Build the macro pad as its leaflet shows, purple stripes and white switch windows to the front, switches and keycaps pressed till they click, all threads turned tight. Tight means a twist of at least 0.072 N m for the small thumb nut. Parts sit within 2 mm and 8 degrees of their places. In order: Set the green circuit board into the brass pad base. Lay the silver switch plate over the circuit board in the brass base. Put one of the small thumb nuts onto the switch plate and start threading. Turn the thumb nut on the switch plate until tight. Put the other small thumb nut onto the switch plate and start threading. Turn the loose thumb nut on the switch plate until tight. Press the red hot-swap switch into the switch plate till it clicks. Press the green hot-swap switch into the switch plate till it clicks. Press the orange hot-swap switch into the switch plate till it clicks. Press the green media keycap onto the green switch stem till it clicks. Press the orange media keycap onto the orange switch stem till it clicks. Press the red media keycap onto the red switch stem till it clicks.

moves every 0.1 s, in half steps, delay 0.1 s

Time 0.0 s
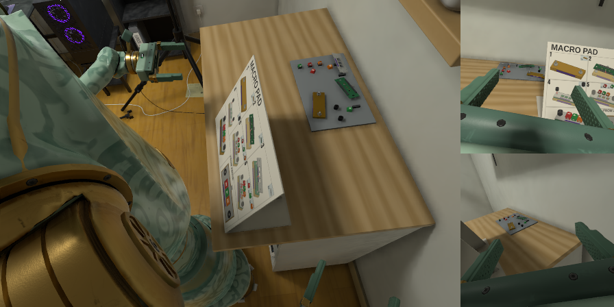C559 R539632260549507587587495451110e521559192 L449631409600508500499510400110e365617343

hold
B500501498
B500505493
B499511485
B498516477
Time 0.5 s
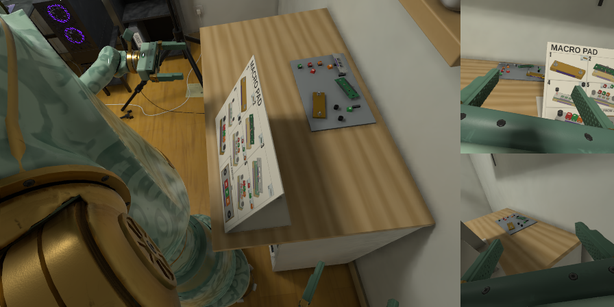C559 R537632259551507586586496449110e518559192 L451631410600508498497510401110e364617346

B498521470
B498525463
B498530457
B498534451
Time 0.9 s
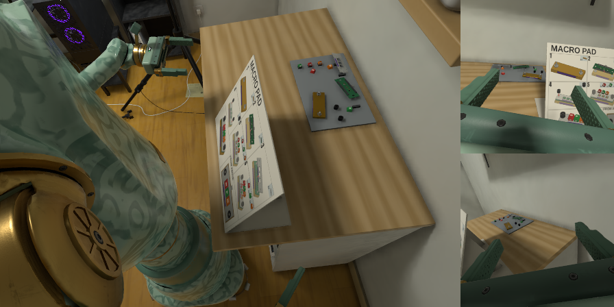C559 R525632255560507579580496440110e499559190 L456631414599508487486510401110e363617360

B498538445
B498542439
B498546434
B498548431
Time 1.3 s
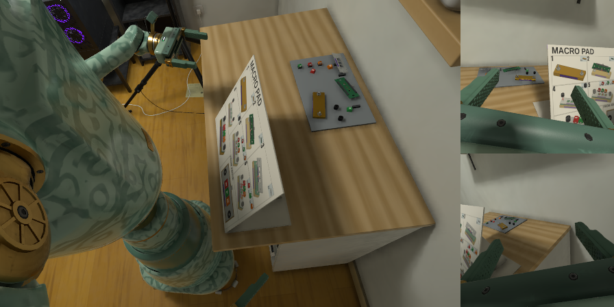C559 R505632251574507567568496426110e467559192 L465631420595508469469510405110e365617384

B498549429
B499552426
B499552426
B498552424
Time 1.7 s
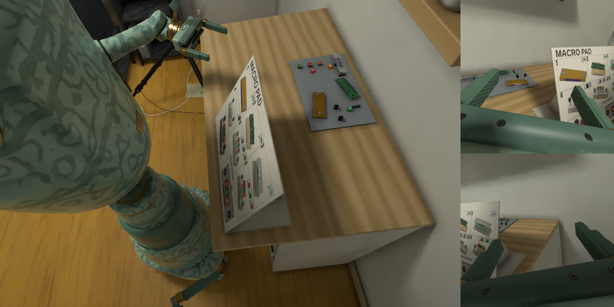C559 R480632251587507550550495413110e431559202 L479631425586508449449510415110e373617412

B498552424
B498552425
B498551427
B498550429
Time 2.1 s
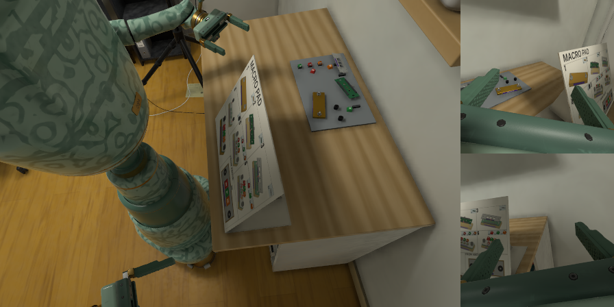C559 R455632257596507529529495404110e396559220 L493631427572508431431510428110e387617438

B498547432
B498543437
B498541442
B498537448
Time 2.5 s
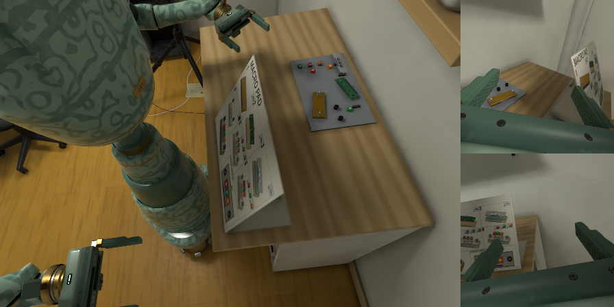C559 R436632267599507510510495401110e370559242 L505631426558508419418510443110e403617457

B498533452
B498528458
B498525465
B499519473
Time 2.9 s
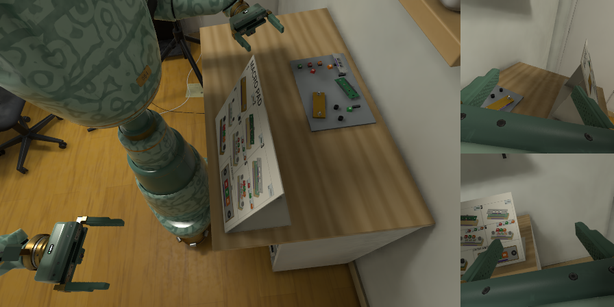C559 R424632275600507497497495400110e356559259 L513631425547508412412510454110e416617468

B499514480
B499509488
B499504495
hold
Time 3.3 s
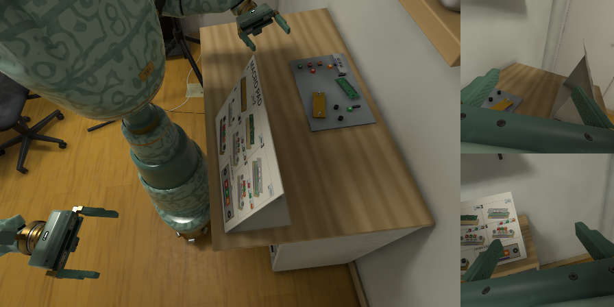C559 R420632279600507493493495400110e351559265 L516631424543508410410510458110e420617472

hold
hold
hold
hold
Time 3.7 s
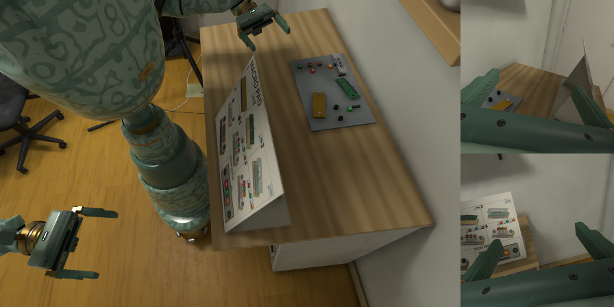C559 R420632278600507493493495400110e351559265 L516631424543508410410510458110e420617472

hold
hold
L500498500
R500504500
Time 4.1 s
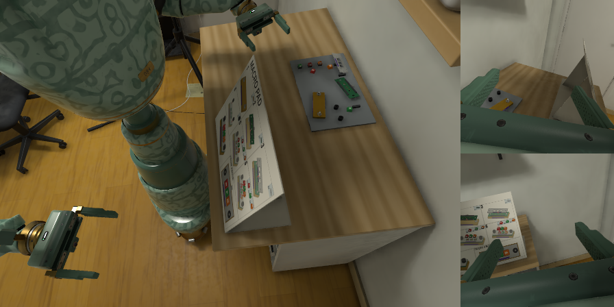C559 R420632278600507493493495400110e351559265 L516631424543508410410510458110e420617472

R500508500e500508500 Le499508503
R500512500e500512500 Le499514505
R500516500e500516500 Le498516508
R498520501e500520500 Le498518508
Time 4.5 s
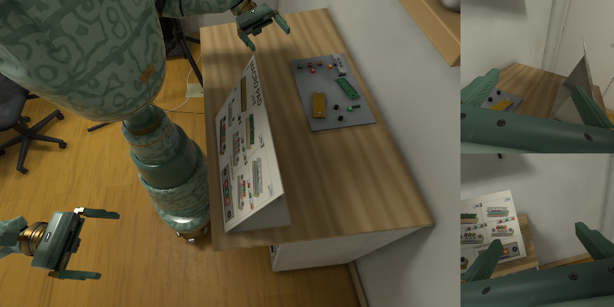C559 R420635278600507493493495400110e351562265 L516631424543508410410510458110e420620473

R501524502e502524499 Le498520508
R500528500e502528499 Le499524510
R500530500e502530499 L500498500e499526510
R500532500e503532498 Le500528512
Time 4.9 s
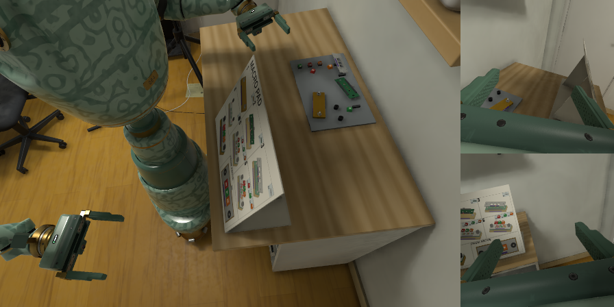C559 R420641278600507493493495400110e352568265 L516631424543508410410509458110e420625475

R500536500e503536498 Le501530513
R500540500e503540498 Le502532515
R498540501e505540497 Le502532515
R500542500e505542497 L498498501e503532514
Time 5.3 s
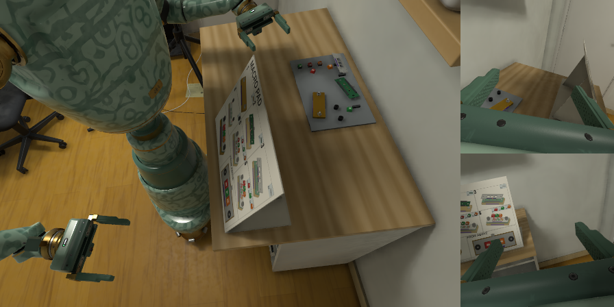C559 R420650278600507493493496400110e353577265 L516631424543508410410509457110e420632478

R500544500e503542498 Le503532514
R500546500e504544500 L500498500e506532515
R500544500e506544499 Le507532517
R500544500e505542497 Le507532517
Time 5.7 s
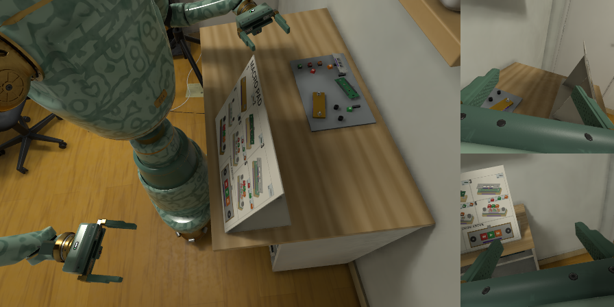C559 R420659278600507493493496400110e354586264 L516631424543508410410509457110e421638482

R501544502e505542497 Le509532516
R501542502e507542496 Le509530516
R500540500e507540496 Le509528516
R500540500e507538496 Le509528516
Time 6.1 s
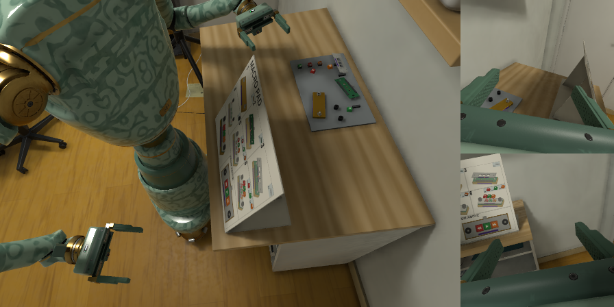C559 R421669278600507493493495400110e355596264 L516630424543508410410509457110e423645485

R498538501e507536496 Le511528515
R500532500e509532495 Le511528515
R500530500e509530495 Le512528514
R500528500e509528495 L500500500e511524512
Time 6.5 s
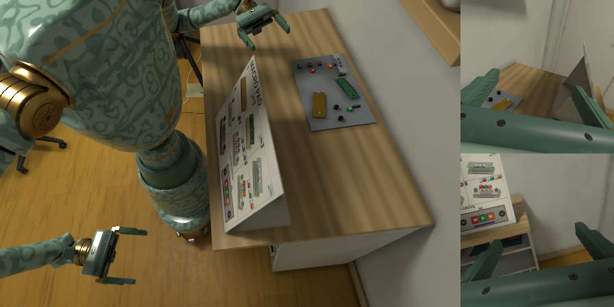C559 R420676278599507493493496400110e357603263 L516631424543508410410509457110e426651489

R500524500e507524496 Le509520511
R500520500e503520498 Le507514508
R498516501e502516499 Le505510504
R498512501e502512499 L500502500e504508502
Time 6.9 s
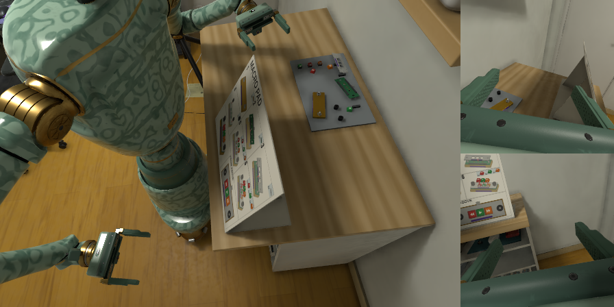C559 R420681278599507493493496400110e358608262 L516630424543508410410509457110e427654491

R500508500 Le501506502
hold
hold
hold
hold
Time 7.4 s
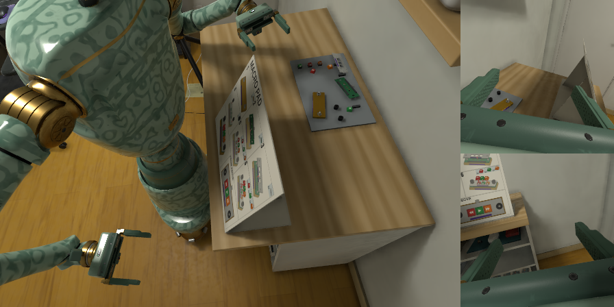C559 R420682278600507493493496400110e358609262 L516631424543508410410509457110e428654491

L504500500501498497500
L516500500502496492500
L531502501504494486500e520506498
L546504499506490483500e528506500
L557502499508486477500e535510496
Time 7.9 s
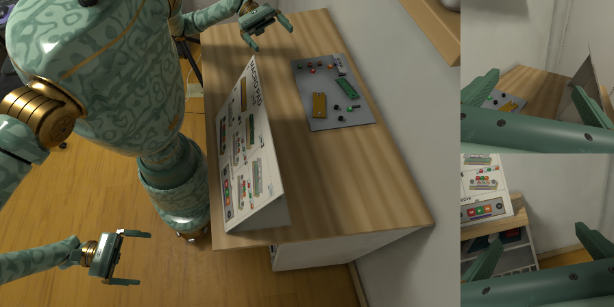C559 R420682278600507493493496400110e358609262 L521631424547507412412517455110e432656490

L566500499511484471500e541512491
L578500499515480466500e547510489
L589496498521476460500e555508487
L596492498526474453500e561508486
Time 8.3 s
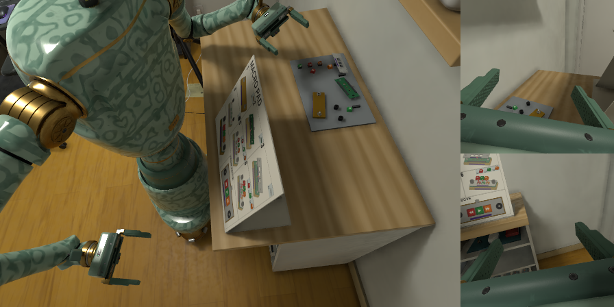C559 R420682278599507493493496400110e358609262 L536631423559502419425540447110e442658488

L599486496529472446500e567506485
L603478494535470441500e572500484
L602466490543468434500e578494483
L597454488549464428500e581488481
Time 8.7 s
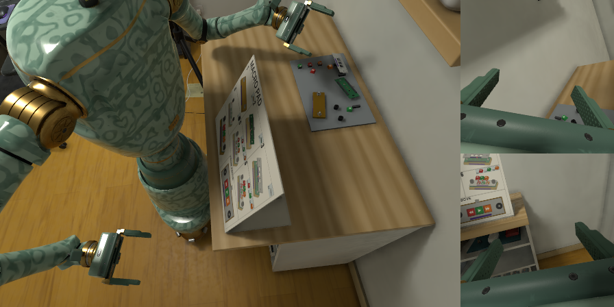C559 R420682278599507493493496400110e358609262 L558627421573492432461577450110e458658485

L591442485555464423500e583484480
L580428479561462417500e585476479
L566416474564462410500
L546408467569462403500
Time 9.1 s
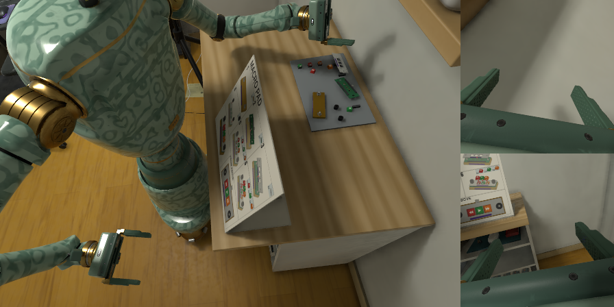C559 R420682278599507493493496400110e358609262 L577614417578471445525596486110e477652481

L529402458572460396500
L512404449575460393500
L495414443577464389500
L481432442578466386500e562428499
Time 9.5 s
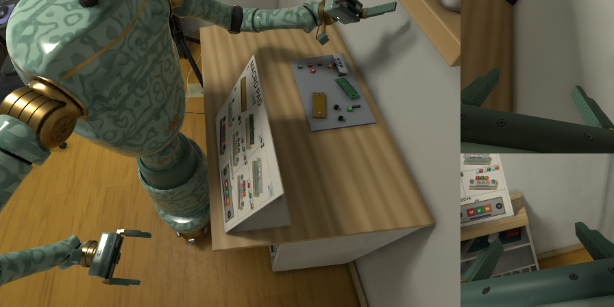C559 R420682278599507493493496400110e358609262 L583594407560445442580542543110e493641477

L473452444577470385500e557424502
L469478451575476386500e548424503
L472504459578482386500e540422505
L475530468578488391500e532422507
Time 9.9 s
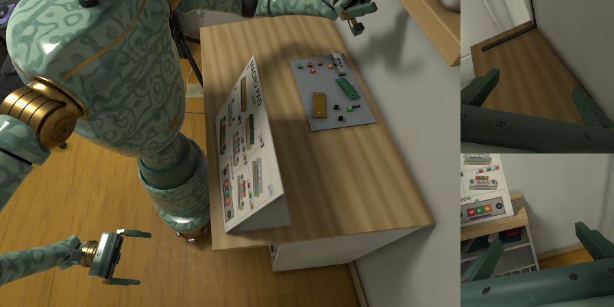C559 R420682278599507493493496400110e358609262 L577586396525448418562444555110e503625477

L476560470580494394500e526426506
L476586466582500398500e522432501
L478604469581508403500e518438499
L483608487576514411500e513444499
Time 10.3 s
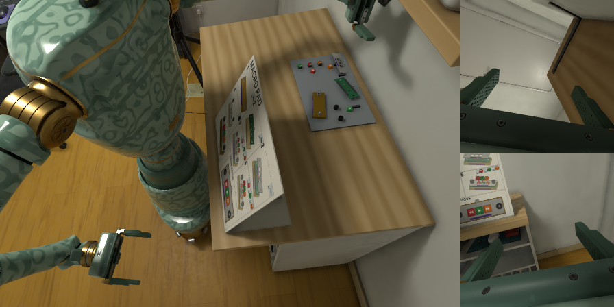C559 R420682278599507493493496400110e358609262 L572600389502493400493400506110e508611478

L492608509571520415500e511450499
L501596530567524425500e505450501
L508588546565526433500e505454501
L515576558561526442500e504460500
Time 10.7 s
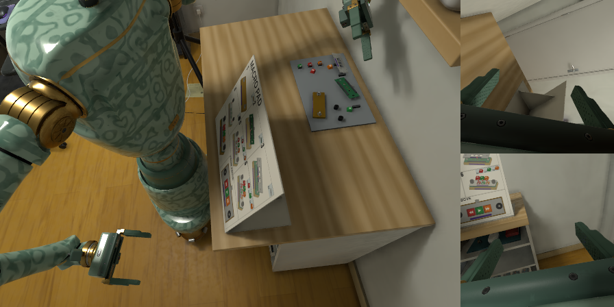C559 R420682278600507493493496400110e358609262 L571623392499545410436431466110e510601478

L518564568556528449500e499462503
L518550572550526458500e501466502
L520540571545524465500e498470504
L519530565540520473500
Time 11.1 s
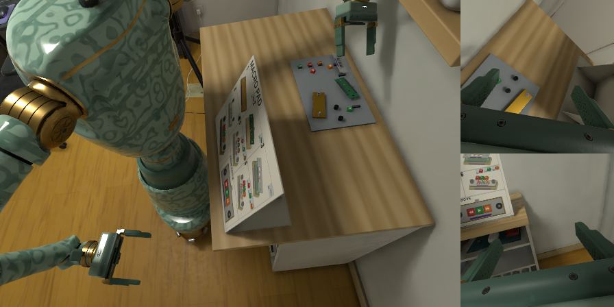C559 R420682278600507493493496400110e358609262 L575636407505575434410474463110e509594479

L514522557534516478500
L511514547528514484500
L508508534521512488500
L506506522514506492500
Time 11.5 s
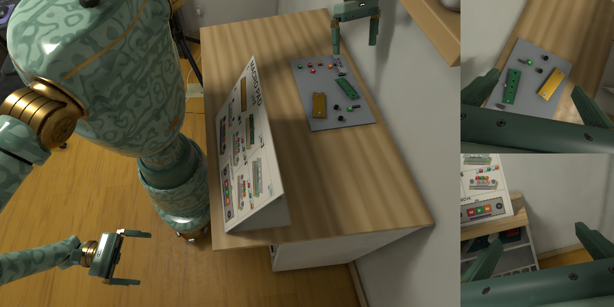C559 R420682278599507493493496400110e358609262 L578641419511587452404496472110e509591480

L501502511
hold
hold
L500500500500502500500
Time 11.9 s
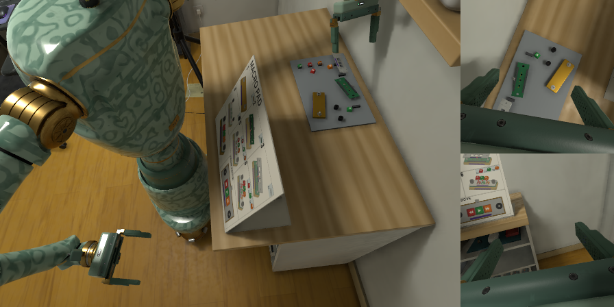C559 R420682278599507493493496400110e358609262 L579641421512589456404500473110e509591480

hold
R500504500 L500504500
R500512500e500512500 L500514500e503514501
R500526500e503526498 L500528500501500502500e504534502
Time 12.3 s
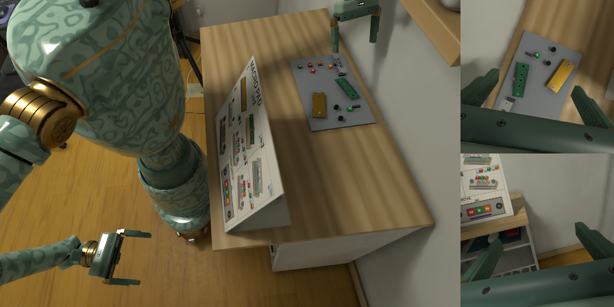C559 R421682278600507493493496400110e358610262 L579642421512589456403500474110e509592480

R498540501e509538495 L500542500e506552506
R500550500e511548496 L502552499e507562508
R500556500501500502500e509554499 L502558499e507564508
R498552501e508550498 L500552500e505558509
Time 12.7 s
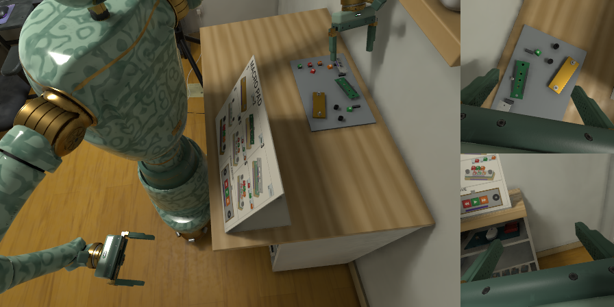C559 R421692278599507493493496400110e360620262 L579652420511589456403499474110e511604481

R498542501e511544496 L498542501e505552509
R501540502e511542496 L499538503e505550509
R501538502e510542497 L500540500e506548506
R498536501e511538496 L500538500e506546506
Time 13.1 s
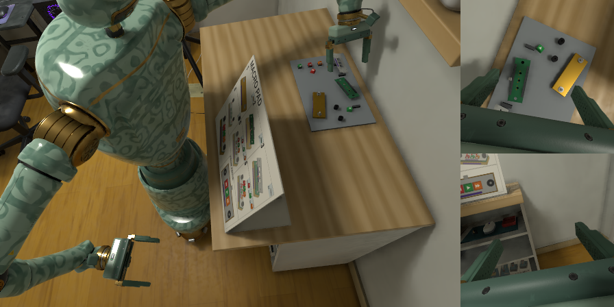C559 R421702278599508493493496400110e362630261 L579662421511589456403499474110e512615483

R500536500e511536496 L500534500e506544506
R500536500e510538497 L497534499e506544506
R498534501e510538497 L498534501e504544507
R500532500e510536497 L498532501e504542507
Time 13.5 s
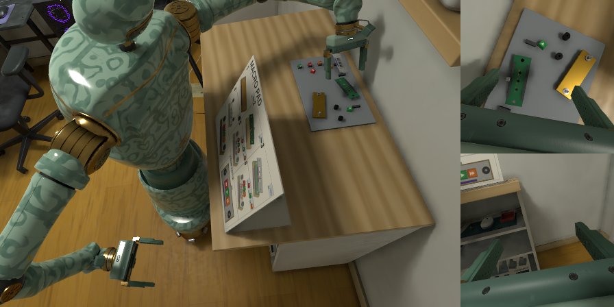C559 R420710278599508493493496400110e365638260 L579670420511589456403499474110e513625484

R500532500499500498500e510536497 L498532501e504544507
R498532501e510536494 L498528501e504544507
R498524501e516530491 L498518501e504544507
R500510500499500498500 Le504530502
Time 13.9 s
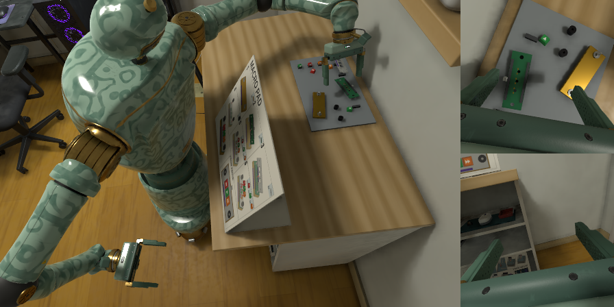C559 R420717278599508493493496400110e367645258 L579677421511589456403499474110e514635486

L498498501499500498500
hold
hold
hold
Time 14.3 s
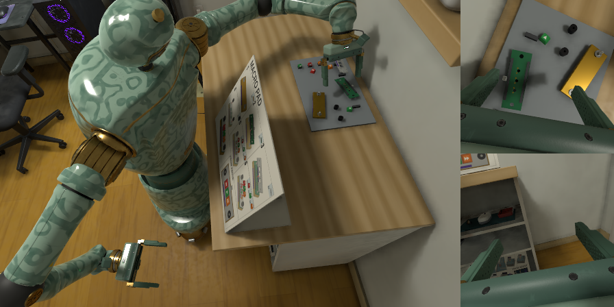C559 R420717278600507493493495400110e368645258 L579676421512589456403500474110e513636486

E501500
E514493
E541479
E575463
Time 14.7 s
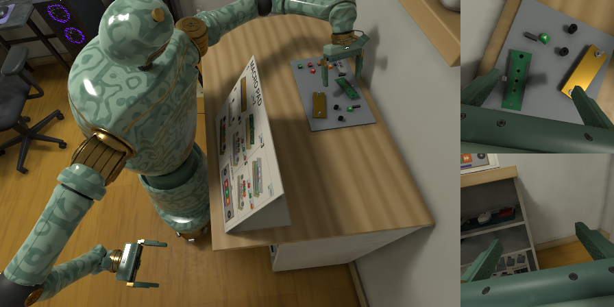C559 R420718278600507493493495400110e368646258 L579677421512589456403500474110e513636486

E603449
E616442
E611444
E589455
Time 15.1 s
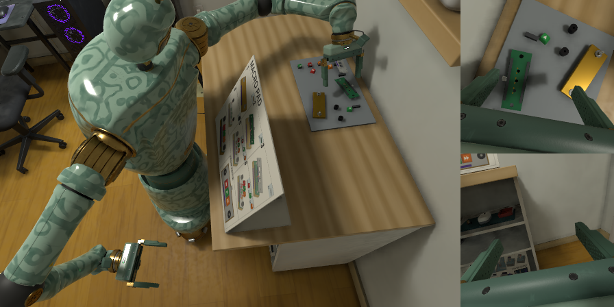C559 R420718278600507493493495400110e368646258 L579677421512589456403500474110e513636486

E554473
hold
hold
hold
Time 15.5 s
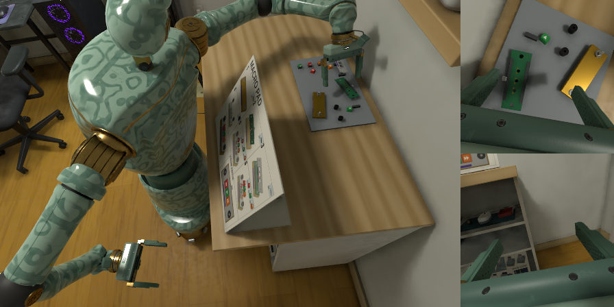C559 R420718278600507493493495400110e368646258 L579677421512589456403500474110e513636486

hold
hold
hold
L514500499500498502460
L531500496500498502460
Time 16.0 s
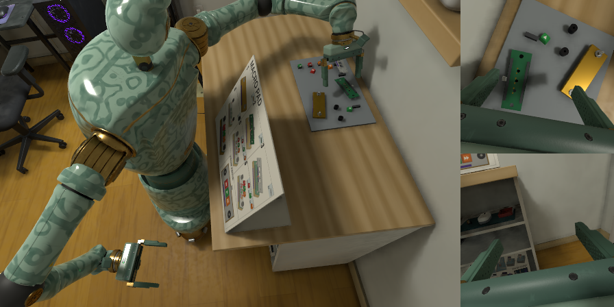C559 R420718278600507493493495400110e368646258 L580677421512589456404499474099e514636485

L544502492500500500460
L546502492500500500477
L529500495
L512498500
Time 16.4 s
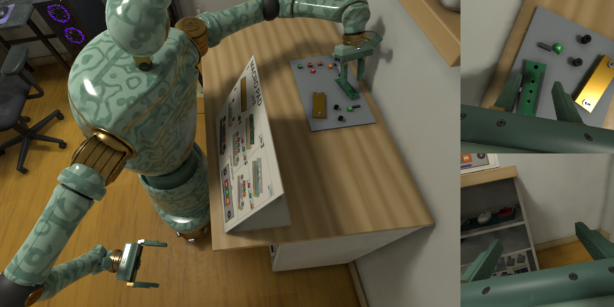C559 R421718278599507493493495400110e368646258 L588677419511589456404499474047e519636478

hold
hold
hold
L496508501502500500500
L493518503
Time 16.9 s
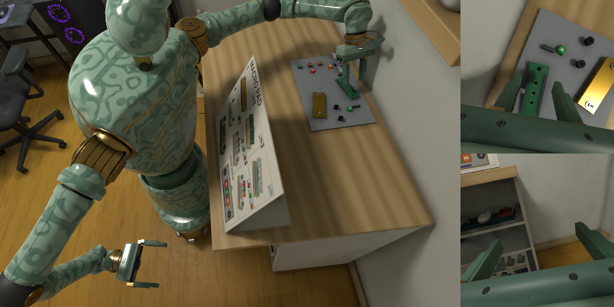C559 R420718278600507493493495400110e368646258 L589677419511589456404499473047e519636478

L496526501
L498528502
L498532500
L500532500
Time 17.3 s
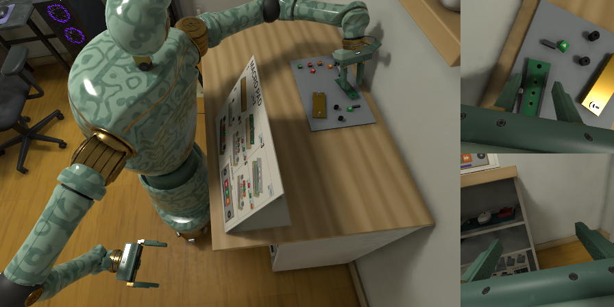C559 R420718278600507493493495400110e368646258 L588683420511589457404499473047e519639479

L500524500
L500514502500500500485
hold
hold
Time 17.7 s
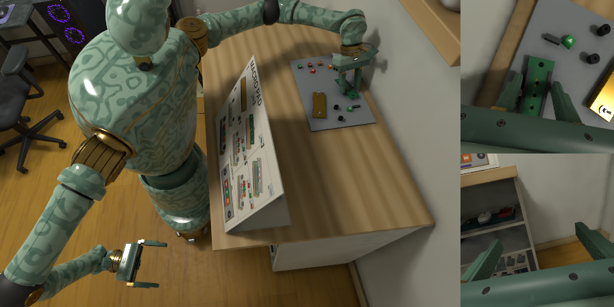C559 R420718278600507493493495400110e368646258 L588688420511589456404499474038e519640478

hold
L500498500500500500494
L500486500
L498470498
L490464490502506498500
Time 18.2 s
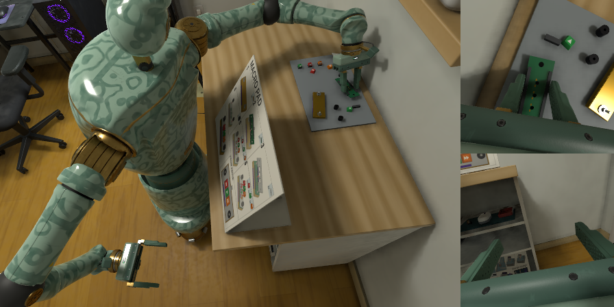C559 R421718278600507493493495400110e368646258 L588685419511589457404499473038e519639478

L478470478504514499500
L454482451508528499500
L434494427510542500500
L429500422510546500500
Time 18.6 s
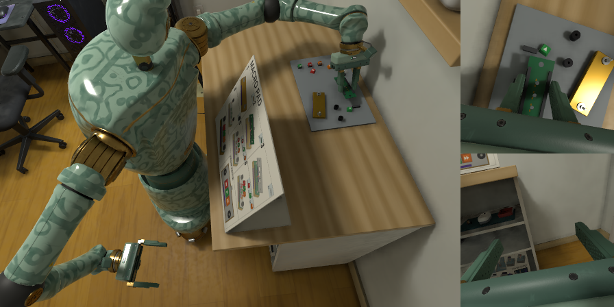C559 R420718278600507493493495400110e368646258 L579681410504592460400501493038e520637476

L436500429508542501500
L459498456504528503500
L481498480500512502500
L493500495
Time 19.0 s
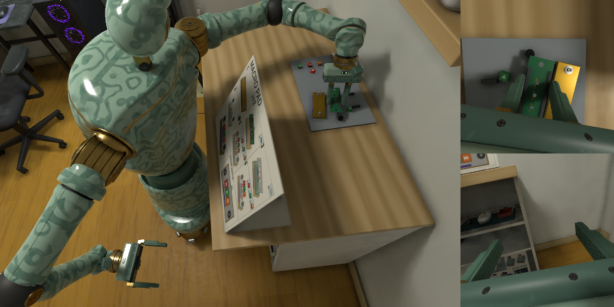C559 R421718278600507493493495400110e368646258 L570681399495593464401500514038e523636471

L498500500500500500500
hold
hold
L485500503
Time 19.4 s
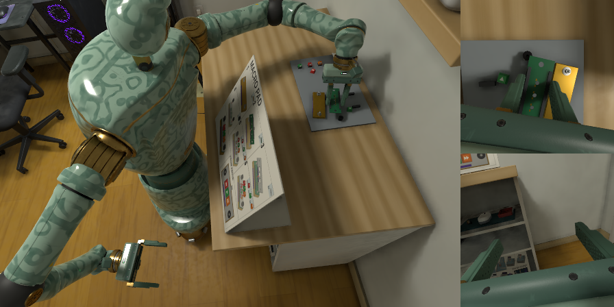C559 R420718278600507493493495400110e368646258 L570681399495593464401500515038e523636471

L471500505
L456500506
L448500509
L456500506
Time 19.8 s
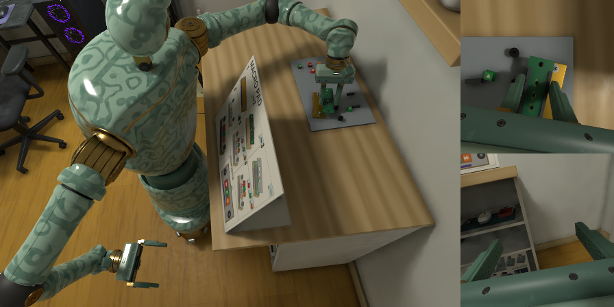C559 R420718278600507493493495400110e368646258 L561681400495593464401501514038e520637477

L475502504
L490506500
L498510500
L500512500
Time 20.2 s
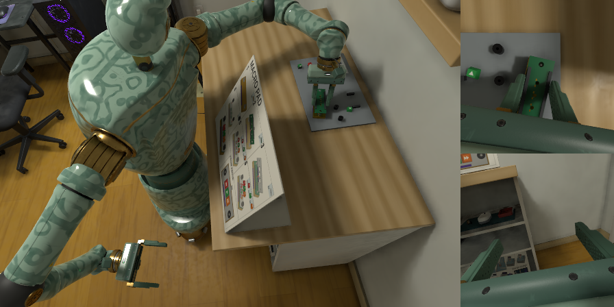C559 R420718278600507493493495400110e368646258 L558683401494593464401500515038e519638479

L502510500
L502508500
L500506500
L498504502
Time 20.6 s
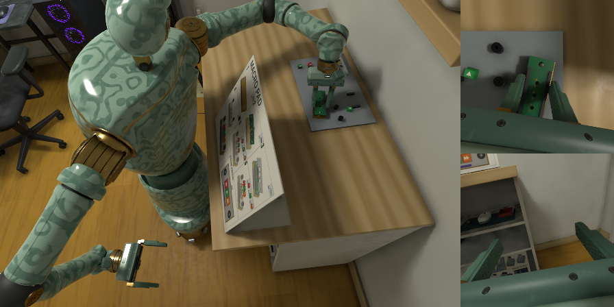C559 R420718278600507493493495400110e368646258 L558685401495593464401500514038e519638479

L496502501
L496504501
L496504501
L498504502
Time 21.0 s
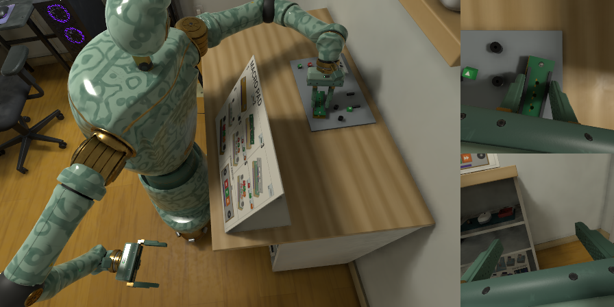C559 R420718278600507493493495400110e368646258 L558685401495593463401500515038e518639479

L500502500
hold
hold
L500498500
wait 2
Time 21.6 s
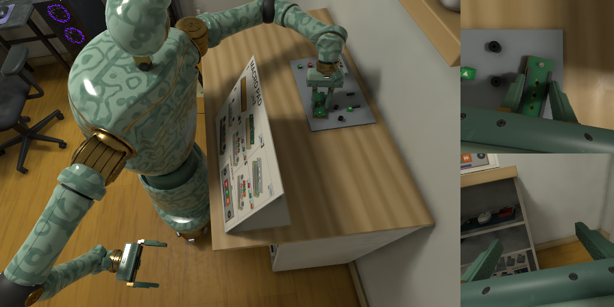C559 R420718278600507493493495400110e368646258 L558686401495593464401500515038e518639479

hold
L500500500
L500502500500500498510
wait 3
L498498502
L498484502
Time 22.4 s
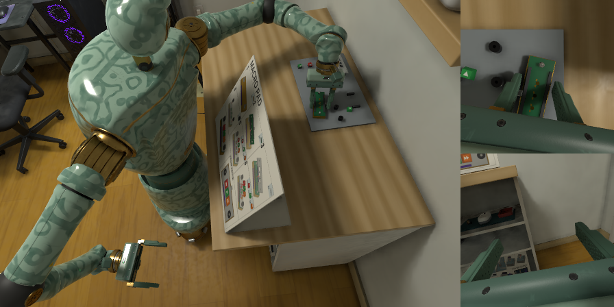C559 R420718278600507493493495400110e368646258 L558686401495593464401501515048e518639479

L502470502500498502500
L509470516504486503500
L520478536508468503500
L538488570513438506500
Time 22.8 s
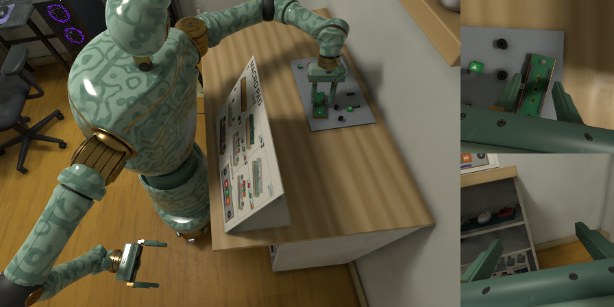C559 R420718278600507493493495400110e368646258 L560680404498594466400499503048e518636481

L553496599517412507481
L560500613517398505500
L564500616514392503500
L564498616509394498500
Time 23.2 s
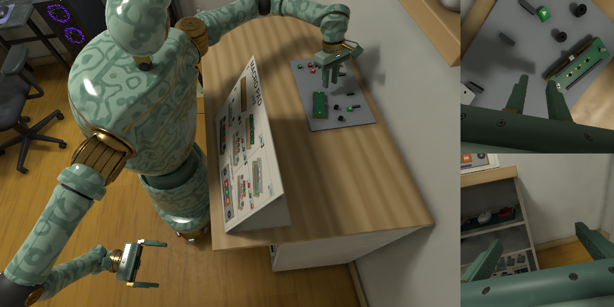C559 R420718278600507493493495400110e368646258 L573680427513597481424498436029e513635487

L564498616505394493500
L562498613501396486500
L558502604497404483500
L542510579497430485500
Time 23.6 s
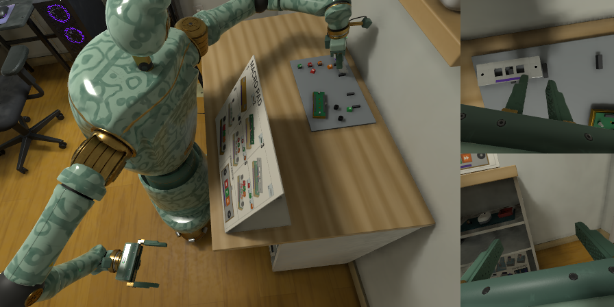C559 R420718278600507493493495400110e368646258 L586680451529596498489501401029e509635491

L524518545498460489500
L510516520501482494500
L503508507500494498500
hold
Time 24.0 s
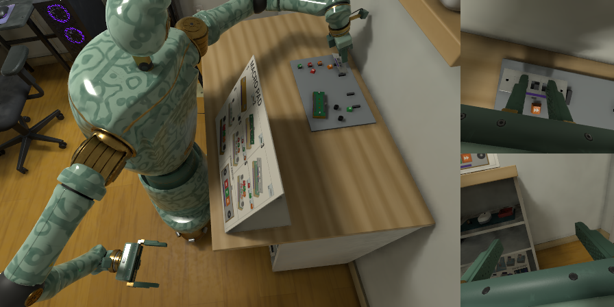C559 R420718278600507493493495400110e368646258 L589683457533594503509500400029e508636492

hold
hold
L498506500
L498516500
L500520500
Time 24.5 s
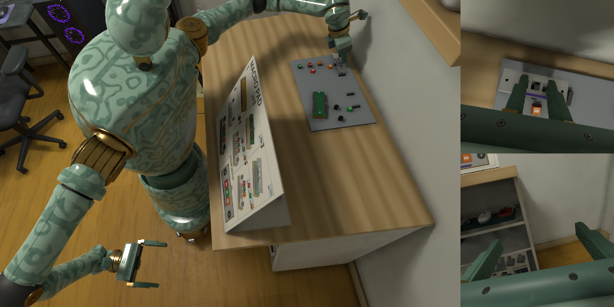C559 R420718278600507493493495400110e368646258 L589685457533594503509500400029e508636492

L498520500
L498512500
L500504500500500500491
hold
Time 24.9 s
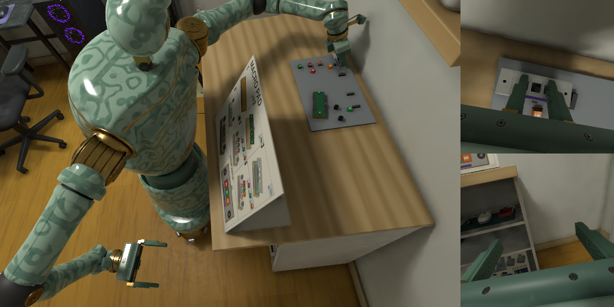C559 R420718278600507493493495400110e368646258 L589688457533594503509500400029e508637492

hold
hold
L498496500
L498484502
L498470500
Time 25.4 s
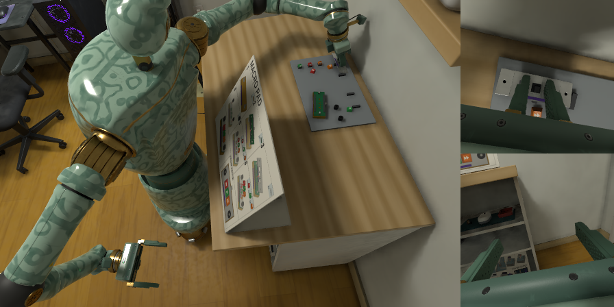C559 R421718278600507493493495400110e368646258 L589687457533594503509500400023e508637492

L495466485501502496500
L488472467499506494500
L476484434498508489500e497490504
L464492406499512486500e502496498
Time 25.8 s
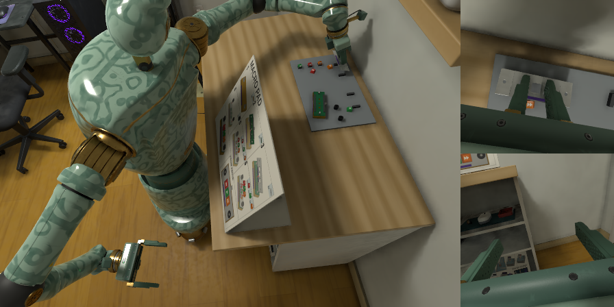C559 R420718278600507493493495400110e368646258 L586681450538592501505499400024e508635492

L457496390499514484500
L454498386499514484500
L455498382499516482500
L456498384499516482500
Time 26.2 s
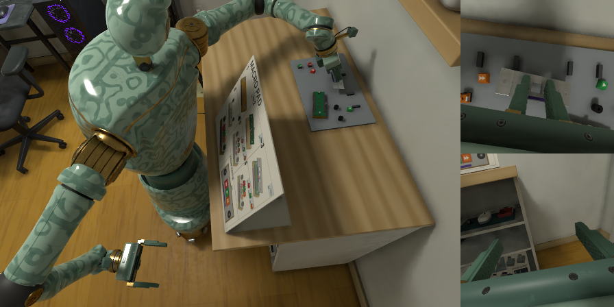C559 R420718278599507493493495400110e368646258 L577681425550587497494499400023e512637488

L459498391499514482500
L463498406499510484500
L475498438500506490500
L487498469499504496500
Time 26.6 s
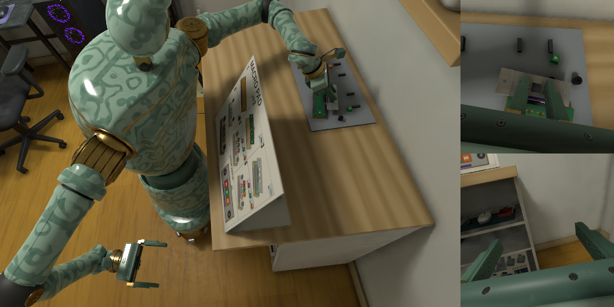C559 R420718278599507493493495400110e368646258 L569680405559580492486501401023e518640479

L496498489
L496500497500502500500
hold
hold
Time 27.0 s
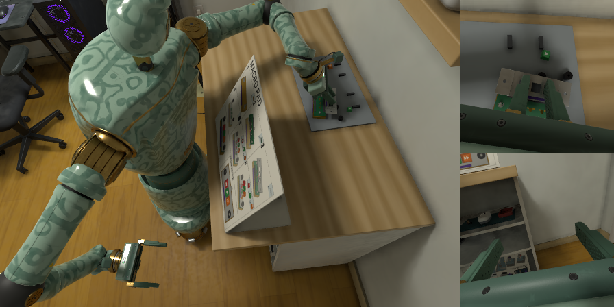C559 R420718278600507493493495400110e368646258 L569680404560580491485500401023e518640479

L487500504498500500500
L473500505496500501500
L460498505495500503500
L458498507495500503500
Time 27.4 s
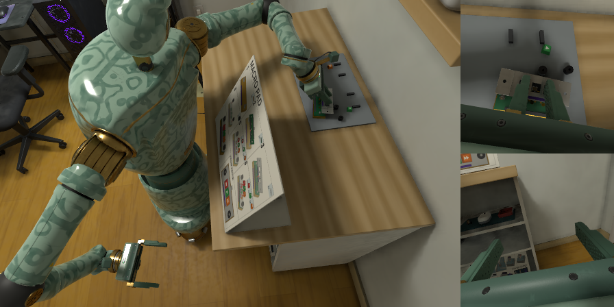C559 R420718278600507493493495400110e368646258 L564680405559580489485498401023e517640481

L473500505497500504500
hold
L498504500
L498506500
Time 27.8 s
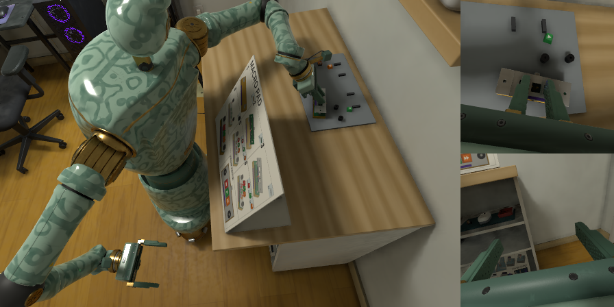C559 R420718278600507493493495400110e368646258 L560681405557581488485496401023e516640483

L498506502
L500506502
L500506500
L500506500
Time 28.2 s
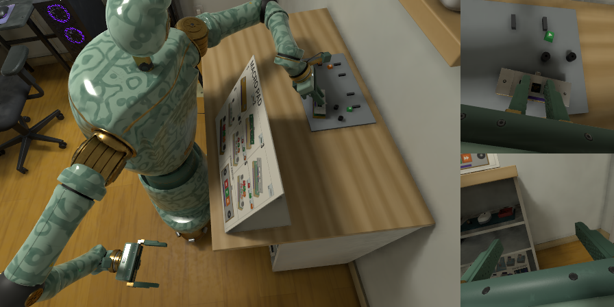C559 R420718278600507493493495400110e368646258 L560682405558581488485496401023e516641483

hold
hold
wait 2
L500502500
L500506500498500500510
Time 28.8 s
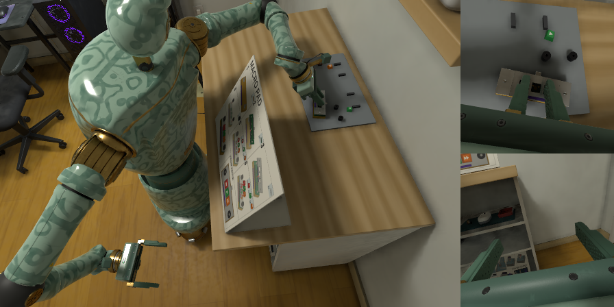C559 R420718278600507493493495400110e368646258 L560683405558581488485496401023e516641483

L498504500498500500505
hold
hold
L500498500
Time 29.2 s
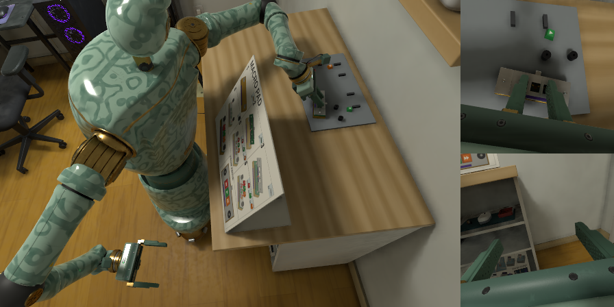C559 R420718278600507493493495400110e368646258 L560684405558581488485495401028e515641483

L500486500
L500474500498496502500
L506478499490480512500
L515488497479458525500e516492479
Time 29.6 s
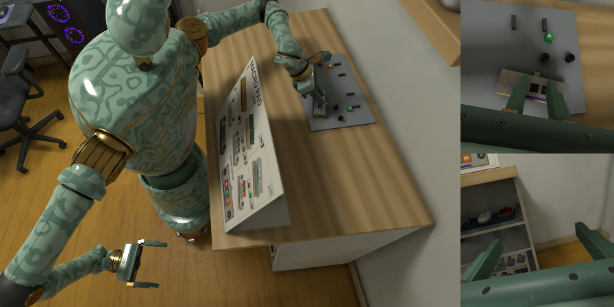C559 R420718278600507493493495400110e368646258 L561680405555583489492492401028e516640482

L521498494469434535500
L526502491465416544500
L526504491469406547500
L528502491475402546500
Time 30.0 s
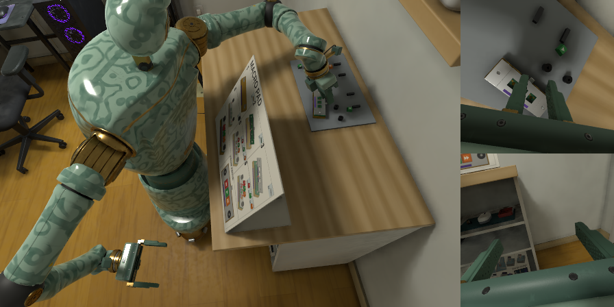C559 R420718278599507493493495400110e368646258 L566680403533594494553477419028e522641473

L526500491482400543500
L524502490490402541500e528490436
L520508491496420532500e522484447
L515512495500442520500
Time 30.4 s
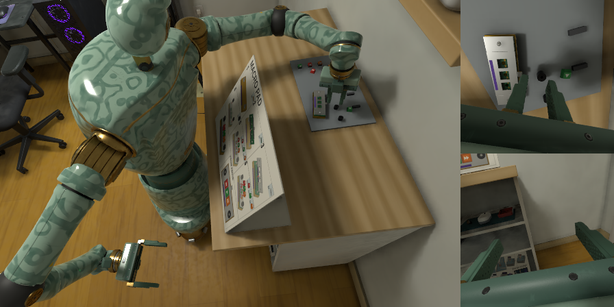C559 R421718278599507493493495400110e368646258 L571681401505600499597495475028e527640460

L508512499502468511500
L502512500
hold
hold
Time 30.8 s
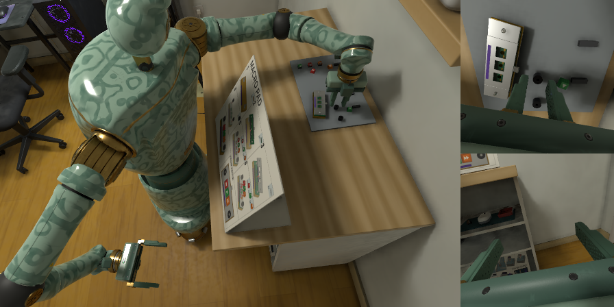C559 R420718278600507493493495400110e368646258 L572684401500600501599500489028e528640457

hold
hold
L500508502
L500516502
L502520500
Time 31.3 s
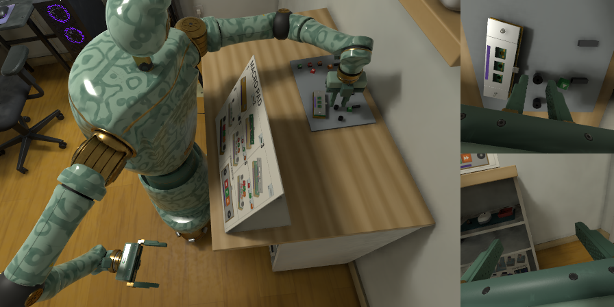C559 R420718278600507493493495400110e368646258 L572685401500600501599500489028e528641457

L502522500
L500514500
L500504500500500500483
hold
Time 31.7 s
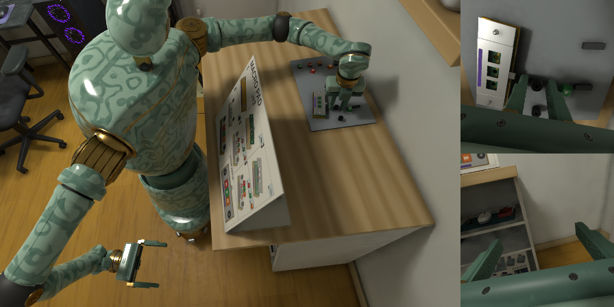C559 R421718278600507493493495400110e368646258 L573689401500600501599500489028e528643457

hold
hold
L498496500
L498484500
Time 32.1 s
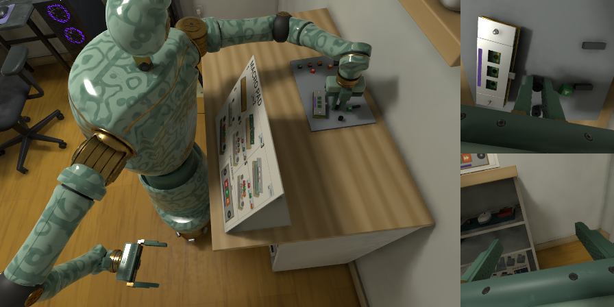C559 R420718278600507493493495400110e368646258 L573689401500600501599500489015e528643457

L498470500500498500500
L492462499500492500500
L483462495500478500500
L461476483500448500500e499490508
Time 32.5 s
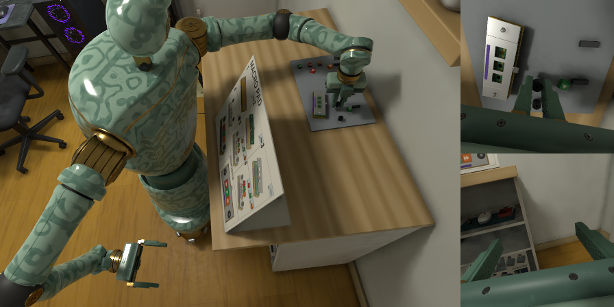C559 R420718278600507493493495400110e368646258 L572683401500600501600500494015e528639457

L438492472500420500500e496498511
L434498472500416502500e497508506
L443500477498428502500
L466502486498456502500
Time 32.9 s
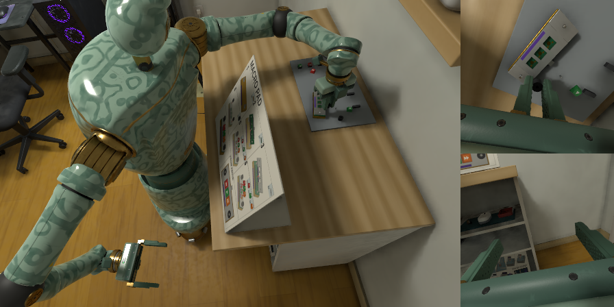C559 R420718278600507493493495400110e368646258 L560680395501600501589499546015e528641458

L487500495500484502500
hold
hold
L500500500
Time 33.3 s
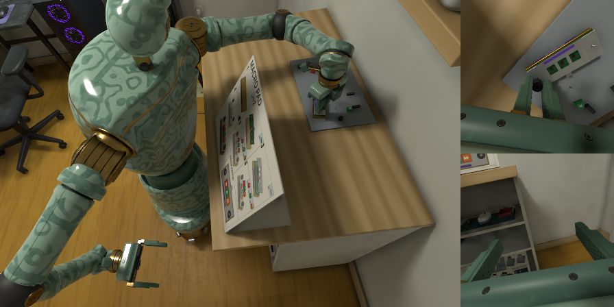C559 R420718278600507493493495400110e368646258 L557681394500600500582500557015e528642458

L500502500
L498506502
L498508502
L500508500
L500506500500508500500
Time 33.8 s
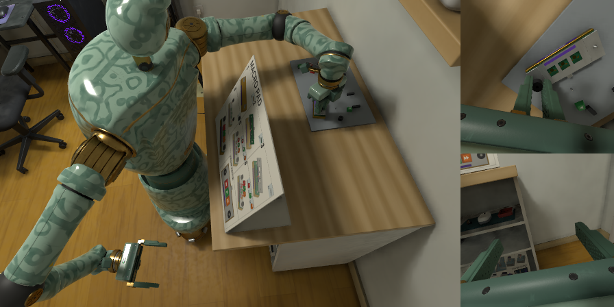C559 R420718278600507493493495400110e368646258 L557682394500600500582500557015e527642458

L500504500500550500500
L500500502500594500500
L500498502500614500500
L502500502500616500500
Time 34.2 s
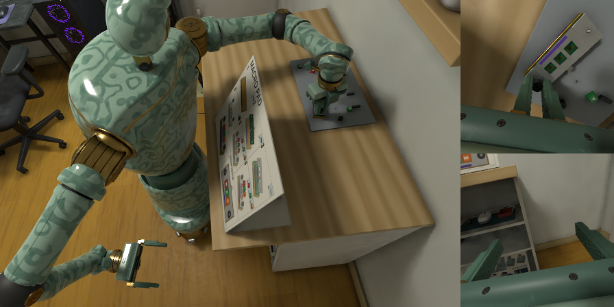C559 R420718278600507493493495400110e368646258 L557683394500600500599500514015e528639459

L502498500500618498500
L502498500500618498500
L500498500500620498500
L500498500500620498500
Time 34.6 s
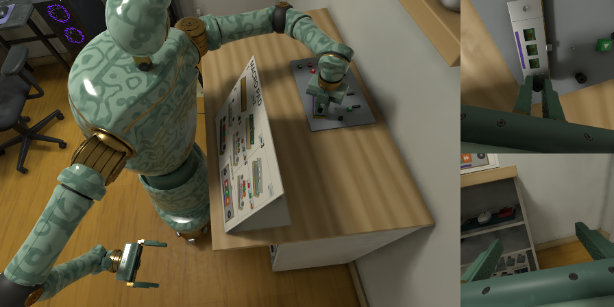C559 R420718278600507493493495400110e368646258 L557683394500600500574500432015e528634460

L500498500500620498500
L500498500500616500500
L500498500500618500500
L500498500500618498500
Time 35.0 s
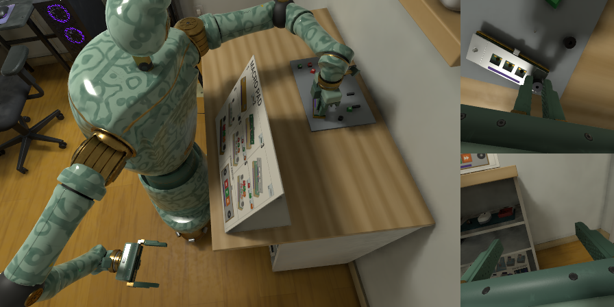C559 R420718278600507493493495400110e368646258 L557683394499600500494500400015e528630460

L500498500500620498500
L500498498500618500500
L500498498500616500500
L498498498500620500500
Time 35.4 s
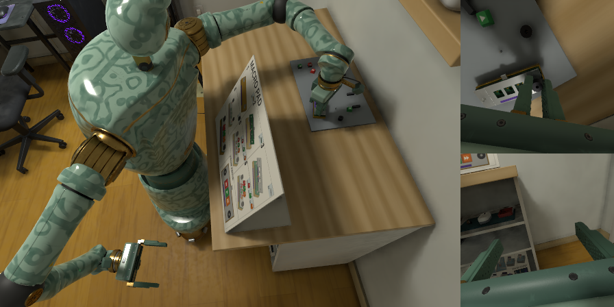C559 R420718278600507493493495400110e368646258 L557683394500600500418500442015e528626460

L498498500500618500500
L498498500500618500500
L498498500500616500500
L498498500500618500500
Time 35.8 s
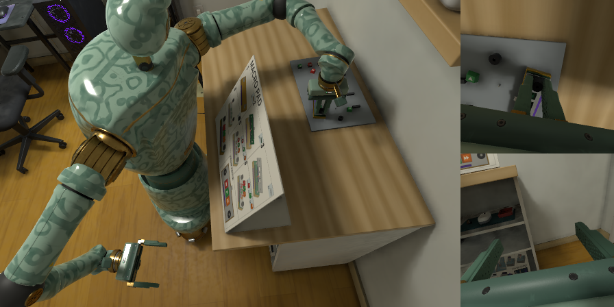C559 R421718278600507493493495400110e368646258 L557683394500600500404500527015e527623459

L498498500500620500500
L498498500500620500500
L498498500500616500500
L498498500500608500500
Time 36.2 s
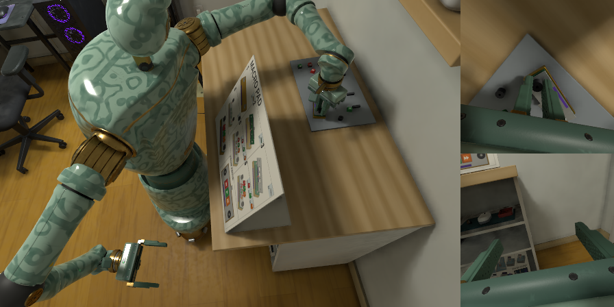C559 R420718278600507493493495400110e368646258 L557683394500600500461500592015e527620459

L498498500500570500500
L498498500500526500500
hold
hold
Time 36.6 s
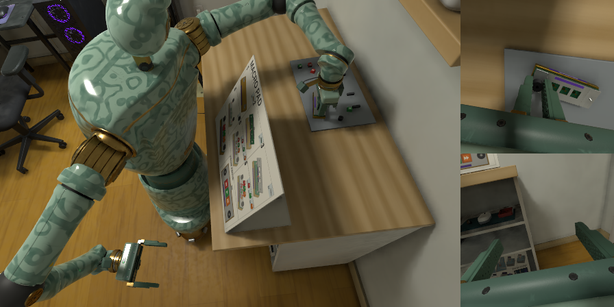C559 R421718278600507493493495400110e368646258 L557683394500600500502500600015e527619459

L498498502500500500510
L498498502500500500508
hold
L500500500
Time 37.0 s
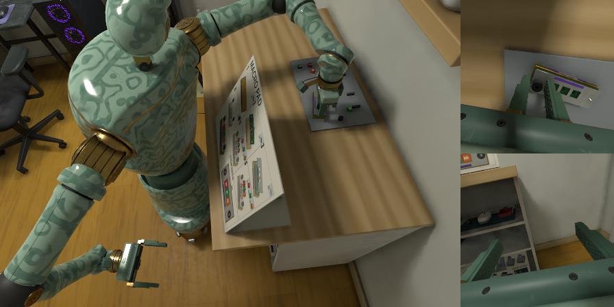C559 R420718278600507493493495400110e368646258 L557683394500600500502500600023e527619459

L500500500500492500500
L500500500500450500500
L500498500500406500500
L500500502500386500500
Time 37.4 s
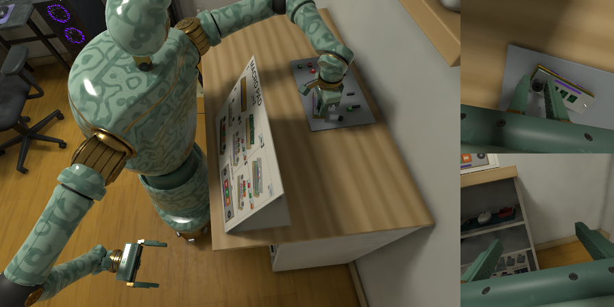C559 R420718278600507493493495400110e368646258 L557683394500600500466500594023e527620459

L500500502500382500500
L498500502500382500500
L500498500500382500500
L500498500500382500500
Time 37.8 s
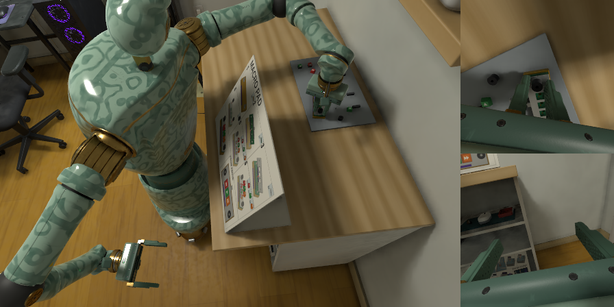C559 R420718278600507493493495400110e368646258 L557683394500600501406499533023e527623459

L500500500500382498500
L500500500500382498500
L498498502498384500500
L500498502498382500500
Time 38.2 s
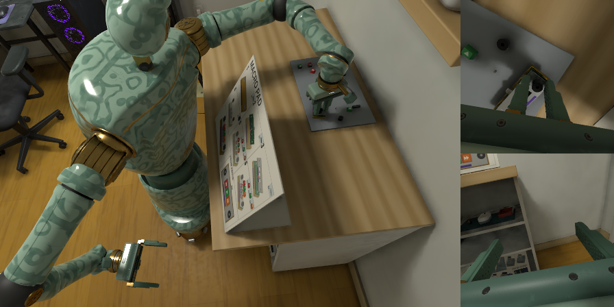C559 R420718278600507493493495400110e368646258 L557683394500600500415500448023e528626460

L500500500500382500500
L498500500500382500500
L500498500500382500500
L500498502500382500500
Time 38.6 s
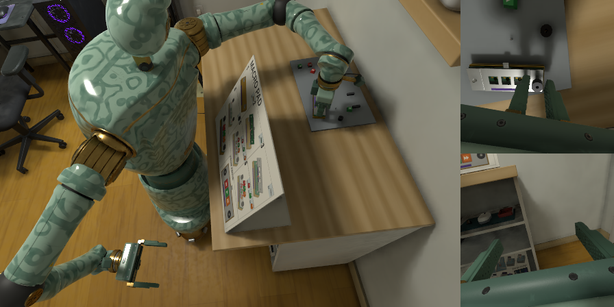C559 R420718278600507493493495400110e368646258 L557683394500600500487500401023e528630460

L498500500500382500500
L498500500500382500500
L500500500500380500500
L500500500500382500500
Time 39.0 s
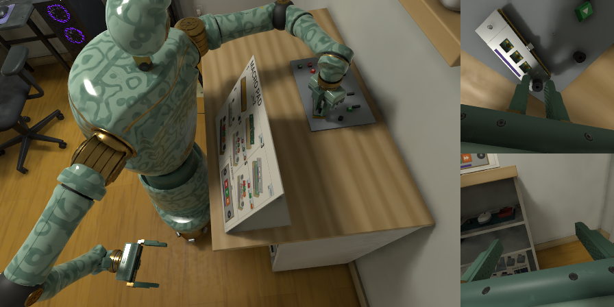C559 R420718278600507493493495400110e368646258 L557683394500600500569500428023e528634460

L500498500500382500500
L500498502500382500500
L500500502500384500500
L500500500500382500500
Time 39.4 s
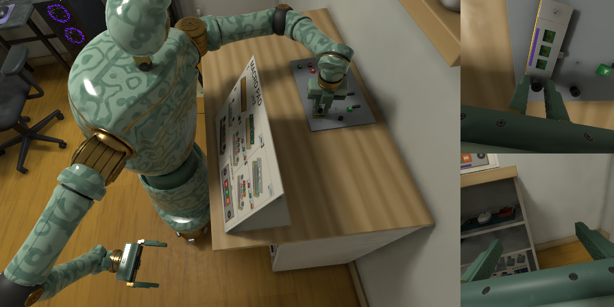C559 R420718278600507493493495400110e368646258 L557683394500600500600500508023e528639459

L500500500500388500488
L498500500500430500500
hold
hold
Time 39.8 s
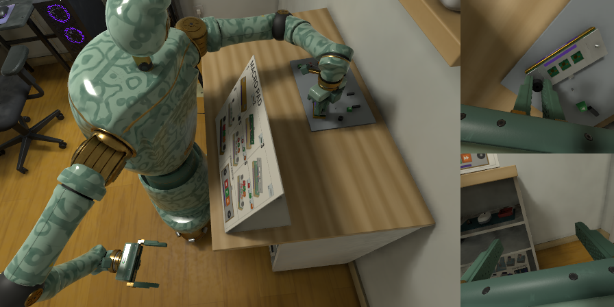C559 R420718278600507493493495400110e368646258 L557683394500600501582500558015e528642458

L500500502500508500500
L500500502500550500500
L500500502500594500500
L500500500500614500500
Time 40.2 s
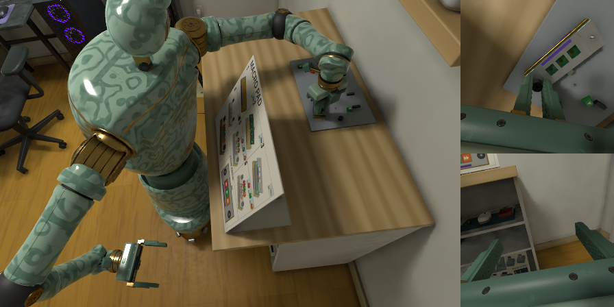C559 R420718278600507493493495400110e368646258 L557683394500600500597500525015e528640459

L498500500500618500500
L498500502500620500500
L498500502500620500500
L498500502500618498500
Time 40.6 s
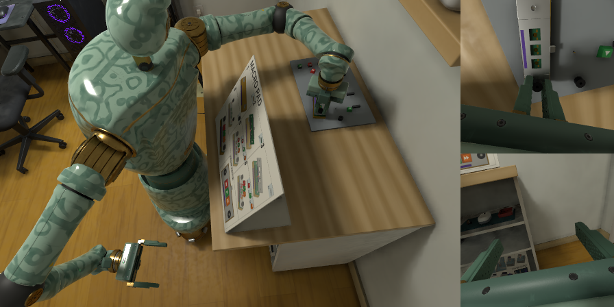C559 R420718278600507493493495400110e368646258 L557683394500600500580500440015e528635460

L498500502500616498500
L498500500502616500500
L500500500502618500500
L498498500500618500500
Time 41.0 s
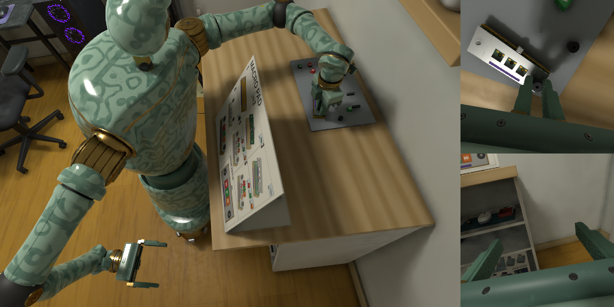C559 R420718278600507493493495400110e368646258 L557683394500600501504501400015e528630460

L498498502500618500500
L498498502500620500500
L500498500500618500500
L500498500500616500500
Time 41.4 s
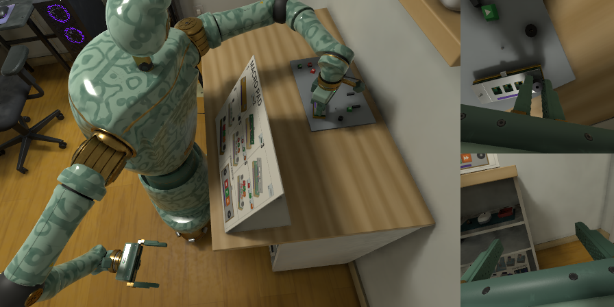C559 R420718278600507493493495400110e368646258 L557683394500600500425500434015e528626460

L500498500500618498500
L500498500500618498500
L500498502500618500500
L500498500500618500500
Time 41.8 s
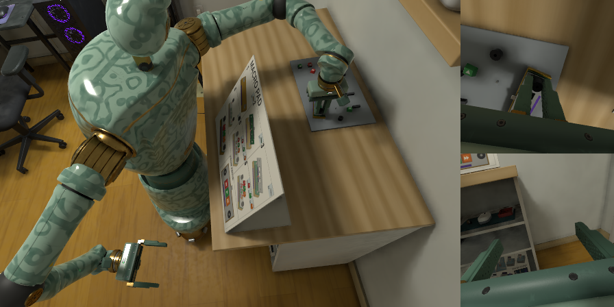C559 R420718278600507493493495400110e368646258 L557683394500600500401500517015e527623460

L500498500500618500500
L500498500500618500500
L500498500500618500500
L500498500500618500500
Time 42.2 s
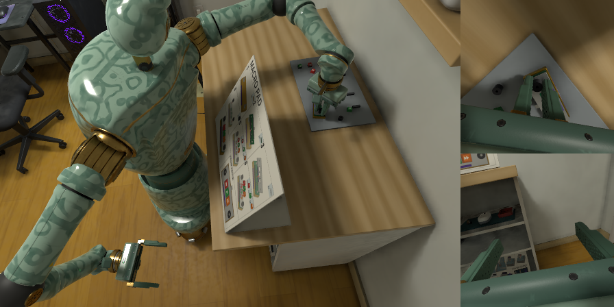C559 R420718278600507493493495400110e368646258 L557683394500600500450500587015e527620459

L500500500500612498500
L500498500500570498500
hold
hold
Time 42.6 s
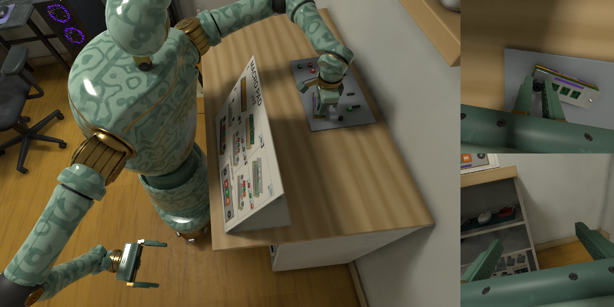C559 R420718278600507493493495400110e368646258 L557683394500600500502500600015e527619459

L498498500500500500500
L498498500500500500510
L500498500500500500508
hold
L500500502
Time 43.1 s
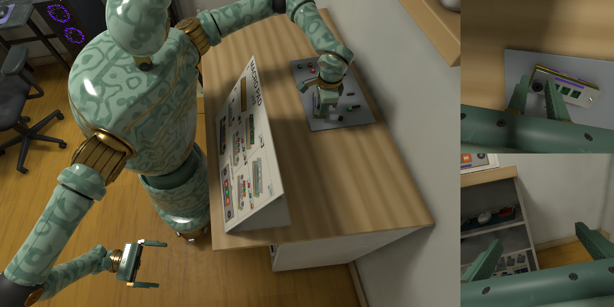C559 R420718278600507493493495400110e368646258 L557683394500600500502500600023e527618459

L498500502500492500500
L498500502500450500500
L500500500500406500500
L500500500500386500500
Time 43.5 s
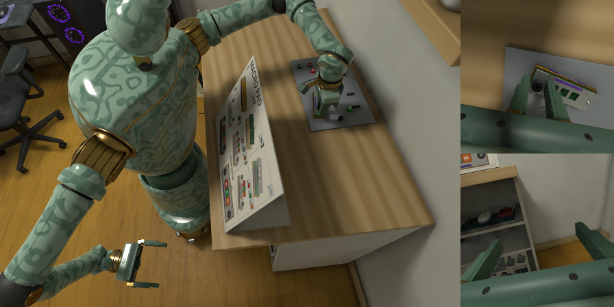C559 R420718278600507493493495400110e368646258 L557683394500600500477500597023e527620459

L500500500500382500500
L498498502500380500500
L498498502498382500500
L500498500498382500500
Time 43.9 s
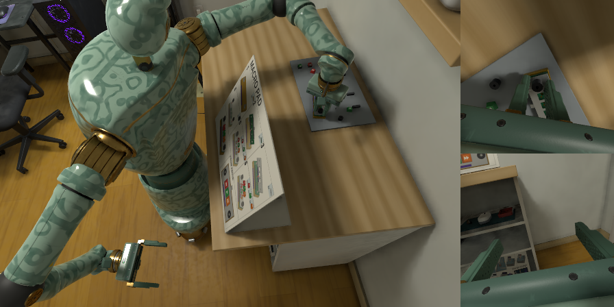C559 R420718278600507493493495400110e368646258 L557683394500600501410500544023e527623460

L500500500500380500500
L500500500500382500500
L500500502500382500500
L500498502500380500500
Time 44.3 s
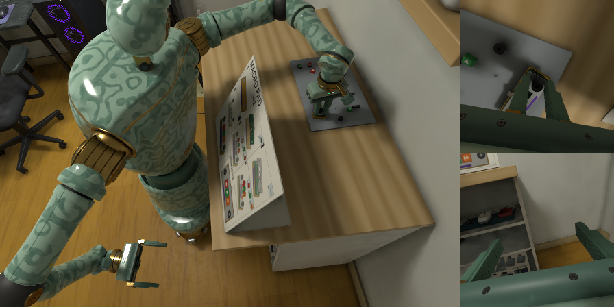C559 R420718278600507493493495400110e368646258 L557683394500600501410500457023e528626460

L498500500500382500500
L498500500500384500500
L500500502500384500500
L500498502500382500500
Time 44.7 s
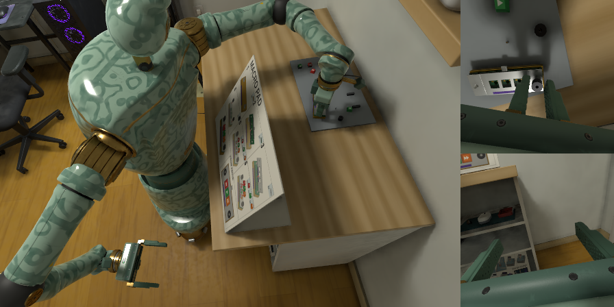C559 R420718278600507493493495400110e368646258 L557683394500600500476500403023e528630460

L500498500500382498500
L498500500500382500500
L498500500500380500500
L500500500500382500500
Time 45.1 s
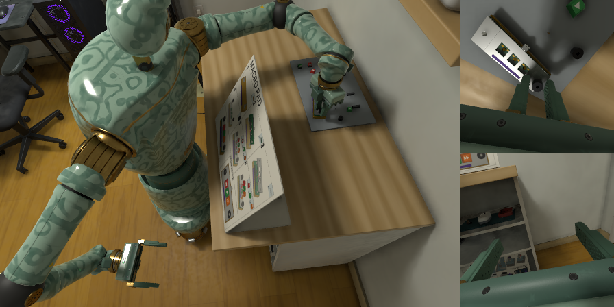C559 R420718278600507493493495400110e368646258 L557683394500600500561500420023e528634460

L500500500500382500500
L500500502500382500500
L498498500500384500500
L498498500500382500500
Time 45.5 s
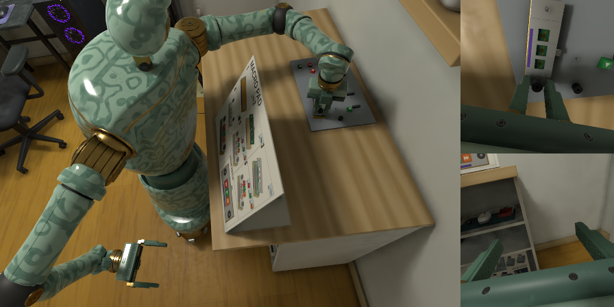C559 R420718278600507493493495400110e368646258 L557683394500600500600500497023e528639459

L500500500500390500488
L500500500500430500500
L500498500500474500500
hold
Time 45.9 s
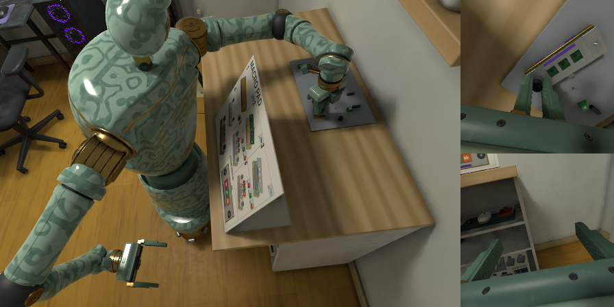C559 R420718278600507493493495400110e368646258 L557683394500600501582499557015e528642458

L500500502500510500500
L500500502500552500500
L500500500500594500500
L498500500500614500500
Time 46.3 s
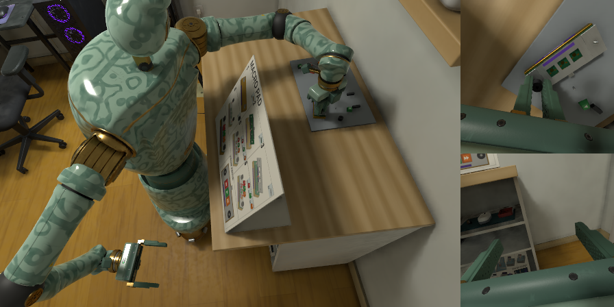C559 R420718278600507493493495400110e368646258 L557683394500600500594500535015e528640459

L498500500500618500500
L498498502500620500500
L498498502500620500500
L498498500500618498500
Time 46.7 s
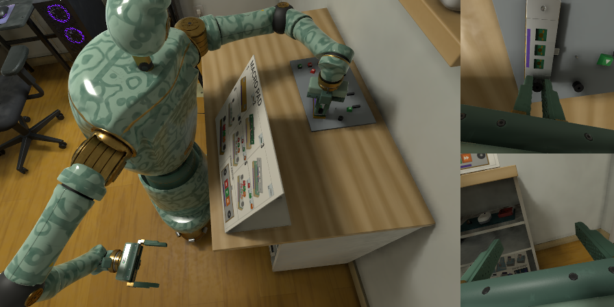C559 R421718278600507493493495400110e368646258 L557683394500600500586500449015e528635460

L500500500500616498500
L500500500500618500500
L500498502500618500500
L500498502500620500500
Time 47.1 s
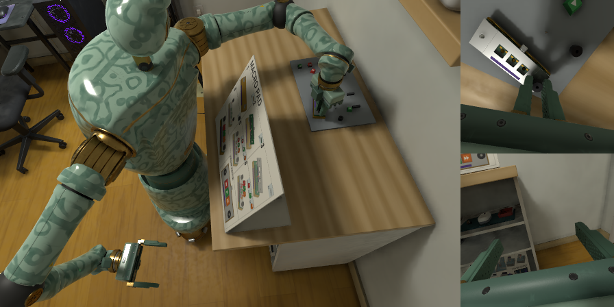C559 R420718278600507493493495400110e368646258 L557683394500600500515500401015e528630460

L500498502500616498500
L500498500500618498500
L500498502500618500500
L500498502500618500500
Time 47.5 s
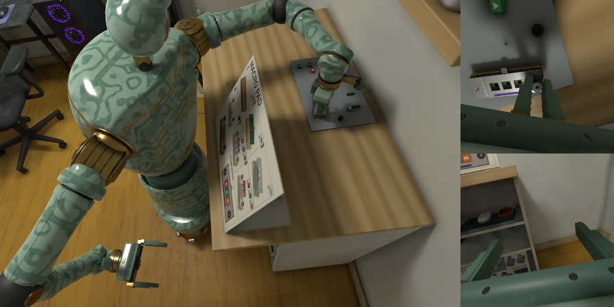C559 R420718278600507493493495400110e368646258 L557683394500600500433500426015e528626460

L500498502500618500500
L500498502500618498500
L500498502500618498500
L500500502502620500500
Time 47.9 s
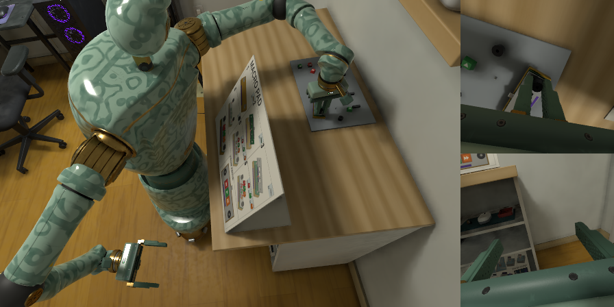C559 R420718278600507493493495400110e368646258 L557683394500600500400500506015e527623460

L500500502502618500500
L500498502500618500500
L500498502500618500500
L500500502500618498500
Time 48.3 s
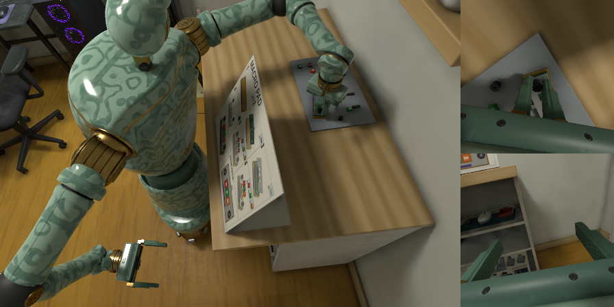C559 R420718278600507493493495400110e368646258 L557683394500600500442500581015e527620459

L500500500500610498500
L500498500502570500500
L500498500502526500500
L500498500500504500500
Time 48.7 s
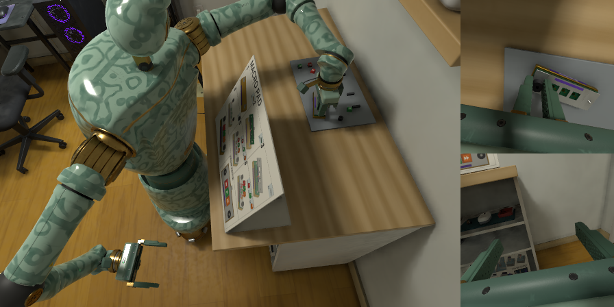C559 R421718278600507493493495400110e368646258 L557683394500600501501499600015e527618459

hold
L500498500500500500510
L500498500500500500508
hold
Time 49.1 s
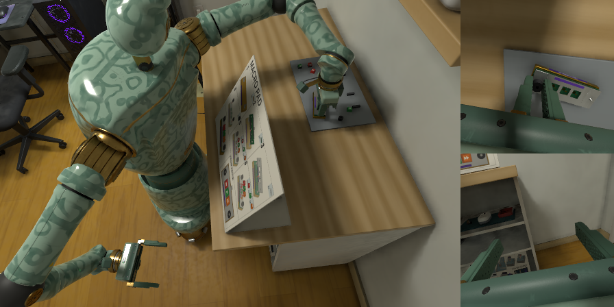C559 R420718278600507493493495400110e368646258 L557683394500600501502499600024e527618459

hold
L498500502500492500500
L498500502500450500500
L500500500500406500500
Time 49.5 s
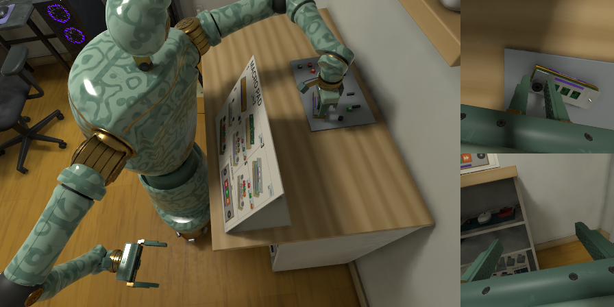C559 R420718278600507493493495400110e368646258 L557683394500600501486499599023e527619459

L500500500500386500500
L500500502500382500500
L498498502498380498500
L498498500500380498500
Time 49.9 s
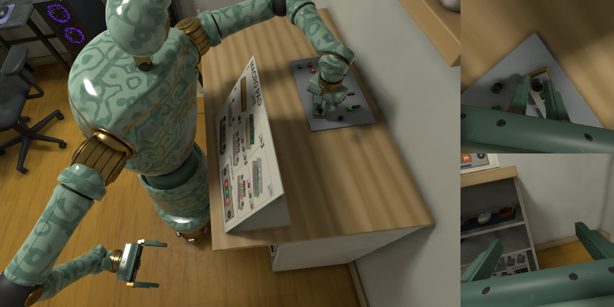C559 R420718278600507493493495400110e368646258 L557683394500600500416500554023e527622459

L500498500500380500500
L500500500498382500500
L500500502498384500500
L500500502500380500500
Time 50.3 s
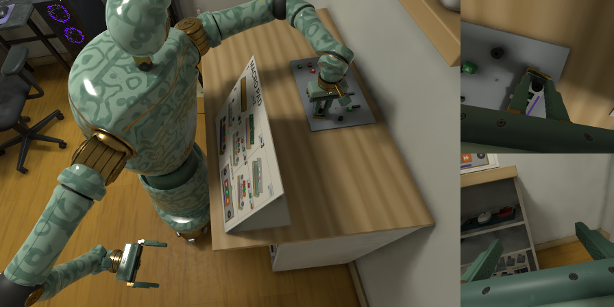C559 R420718278600507493493495400110e368646258 L557683394500600500405500468023e528625460

L500500500500380500500
L498500500500382500500
L498498500500382500500
L500498500500380500500
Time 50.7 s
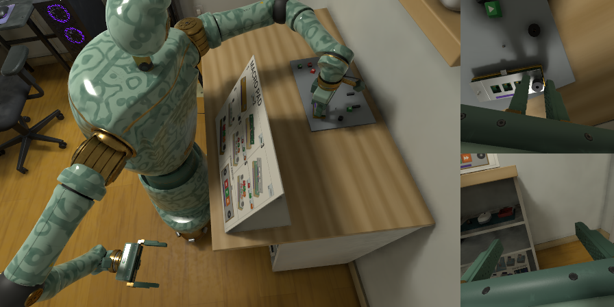C559 R420718278600507493493495400110e368646258 L557683394500600500465500406023e528629460

L500500500500382500500
L500500502500382500500
L498500502500382500500
L498498500500382500500
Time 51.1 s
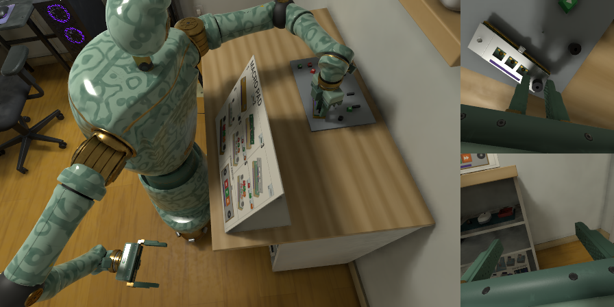C559 R420718278600507493493495400110e368646258 L557683394500600500551500414023e528633460

L500498500500382500500
L500500500500380500500
L498500500500382500500
L498500500500384500500
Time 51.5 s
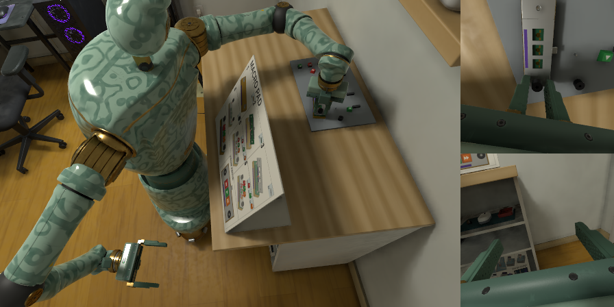C559 R420718278600507493493495400110e368646258 L557683394500600500599500486023e528637459

L500500502500382500500
L500500502500388500488
L500500500500432500500
L500498500500476500500
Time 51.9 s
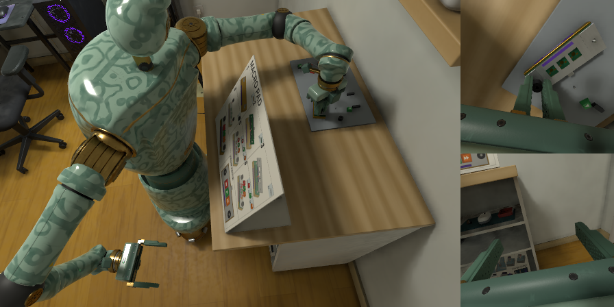C559 R420718278600507493493495400110e368646258 L557683394500600501583499556015e528641458

hold
L500498500500510500500
L500498500500550500500
L500500500500594500500
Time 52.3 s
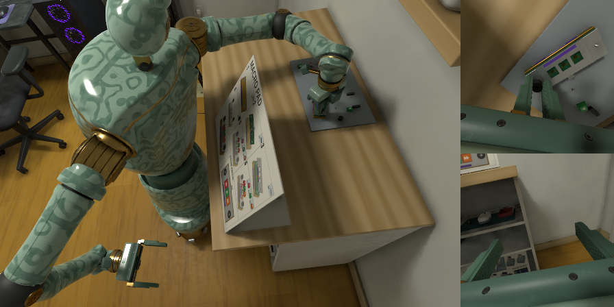C559 R420718278600507493493495400110e368646258 L557683394500600501590500544015e528641459

L498498500500614500500
L498498500500618500500
L498498500500618500500
L498498500500616500500
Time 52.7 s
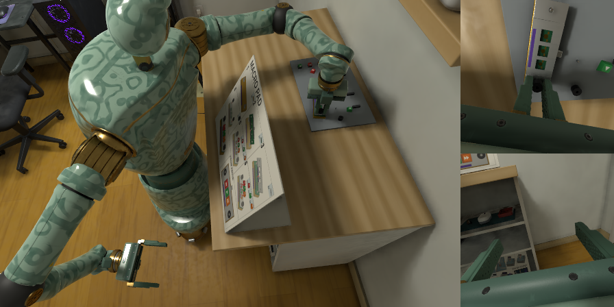C559 R421718278600507493493495400110e368646258 L557683394500600500591500459015e528636459

L498498500500618500500
L498498500500618500500
L498498500500620498500
L498498500500618498500
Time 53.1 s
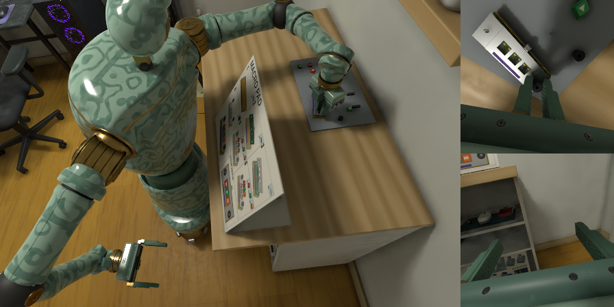C559 R421718278600507493493495400110e368646258 L557683394500600500526500403015e528631460

L500498500500618500500
L500500502500618500500
L500498502500618500500
L500498502500618500500
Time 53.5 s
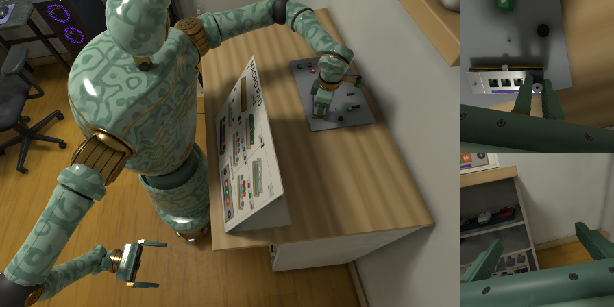C559 R420718278599507493493495400110e368646258 L557683394500600500441500419015e528627460

L500498502500618498500
L500498502500618498500
L500498502500618500500
L500498502502618500500
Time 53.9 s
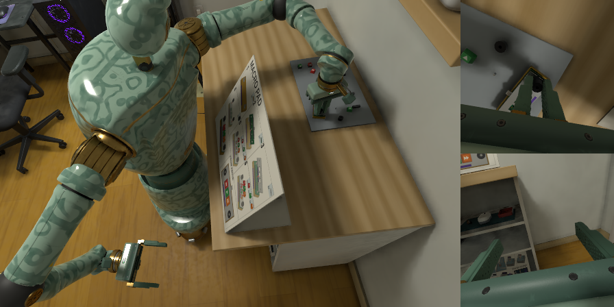C559 R420718278600507493493495400110e368646258 L557683394500600500400500495015e527624460

L500498502500616498500
L502498502500618500500
L502500502502618500500
L500498502500618498500
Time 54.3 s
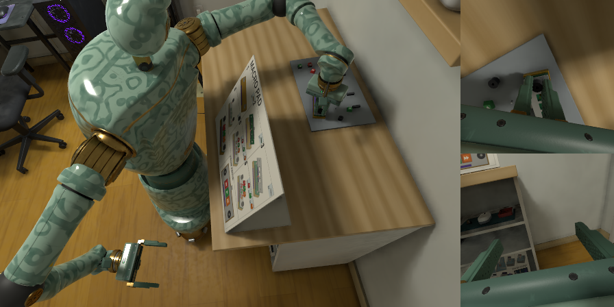C559 R420718278600507493493495400110e368646258 L557683394500600500433500574015e527621459

L500500502500618500500
L502500502502610500500
L502498502500568498500
L502498500500526498500
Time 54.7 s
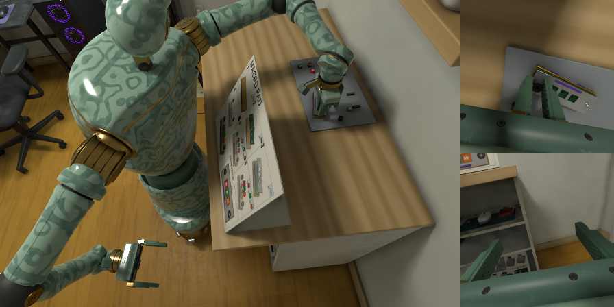C559 R420718278600507493493495400110e368646258 L557683394500600500500500600015e527618459

hold
hold
hold
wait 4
L500496500500500500510
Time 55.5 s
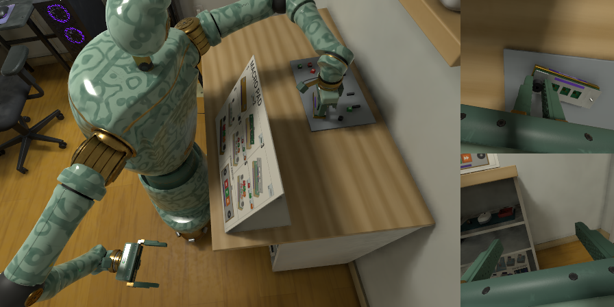C559 R420718278600507493493495400110e368646258 L557683394500600500502500600015e527618459

L500496500500500500508
L498498502
L498500502
L500500500500472500500
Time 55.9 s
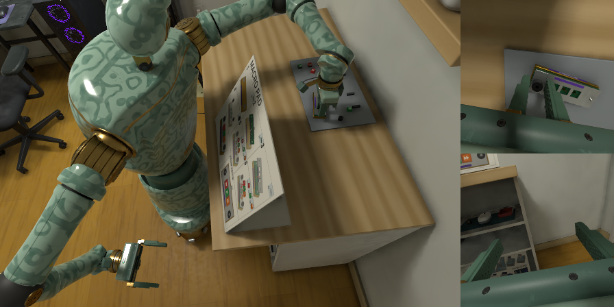C559 R420718278600507493493495400110e368646258 L557683394500600500502500600023e527618459

L500500500500426500500
L498500500500394500500
L498500502500382500500
L500498502500380500500
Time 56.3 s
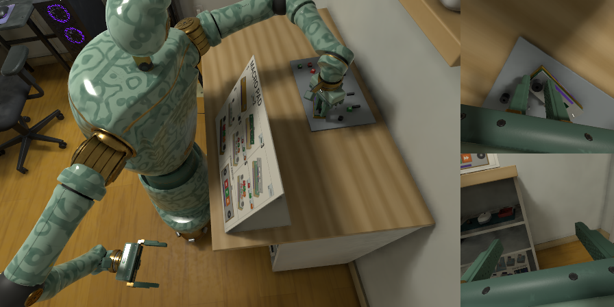C559 R420718278600507493493495400110e368646258 L557683394500600501438500579023e527620459

L500498500498380500500
L500500500498382500500
L498500502500382500500
L500500502500382500500
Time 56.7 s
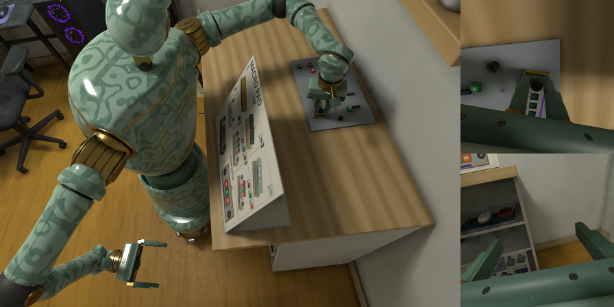C559 R420718278600507493493495400110e368646258 L557683394500600500400500501023e527624460

L500498500500382500500
L500498500500380500500
L498500500500380500500
L498500502500382500500
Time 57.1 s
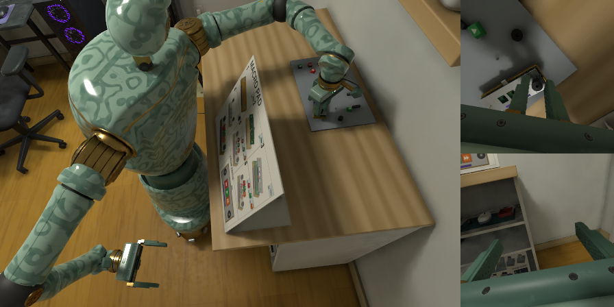C559 R420718278600507493493495400110e368646258 L557683394500600500437500422023e528627460

L500500502500384500500
L500498500500382500500
L498500500500380500500
L498500500500382500500
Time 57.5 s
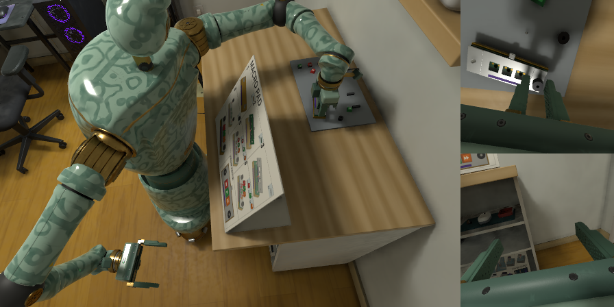C559 R420718278600507493493495400110e368646258 L557683394500600500520500402023e528631460

L500498500500382500500
L500498500500382500500
L500500500500384500500
L500500502500382500500
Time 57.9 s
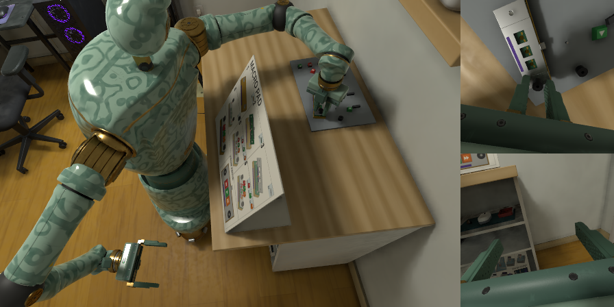C559 R420718278600507493493495400110e368646258 L557683394500600500589500454023e528635460

L498500502500380500500
L498500500500382500500
L500498500500382500500
L500498500500408500486
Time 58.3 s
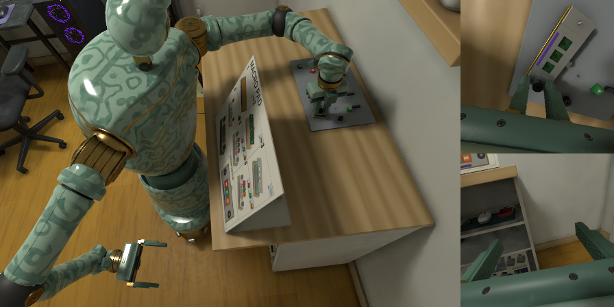C559 R420718278600507493493495400110e368646258 L557683394500600500592500540023e528640459

L498500500500456500500
hold
hold
L498500500500528500500
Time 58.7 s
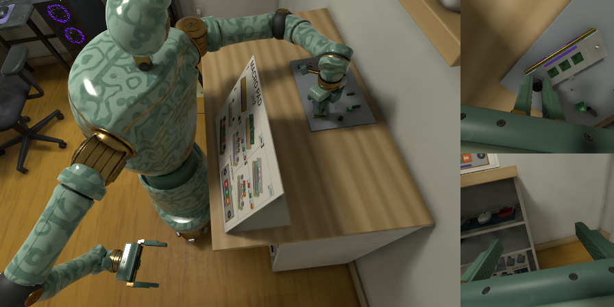C559 R420718278600507493493495400110e368646258 L557683394500600500582499558015e528641458

L498500500500574500504
L498500500500608500500
L498500500502618500500
L498500500502618500500
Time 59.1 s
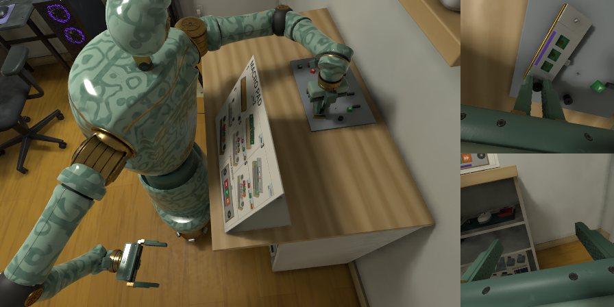C559 R421718278600507493493495400110e368646258 L557683394500600500600500492015e528637459

L498500500500618500500
L498500500500618500500
L498500500500618500500
L498500500500618500500
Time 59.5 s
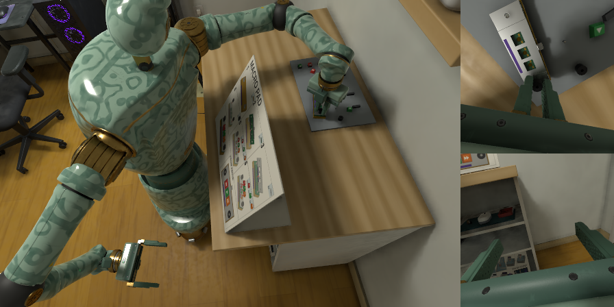C559 R420718278600507493493495400110e368646258 L557683394500600500557500418015e528633460

L498500500500620500500
L496500501500620500500
L496500501500620500500
L498500502502618500500
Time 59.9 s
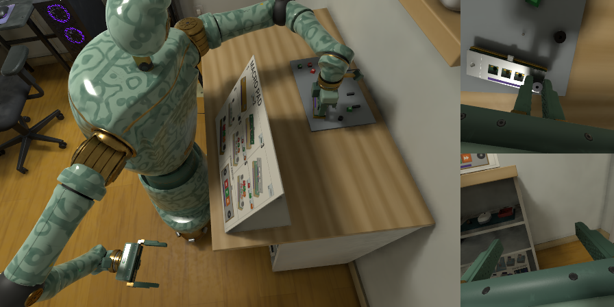C559 R420718278599507493493495400110e368646258 L557683394500600500471500404015e528628460

L498500502502618500500
L498500502500618500500
L498500502500618500500
L500500502500616500500
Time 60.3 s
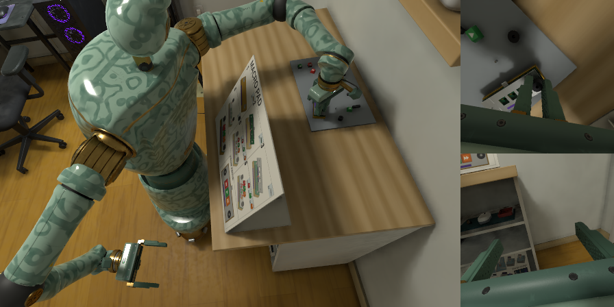C559 R420718278600507493493495400110e368646258 L557683394500600500407500462015e528625460

L500500502500618500500
L500500502500618500500
L500500502500620500500
L500500502502618498500
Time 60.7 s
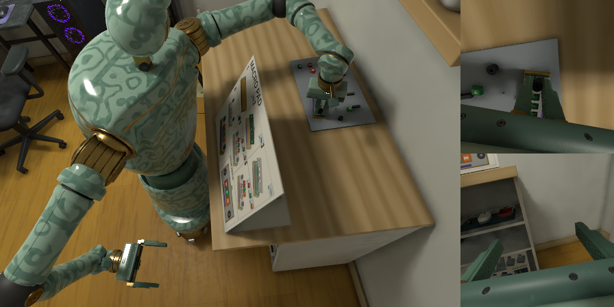C559 R420718278600507493493495400110e368646258 L557683394500600500413500549015e527622459

L500500502502618498500
L500500502500618500500
L500500502500618500500
L500500502500594500500
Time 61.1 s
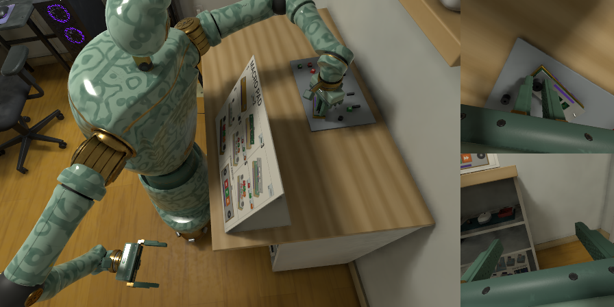C559 R420718278600507493493495400110e368646258 L557683394500600500482500598016e527619459

L498498500502546500500
hold
L500498500500502500500
hold
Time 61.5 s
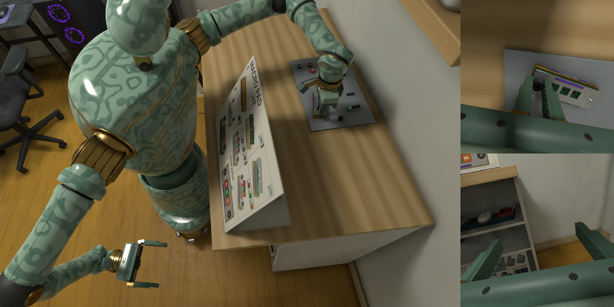C559 R420718278600507493493495400110e368646258 L557683394500600501502499600015e527618459

hold
L500498502500528500500
L500498502500550500500
L500498500500536500500
hold
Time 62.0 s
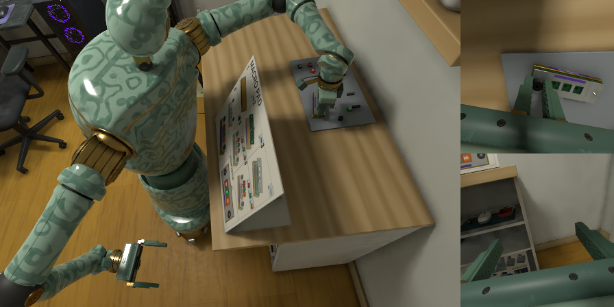C559 R420718278600507493493495400110e368646258 L557683394500600500524500597015e527618459

L500498500500502500500
hold
L500498500500500500511
hold
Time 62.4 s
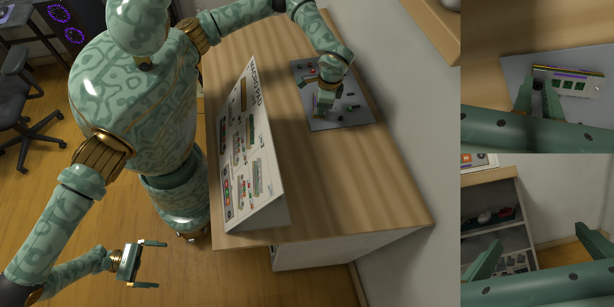C559 R420718278600507493493495400110e368646258 L557683394500600500526500597020e527618459

hold
L498500502
L498498502
L500486502
L500472500500498500500
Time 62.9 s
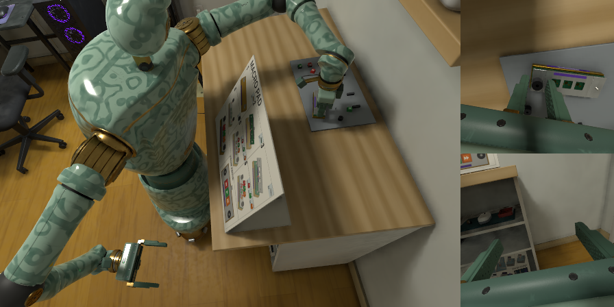C559 R421718278600507493493495400110e368646258 L557682394500600501526500597026e527617459

L502472498500480500500
L507480497500456500500
L513490496500426500500
L517496495500402500503
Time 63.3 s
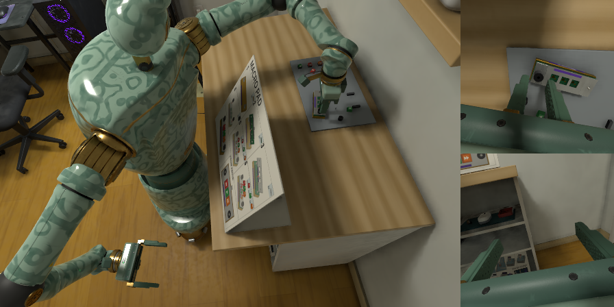C559 R420718278600507493493495400110e368646258 L559678393500600500494500600026e527616458

L519500495500390500500
L520500493500388498500
L520500493500386498500
L519498495498388500500
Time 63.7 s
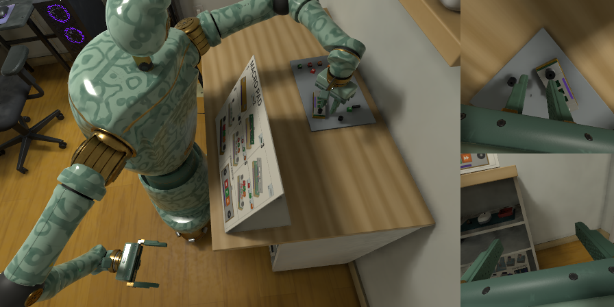C559 R420718278599507493493495400110e368646258 L563678392500600501422499562029e528618455

L519500495498388500500
L519500495500388500500
L520498493500386498500
L520498493500388498500
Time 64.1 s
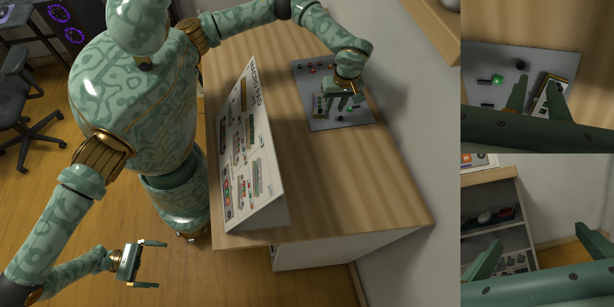C559 R420718278599507493493495400110e368646258 L567678391500600501402500481029e529621452

L520498493500388500500
L517500495500388500500
L519500495500390498500
L517500495500394500500
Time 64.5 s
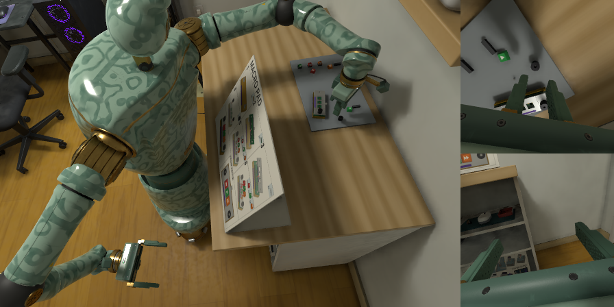C559 R420718278600507493493495400110e368646258 L572678389500600501449500414029e530623448

L513508496500418500500
L509516498500444498500
L504524499500472498500
L502526498
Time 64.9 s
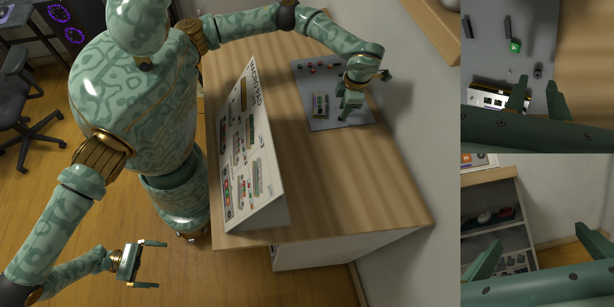C559 R420718278600507493493495400110e368646258 L574681389500600501492501400029e531627446

L500518500
hold
hold
hold
L500506500
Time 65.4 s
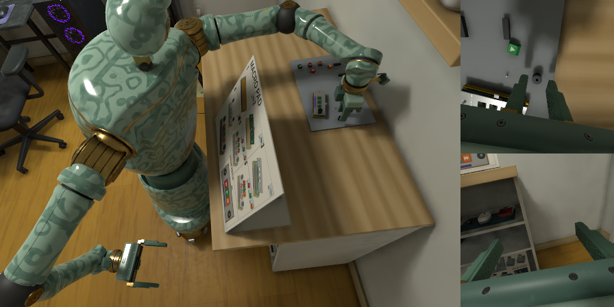C559 R420718278600507493493495400110e368646258 L574683389500600501492501400029e531628446

L500514502
L498522502
L498522502
L500514500
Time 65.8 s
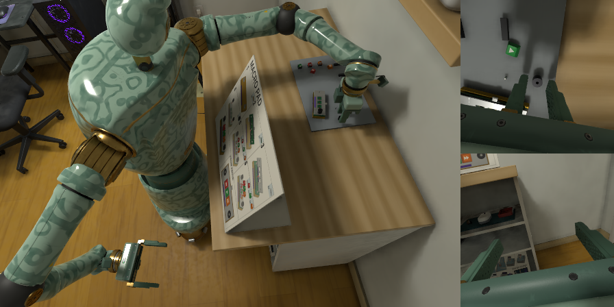C559 R420718278600507493493495400110e368646258 L574687389500600501491501400029e531630447

L500504500498500500482
hold
L498500502500500500500
hold
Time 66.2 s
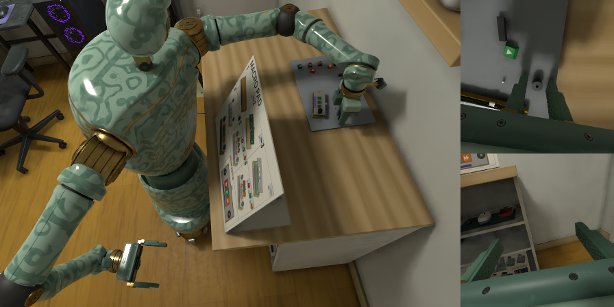C559 R420718278600507493493495400110e368646258 L574688389500600500491500400029e531631447

L500498500
L500498500
L500496500
L500484500
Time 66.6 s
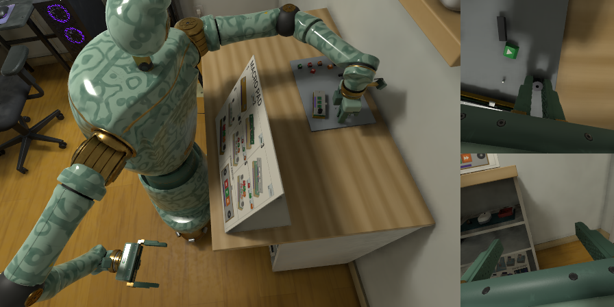C559 R420718278600507493493495400110e368646258 L574688389500600500491500400015e531631447

L500468500
L498452502500498500500
L497448506500490500500
L491464515500464500500
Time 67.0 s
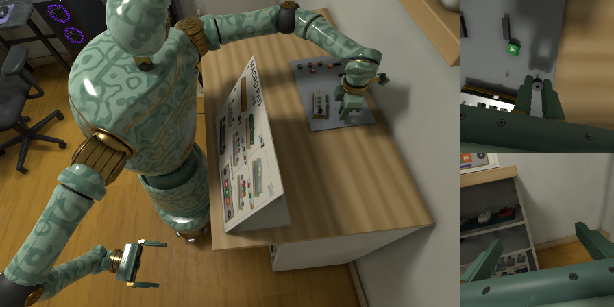C559 R420718278600507493493495400110e368646258 L574681389500600500493500400015e530626447

L487484526500436500500
L483496538500410502500
L479500545500394502500
L477500547500388500500
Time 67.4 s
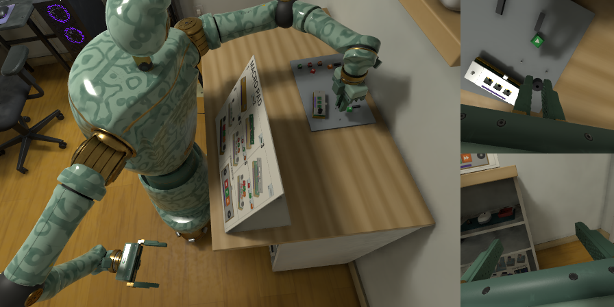C559 R420718278600507493493495400110e368646258 L571678395500600500545500411015e529627456

L477498547500388500500
L479498545500388502500
L479500545500388502500
L478500545500386502500
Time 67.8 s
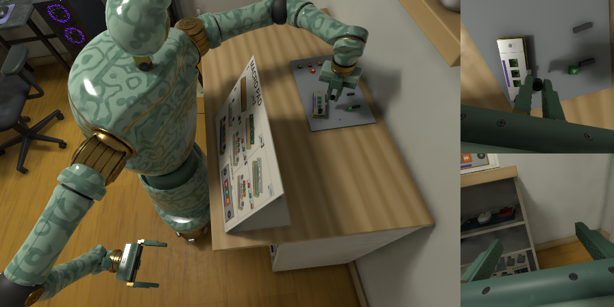C559 R420718278600507493493495400110e368646258 L566678405501600500597499475015e526631466

L478500545500388502500
L480500543500394502500
L481500539500406502500
L487498526500436500500
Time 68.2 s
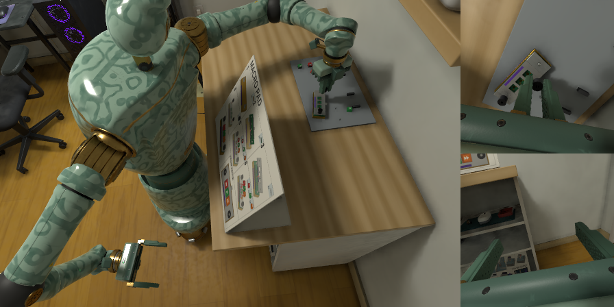C559 R420718278600507493493495400110e368646258 L562678414500600500585500553015e521635474

L493498515500466500500
L497500506502486500500
hold
hold
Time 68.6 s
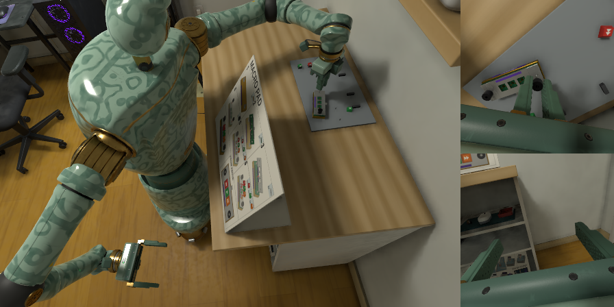C559 R420718278600507493493495400110e368646258 L561678417500600501570499572015e521636476

hold
L498508500
L498516498
L500514500
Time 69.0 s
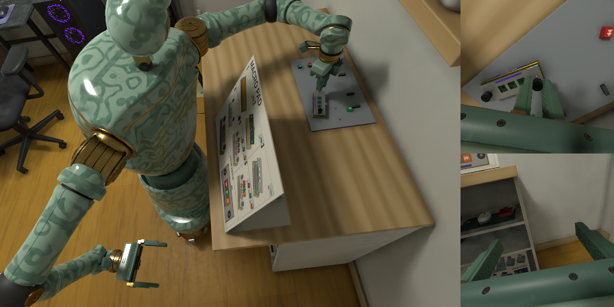C559 R420718278600507493493495400110e368646258 L560680417500600501570499572015e521637476

L500508500
L500506500
L500506500
L500508500
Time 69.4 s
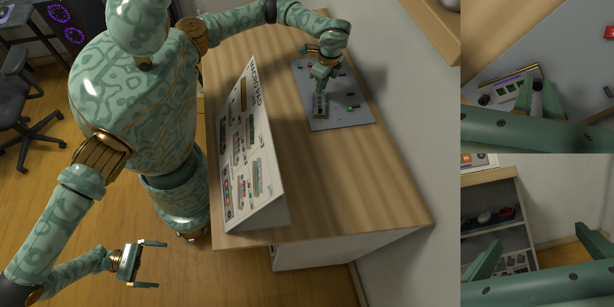C559 R420718278600507493493495400110e368646258 L561681417500600501570499571015e520638476

L498508500500508500500
L498504500500550500500
L500500502500594500500
L500498502500612500500
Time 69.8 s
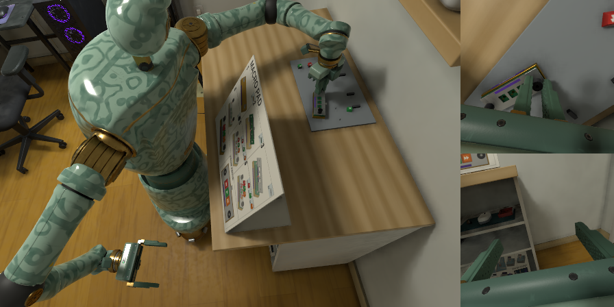C559 R420718278600507493493495400110e368646258 L560683417500600500591500542015e520637476

L500498502500618500500
L500498502500618500500
L500498502500620500500
L500498502500618498500
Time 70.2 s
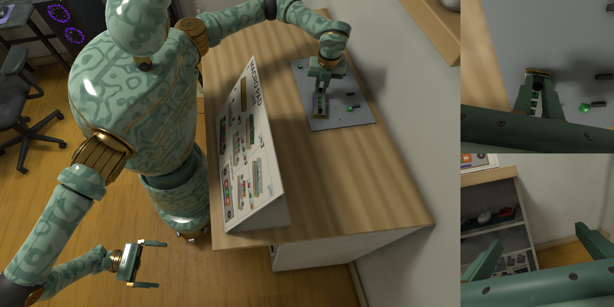C559 R420718278600507493493495400110e368646258 L560683417499600500590501456015e520633477

L500498502500618498500
L500498500500618498500
L500498500500618498500
L500498500500618500500
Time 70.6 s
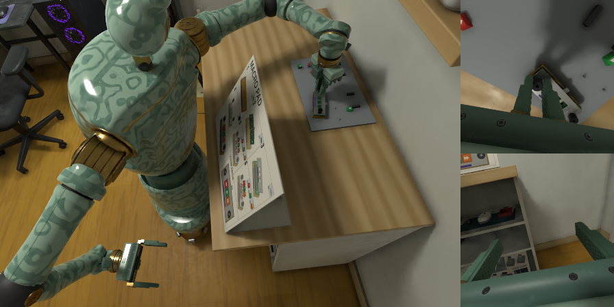C559 R420718278600507493493495400110e368646258 L560683417500600500522500403015e520631477

L500498500500618500500
L500498500500618498500
L500498500500618498500
L500498500500618500500
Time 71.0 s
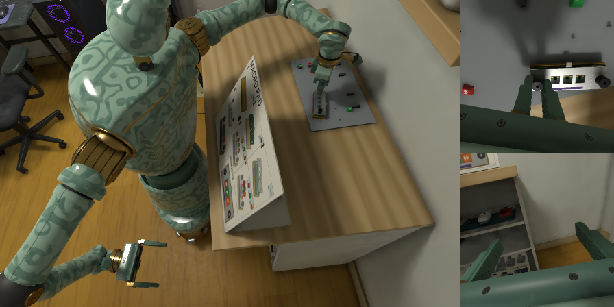C559 R421718278600507493493495400110e368646258 L560683417500600500439500421015e520628477

L500498500500618500500
L500498500500618500500
L498498500500618500500
L498498500500618500500
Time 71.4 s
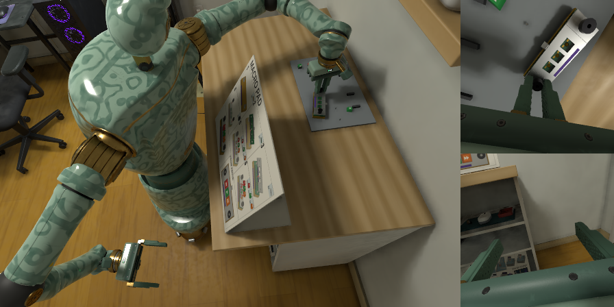C559 R421718278600507493493495400110e368646258 L561683417500600500400500498015e520626477

L498498500500618500500
L498498500500618500500
L498498500500620500500
L498498498500620500500
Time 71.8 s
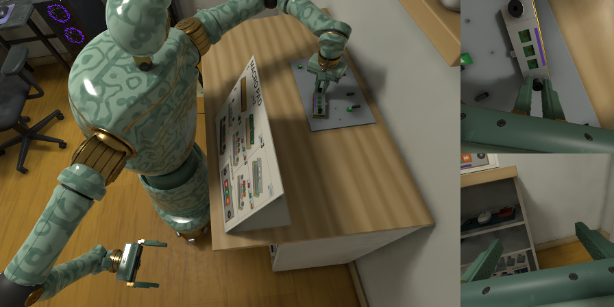C559 R421718278600507493493495400110e368646258 L561683417500600500436500577015e520623477

L498498498500610500500e501482494
L498498500500568500500
L498498500500526500500
hold
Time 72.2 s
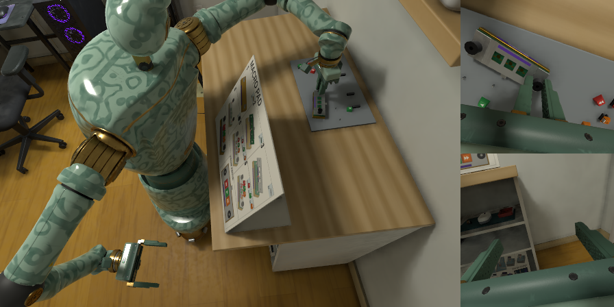C559 R420718278600507493493495400110e368646258 L560683417500600500484500599015e520621476

hold
L500498500500498500510
L500498500500498500508
hold
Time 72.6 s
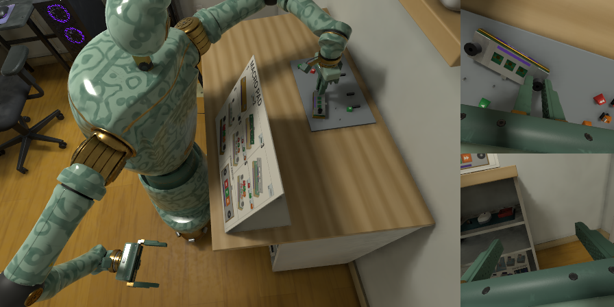C559 R420718278600507493493495400110e368646258 L561683417500600500483500599025e520621476

hold
L500500500500492500500
L500500500500452500500
L500500500500406500500
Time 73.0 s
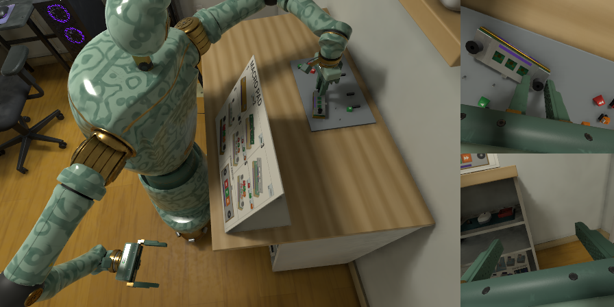C559 R420718278600507493493495400110e368646258 L561683417500600500468499595023e520621476

L498498502500386500500
L498498502500382500500
L500500500500382500500
L500500500500382500500
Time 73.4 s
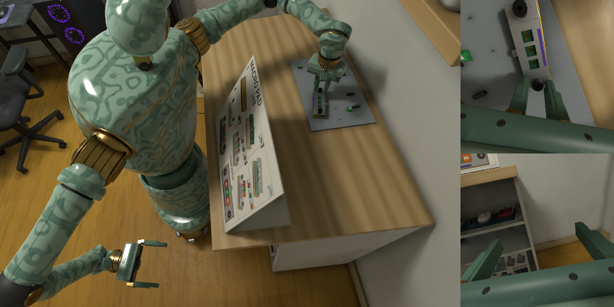C559 R420718278600507493493495400110e368646258 L561683417499600500407499537023e520624476

L500498500500380498500
L498498502500384498500
L498500500500384500500
L500500500500382500500
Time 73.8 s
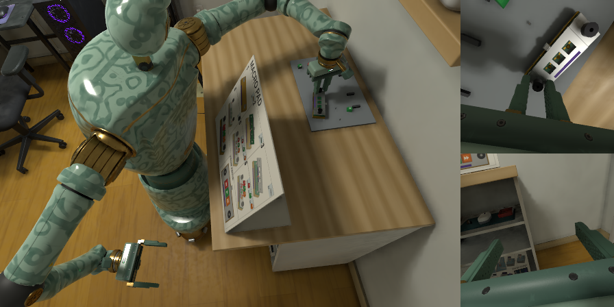C559 R420718278600507493493495400110e368646258 L560683417500600500413500451023e520627477

L500500500500382500500
L498498500500382500500
L498498500500382500500
L500500502500382500500e500506502
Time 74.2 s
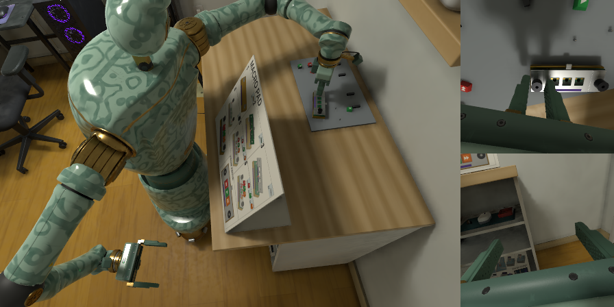C559 R420718278600507493493495400110e368646258 L560683417499600500484500401023e520630477

L500500502500384500500
L500500500500382500500
L498498500500382500500
L498498500500382500500
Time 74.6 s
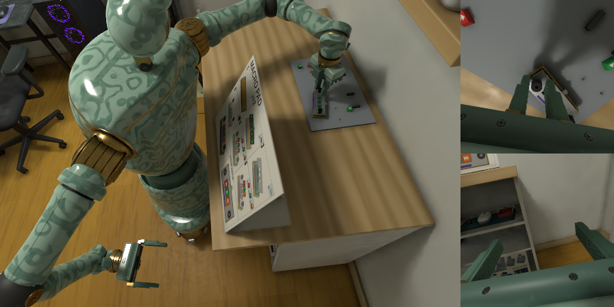C559 R420718278600507493493495400110e368646258 L560683417500600500566500425023e520632477

L500500502500382500500
L500500500500382500500
L500500500500382500500
L500500500500384500500
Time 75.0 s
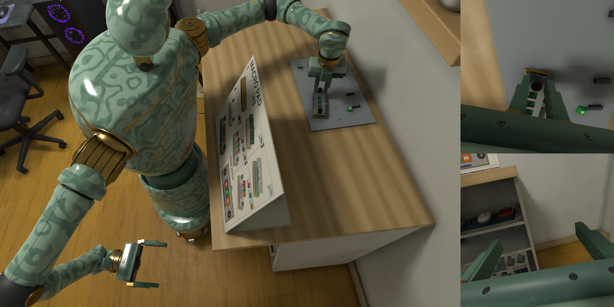C559 R420718278600507493493495400110e368646258 L561683417500600500600500505023e520636476

L500500500500384500500
L498498500500390502488
L498498502500430502500
L500500502500474500500
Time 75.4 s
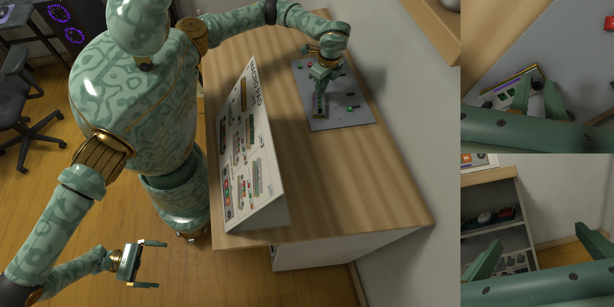C559 R420718278599507493493495400110e368646258 L561683417500600500571500570015e520639476

hold
L500500502500510500500
L500500502500550500500
L500500502500594500500
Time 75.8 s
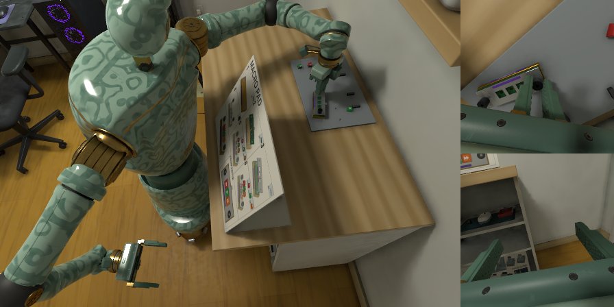C559 R420718278600507493493495400110e368646258 L561683417500600500580500560015e520638476

L500500502500616498500
L500500502500620498500
L500500502500618500500
L502500502502618500500
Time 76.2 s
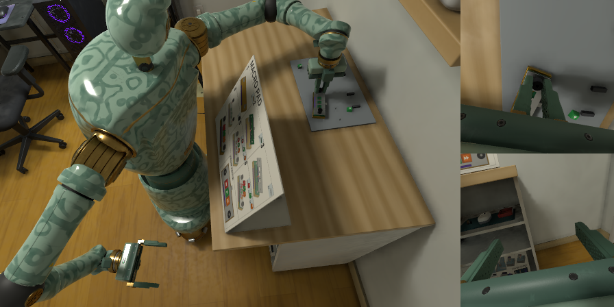C559 R420718278600507493493495400110e368646258 L560683417499600500597501477015e520635477

L502500502500620498500
L502500502500620498500
R500498500 L502500502500620498500
L502500500500618498500
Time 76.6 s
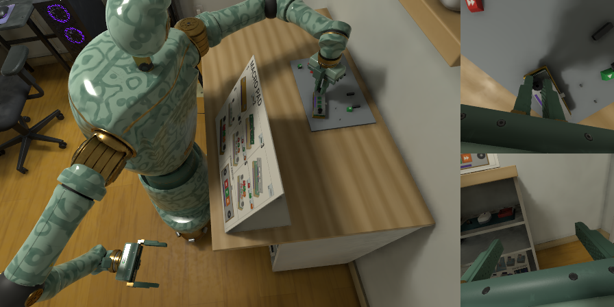C559 R420718278600507493493495400110e368646258 L560683417499600500544500410015e520632477

L502500500500620498500
L502500500500622498500e500478498
L502500500500620500500
L500500500500620500500
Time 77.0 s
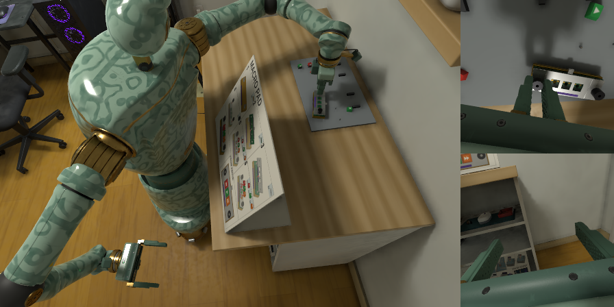C559 R420718278600507493493495400110e368645258 L560683417499600501457500410015e520628477

L500500500500618500500
L500500498500618500500
L500500498498620500500
L500500498498618500500
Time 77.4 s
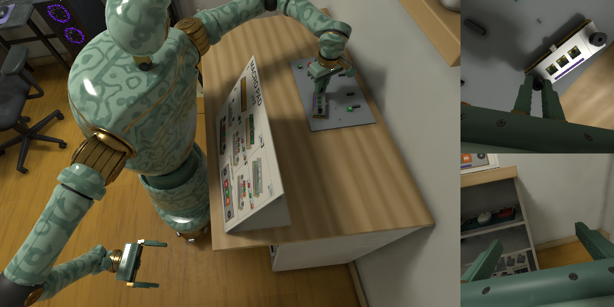C559 R420718278600507493493495400110e368645258 L561683417500600501403500476015e520626477

L498500498500620500500
L498500498500620500500
L498500498500618500500
L498500498500618500500
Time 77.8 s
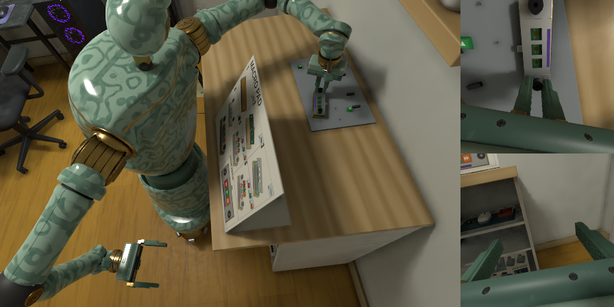C559 R421718278600507493493495400110e368645258 L561683417500600501421500561015e520623477

L498500498500616500500
L496500497500610500500
L496500499500570500500
L496500499500526502500
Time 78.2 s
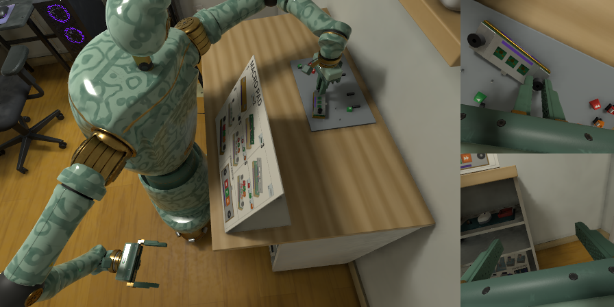C559 R421718278600507493493495400110e368645258 L561683417501600500482500598015e520622476

hold
hold
L496500499500498500510
L496500499500498500508
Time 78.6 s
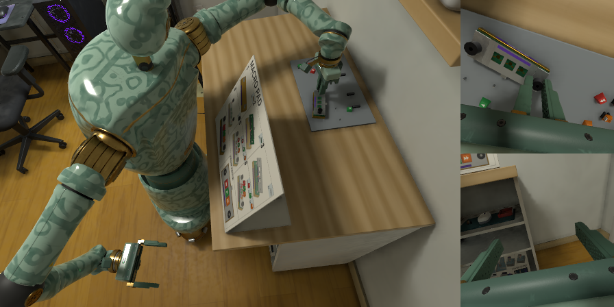C559 R421718278600507493493495400110e368645258 L561683417500600500484500599017e520622476

hold
L500498500
L500498500500492500500
L500498500500450500500
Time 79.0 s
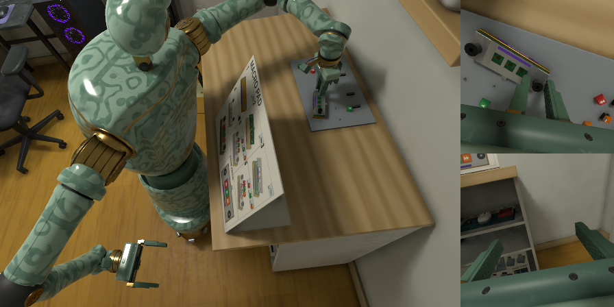C559 R420718278600507493493495400110e368645258 L561683417500600500481500598023e520622476

L500500500500406500500
L500500502500386500500
L498500502500382500500e500504502
L498498500498382500500
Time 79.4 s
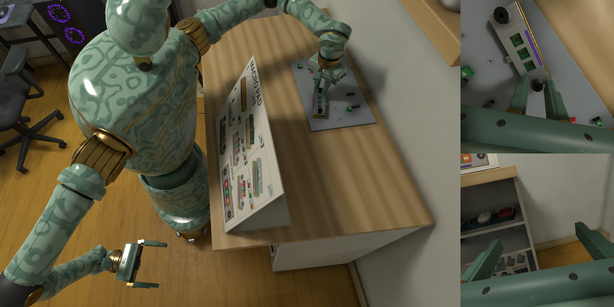C559 R421718278600507493493495400110e368645258 L560683417500600501417499556023e520623476

L500498500498382500500
L500500502500382500500
L500500500500382500500
L500500500500382500500
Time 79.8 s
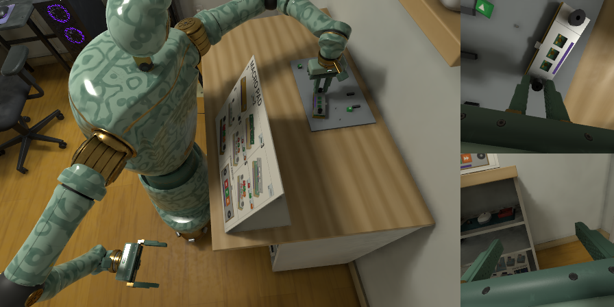C559 R420718278600507493493495400110e368645258 L561683417500600500404500472023e520626477

L500498500500382500500
L498498500500382500500
L498500500500382500500
L500500502500382500500
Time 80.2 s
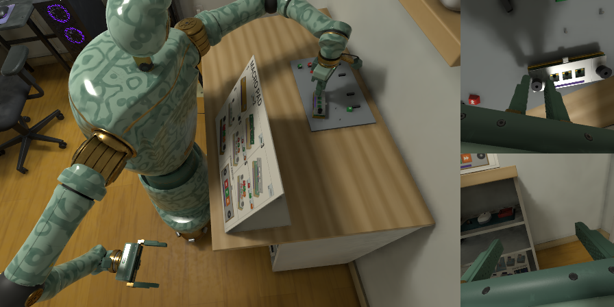C559 R420718278600507493493495400110e368645258 L560683417500600500462500408023e520629477

L500500502500382500500
L500500500500380500500
L498500500500382500500
L498498500500384500500e500506500
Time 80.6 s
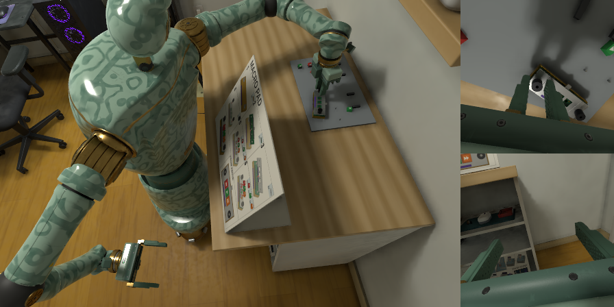C559 R420718278600507493493495400110e368646258 L561683417500600500548500412023e520632477

L500498500500384500500
L500498500500382500500
L498500500500382500500
L500500500500382500500
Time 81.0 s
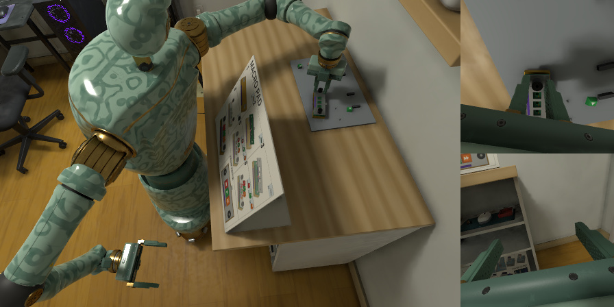C559 R421718278599507493493495400110e368646258 L560683417500600500598500483023e520635477

L500500502500384500500
L498500502500380502500
L498500500500390502488
L500500500500432500500
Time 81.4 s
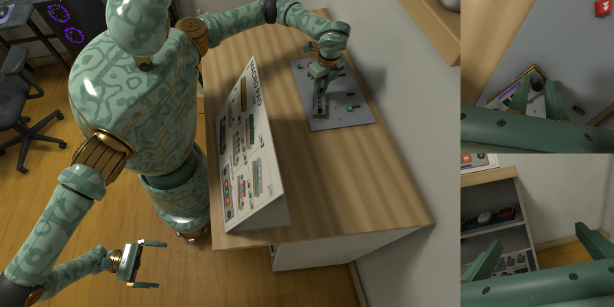C559 R420718278600507493493495400110e368645258 L560683417500600500577500563015e520638476

L500500500500476500500
hold
L500500500500508500500
L500500500500550500500
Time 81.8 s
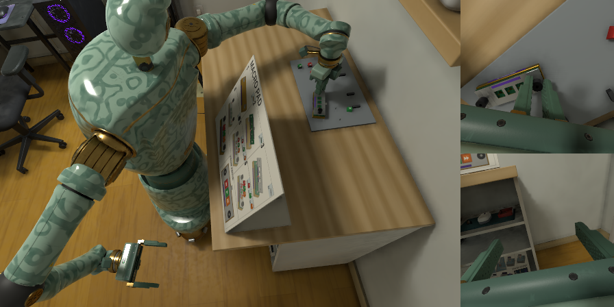C559 R420718278600507493493495400110e368645258 L560683417500600500572500570015e520639476

L500500500500594500500
L500500500500614498500
L500500500500618498500
L500500500500618500500
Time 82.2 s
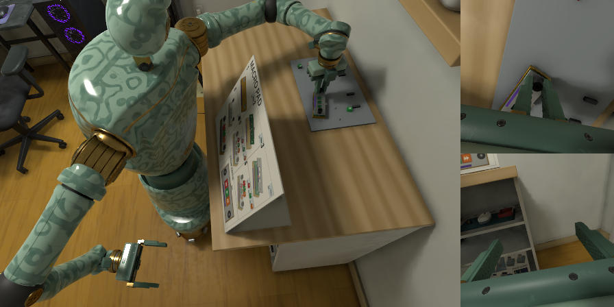C559 R420718278600507493493495400110e368646258 L561683417500600500600500499015e520636476

L500500500500618500500
L500500500500620500500
L500500500500618500500
L500498500500620500500
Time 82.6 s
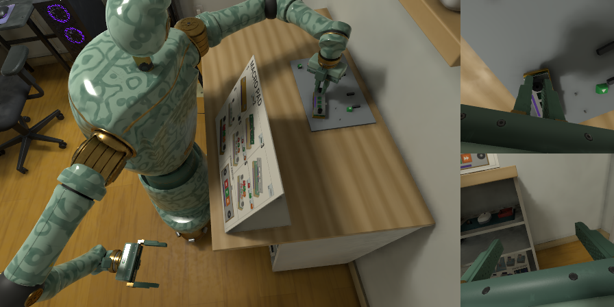C559 R420718278600507493493495400110e368646258 L561683417499600500562501421015e520632477

L500498500500618500500
L500498500500618498500
L498500500500618498500
L498498500500620500500
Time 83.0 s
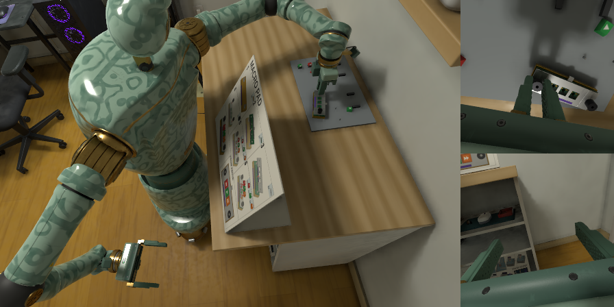C559 R421718278600507493493495400110e368645258 L561683417500600501478501402015e520630477

L498498500500618502500
L498498500500618500500e498480502
L498498500500618500500
L500500500500618500500
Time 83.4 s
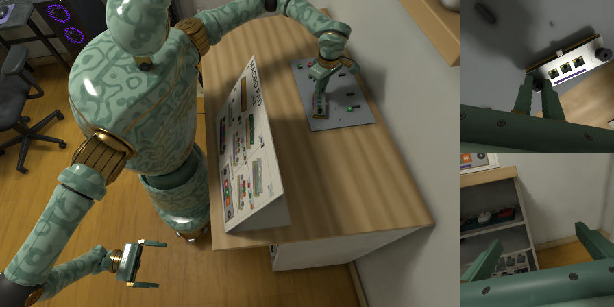C559 R420718278600507493493495400110e368645258 L560683417500600501411500455015e520626477

L500498500500620500500
L500498500500618500500
L500498500500618500500
L500498500500618500500
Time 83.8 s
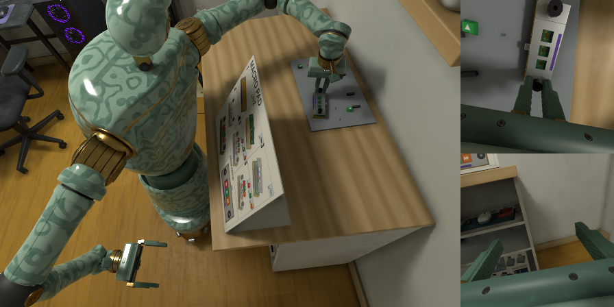C559 R420718278600507493493495400110e368645258 L560683417500600500409500541015e520624477

L500498500500620500500
L500498500500618500500
L500498500500610500500
L500498500500570500500
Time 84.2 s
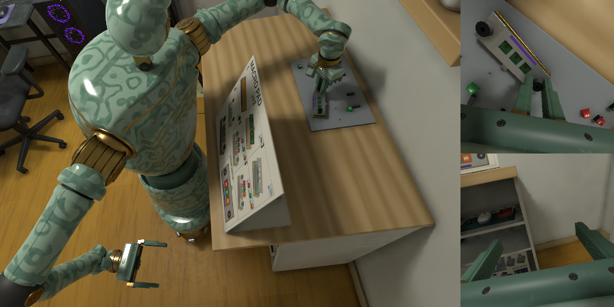C559 R420718278600507493493495400110e368645258 L561683417500600500473500596015e520622476

hold
L498498500500504500500
hold
hold
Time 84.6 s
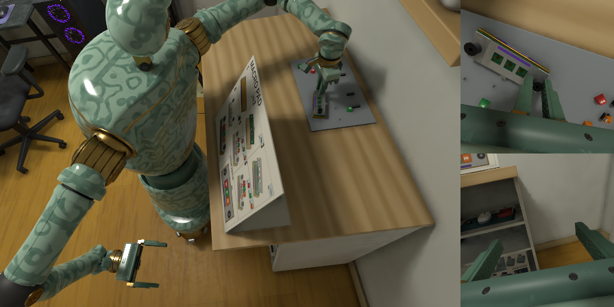C559 R421718278600507493493495400110e368645258 L561683417500600500484500599015e520622476

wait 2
L498498500500500500510
L498498500500500500508
L500500500
hold
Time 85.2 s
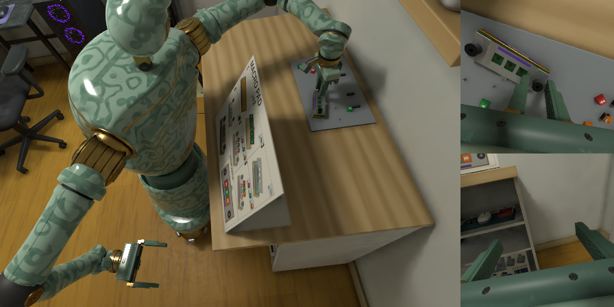C559 R420718278600507493493495400110e368645258 L560683417500600500484500599025e520622476

L500500502500472500500
L500498502500426500500
L498498500500394500500
L500500500500382500500
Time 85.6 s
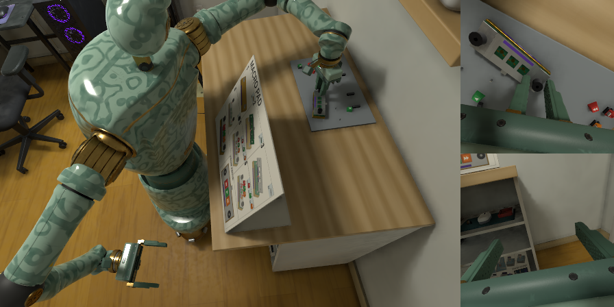C559 R420718278600507493493495400110e368645258 L561683417500600500450500587023e520623476

L500500500500382500500
L500500502500382500500e500502500
L498498500500382500500
L498498500500380500500
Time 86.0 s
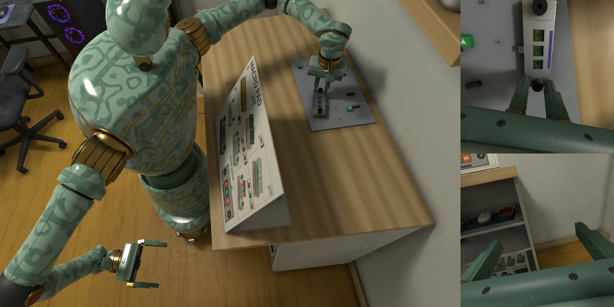C559 R421718278600507493493495400110e368645258 L561683417499600500401499516023e520624476

L500500500500380500500
L500500500500382500500
L498500500500382498500
L498498502500382498500
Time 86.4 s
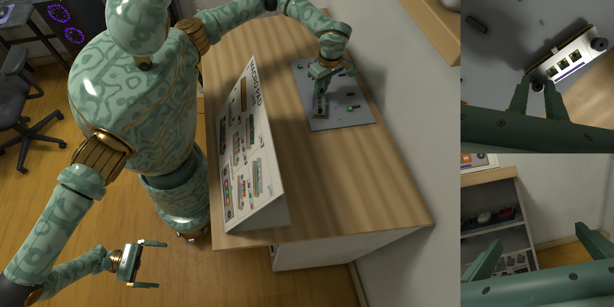C559 R421718278600507493493495400110e368645258 L561683417499600500426500432023e520627477

L500498502500384500500
L500500502500384502500
L500500500500382500500
L500500500500382500500
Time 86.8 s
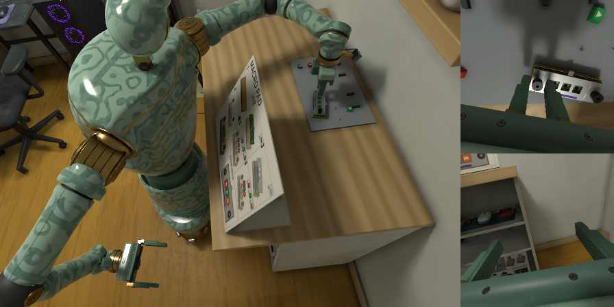C559 R421718278600507493493495400110e368645258 L560683417499600500505500400023e520630477

L498500500500382500500
L498498500500382500500
L500498500500382500500
L500500500500380500500
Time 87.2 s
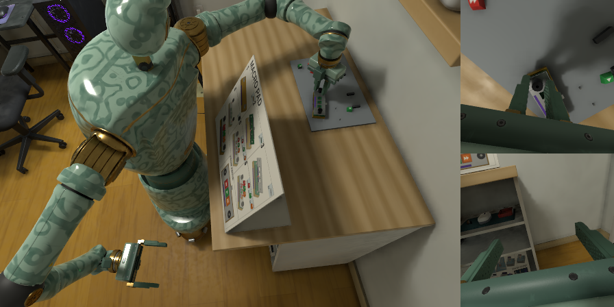C559 R420718278600507493493495400110e368645258 L560683417500600500581500441023e520634477

L500500500500382500500
L498500500500380500500
L498500502500382500500e500510498
L500500502500384502500
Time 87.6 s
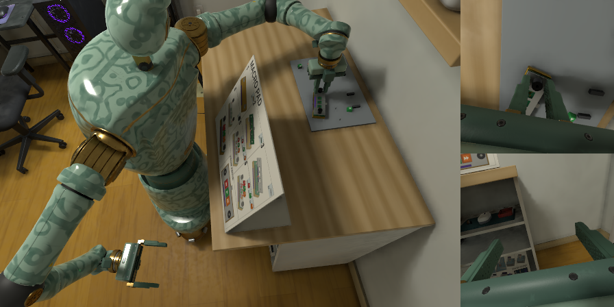C559 R420718278600507493493495400110e368645258 L560683417500600500597500526023e520637476

L500498500500408500488
L500498500500456500500
hold
hold
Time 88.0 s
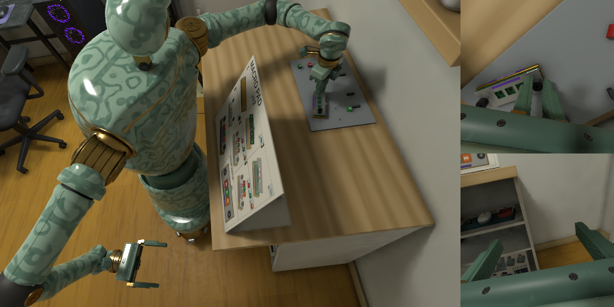C559 R420718278600507493493495400110e368645258 L561683417500600501570500571015e520638476

L498500500500528500500
L498500500500574500500
L498500500500606500500
L498500500500616500500
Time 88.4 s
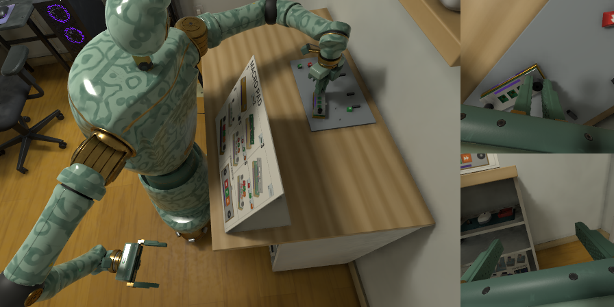C559 R421718278600507493493495400110e368645258 L561683417500600500591500541015e520637476

L498500500500618500500
L500500500500618500500
L500500500500616500500
L500500500500618500500
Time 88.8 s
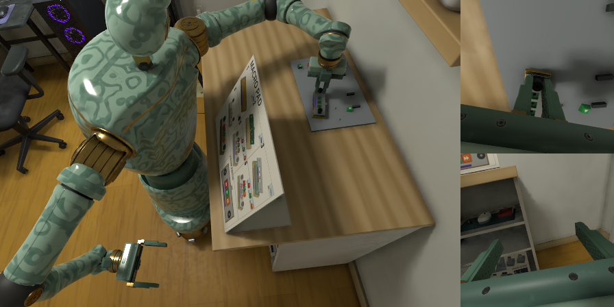C559 R420718278600507493493495400110e368645258 L561683417500600500590501456015e520633476

L500500500500618498500
L500500500500618498500
L500500500500620500500
L500500500500618500500
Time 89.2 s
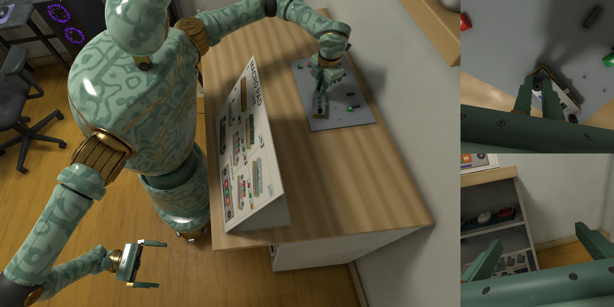C559 R420718278600507493493495400110e368645258 L560683417500600501522501402015e520630477

L500500500500618500500
L500500500500616500500
L500500500500618500500
L500500500500620500500
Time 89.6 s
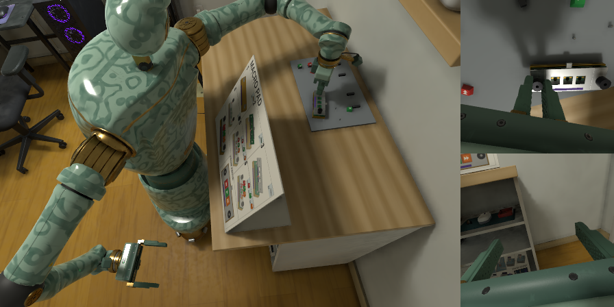C559 R420718278600507493493495400110e368645258 L560683417500600501438500421015e520628477

L500500500500618500500
L500500500500618500500
L498500500500618500500e498482502
L498500500500618500500
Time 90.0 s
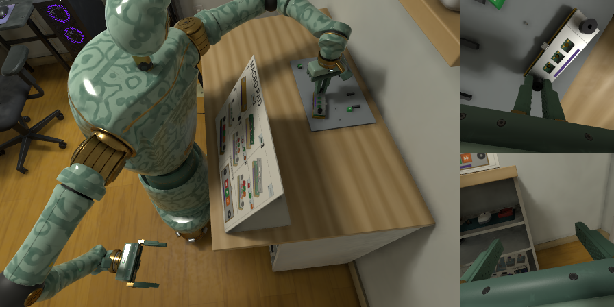C559 R420718278600507493493495400110e368645258 L561683417500600501400500499015e520625477

L498500500500618500500
L498500500500618500500
L498500500500618500500
L498500500500618500500
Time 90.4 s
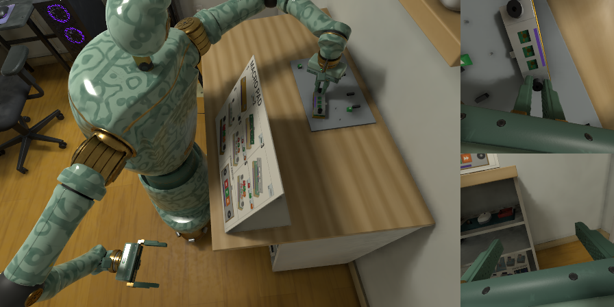C559 R421718278600507493493495400110e368645258 L561683417500600500436500577015e520622477

L498500500500592500500
L498500500500544500500
hold
hold
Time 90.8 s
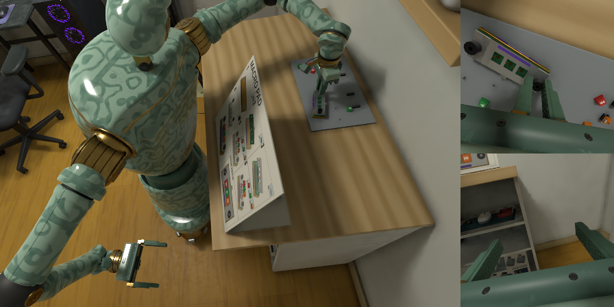C559 R421718278600507493493495400110e368645258 L561683417500600500484500599015e520621476

L498498500500498502510
L498498500500498502508
hold
hold
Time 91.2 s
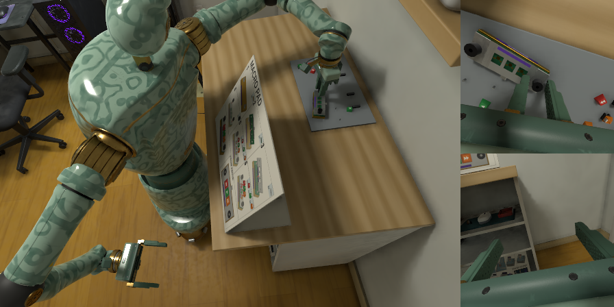C559 R420718278600507493493495400110e368645258 L560683417499600500484500599023e520621476

L500500500500492498500
L500500500500450500500
L500498502500406500500
L500498502500386500500
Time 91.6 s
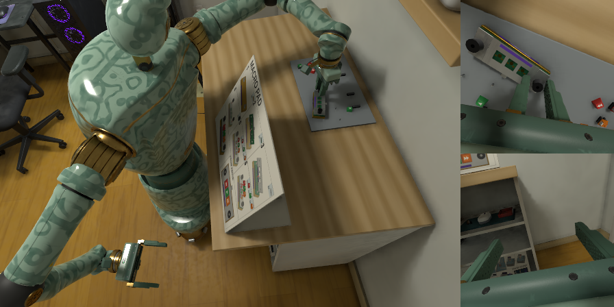C559 R420718278600507493493495400110e368645258 L560683417500600500459500591023e520622476

L500500500500384500500
L500500500500380500500
L498500500500382500500
L498498500500380500500e500506502
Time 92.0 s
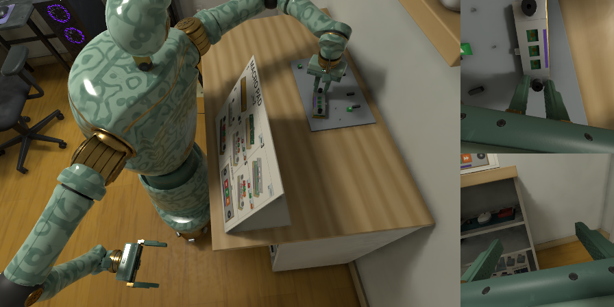C559 R421718278600507493493495400110e368645258 L561683417500600500404500527023e520625477

L500500502500382500500
L500500500500380498500
L500500500500382498500
L498498500500382500500
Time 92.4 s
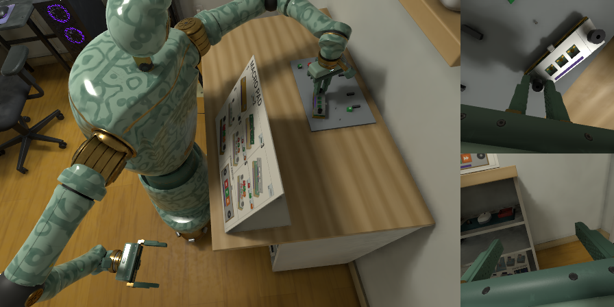C559 R421718278600507493493495400110e368645258 L560683417500600501419500441023e520627477

L500498502500382500500
L500500502500382500500
L500500500498384500500
L500500500500384500500
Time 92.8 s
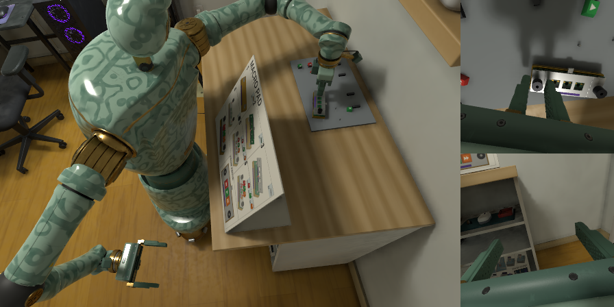C559 R420718278600507493493495400110e368645258 L561683417500600500494500400023e520630477

L498498500500382500500
L498498500500382500500e500506500
L500500500500380500500
L500500500500380500500
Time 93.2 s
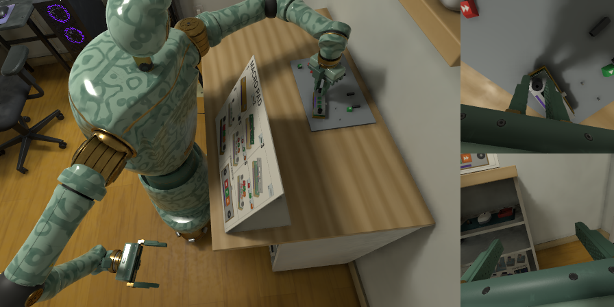C559 R420718278600507493493495400110e368645258 L560683417500600500574500432023e520633477

L498500500500382500500
L500498502500384500500
L500498502500382500500
L500500500500380500500
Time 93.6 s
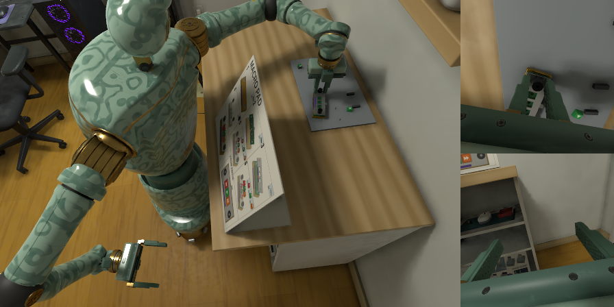C559 R420718278600507493493495400110e368646258 L561683417500600500599500514023e520636476

L498500500500388500486
L498500500500432500500
hold
hold
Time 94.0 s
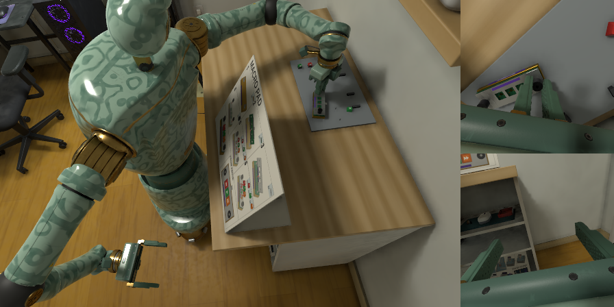C559 R421718278600507493493495400110e368645258 L560683417500600501570499571015e520639476

L500500500500508500500
L500500500500550500504
L500500500500594500500
L500500500500614500500
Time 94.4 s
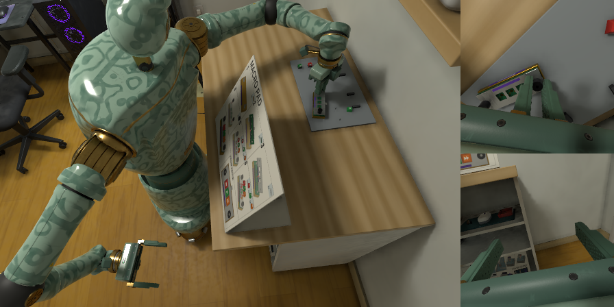C559 R420718278600507493493495400110e368646258 L560683417500600501586500551015e520637476

L500500500500618500500
L500500500500618500500
L500500500500618500500
L500500500500620500500
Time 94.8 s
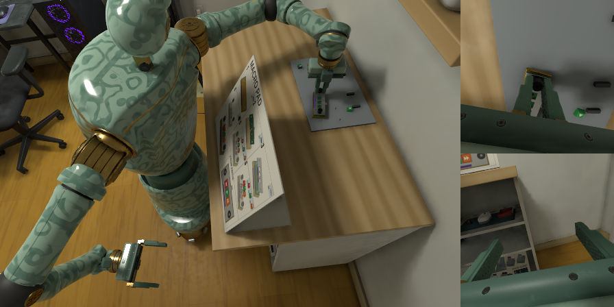C559 R420718278600507493493495400110e368646258 L560683417500600500594500466015e520634477

L500500500500618500500
L500500500500620500500
L500500500500618498500
L500500500500618498500
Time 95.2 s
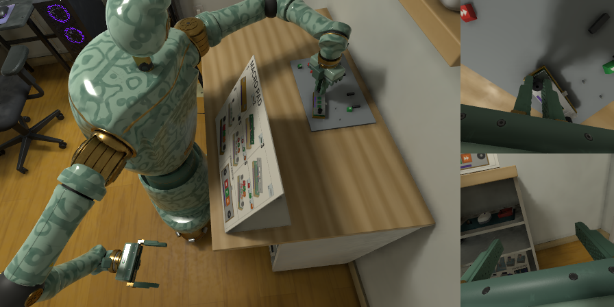C559 R420718278600507493493495400110e368646258 L560683417499600501533501405015e520631477

L500498500500618500500
L500498500500618500500e498478502
L500498500500620500500
L500498500500618500500
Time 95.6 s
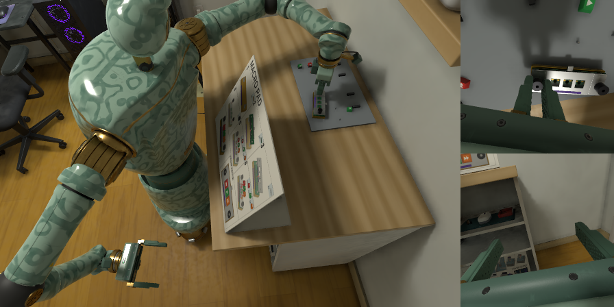C559 R420717278600507493493495400110e368645258 L560683417500600501447500415015e520627477

L500498500500618500500
L500498500500618500500
L500498500500618500500
L500498500500618500500
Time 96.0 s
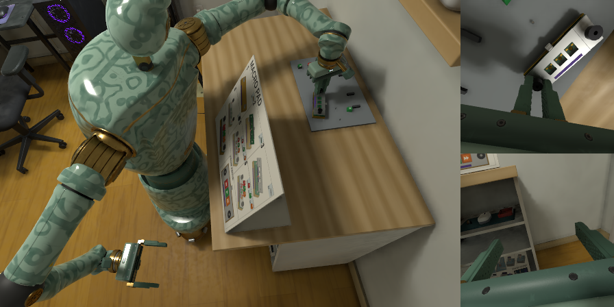C559 R420718278600507493493495400110e368645258 L560683417500600500401500488015e520625477

L500498500500618500500
L498498500500618500500
L498498500500618500500
L498498500500618500500
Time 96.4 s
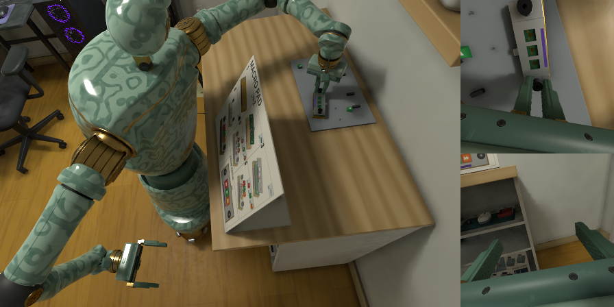C559 R421718278600507493493495400110e368645258 L561683417500600500428500569015e520623477

L498498500500612500500
L500500500500572500500
L500500500500524500500
hold
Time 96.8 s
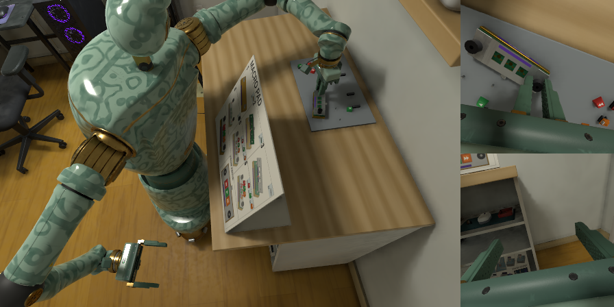C559 R420718278600507493493495400110e368645258 L560683417500600500483500599015e520622476

hold
L500500500500528500500
L500500500500550500500
L500500500500538500500
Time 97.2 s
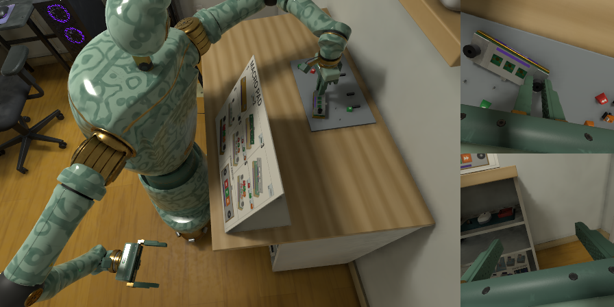C559 R420718278600507493493495400110e368645258 L560683417500600500497500600015e520621476

hold
hold
hold
L500498500500500500511
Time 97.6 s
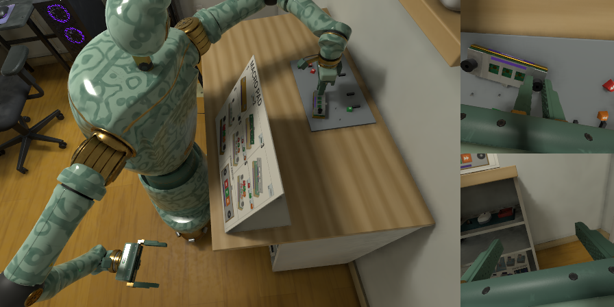C559 R420718278600507493493495400110e368645258 L561683417500600500508500600015e520621476

hold
hold
hold
L498492502
L498478502
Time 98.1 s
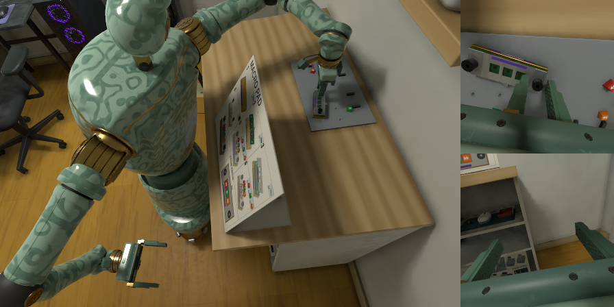C559 R420718278600507493493495400110e368645258 L561683417500600500508500600026e520621476

L499472506500488498500
L500476512501468496500
L500486524499442494500
L499492538498412491500
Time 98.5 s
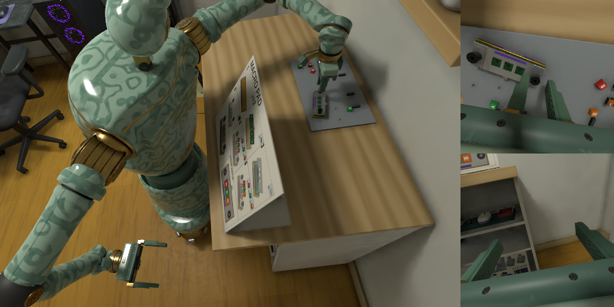C559 R420718278600507493493495400110e368645258 L561678419502600501491500600026e518620479

L500498547496396489500
L501500549494390489500e470508541
L501498549490388488500
L500498547488388488500
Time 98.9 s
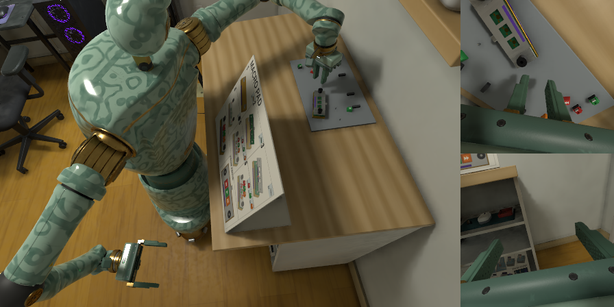C559 R421718278600507493493495400110e368645258 L561678429509600501424507565026e512622488

L498500546486388487500
L499498549484388487500
L499498549482388487500
L500498547480390488500
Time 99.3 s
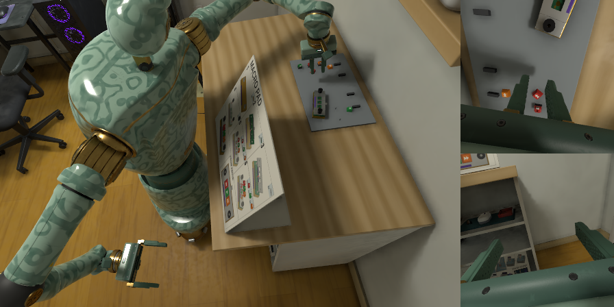C559 R420718278600507493493495400110e368645258 L561677439518598502403518486026e504626495

L499498549476390487500
L501498549474390485500
L501498549472392485500
L500498547470394486500
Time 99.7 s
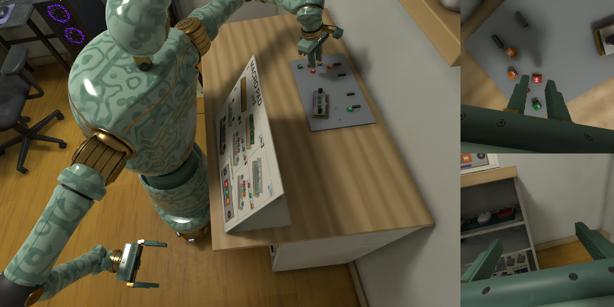C559 R420718278600507493493495400110e368645258 L561677450527596503447517417026e496630502

L499502540472408489500
L498510530479434490500
L499518518487460494500
L501522506494482497500
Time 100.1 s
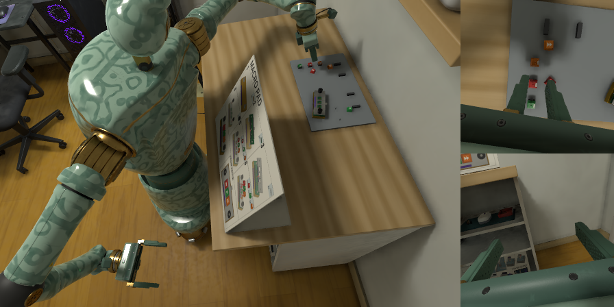C559 R420718278600507493493495400110e368645258 L561679457533594503505502400026e490631506

L500518502
hold
hold
hold
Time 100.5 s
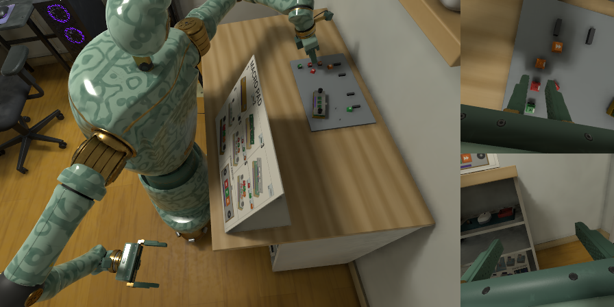C559 R420718278600507493493495400110e368645258 L561682458533594504510500400026e490631506

L500506500
L500514500
L498520500
L498518500
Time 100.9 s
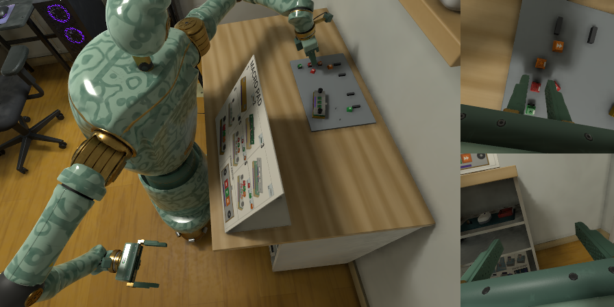C559 R420718278600507493493495400110e368645258 L561684458533594504510500400026e490631506

L498510500
L500504500500500500483
L500500500
hold
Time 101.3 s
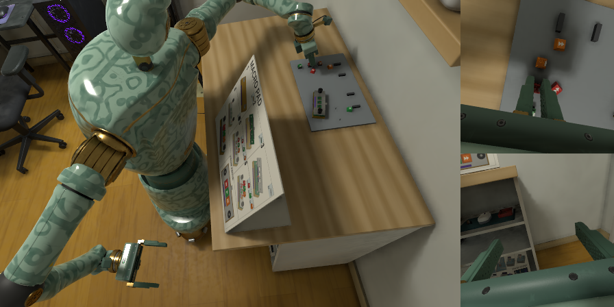C559 R420718278600507493493495400110e368645258 L561686458533594504510500400012e490632506

hold
L500496500500500500497
L500484500
L500468500
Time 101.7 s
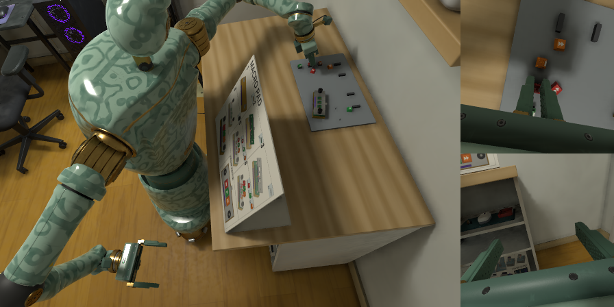C559 R421718278600507493493495400110e368645258 L561685458533594504510500400011e490631506

L498452500500502500500
L497446493502508502500
L497462471502530509500
L500482445506556513500
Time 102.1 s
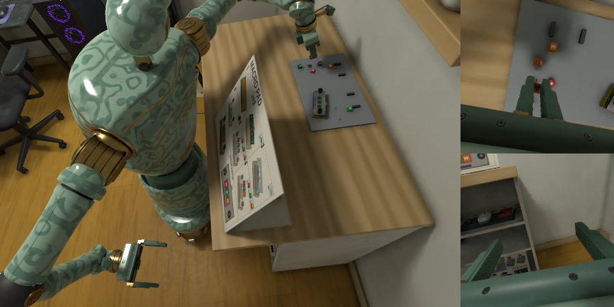C559 R420717278600507493493495400110e368645258 L560675455531595501499501400011e492630505

L498496420507582516500e548486470
L495500404505602515500e556480463
L495500397500612512500e557480456
L497500394494614509500
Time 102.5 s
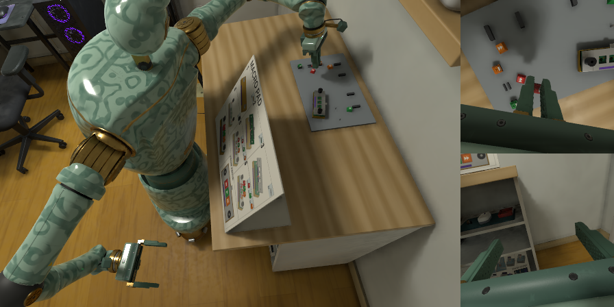C559 R420718278600507493493495400110e368646258 L560675436516598488434501425011e503627496

L495498393489612504500
L494496399484608499500
L496498410483596495500
L498500424483580493500
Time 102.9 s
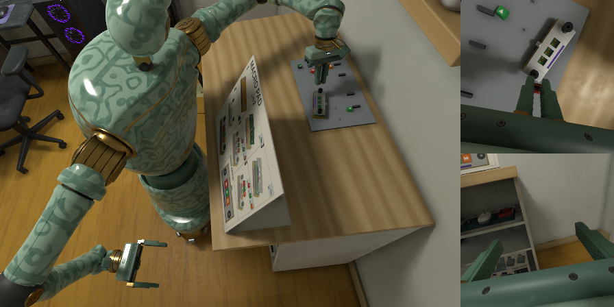C559 R420718278599507493493495400110e368645258 L559675414498596472400497495011e514625485

L498498455487548495500
L497498481492520499500
hold
hold
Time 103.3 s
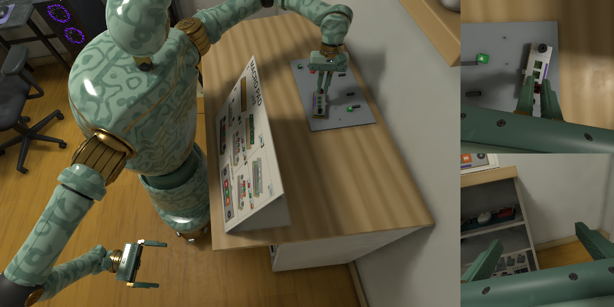C559 R420718278600507493493495400110e368645258 L559674408493594467402499518011e517626482

hold
hold
hold
L500500502
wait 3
L498510502
L500522502
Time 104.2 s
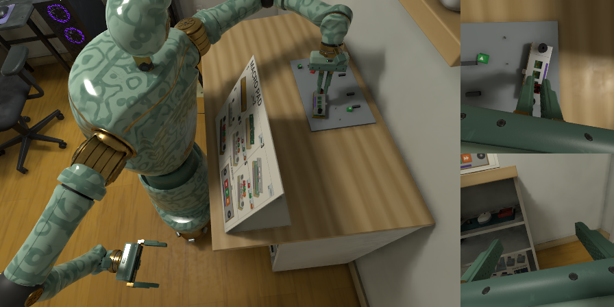C559 R420718278600507493493495400110e368645258 L559675408494594467402499518011e517626482

L500526502500500498500
L500522500
L500516500
L500512500
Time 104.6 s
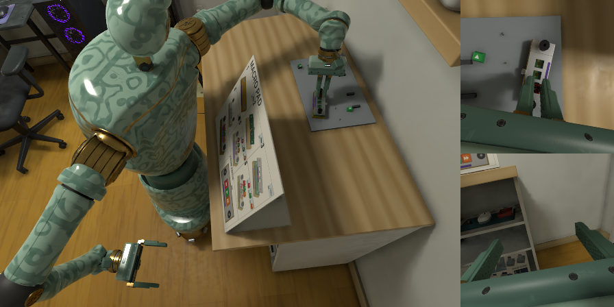C559 R420718278600507493493495400110e368645258 L559680408494594467402500518011e517628482

L500508500
L500508500
L500514500
L500518500
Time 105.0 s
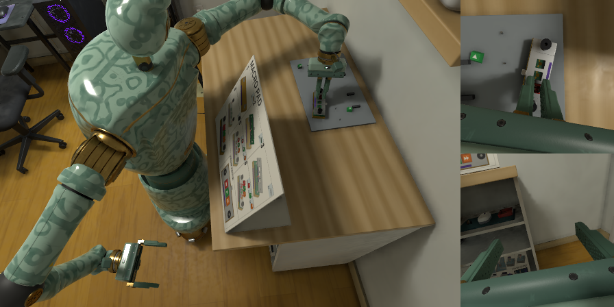C559 R420718278600507493493495400110e368645258 L559681408494594467402500517011e517628482

L500522502
L500524502
L500520500
hold
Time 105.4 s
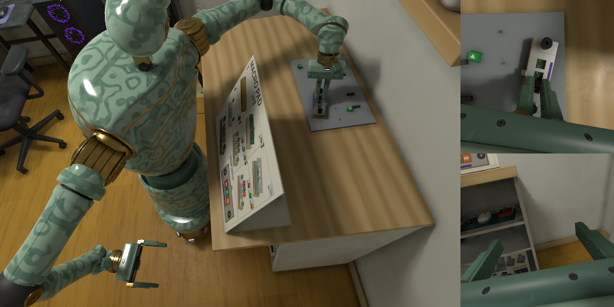C559 R420718278600507493493495400110e368646258 L559683408495594467402501518011e517629482

hold
L498508502
L498502502
L498500500
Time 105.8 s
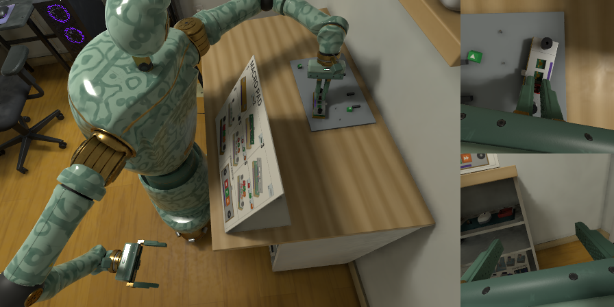C559 R420718278599507493493495400110e368646258 L559683408494594467402500518011e517629482

L498500500500500500512
hold
L500498500
hold
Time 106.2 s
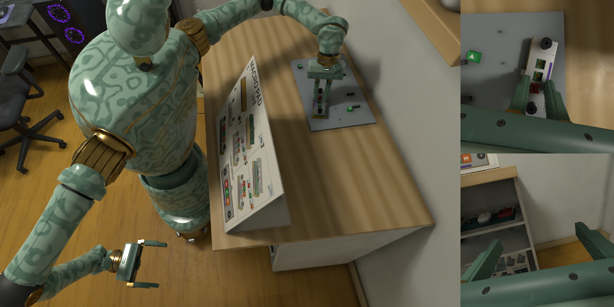C559 R421718278600507493493495400110e368645258 L559683408494594467402500518023e517629482

L500496500
L498484502
L497472504502498500500e498482502
L497472518506482503500
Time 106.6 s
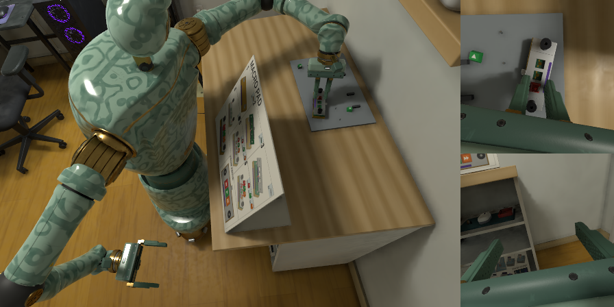C559 R421718278600507493493495400110e368645258 L559680408495594468401500517023e516627482

L493480535509462506500
L490490565513432505500
L485496591517404505503
L481500600514392503500
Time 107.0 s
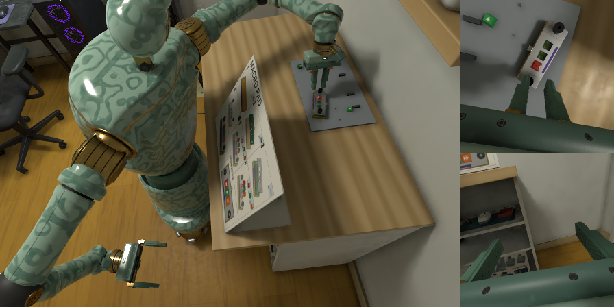C559 R421718278600507493493495400110e368645258 L557677421504597476405497469026e509627491

L483500603511388498500
L483500603507388493500
L483500605502388490500
L482500598498394487500
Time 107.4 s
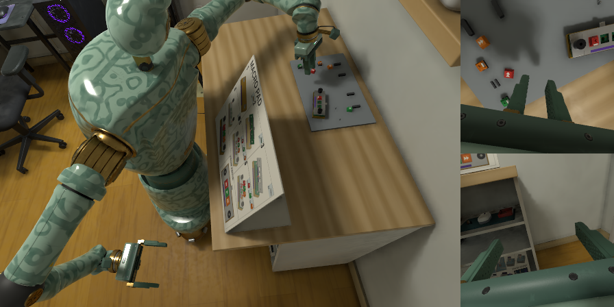C559 R420718278600507493493495400110e368645258 L553677443522597492460502409026e495630503

L484500587495406485500
L489514559496436487500
L494526531499466494500
L500522512500488498500
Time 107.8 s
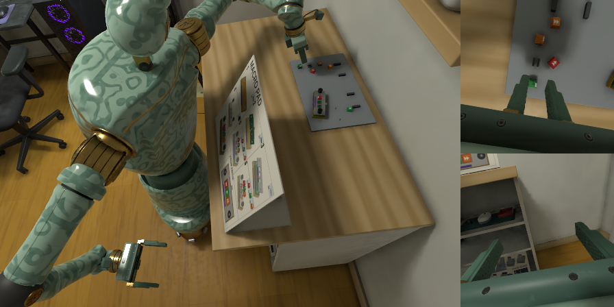C559 R420718278600507493493495400110e368645258 L551680457532595503509500400026e485632508

L499512504
hold
hold
hold
L500506500
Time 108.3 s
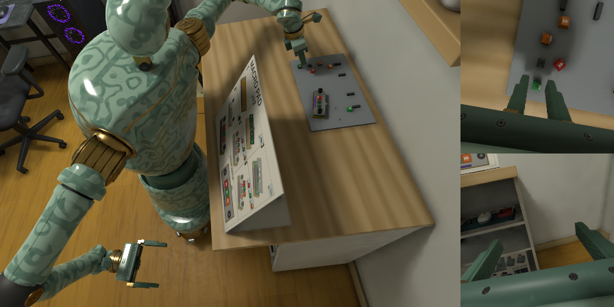C559 R420718278600507493493495400110e368645258 L551682457532595504510501400026e484632508

L500514500
L500520498
L498518498
L498510500
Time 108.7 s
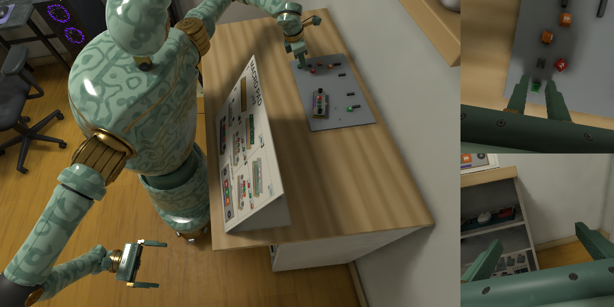C559 R420718278600507493493495400110e368645258 L551686457532595504510501400026e485632508

L500502500498500500482
L500500500
hold
hold
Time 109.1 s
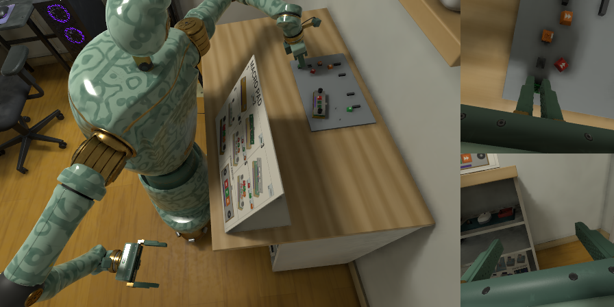C559 R420718278600507493493495400110e368645258 L551686457532595503510500400011e484632508

L500498500
L500484500
L500468500
L498452500500502500500
L499446494502508502500
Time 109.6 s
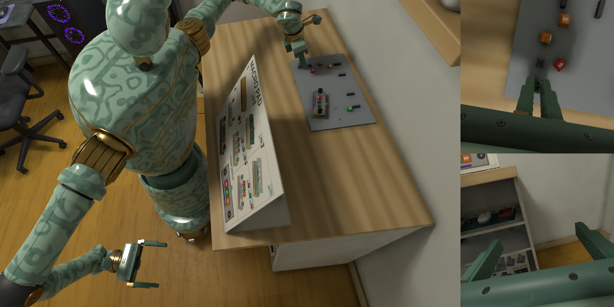C559 R420718278600507493493495400110e368645258 L551681457532595503509500400011e484632508

L503462470505530507500
L509484441506556511500
L514496415505582515500
L515500397505602515500e576482453
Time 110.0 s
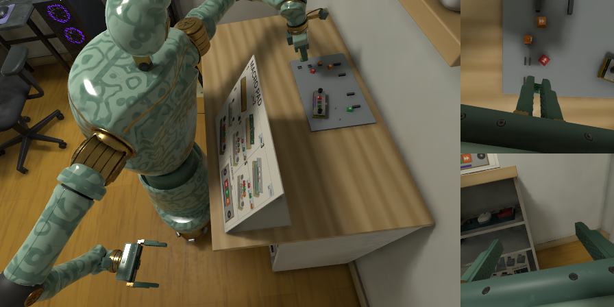C559 R420718278600507493493495400110e368646258 L552675448526597497479503402011e494630503

L514500389500612512500e575478447
L513498386495614507500e570476442
L514498389489612502500
L514498389486610499500
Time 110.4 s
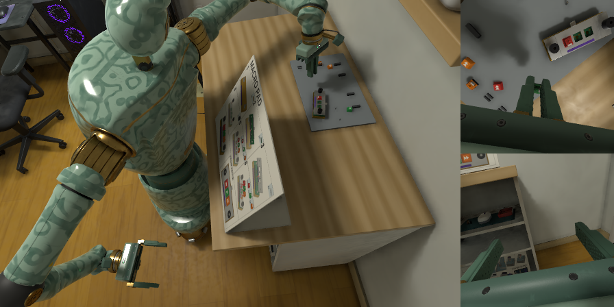C559 R421718278599507493493495400110e368645258 L555675424509598482414498450011e510625490

L512498403483598495500
L511498421483578493500
L507498452487546495500
L502500480494520499500
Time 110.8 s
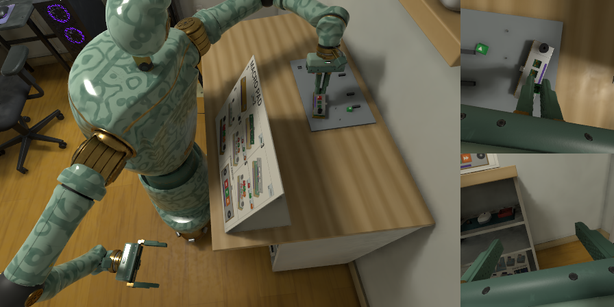C559 R421718278599507493493495400110e368645258 L558675404495595470401499514011e519625479

hold
L500498500498500498500
hold
hold
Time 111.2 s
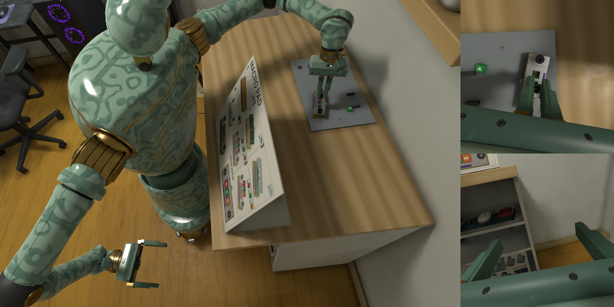C559 R420718278600507493493495400110e368645258 L558674403494595468402500518011e519625479

L500512502
L500522502
L500526502
L500522502500498500500
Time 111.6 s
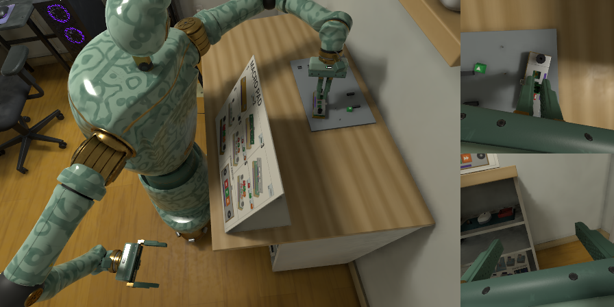C559 R420718278600507493493495400110e368645258 L558678403494595468402500518011e519627479

L500516500
L500510500
L500508500
L500510502
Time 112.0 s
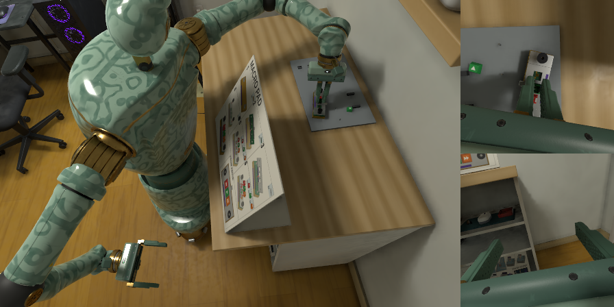C559 R420718278600507493493495400110e368645258 L558681403494595468402500517011e519628479

L500514502
L500518502
L500522502
L500524502
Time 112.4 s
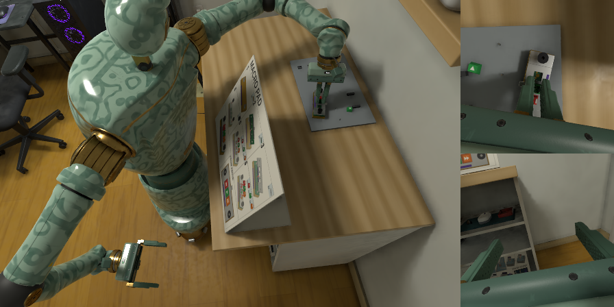C559 R420718278600507493493495400110e368645258 L558682403495595468402501517011e519628479

L500522500
hold
hold
L500508502
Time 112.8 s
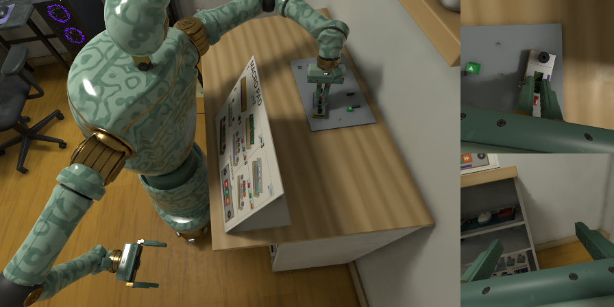C559 R420718278600507493493495400110e368646258 L558683403495595468401501517011e519629479

L500502502
L498500500
L498500500500500500512
hold
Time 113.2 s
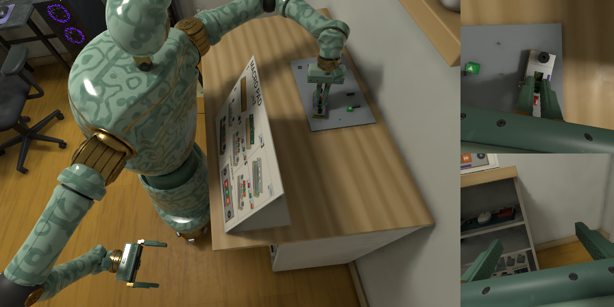C559 R421718278600507493493495400110e368645258 L558683403494595468402500517023e519629479

L500498500
hold
L500496502
L500484502
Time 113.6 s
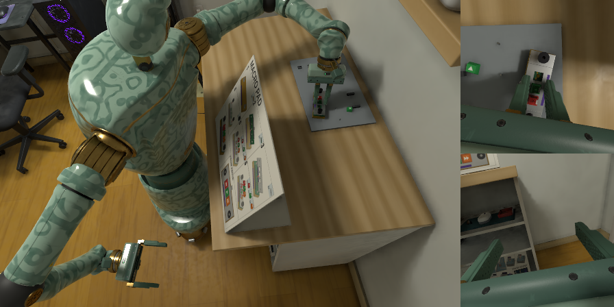C559 R420718278600507493493495400110e368645258 L558683403494595468402500517023e519629479

L499472504502498500500
L503472519506482501500
L509480540509460504500
L517490574511430504500
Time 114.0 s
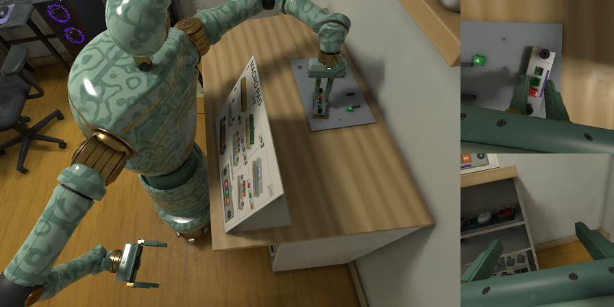C559 R420718278600507493493495400110e368645258 L559678408498596471400498503023e517626481

L522496602516404503503
L524500614514392501500
L526500615509390496500
L527500617504388491500
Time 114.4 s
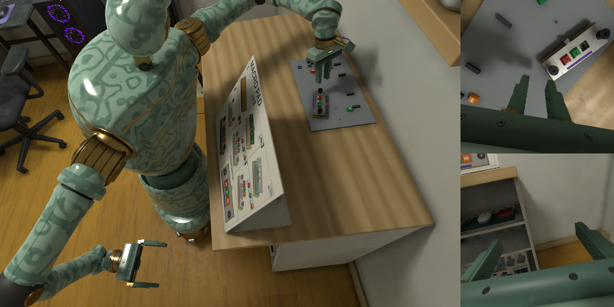C559 R420718278600507493493495400110e368645258 L564677431515598485426501432026e508627493

L525500617500388488500
L524500610495396485500
L523500598493408482500
L514512568494436487500
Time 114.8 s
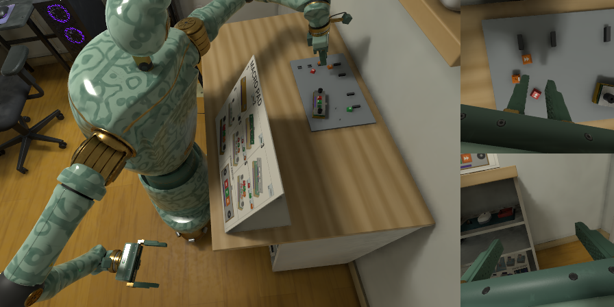C559 R420718278600507493493495400110e368645258 L570677454531595500495502400026e498630501

L506526534498468491500
L504524513
L499512504
L500504502500500500500
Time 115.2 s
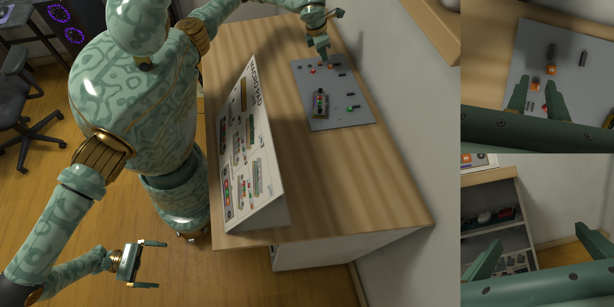C559 R421718278600507493493495400110e368645258 L571682459535594504510500400026e495631502

hold
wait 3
L498498498
hold
hold
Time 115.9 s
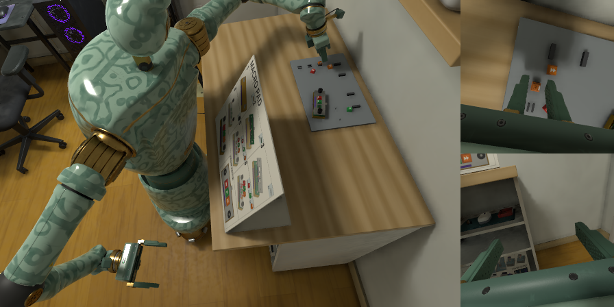C559 R420718278600507493493495400110e368645258 L571682459534594504510500400026e496631502

hold
L500508500
L500516500
L498518500
L498518500
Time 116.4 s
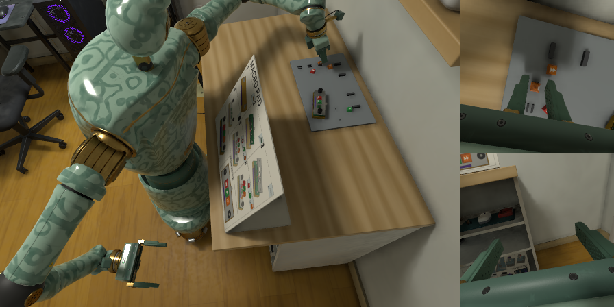C559 R420718278600507493493495400110e368645258 L571684459534594504510500400026e496631502

hold
L500504500500500500483
hold
hold
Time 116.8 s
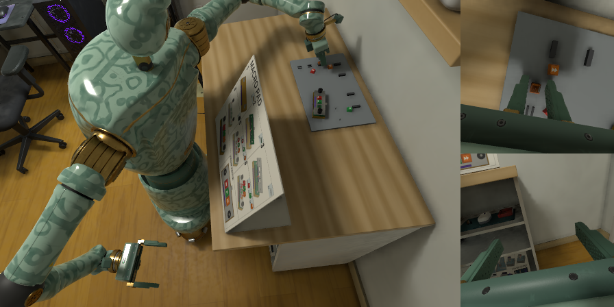C559 R420718278600507493493495400110e368645258 L571686458534594504510500400012e496631502

hold
L498496500
L498482500500500500497
L500466502500500500497
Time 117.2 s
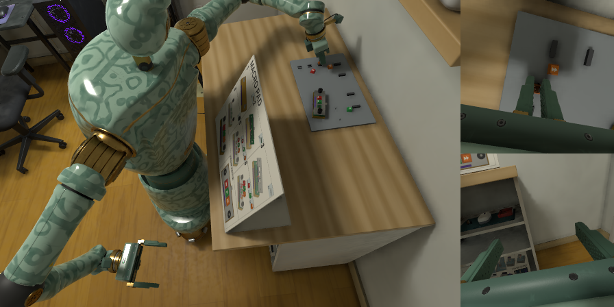C559 R421718278600507493493495400110e368645258 L570685458534594504510500400012e496631502

L500452500
L498446491502506502500
L492462466505530507500
L485484436506556513500e530486481
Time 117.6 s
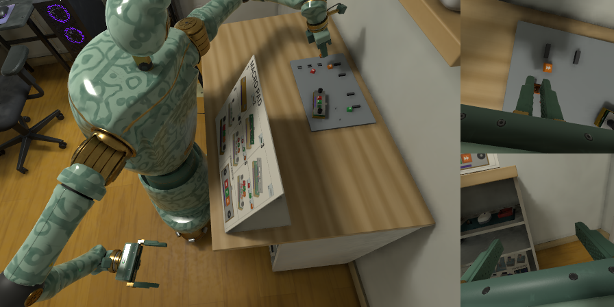C559 R420718278600507493493495400110e368645258 L570675455533595502500502400012e497630501

L479496405505582515500e540480471
L475498383505602515500
L472500375501612514500
L470500375496612511500
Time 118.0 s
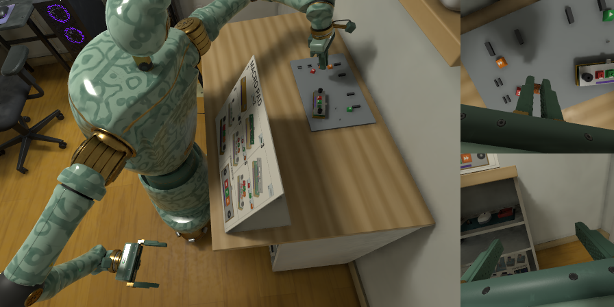C559 R421718278600507493493495400110e368645258 L565675432517598487435502424012e507626493

L471500373489614504500
L470500375484612499500
L474498389480598496500
L478498410481578494500
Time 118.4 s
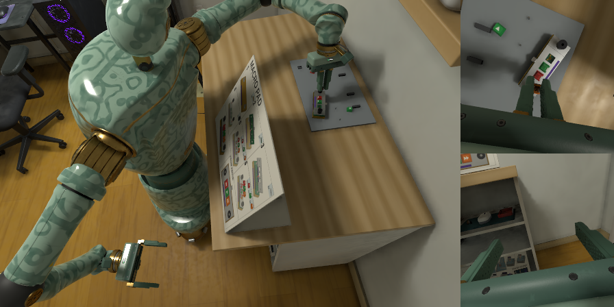C559 R421718278599507493493495400110e368645258 L559675406499596472400497494012e517625481

L486498443487550495500
L494500477492520499500
L499500494
L500500500498500500500
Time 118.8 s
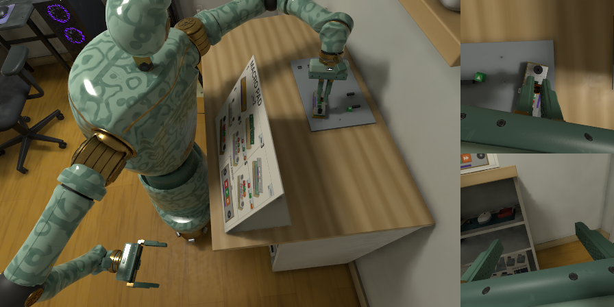C559 R421718278600507493493495400110e368645258 L557675399494594466402500518012e520626477

hold
hold
L498510500
L500522500
L500526500
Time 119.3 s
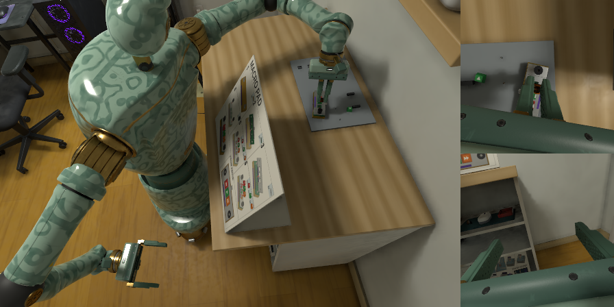C559 R420718278600507493493495400110e368645258 L557676398494594466402500518012e520627477

L500522500
L500514500
L500510500
L500508500
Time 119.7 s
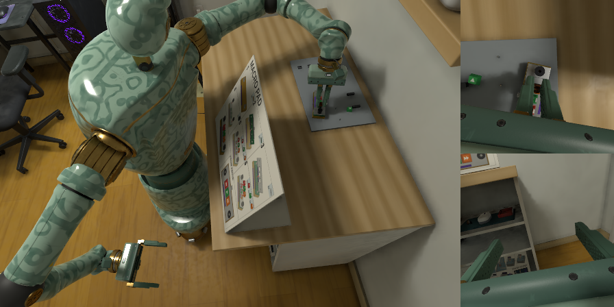C559 R420718278600507493493495400110e368645258 L557681398494594466402500518012e520629477

L500510500
L500512500
L500518502
L500522502
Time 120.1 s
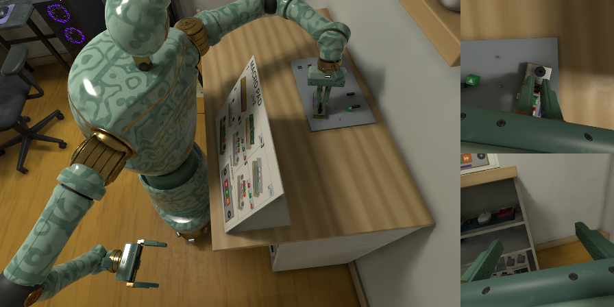C559 R420718278600507493493495400110e368645258 L557682398494594466402500518011e520629477

L500524502
L500524502
L500524500
L500516500502500502497
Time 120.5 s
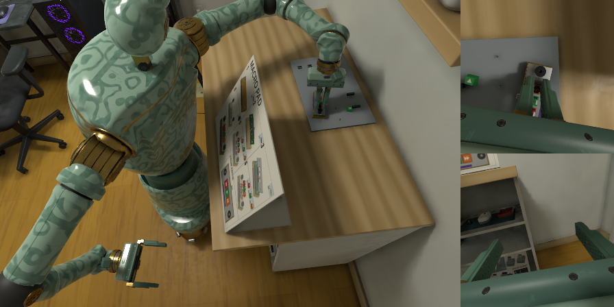C559 R420718278600507493493495400110e368646258 L557683398494594465402500517012e520630477

hold
hold
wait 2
L500508500
L500500500502500500512
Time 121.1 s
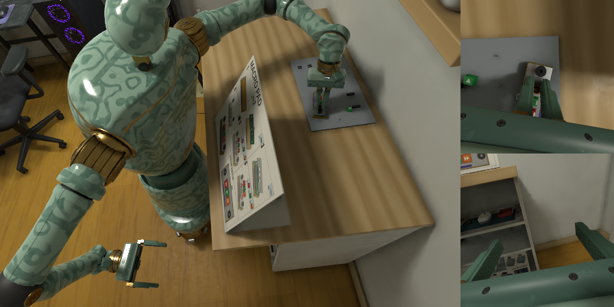C559 R420718278600507493493495400110e368646258 L557683398494594466402500517012e520630477

hold
hold
L498498500
L500494500
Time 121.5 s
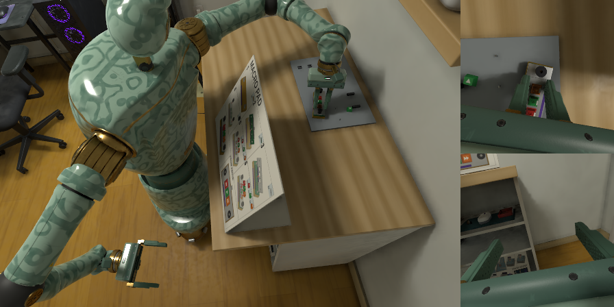C559 R420717278600507493493495400110e368645258 L557683398494594466402499517024e520630477

L500484500e500484498
L502472500e500482498
L518470499498502500500
L541478497
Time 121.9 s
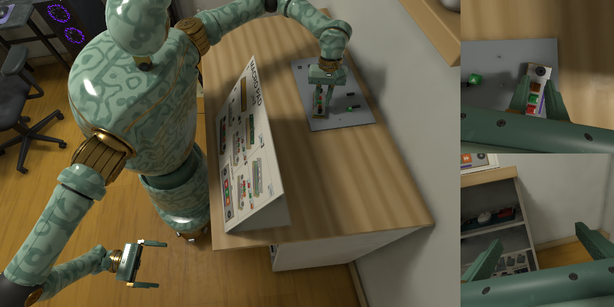C559 R420718278600507493493495400110e368645258 L559678398494594466402500518024e521627476

L576488496498504502500
L601496494498506502503
L595504493498506500500
L576512494496504499500
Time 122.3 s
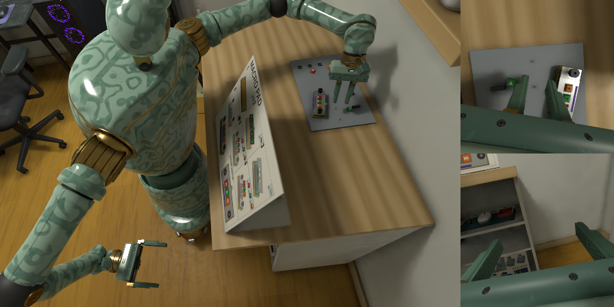C559 R421718278599507493493495400110e368645258 L578677397491593465402499522027e527626463

L545526498
L518536499500500498500
L504528501
L500512502
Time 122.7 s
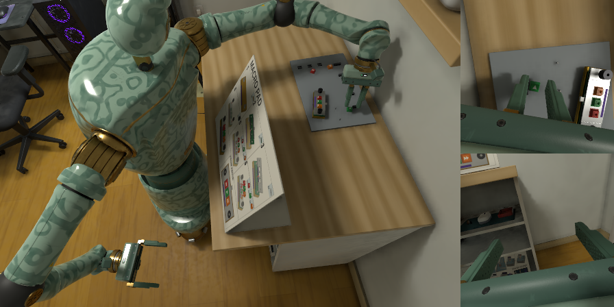C559 R421718278599507493493495400110e368645258 L584683396491593464403499523027e529629457

hold
hold
hold
L500506500
L500514500
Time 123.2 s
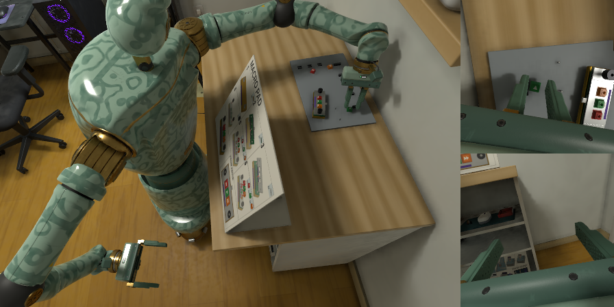C559 R420718278600507493493495400110e368645258 L584684397491593464403499523027e529630457

L498522500
L498522502
L500514502500502500500
L500504500500502500486
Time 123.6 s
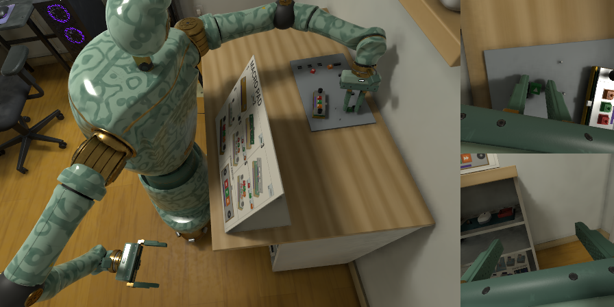C559 R421718278600507493493495400110e368645258 L583688397491593464403499523027e529632457

hold
hold
hold
L500496502
L500484502
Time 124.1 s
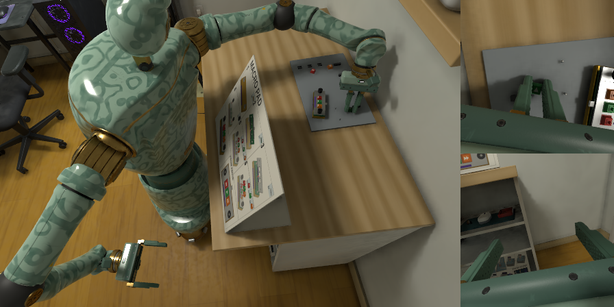C559 R421718278600507493493495400110e368645258 L584688397491593464403499523016e529632457

L498468502
L498450500
L493444503
L468460508500498500500
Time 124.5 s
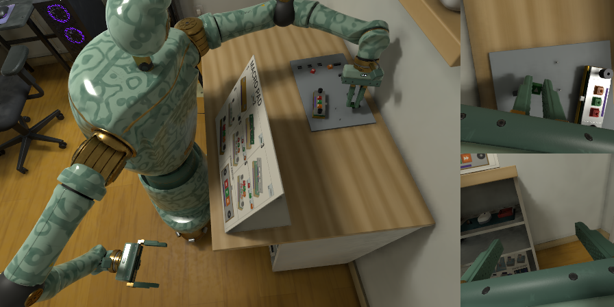C559 R420718278600507493493495400110e368645258 L583679397491593464403500523016e528627458

L438482515500496500500
L412494524500494500500
L397496528500492502500
L412498522498494502500
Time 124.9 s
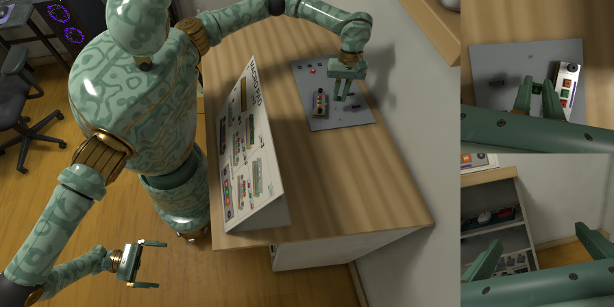C559 R421718278600507493493495400110e368645258 L566677401494593464402500518016e521627475

L440500515
L468500506500500502500
L489500502
hold
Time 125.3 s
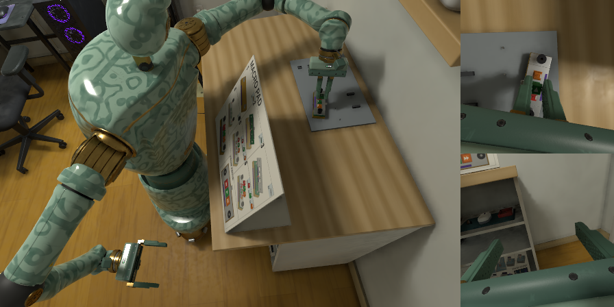C559 R420718278600507493493495400110e368645258 L558677403494593463402500517016e518628481

hold
L500510500
L500518500
L500516500
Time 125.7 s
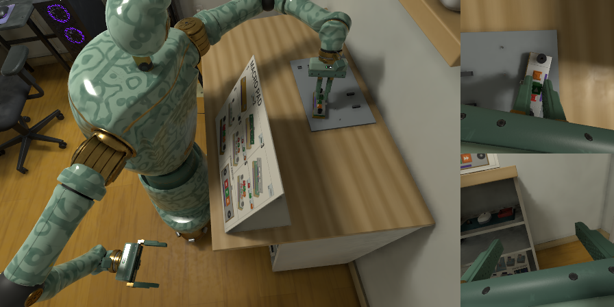C559 R420718278600507493493495400110e368645258 L558679403493593463402500518016e518628481

L500510500
L498508500
L498510500500500500492
L500510500
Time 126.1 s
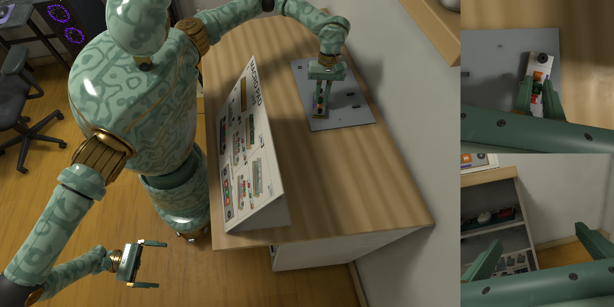C559 R420718278600507493493495400110e368645258 L558681403493593463402500518016e518629481

L500510500
L500512500
L500512500
L500514500
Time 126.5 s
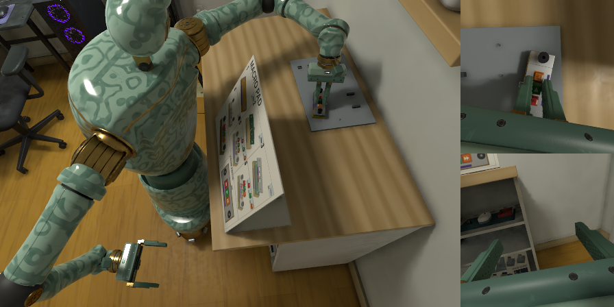C559 R420718278600507493493495400110e368645258 L558683403493593463402500518016e518630481

L500516500
L500518500
L500514500502500500507
L500506500e500494500
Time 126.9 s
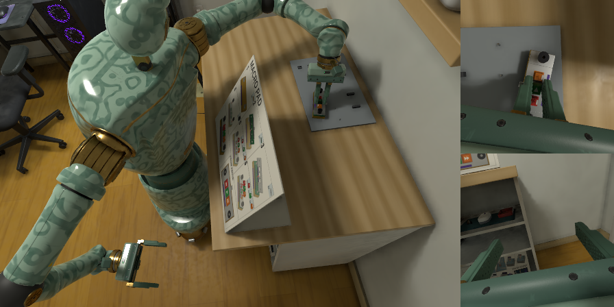C559 R420718278600507493493495400110e368646258 L558683403494593463402500517016e518630481

L500498500
L500490500
L500486500
L500490500
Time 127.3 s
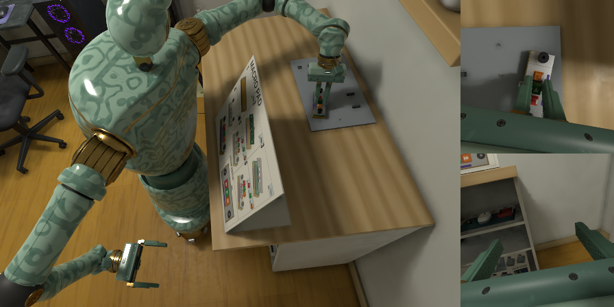C559 R420718278600507493493495400110e368645258 L558682403493593464402500518016e518629480

hold
hold
L500498500500500500510
L500498500500500500509
hold
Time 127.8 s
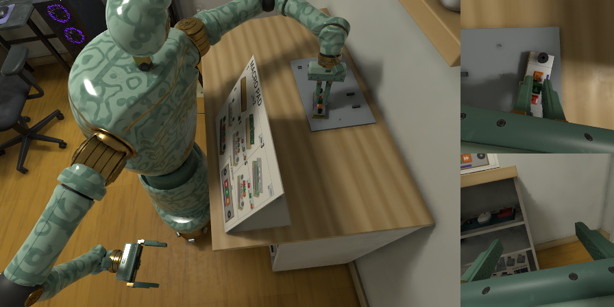C559 R420718278600507493493495400110e368645258 L558681403493593464402500517026e518629480

hold
L500492502
L500480502
L507476520500496500500
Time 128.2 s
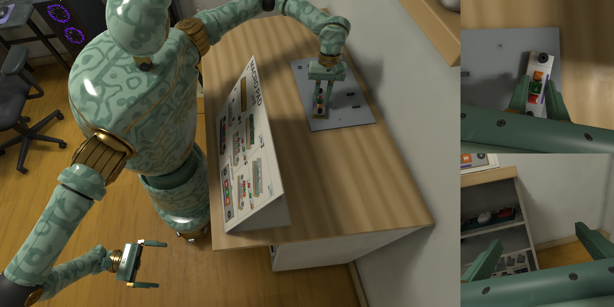C559 R421718278600507493493495400110e368645258 L558679403493593464402500518025e518628480

L518484548502490500500
L532492579504482501500
L540498601504478501500
L546500614504476499500
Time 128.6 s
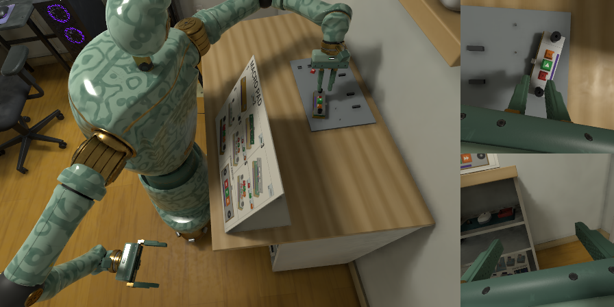C559 R421718278600507493493495400110e368645258 L565677419497594465400499506025e513628487

L547500619506476499500
L546500614506476501500
L545500608504476499500
L535508588504480499500
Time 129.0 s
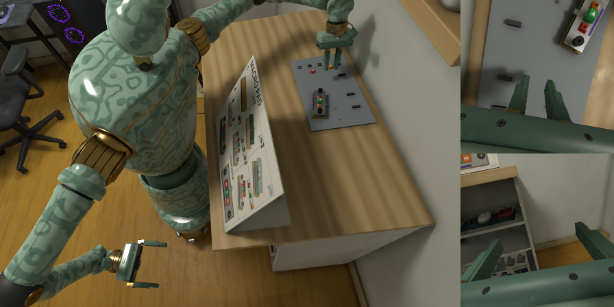C559 R420718278600507493493495400110e368645258 L575677443503595468401499488025e508628492

L522522555504488499500
L511530527
L504528509500498500500
L500518502
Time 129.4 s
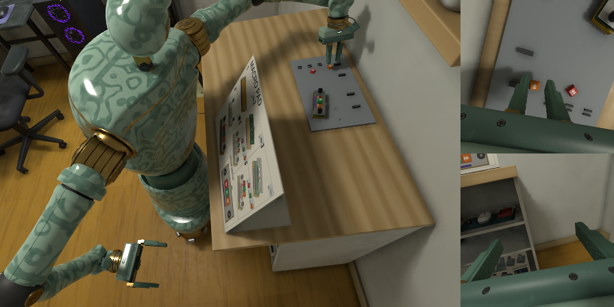C559 R421718278600507493493495400110e368645258 L578683451505595469402500482025e507630493

hold
hold
hold
L500508500
L500516500
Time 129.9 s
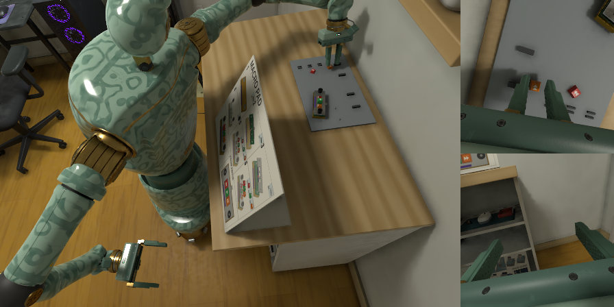C559 R420718278600507493493495400110e368645258 L578684451505595469402500482025e507630493

L500520498
L500520500
L498514500
L498504500500502500488e502494498
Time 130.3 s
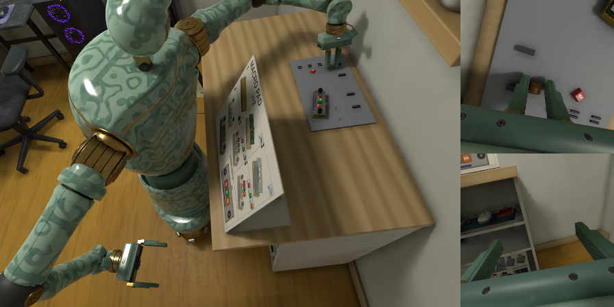C559 R421718278600507493493495400110e368645258 L578688451505595469402500482025e507631493

hold
hold
hold
L500496502
L500484502
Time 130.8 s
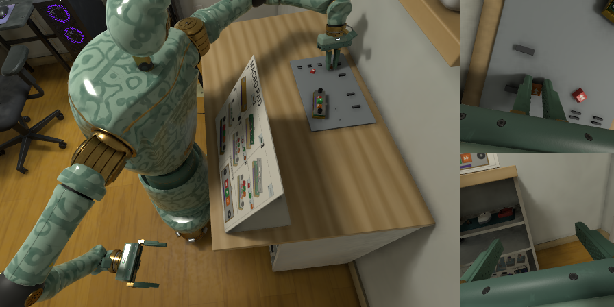C559 R420718278600507493493495400110e368645258 L578689451505595469401499483017e508630493

L500468500
L498452498
L495444493
L487460471502506500500
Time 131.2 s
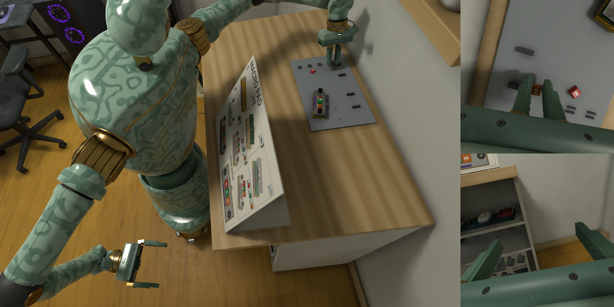C559 R421718278600507493493495400110e368645258 L578681451505595469401500483017e507628493

L476482443502512500500
L467494413500516500500
L459498393500520500500
L452498383500522500500
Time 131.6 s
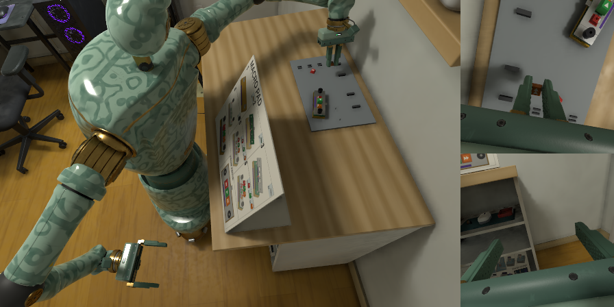C559 R420718278599507493493495400110e368645258 L572677436502595470400500492017e510627490

L453500381500522500500e531492463
L454500384498522502500e535488456
L456498388498522502500
L462498408498518500500
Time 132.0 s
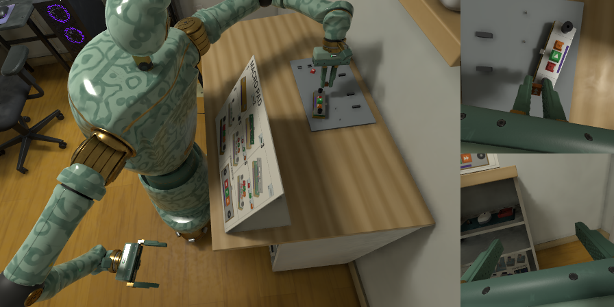C559 R420718278600507493493495400110e368645258 L562677411497595470400500509017e518626480

L472500432498514500500
L485500463
L494498487
hold
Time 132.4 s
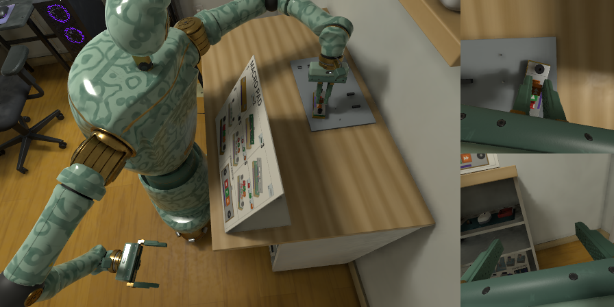C559 R421718278600507493493495400110e368645258 L557677398495595470401500517017e521626475

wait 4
L500500502
hold
hold
hold
L500508500
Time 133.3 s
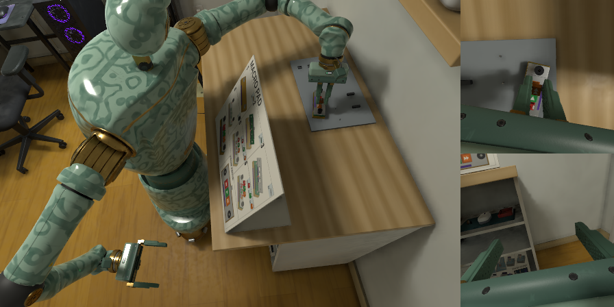C559 R420718278600507493493495400110e368645258 L557677398495595470401500517017e521626475

L500518500
L500516500
L500510500
L500508500
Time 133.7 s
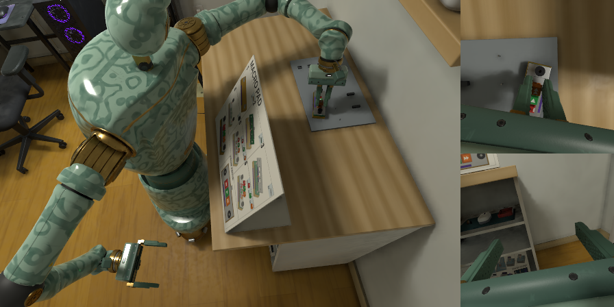C559 R421718278600507493493495400110e368645258 L557680398495595470401500517017e521627475

L498508500500500500492
L498510500
L500510502
L500512502
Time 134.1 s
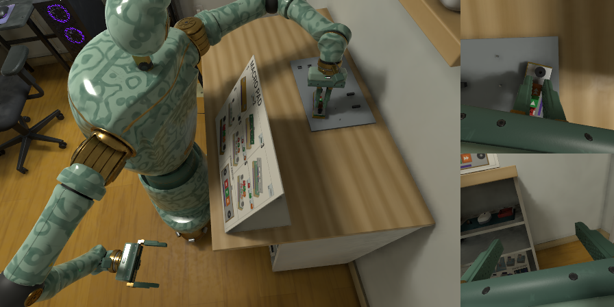C559 R420718278600507493493495400110e368645258 L557682398495595470401500517016e521628475

L500512500
L500512500
L500516500
hold
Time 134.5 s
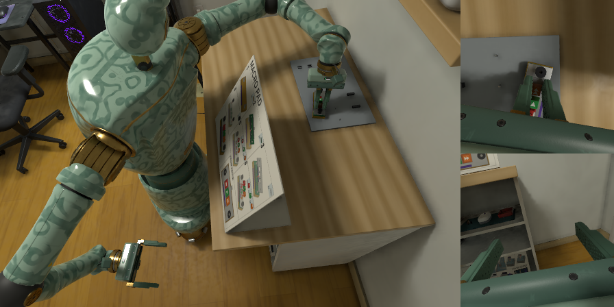C559 R420718278600507493493495400110e368645258 L557683398495595470401500517016e521628475

L500512500500500500506
L500506500
L500496500
L500490500
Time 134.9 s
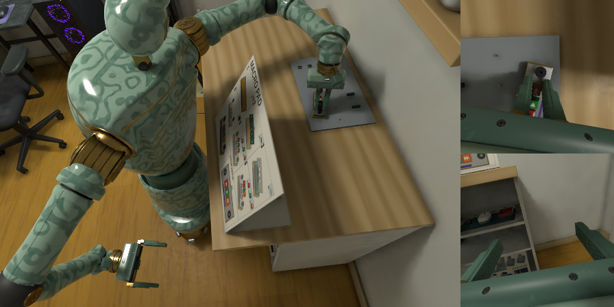C559 R420718278600507493493495400110e368646258 L557683398495595470401500517017e521628476

L500484500500500500500
hold
hold
hold
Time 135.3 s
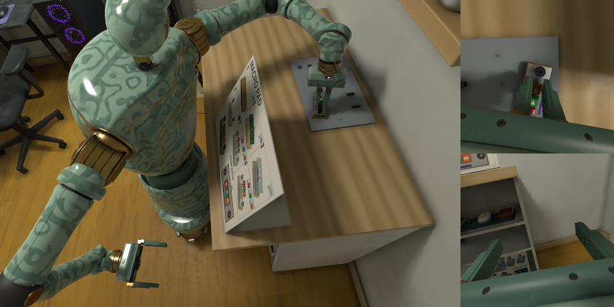C559 R420718278600507493493495400110e368645258 L557681398494595470401500517015e521628475

L500498500500500500510
L500498500500500500509
hold
hold
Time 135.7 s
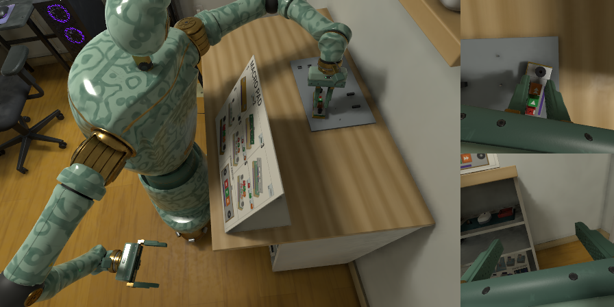C559 R420718278600507493493495400110e368645258 L557681398494595470401500517024e521628475

L500492502
L499480504500498500500
L500476522502486500500
L505484552504466499500
L509494585506444499503
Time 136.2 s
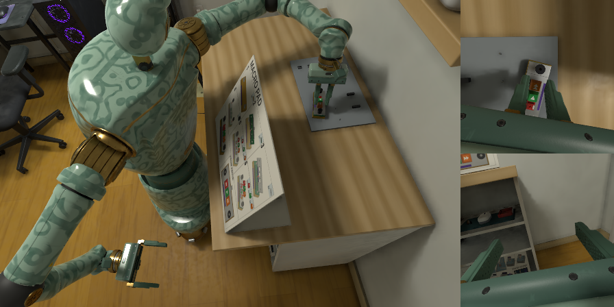C559 R421718278600507493493495400110e368645258 L558678402497595470400500509024e518626480

L510498610506426501500
L510498622502416498500
L511500626501412496500
L512500624497416495500
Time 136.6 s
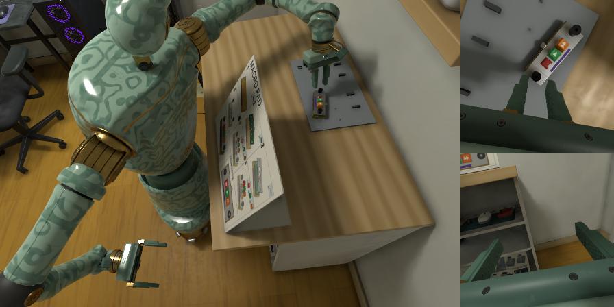C559 R420718278600507493493495400110e368645258 L560677425513596476411501454027e504628496

L511500614493424495500
L508510589493442495500
L505526552496466497500
L502532521498484500500
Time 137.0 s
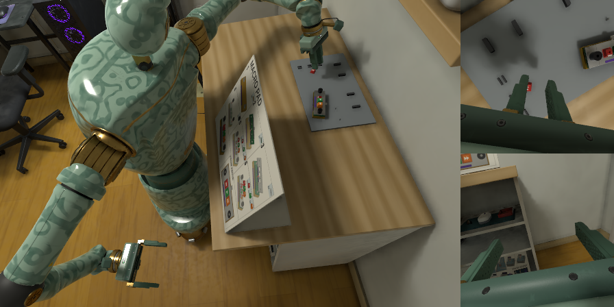C559 R420717278600507493493495400110e368645258 L562679447528594482444500417027e492630504

L501526506
L498514502
hold
hold
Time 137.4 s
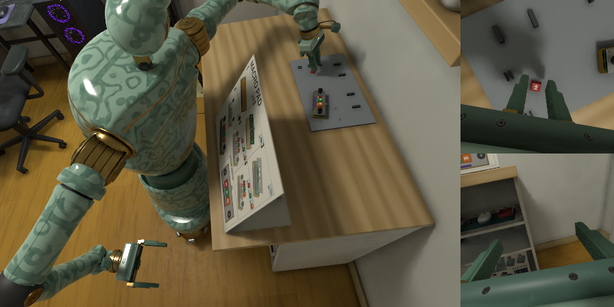C559 R420718278600507493493495400110e368645258 L562684448528594482447500415027e491631505

L500500500
hold
L500504500
L500510500
L500516500
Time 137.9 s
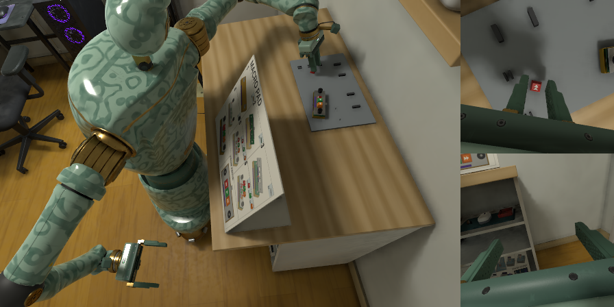C559 R420718278600507493493495400110e368645258 L562685448528594482447500415027e492631505

L498520500
L498518500
hold
L500502500500500500485
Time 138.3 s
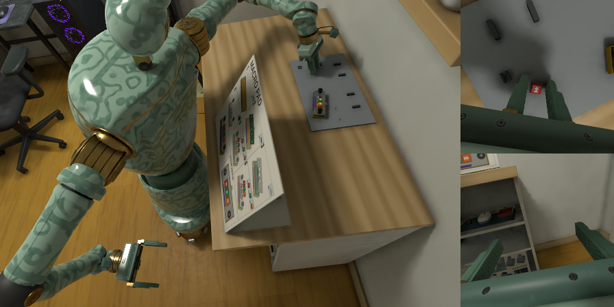C559 R420718278600507493493495400110e368645258 L562688448528594482447500415027e492631505

hold
hold
hold
L500490500
L500476500
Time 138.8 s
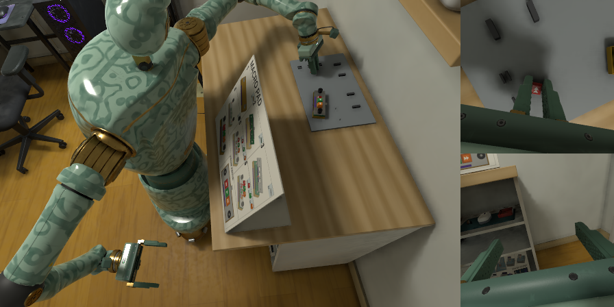C559 R420718278600507493493495400110e368645258 L562688448528594482447500415016e492631505

L498460500
L498446500
L498450489501484504500
L499472473500458510500
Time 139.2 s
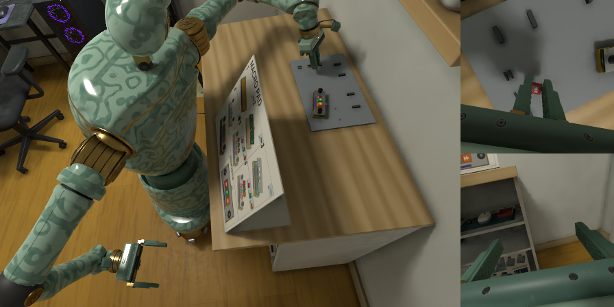C559 R420718278600507493493495400110e368645258 L562679448528594483449500414016e493630504

L498490455501432516500
L497498440503408519500e575482445
L494500432503394517500e582478430
L495498430506388511500e580478421
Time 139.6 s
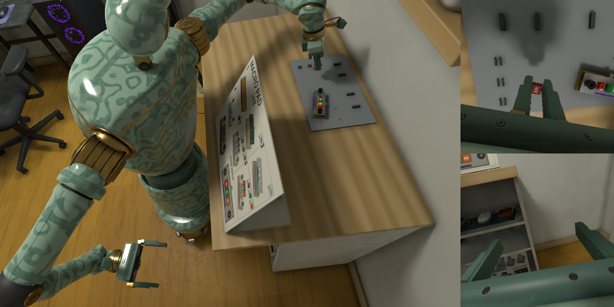C559 R421718278599507493493495400110e368645258 L562677437522598498503498400016e507627493

L495500430509388506500
L495500428511388498500
L493500429514390492500
L494498434514398488500
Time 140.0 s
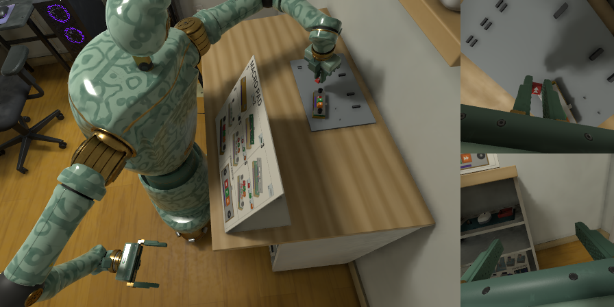C559 R421718278599507493493495400110e368645258 L561677422512597520577504436016e522625472

L495498450512422488500e533486421
L495500471510452492500e517484450
L498498487503478494500
hold
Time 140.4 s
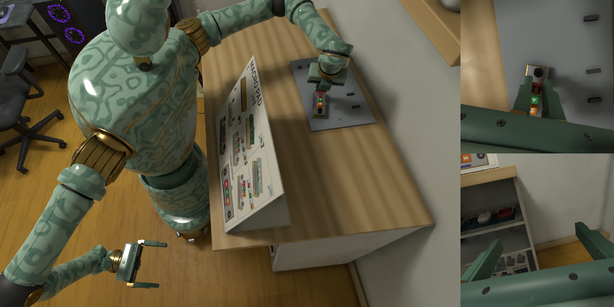C559 R420718278599507493493495400110e368646258 L560677413506594534598501481016e527622460

hold
L498500500500500500500
hold
hold
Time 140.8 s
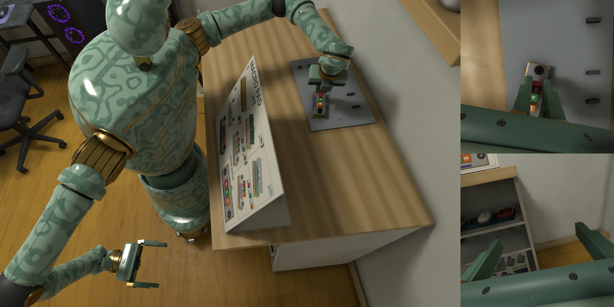C559 R420718278600507493493495400110e368645258 L560677412506594533598500482016e527622460

L500508502
L500518502
L500518500
L500510500
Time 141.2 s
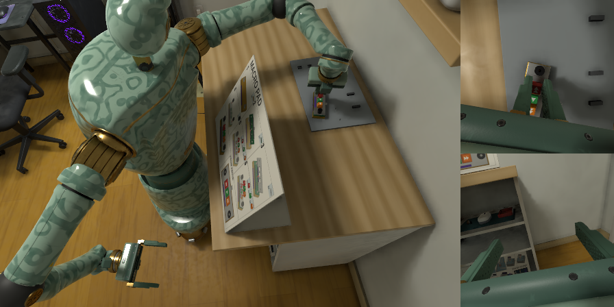C559 R421718278599507493493495400110e368645258 L560680412506594533598500482016e527624460

L500506500
L500508502500500500492
L500510500
L500510500
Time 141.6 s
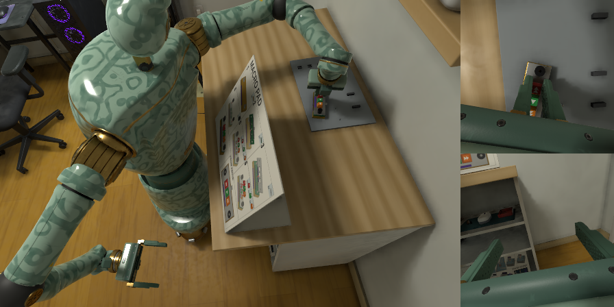C559 R420718278600507493493495400110e368645258 L560682413506594533598500482016e527625460

L500510500
L500512500
L500514500
L500518502
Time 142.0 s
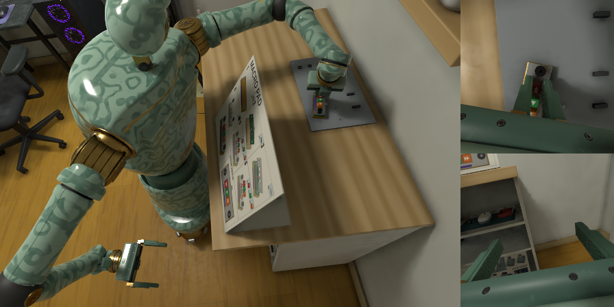C559 R420718278600507493493495400110e368645258 L560683412506594533598499482016e528626460

L500518502
L500516500500500502507
L500508500
L500500500
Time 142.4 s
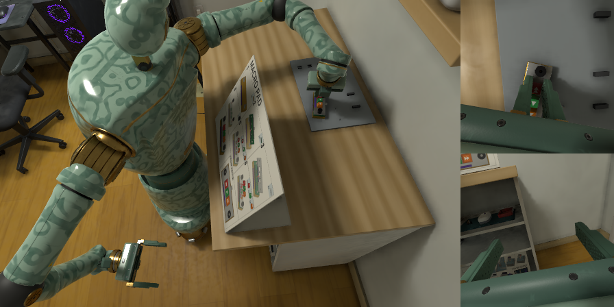C559 R420718278600507493493495400110e368646258 L560683412506594534598500482017e528626460

L500492502
L500486500
L500488500
hold
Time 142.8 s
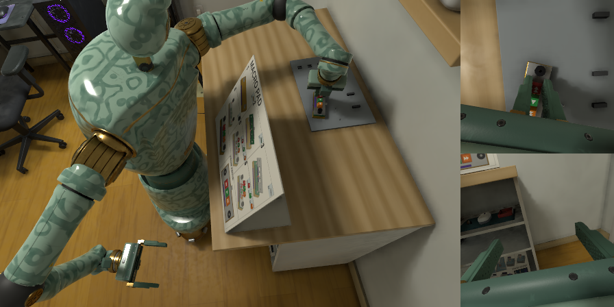C559 R420718278600507493493495400110e368645258 L560681412506594533598500482016e528625460

hold
L500502500
L500504500500500500510
L500504500500500500509
hold
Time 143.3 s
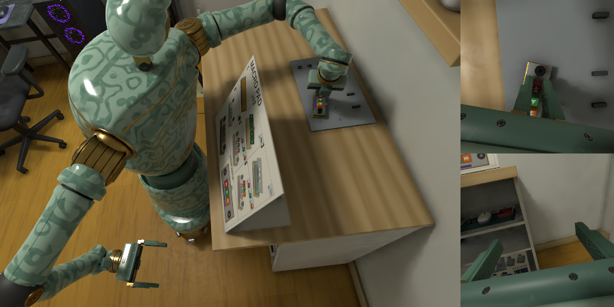C559 R420718278600507493493495400110e368645258 L560682412505594533598501482026e528625460

hold
L498496502
L498482502
L498466502498500498500
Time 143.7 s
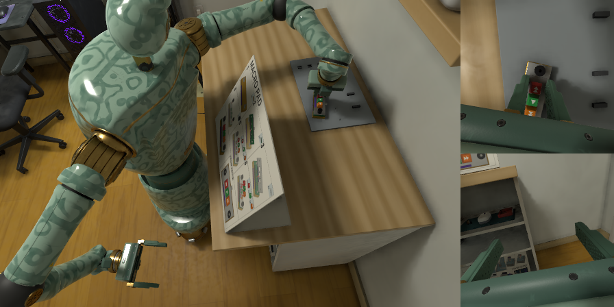C559 R421718278600507493493495400110e368645258 L560681413505594533598501482024e527624460

L490450500491502492500
L477436502480504486540
L463422503464506477540
L453416503454506471538
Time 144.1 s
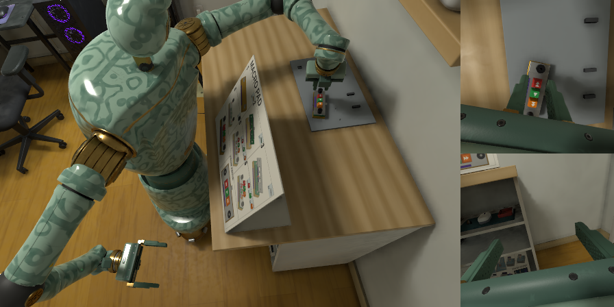C559 R421718278600507493493495400110e368645258 L557669412514596523598491481057e523621471

L453426503456506472500
L463442503466506477500
L479466502480504488500
L492488501492502497500
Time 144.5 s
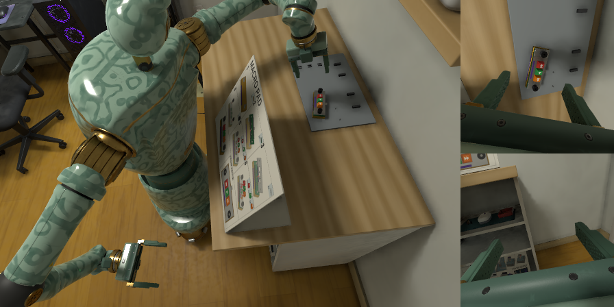C559 R420718278600507493493495400110e368646258 L548655413533594494593467483080e514623485

hold
hold
hold
hold
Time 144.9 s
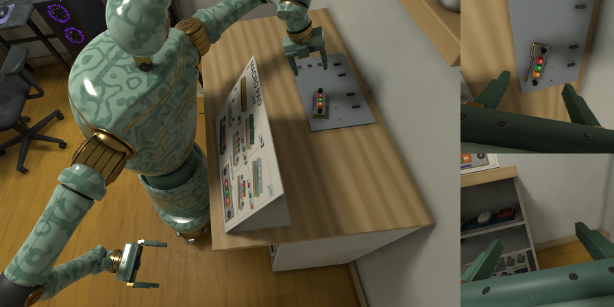C559 R420718278600507493493495400110e368645258 L547654413533594492592466483080e514623485

hold
hold
hold
hold
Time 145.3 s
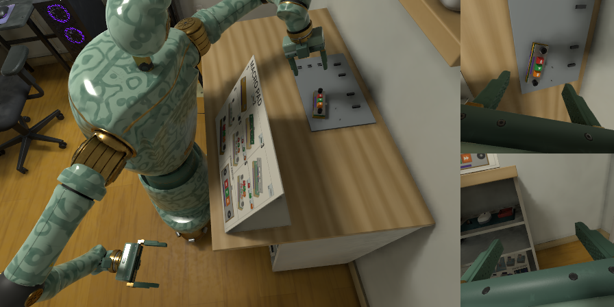C559 R420718278600507493493495400110e368645258 L547654413533594492592466483080e514623485

hold
hold
hold
hold
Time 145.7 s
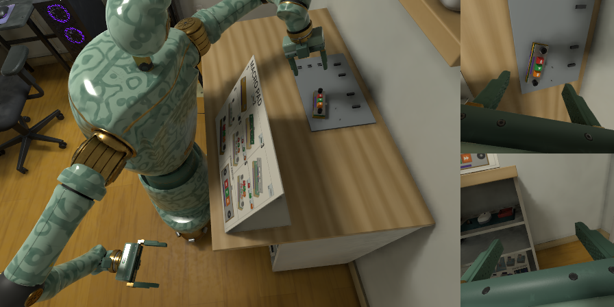C559 R420718278600507493493495400110e368645258 L547654413533594492592466483080e514623485

done
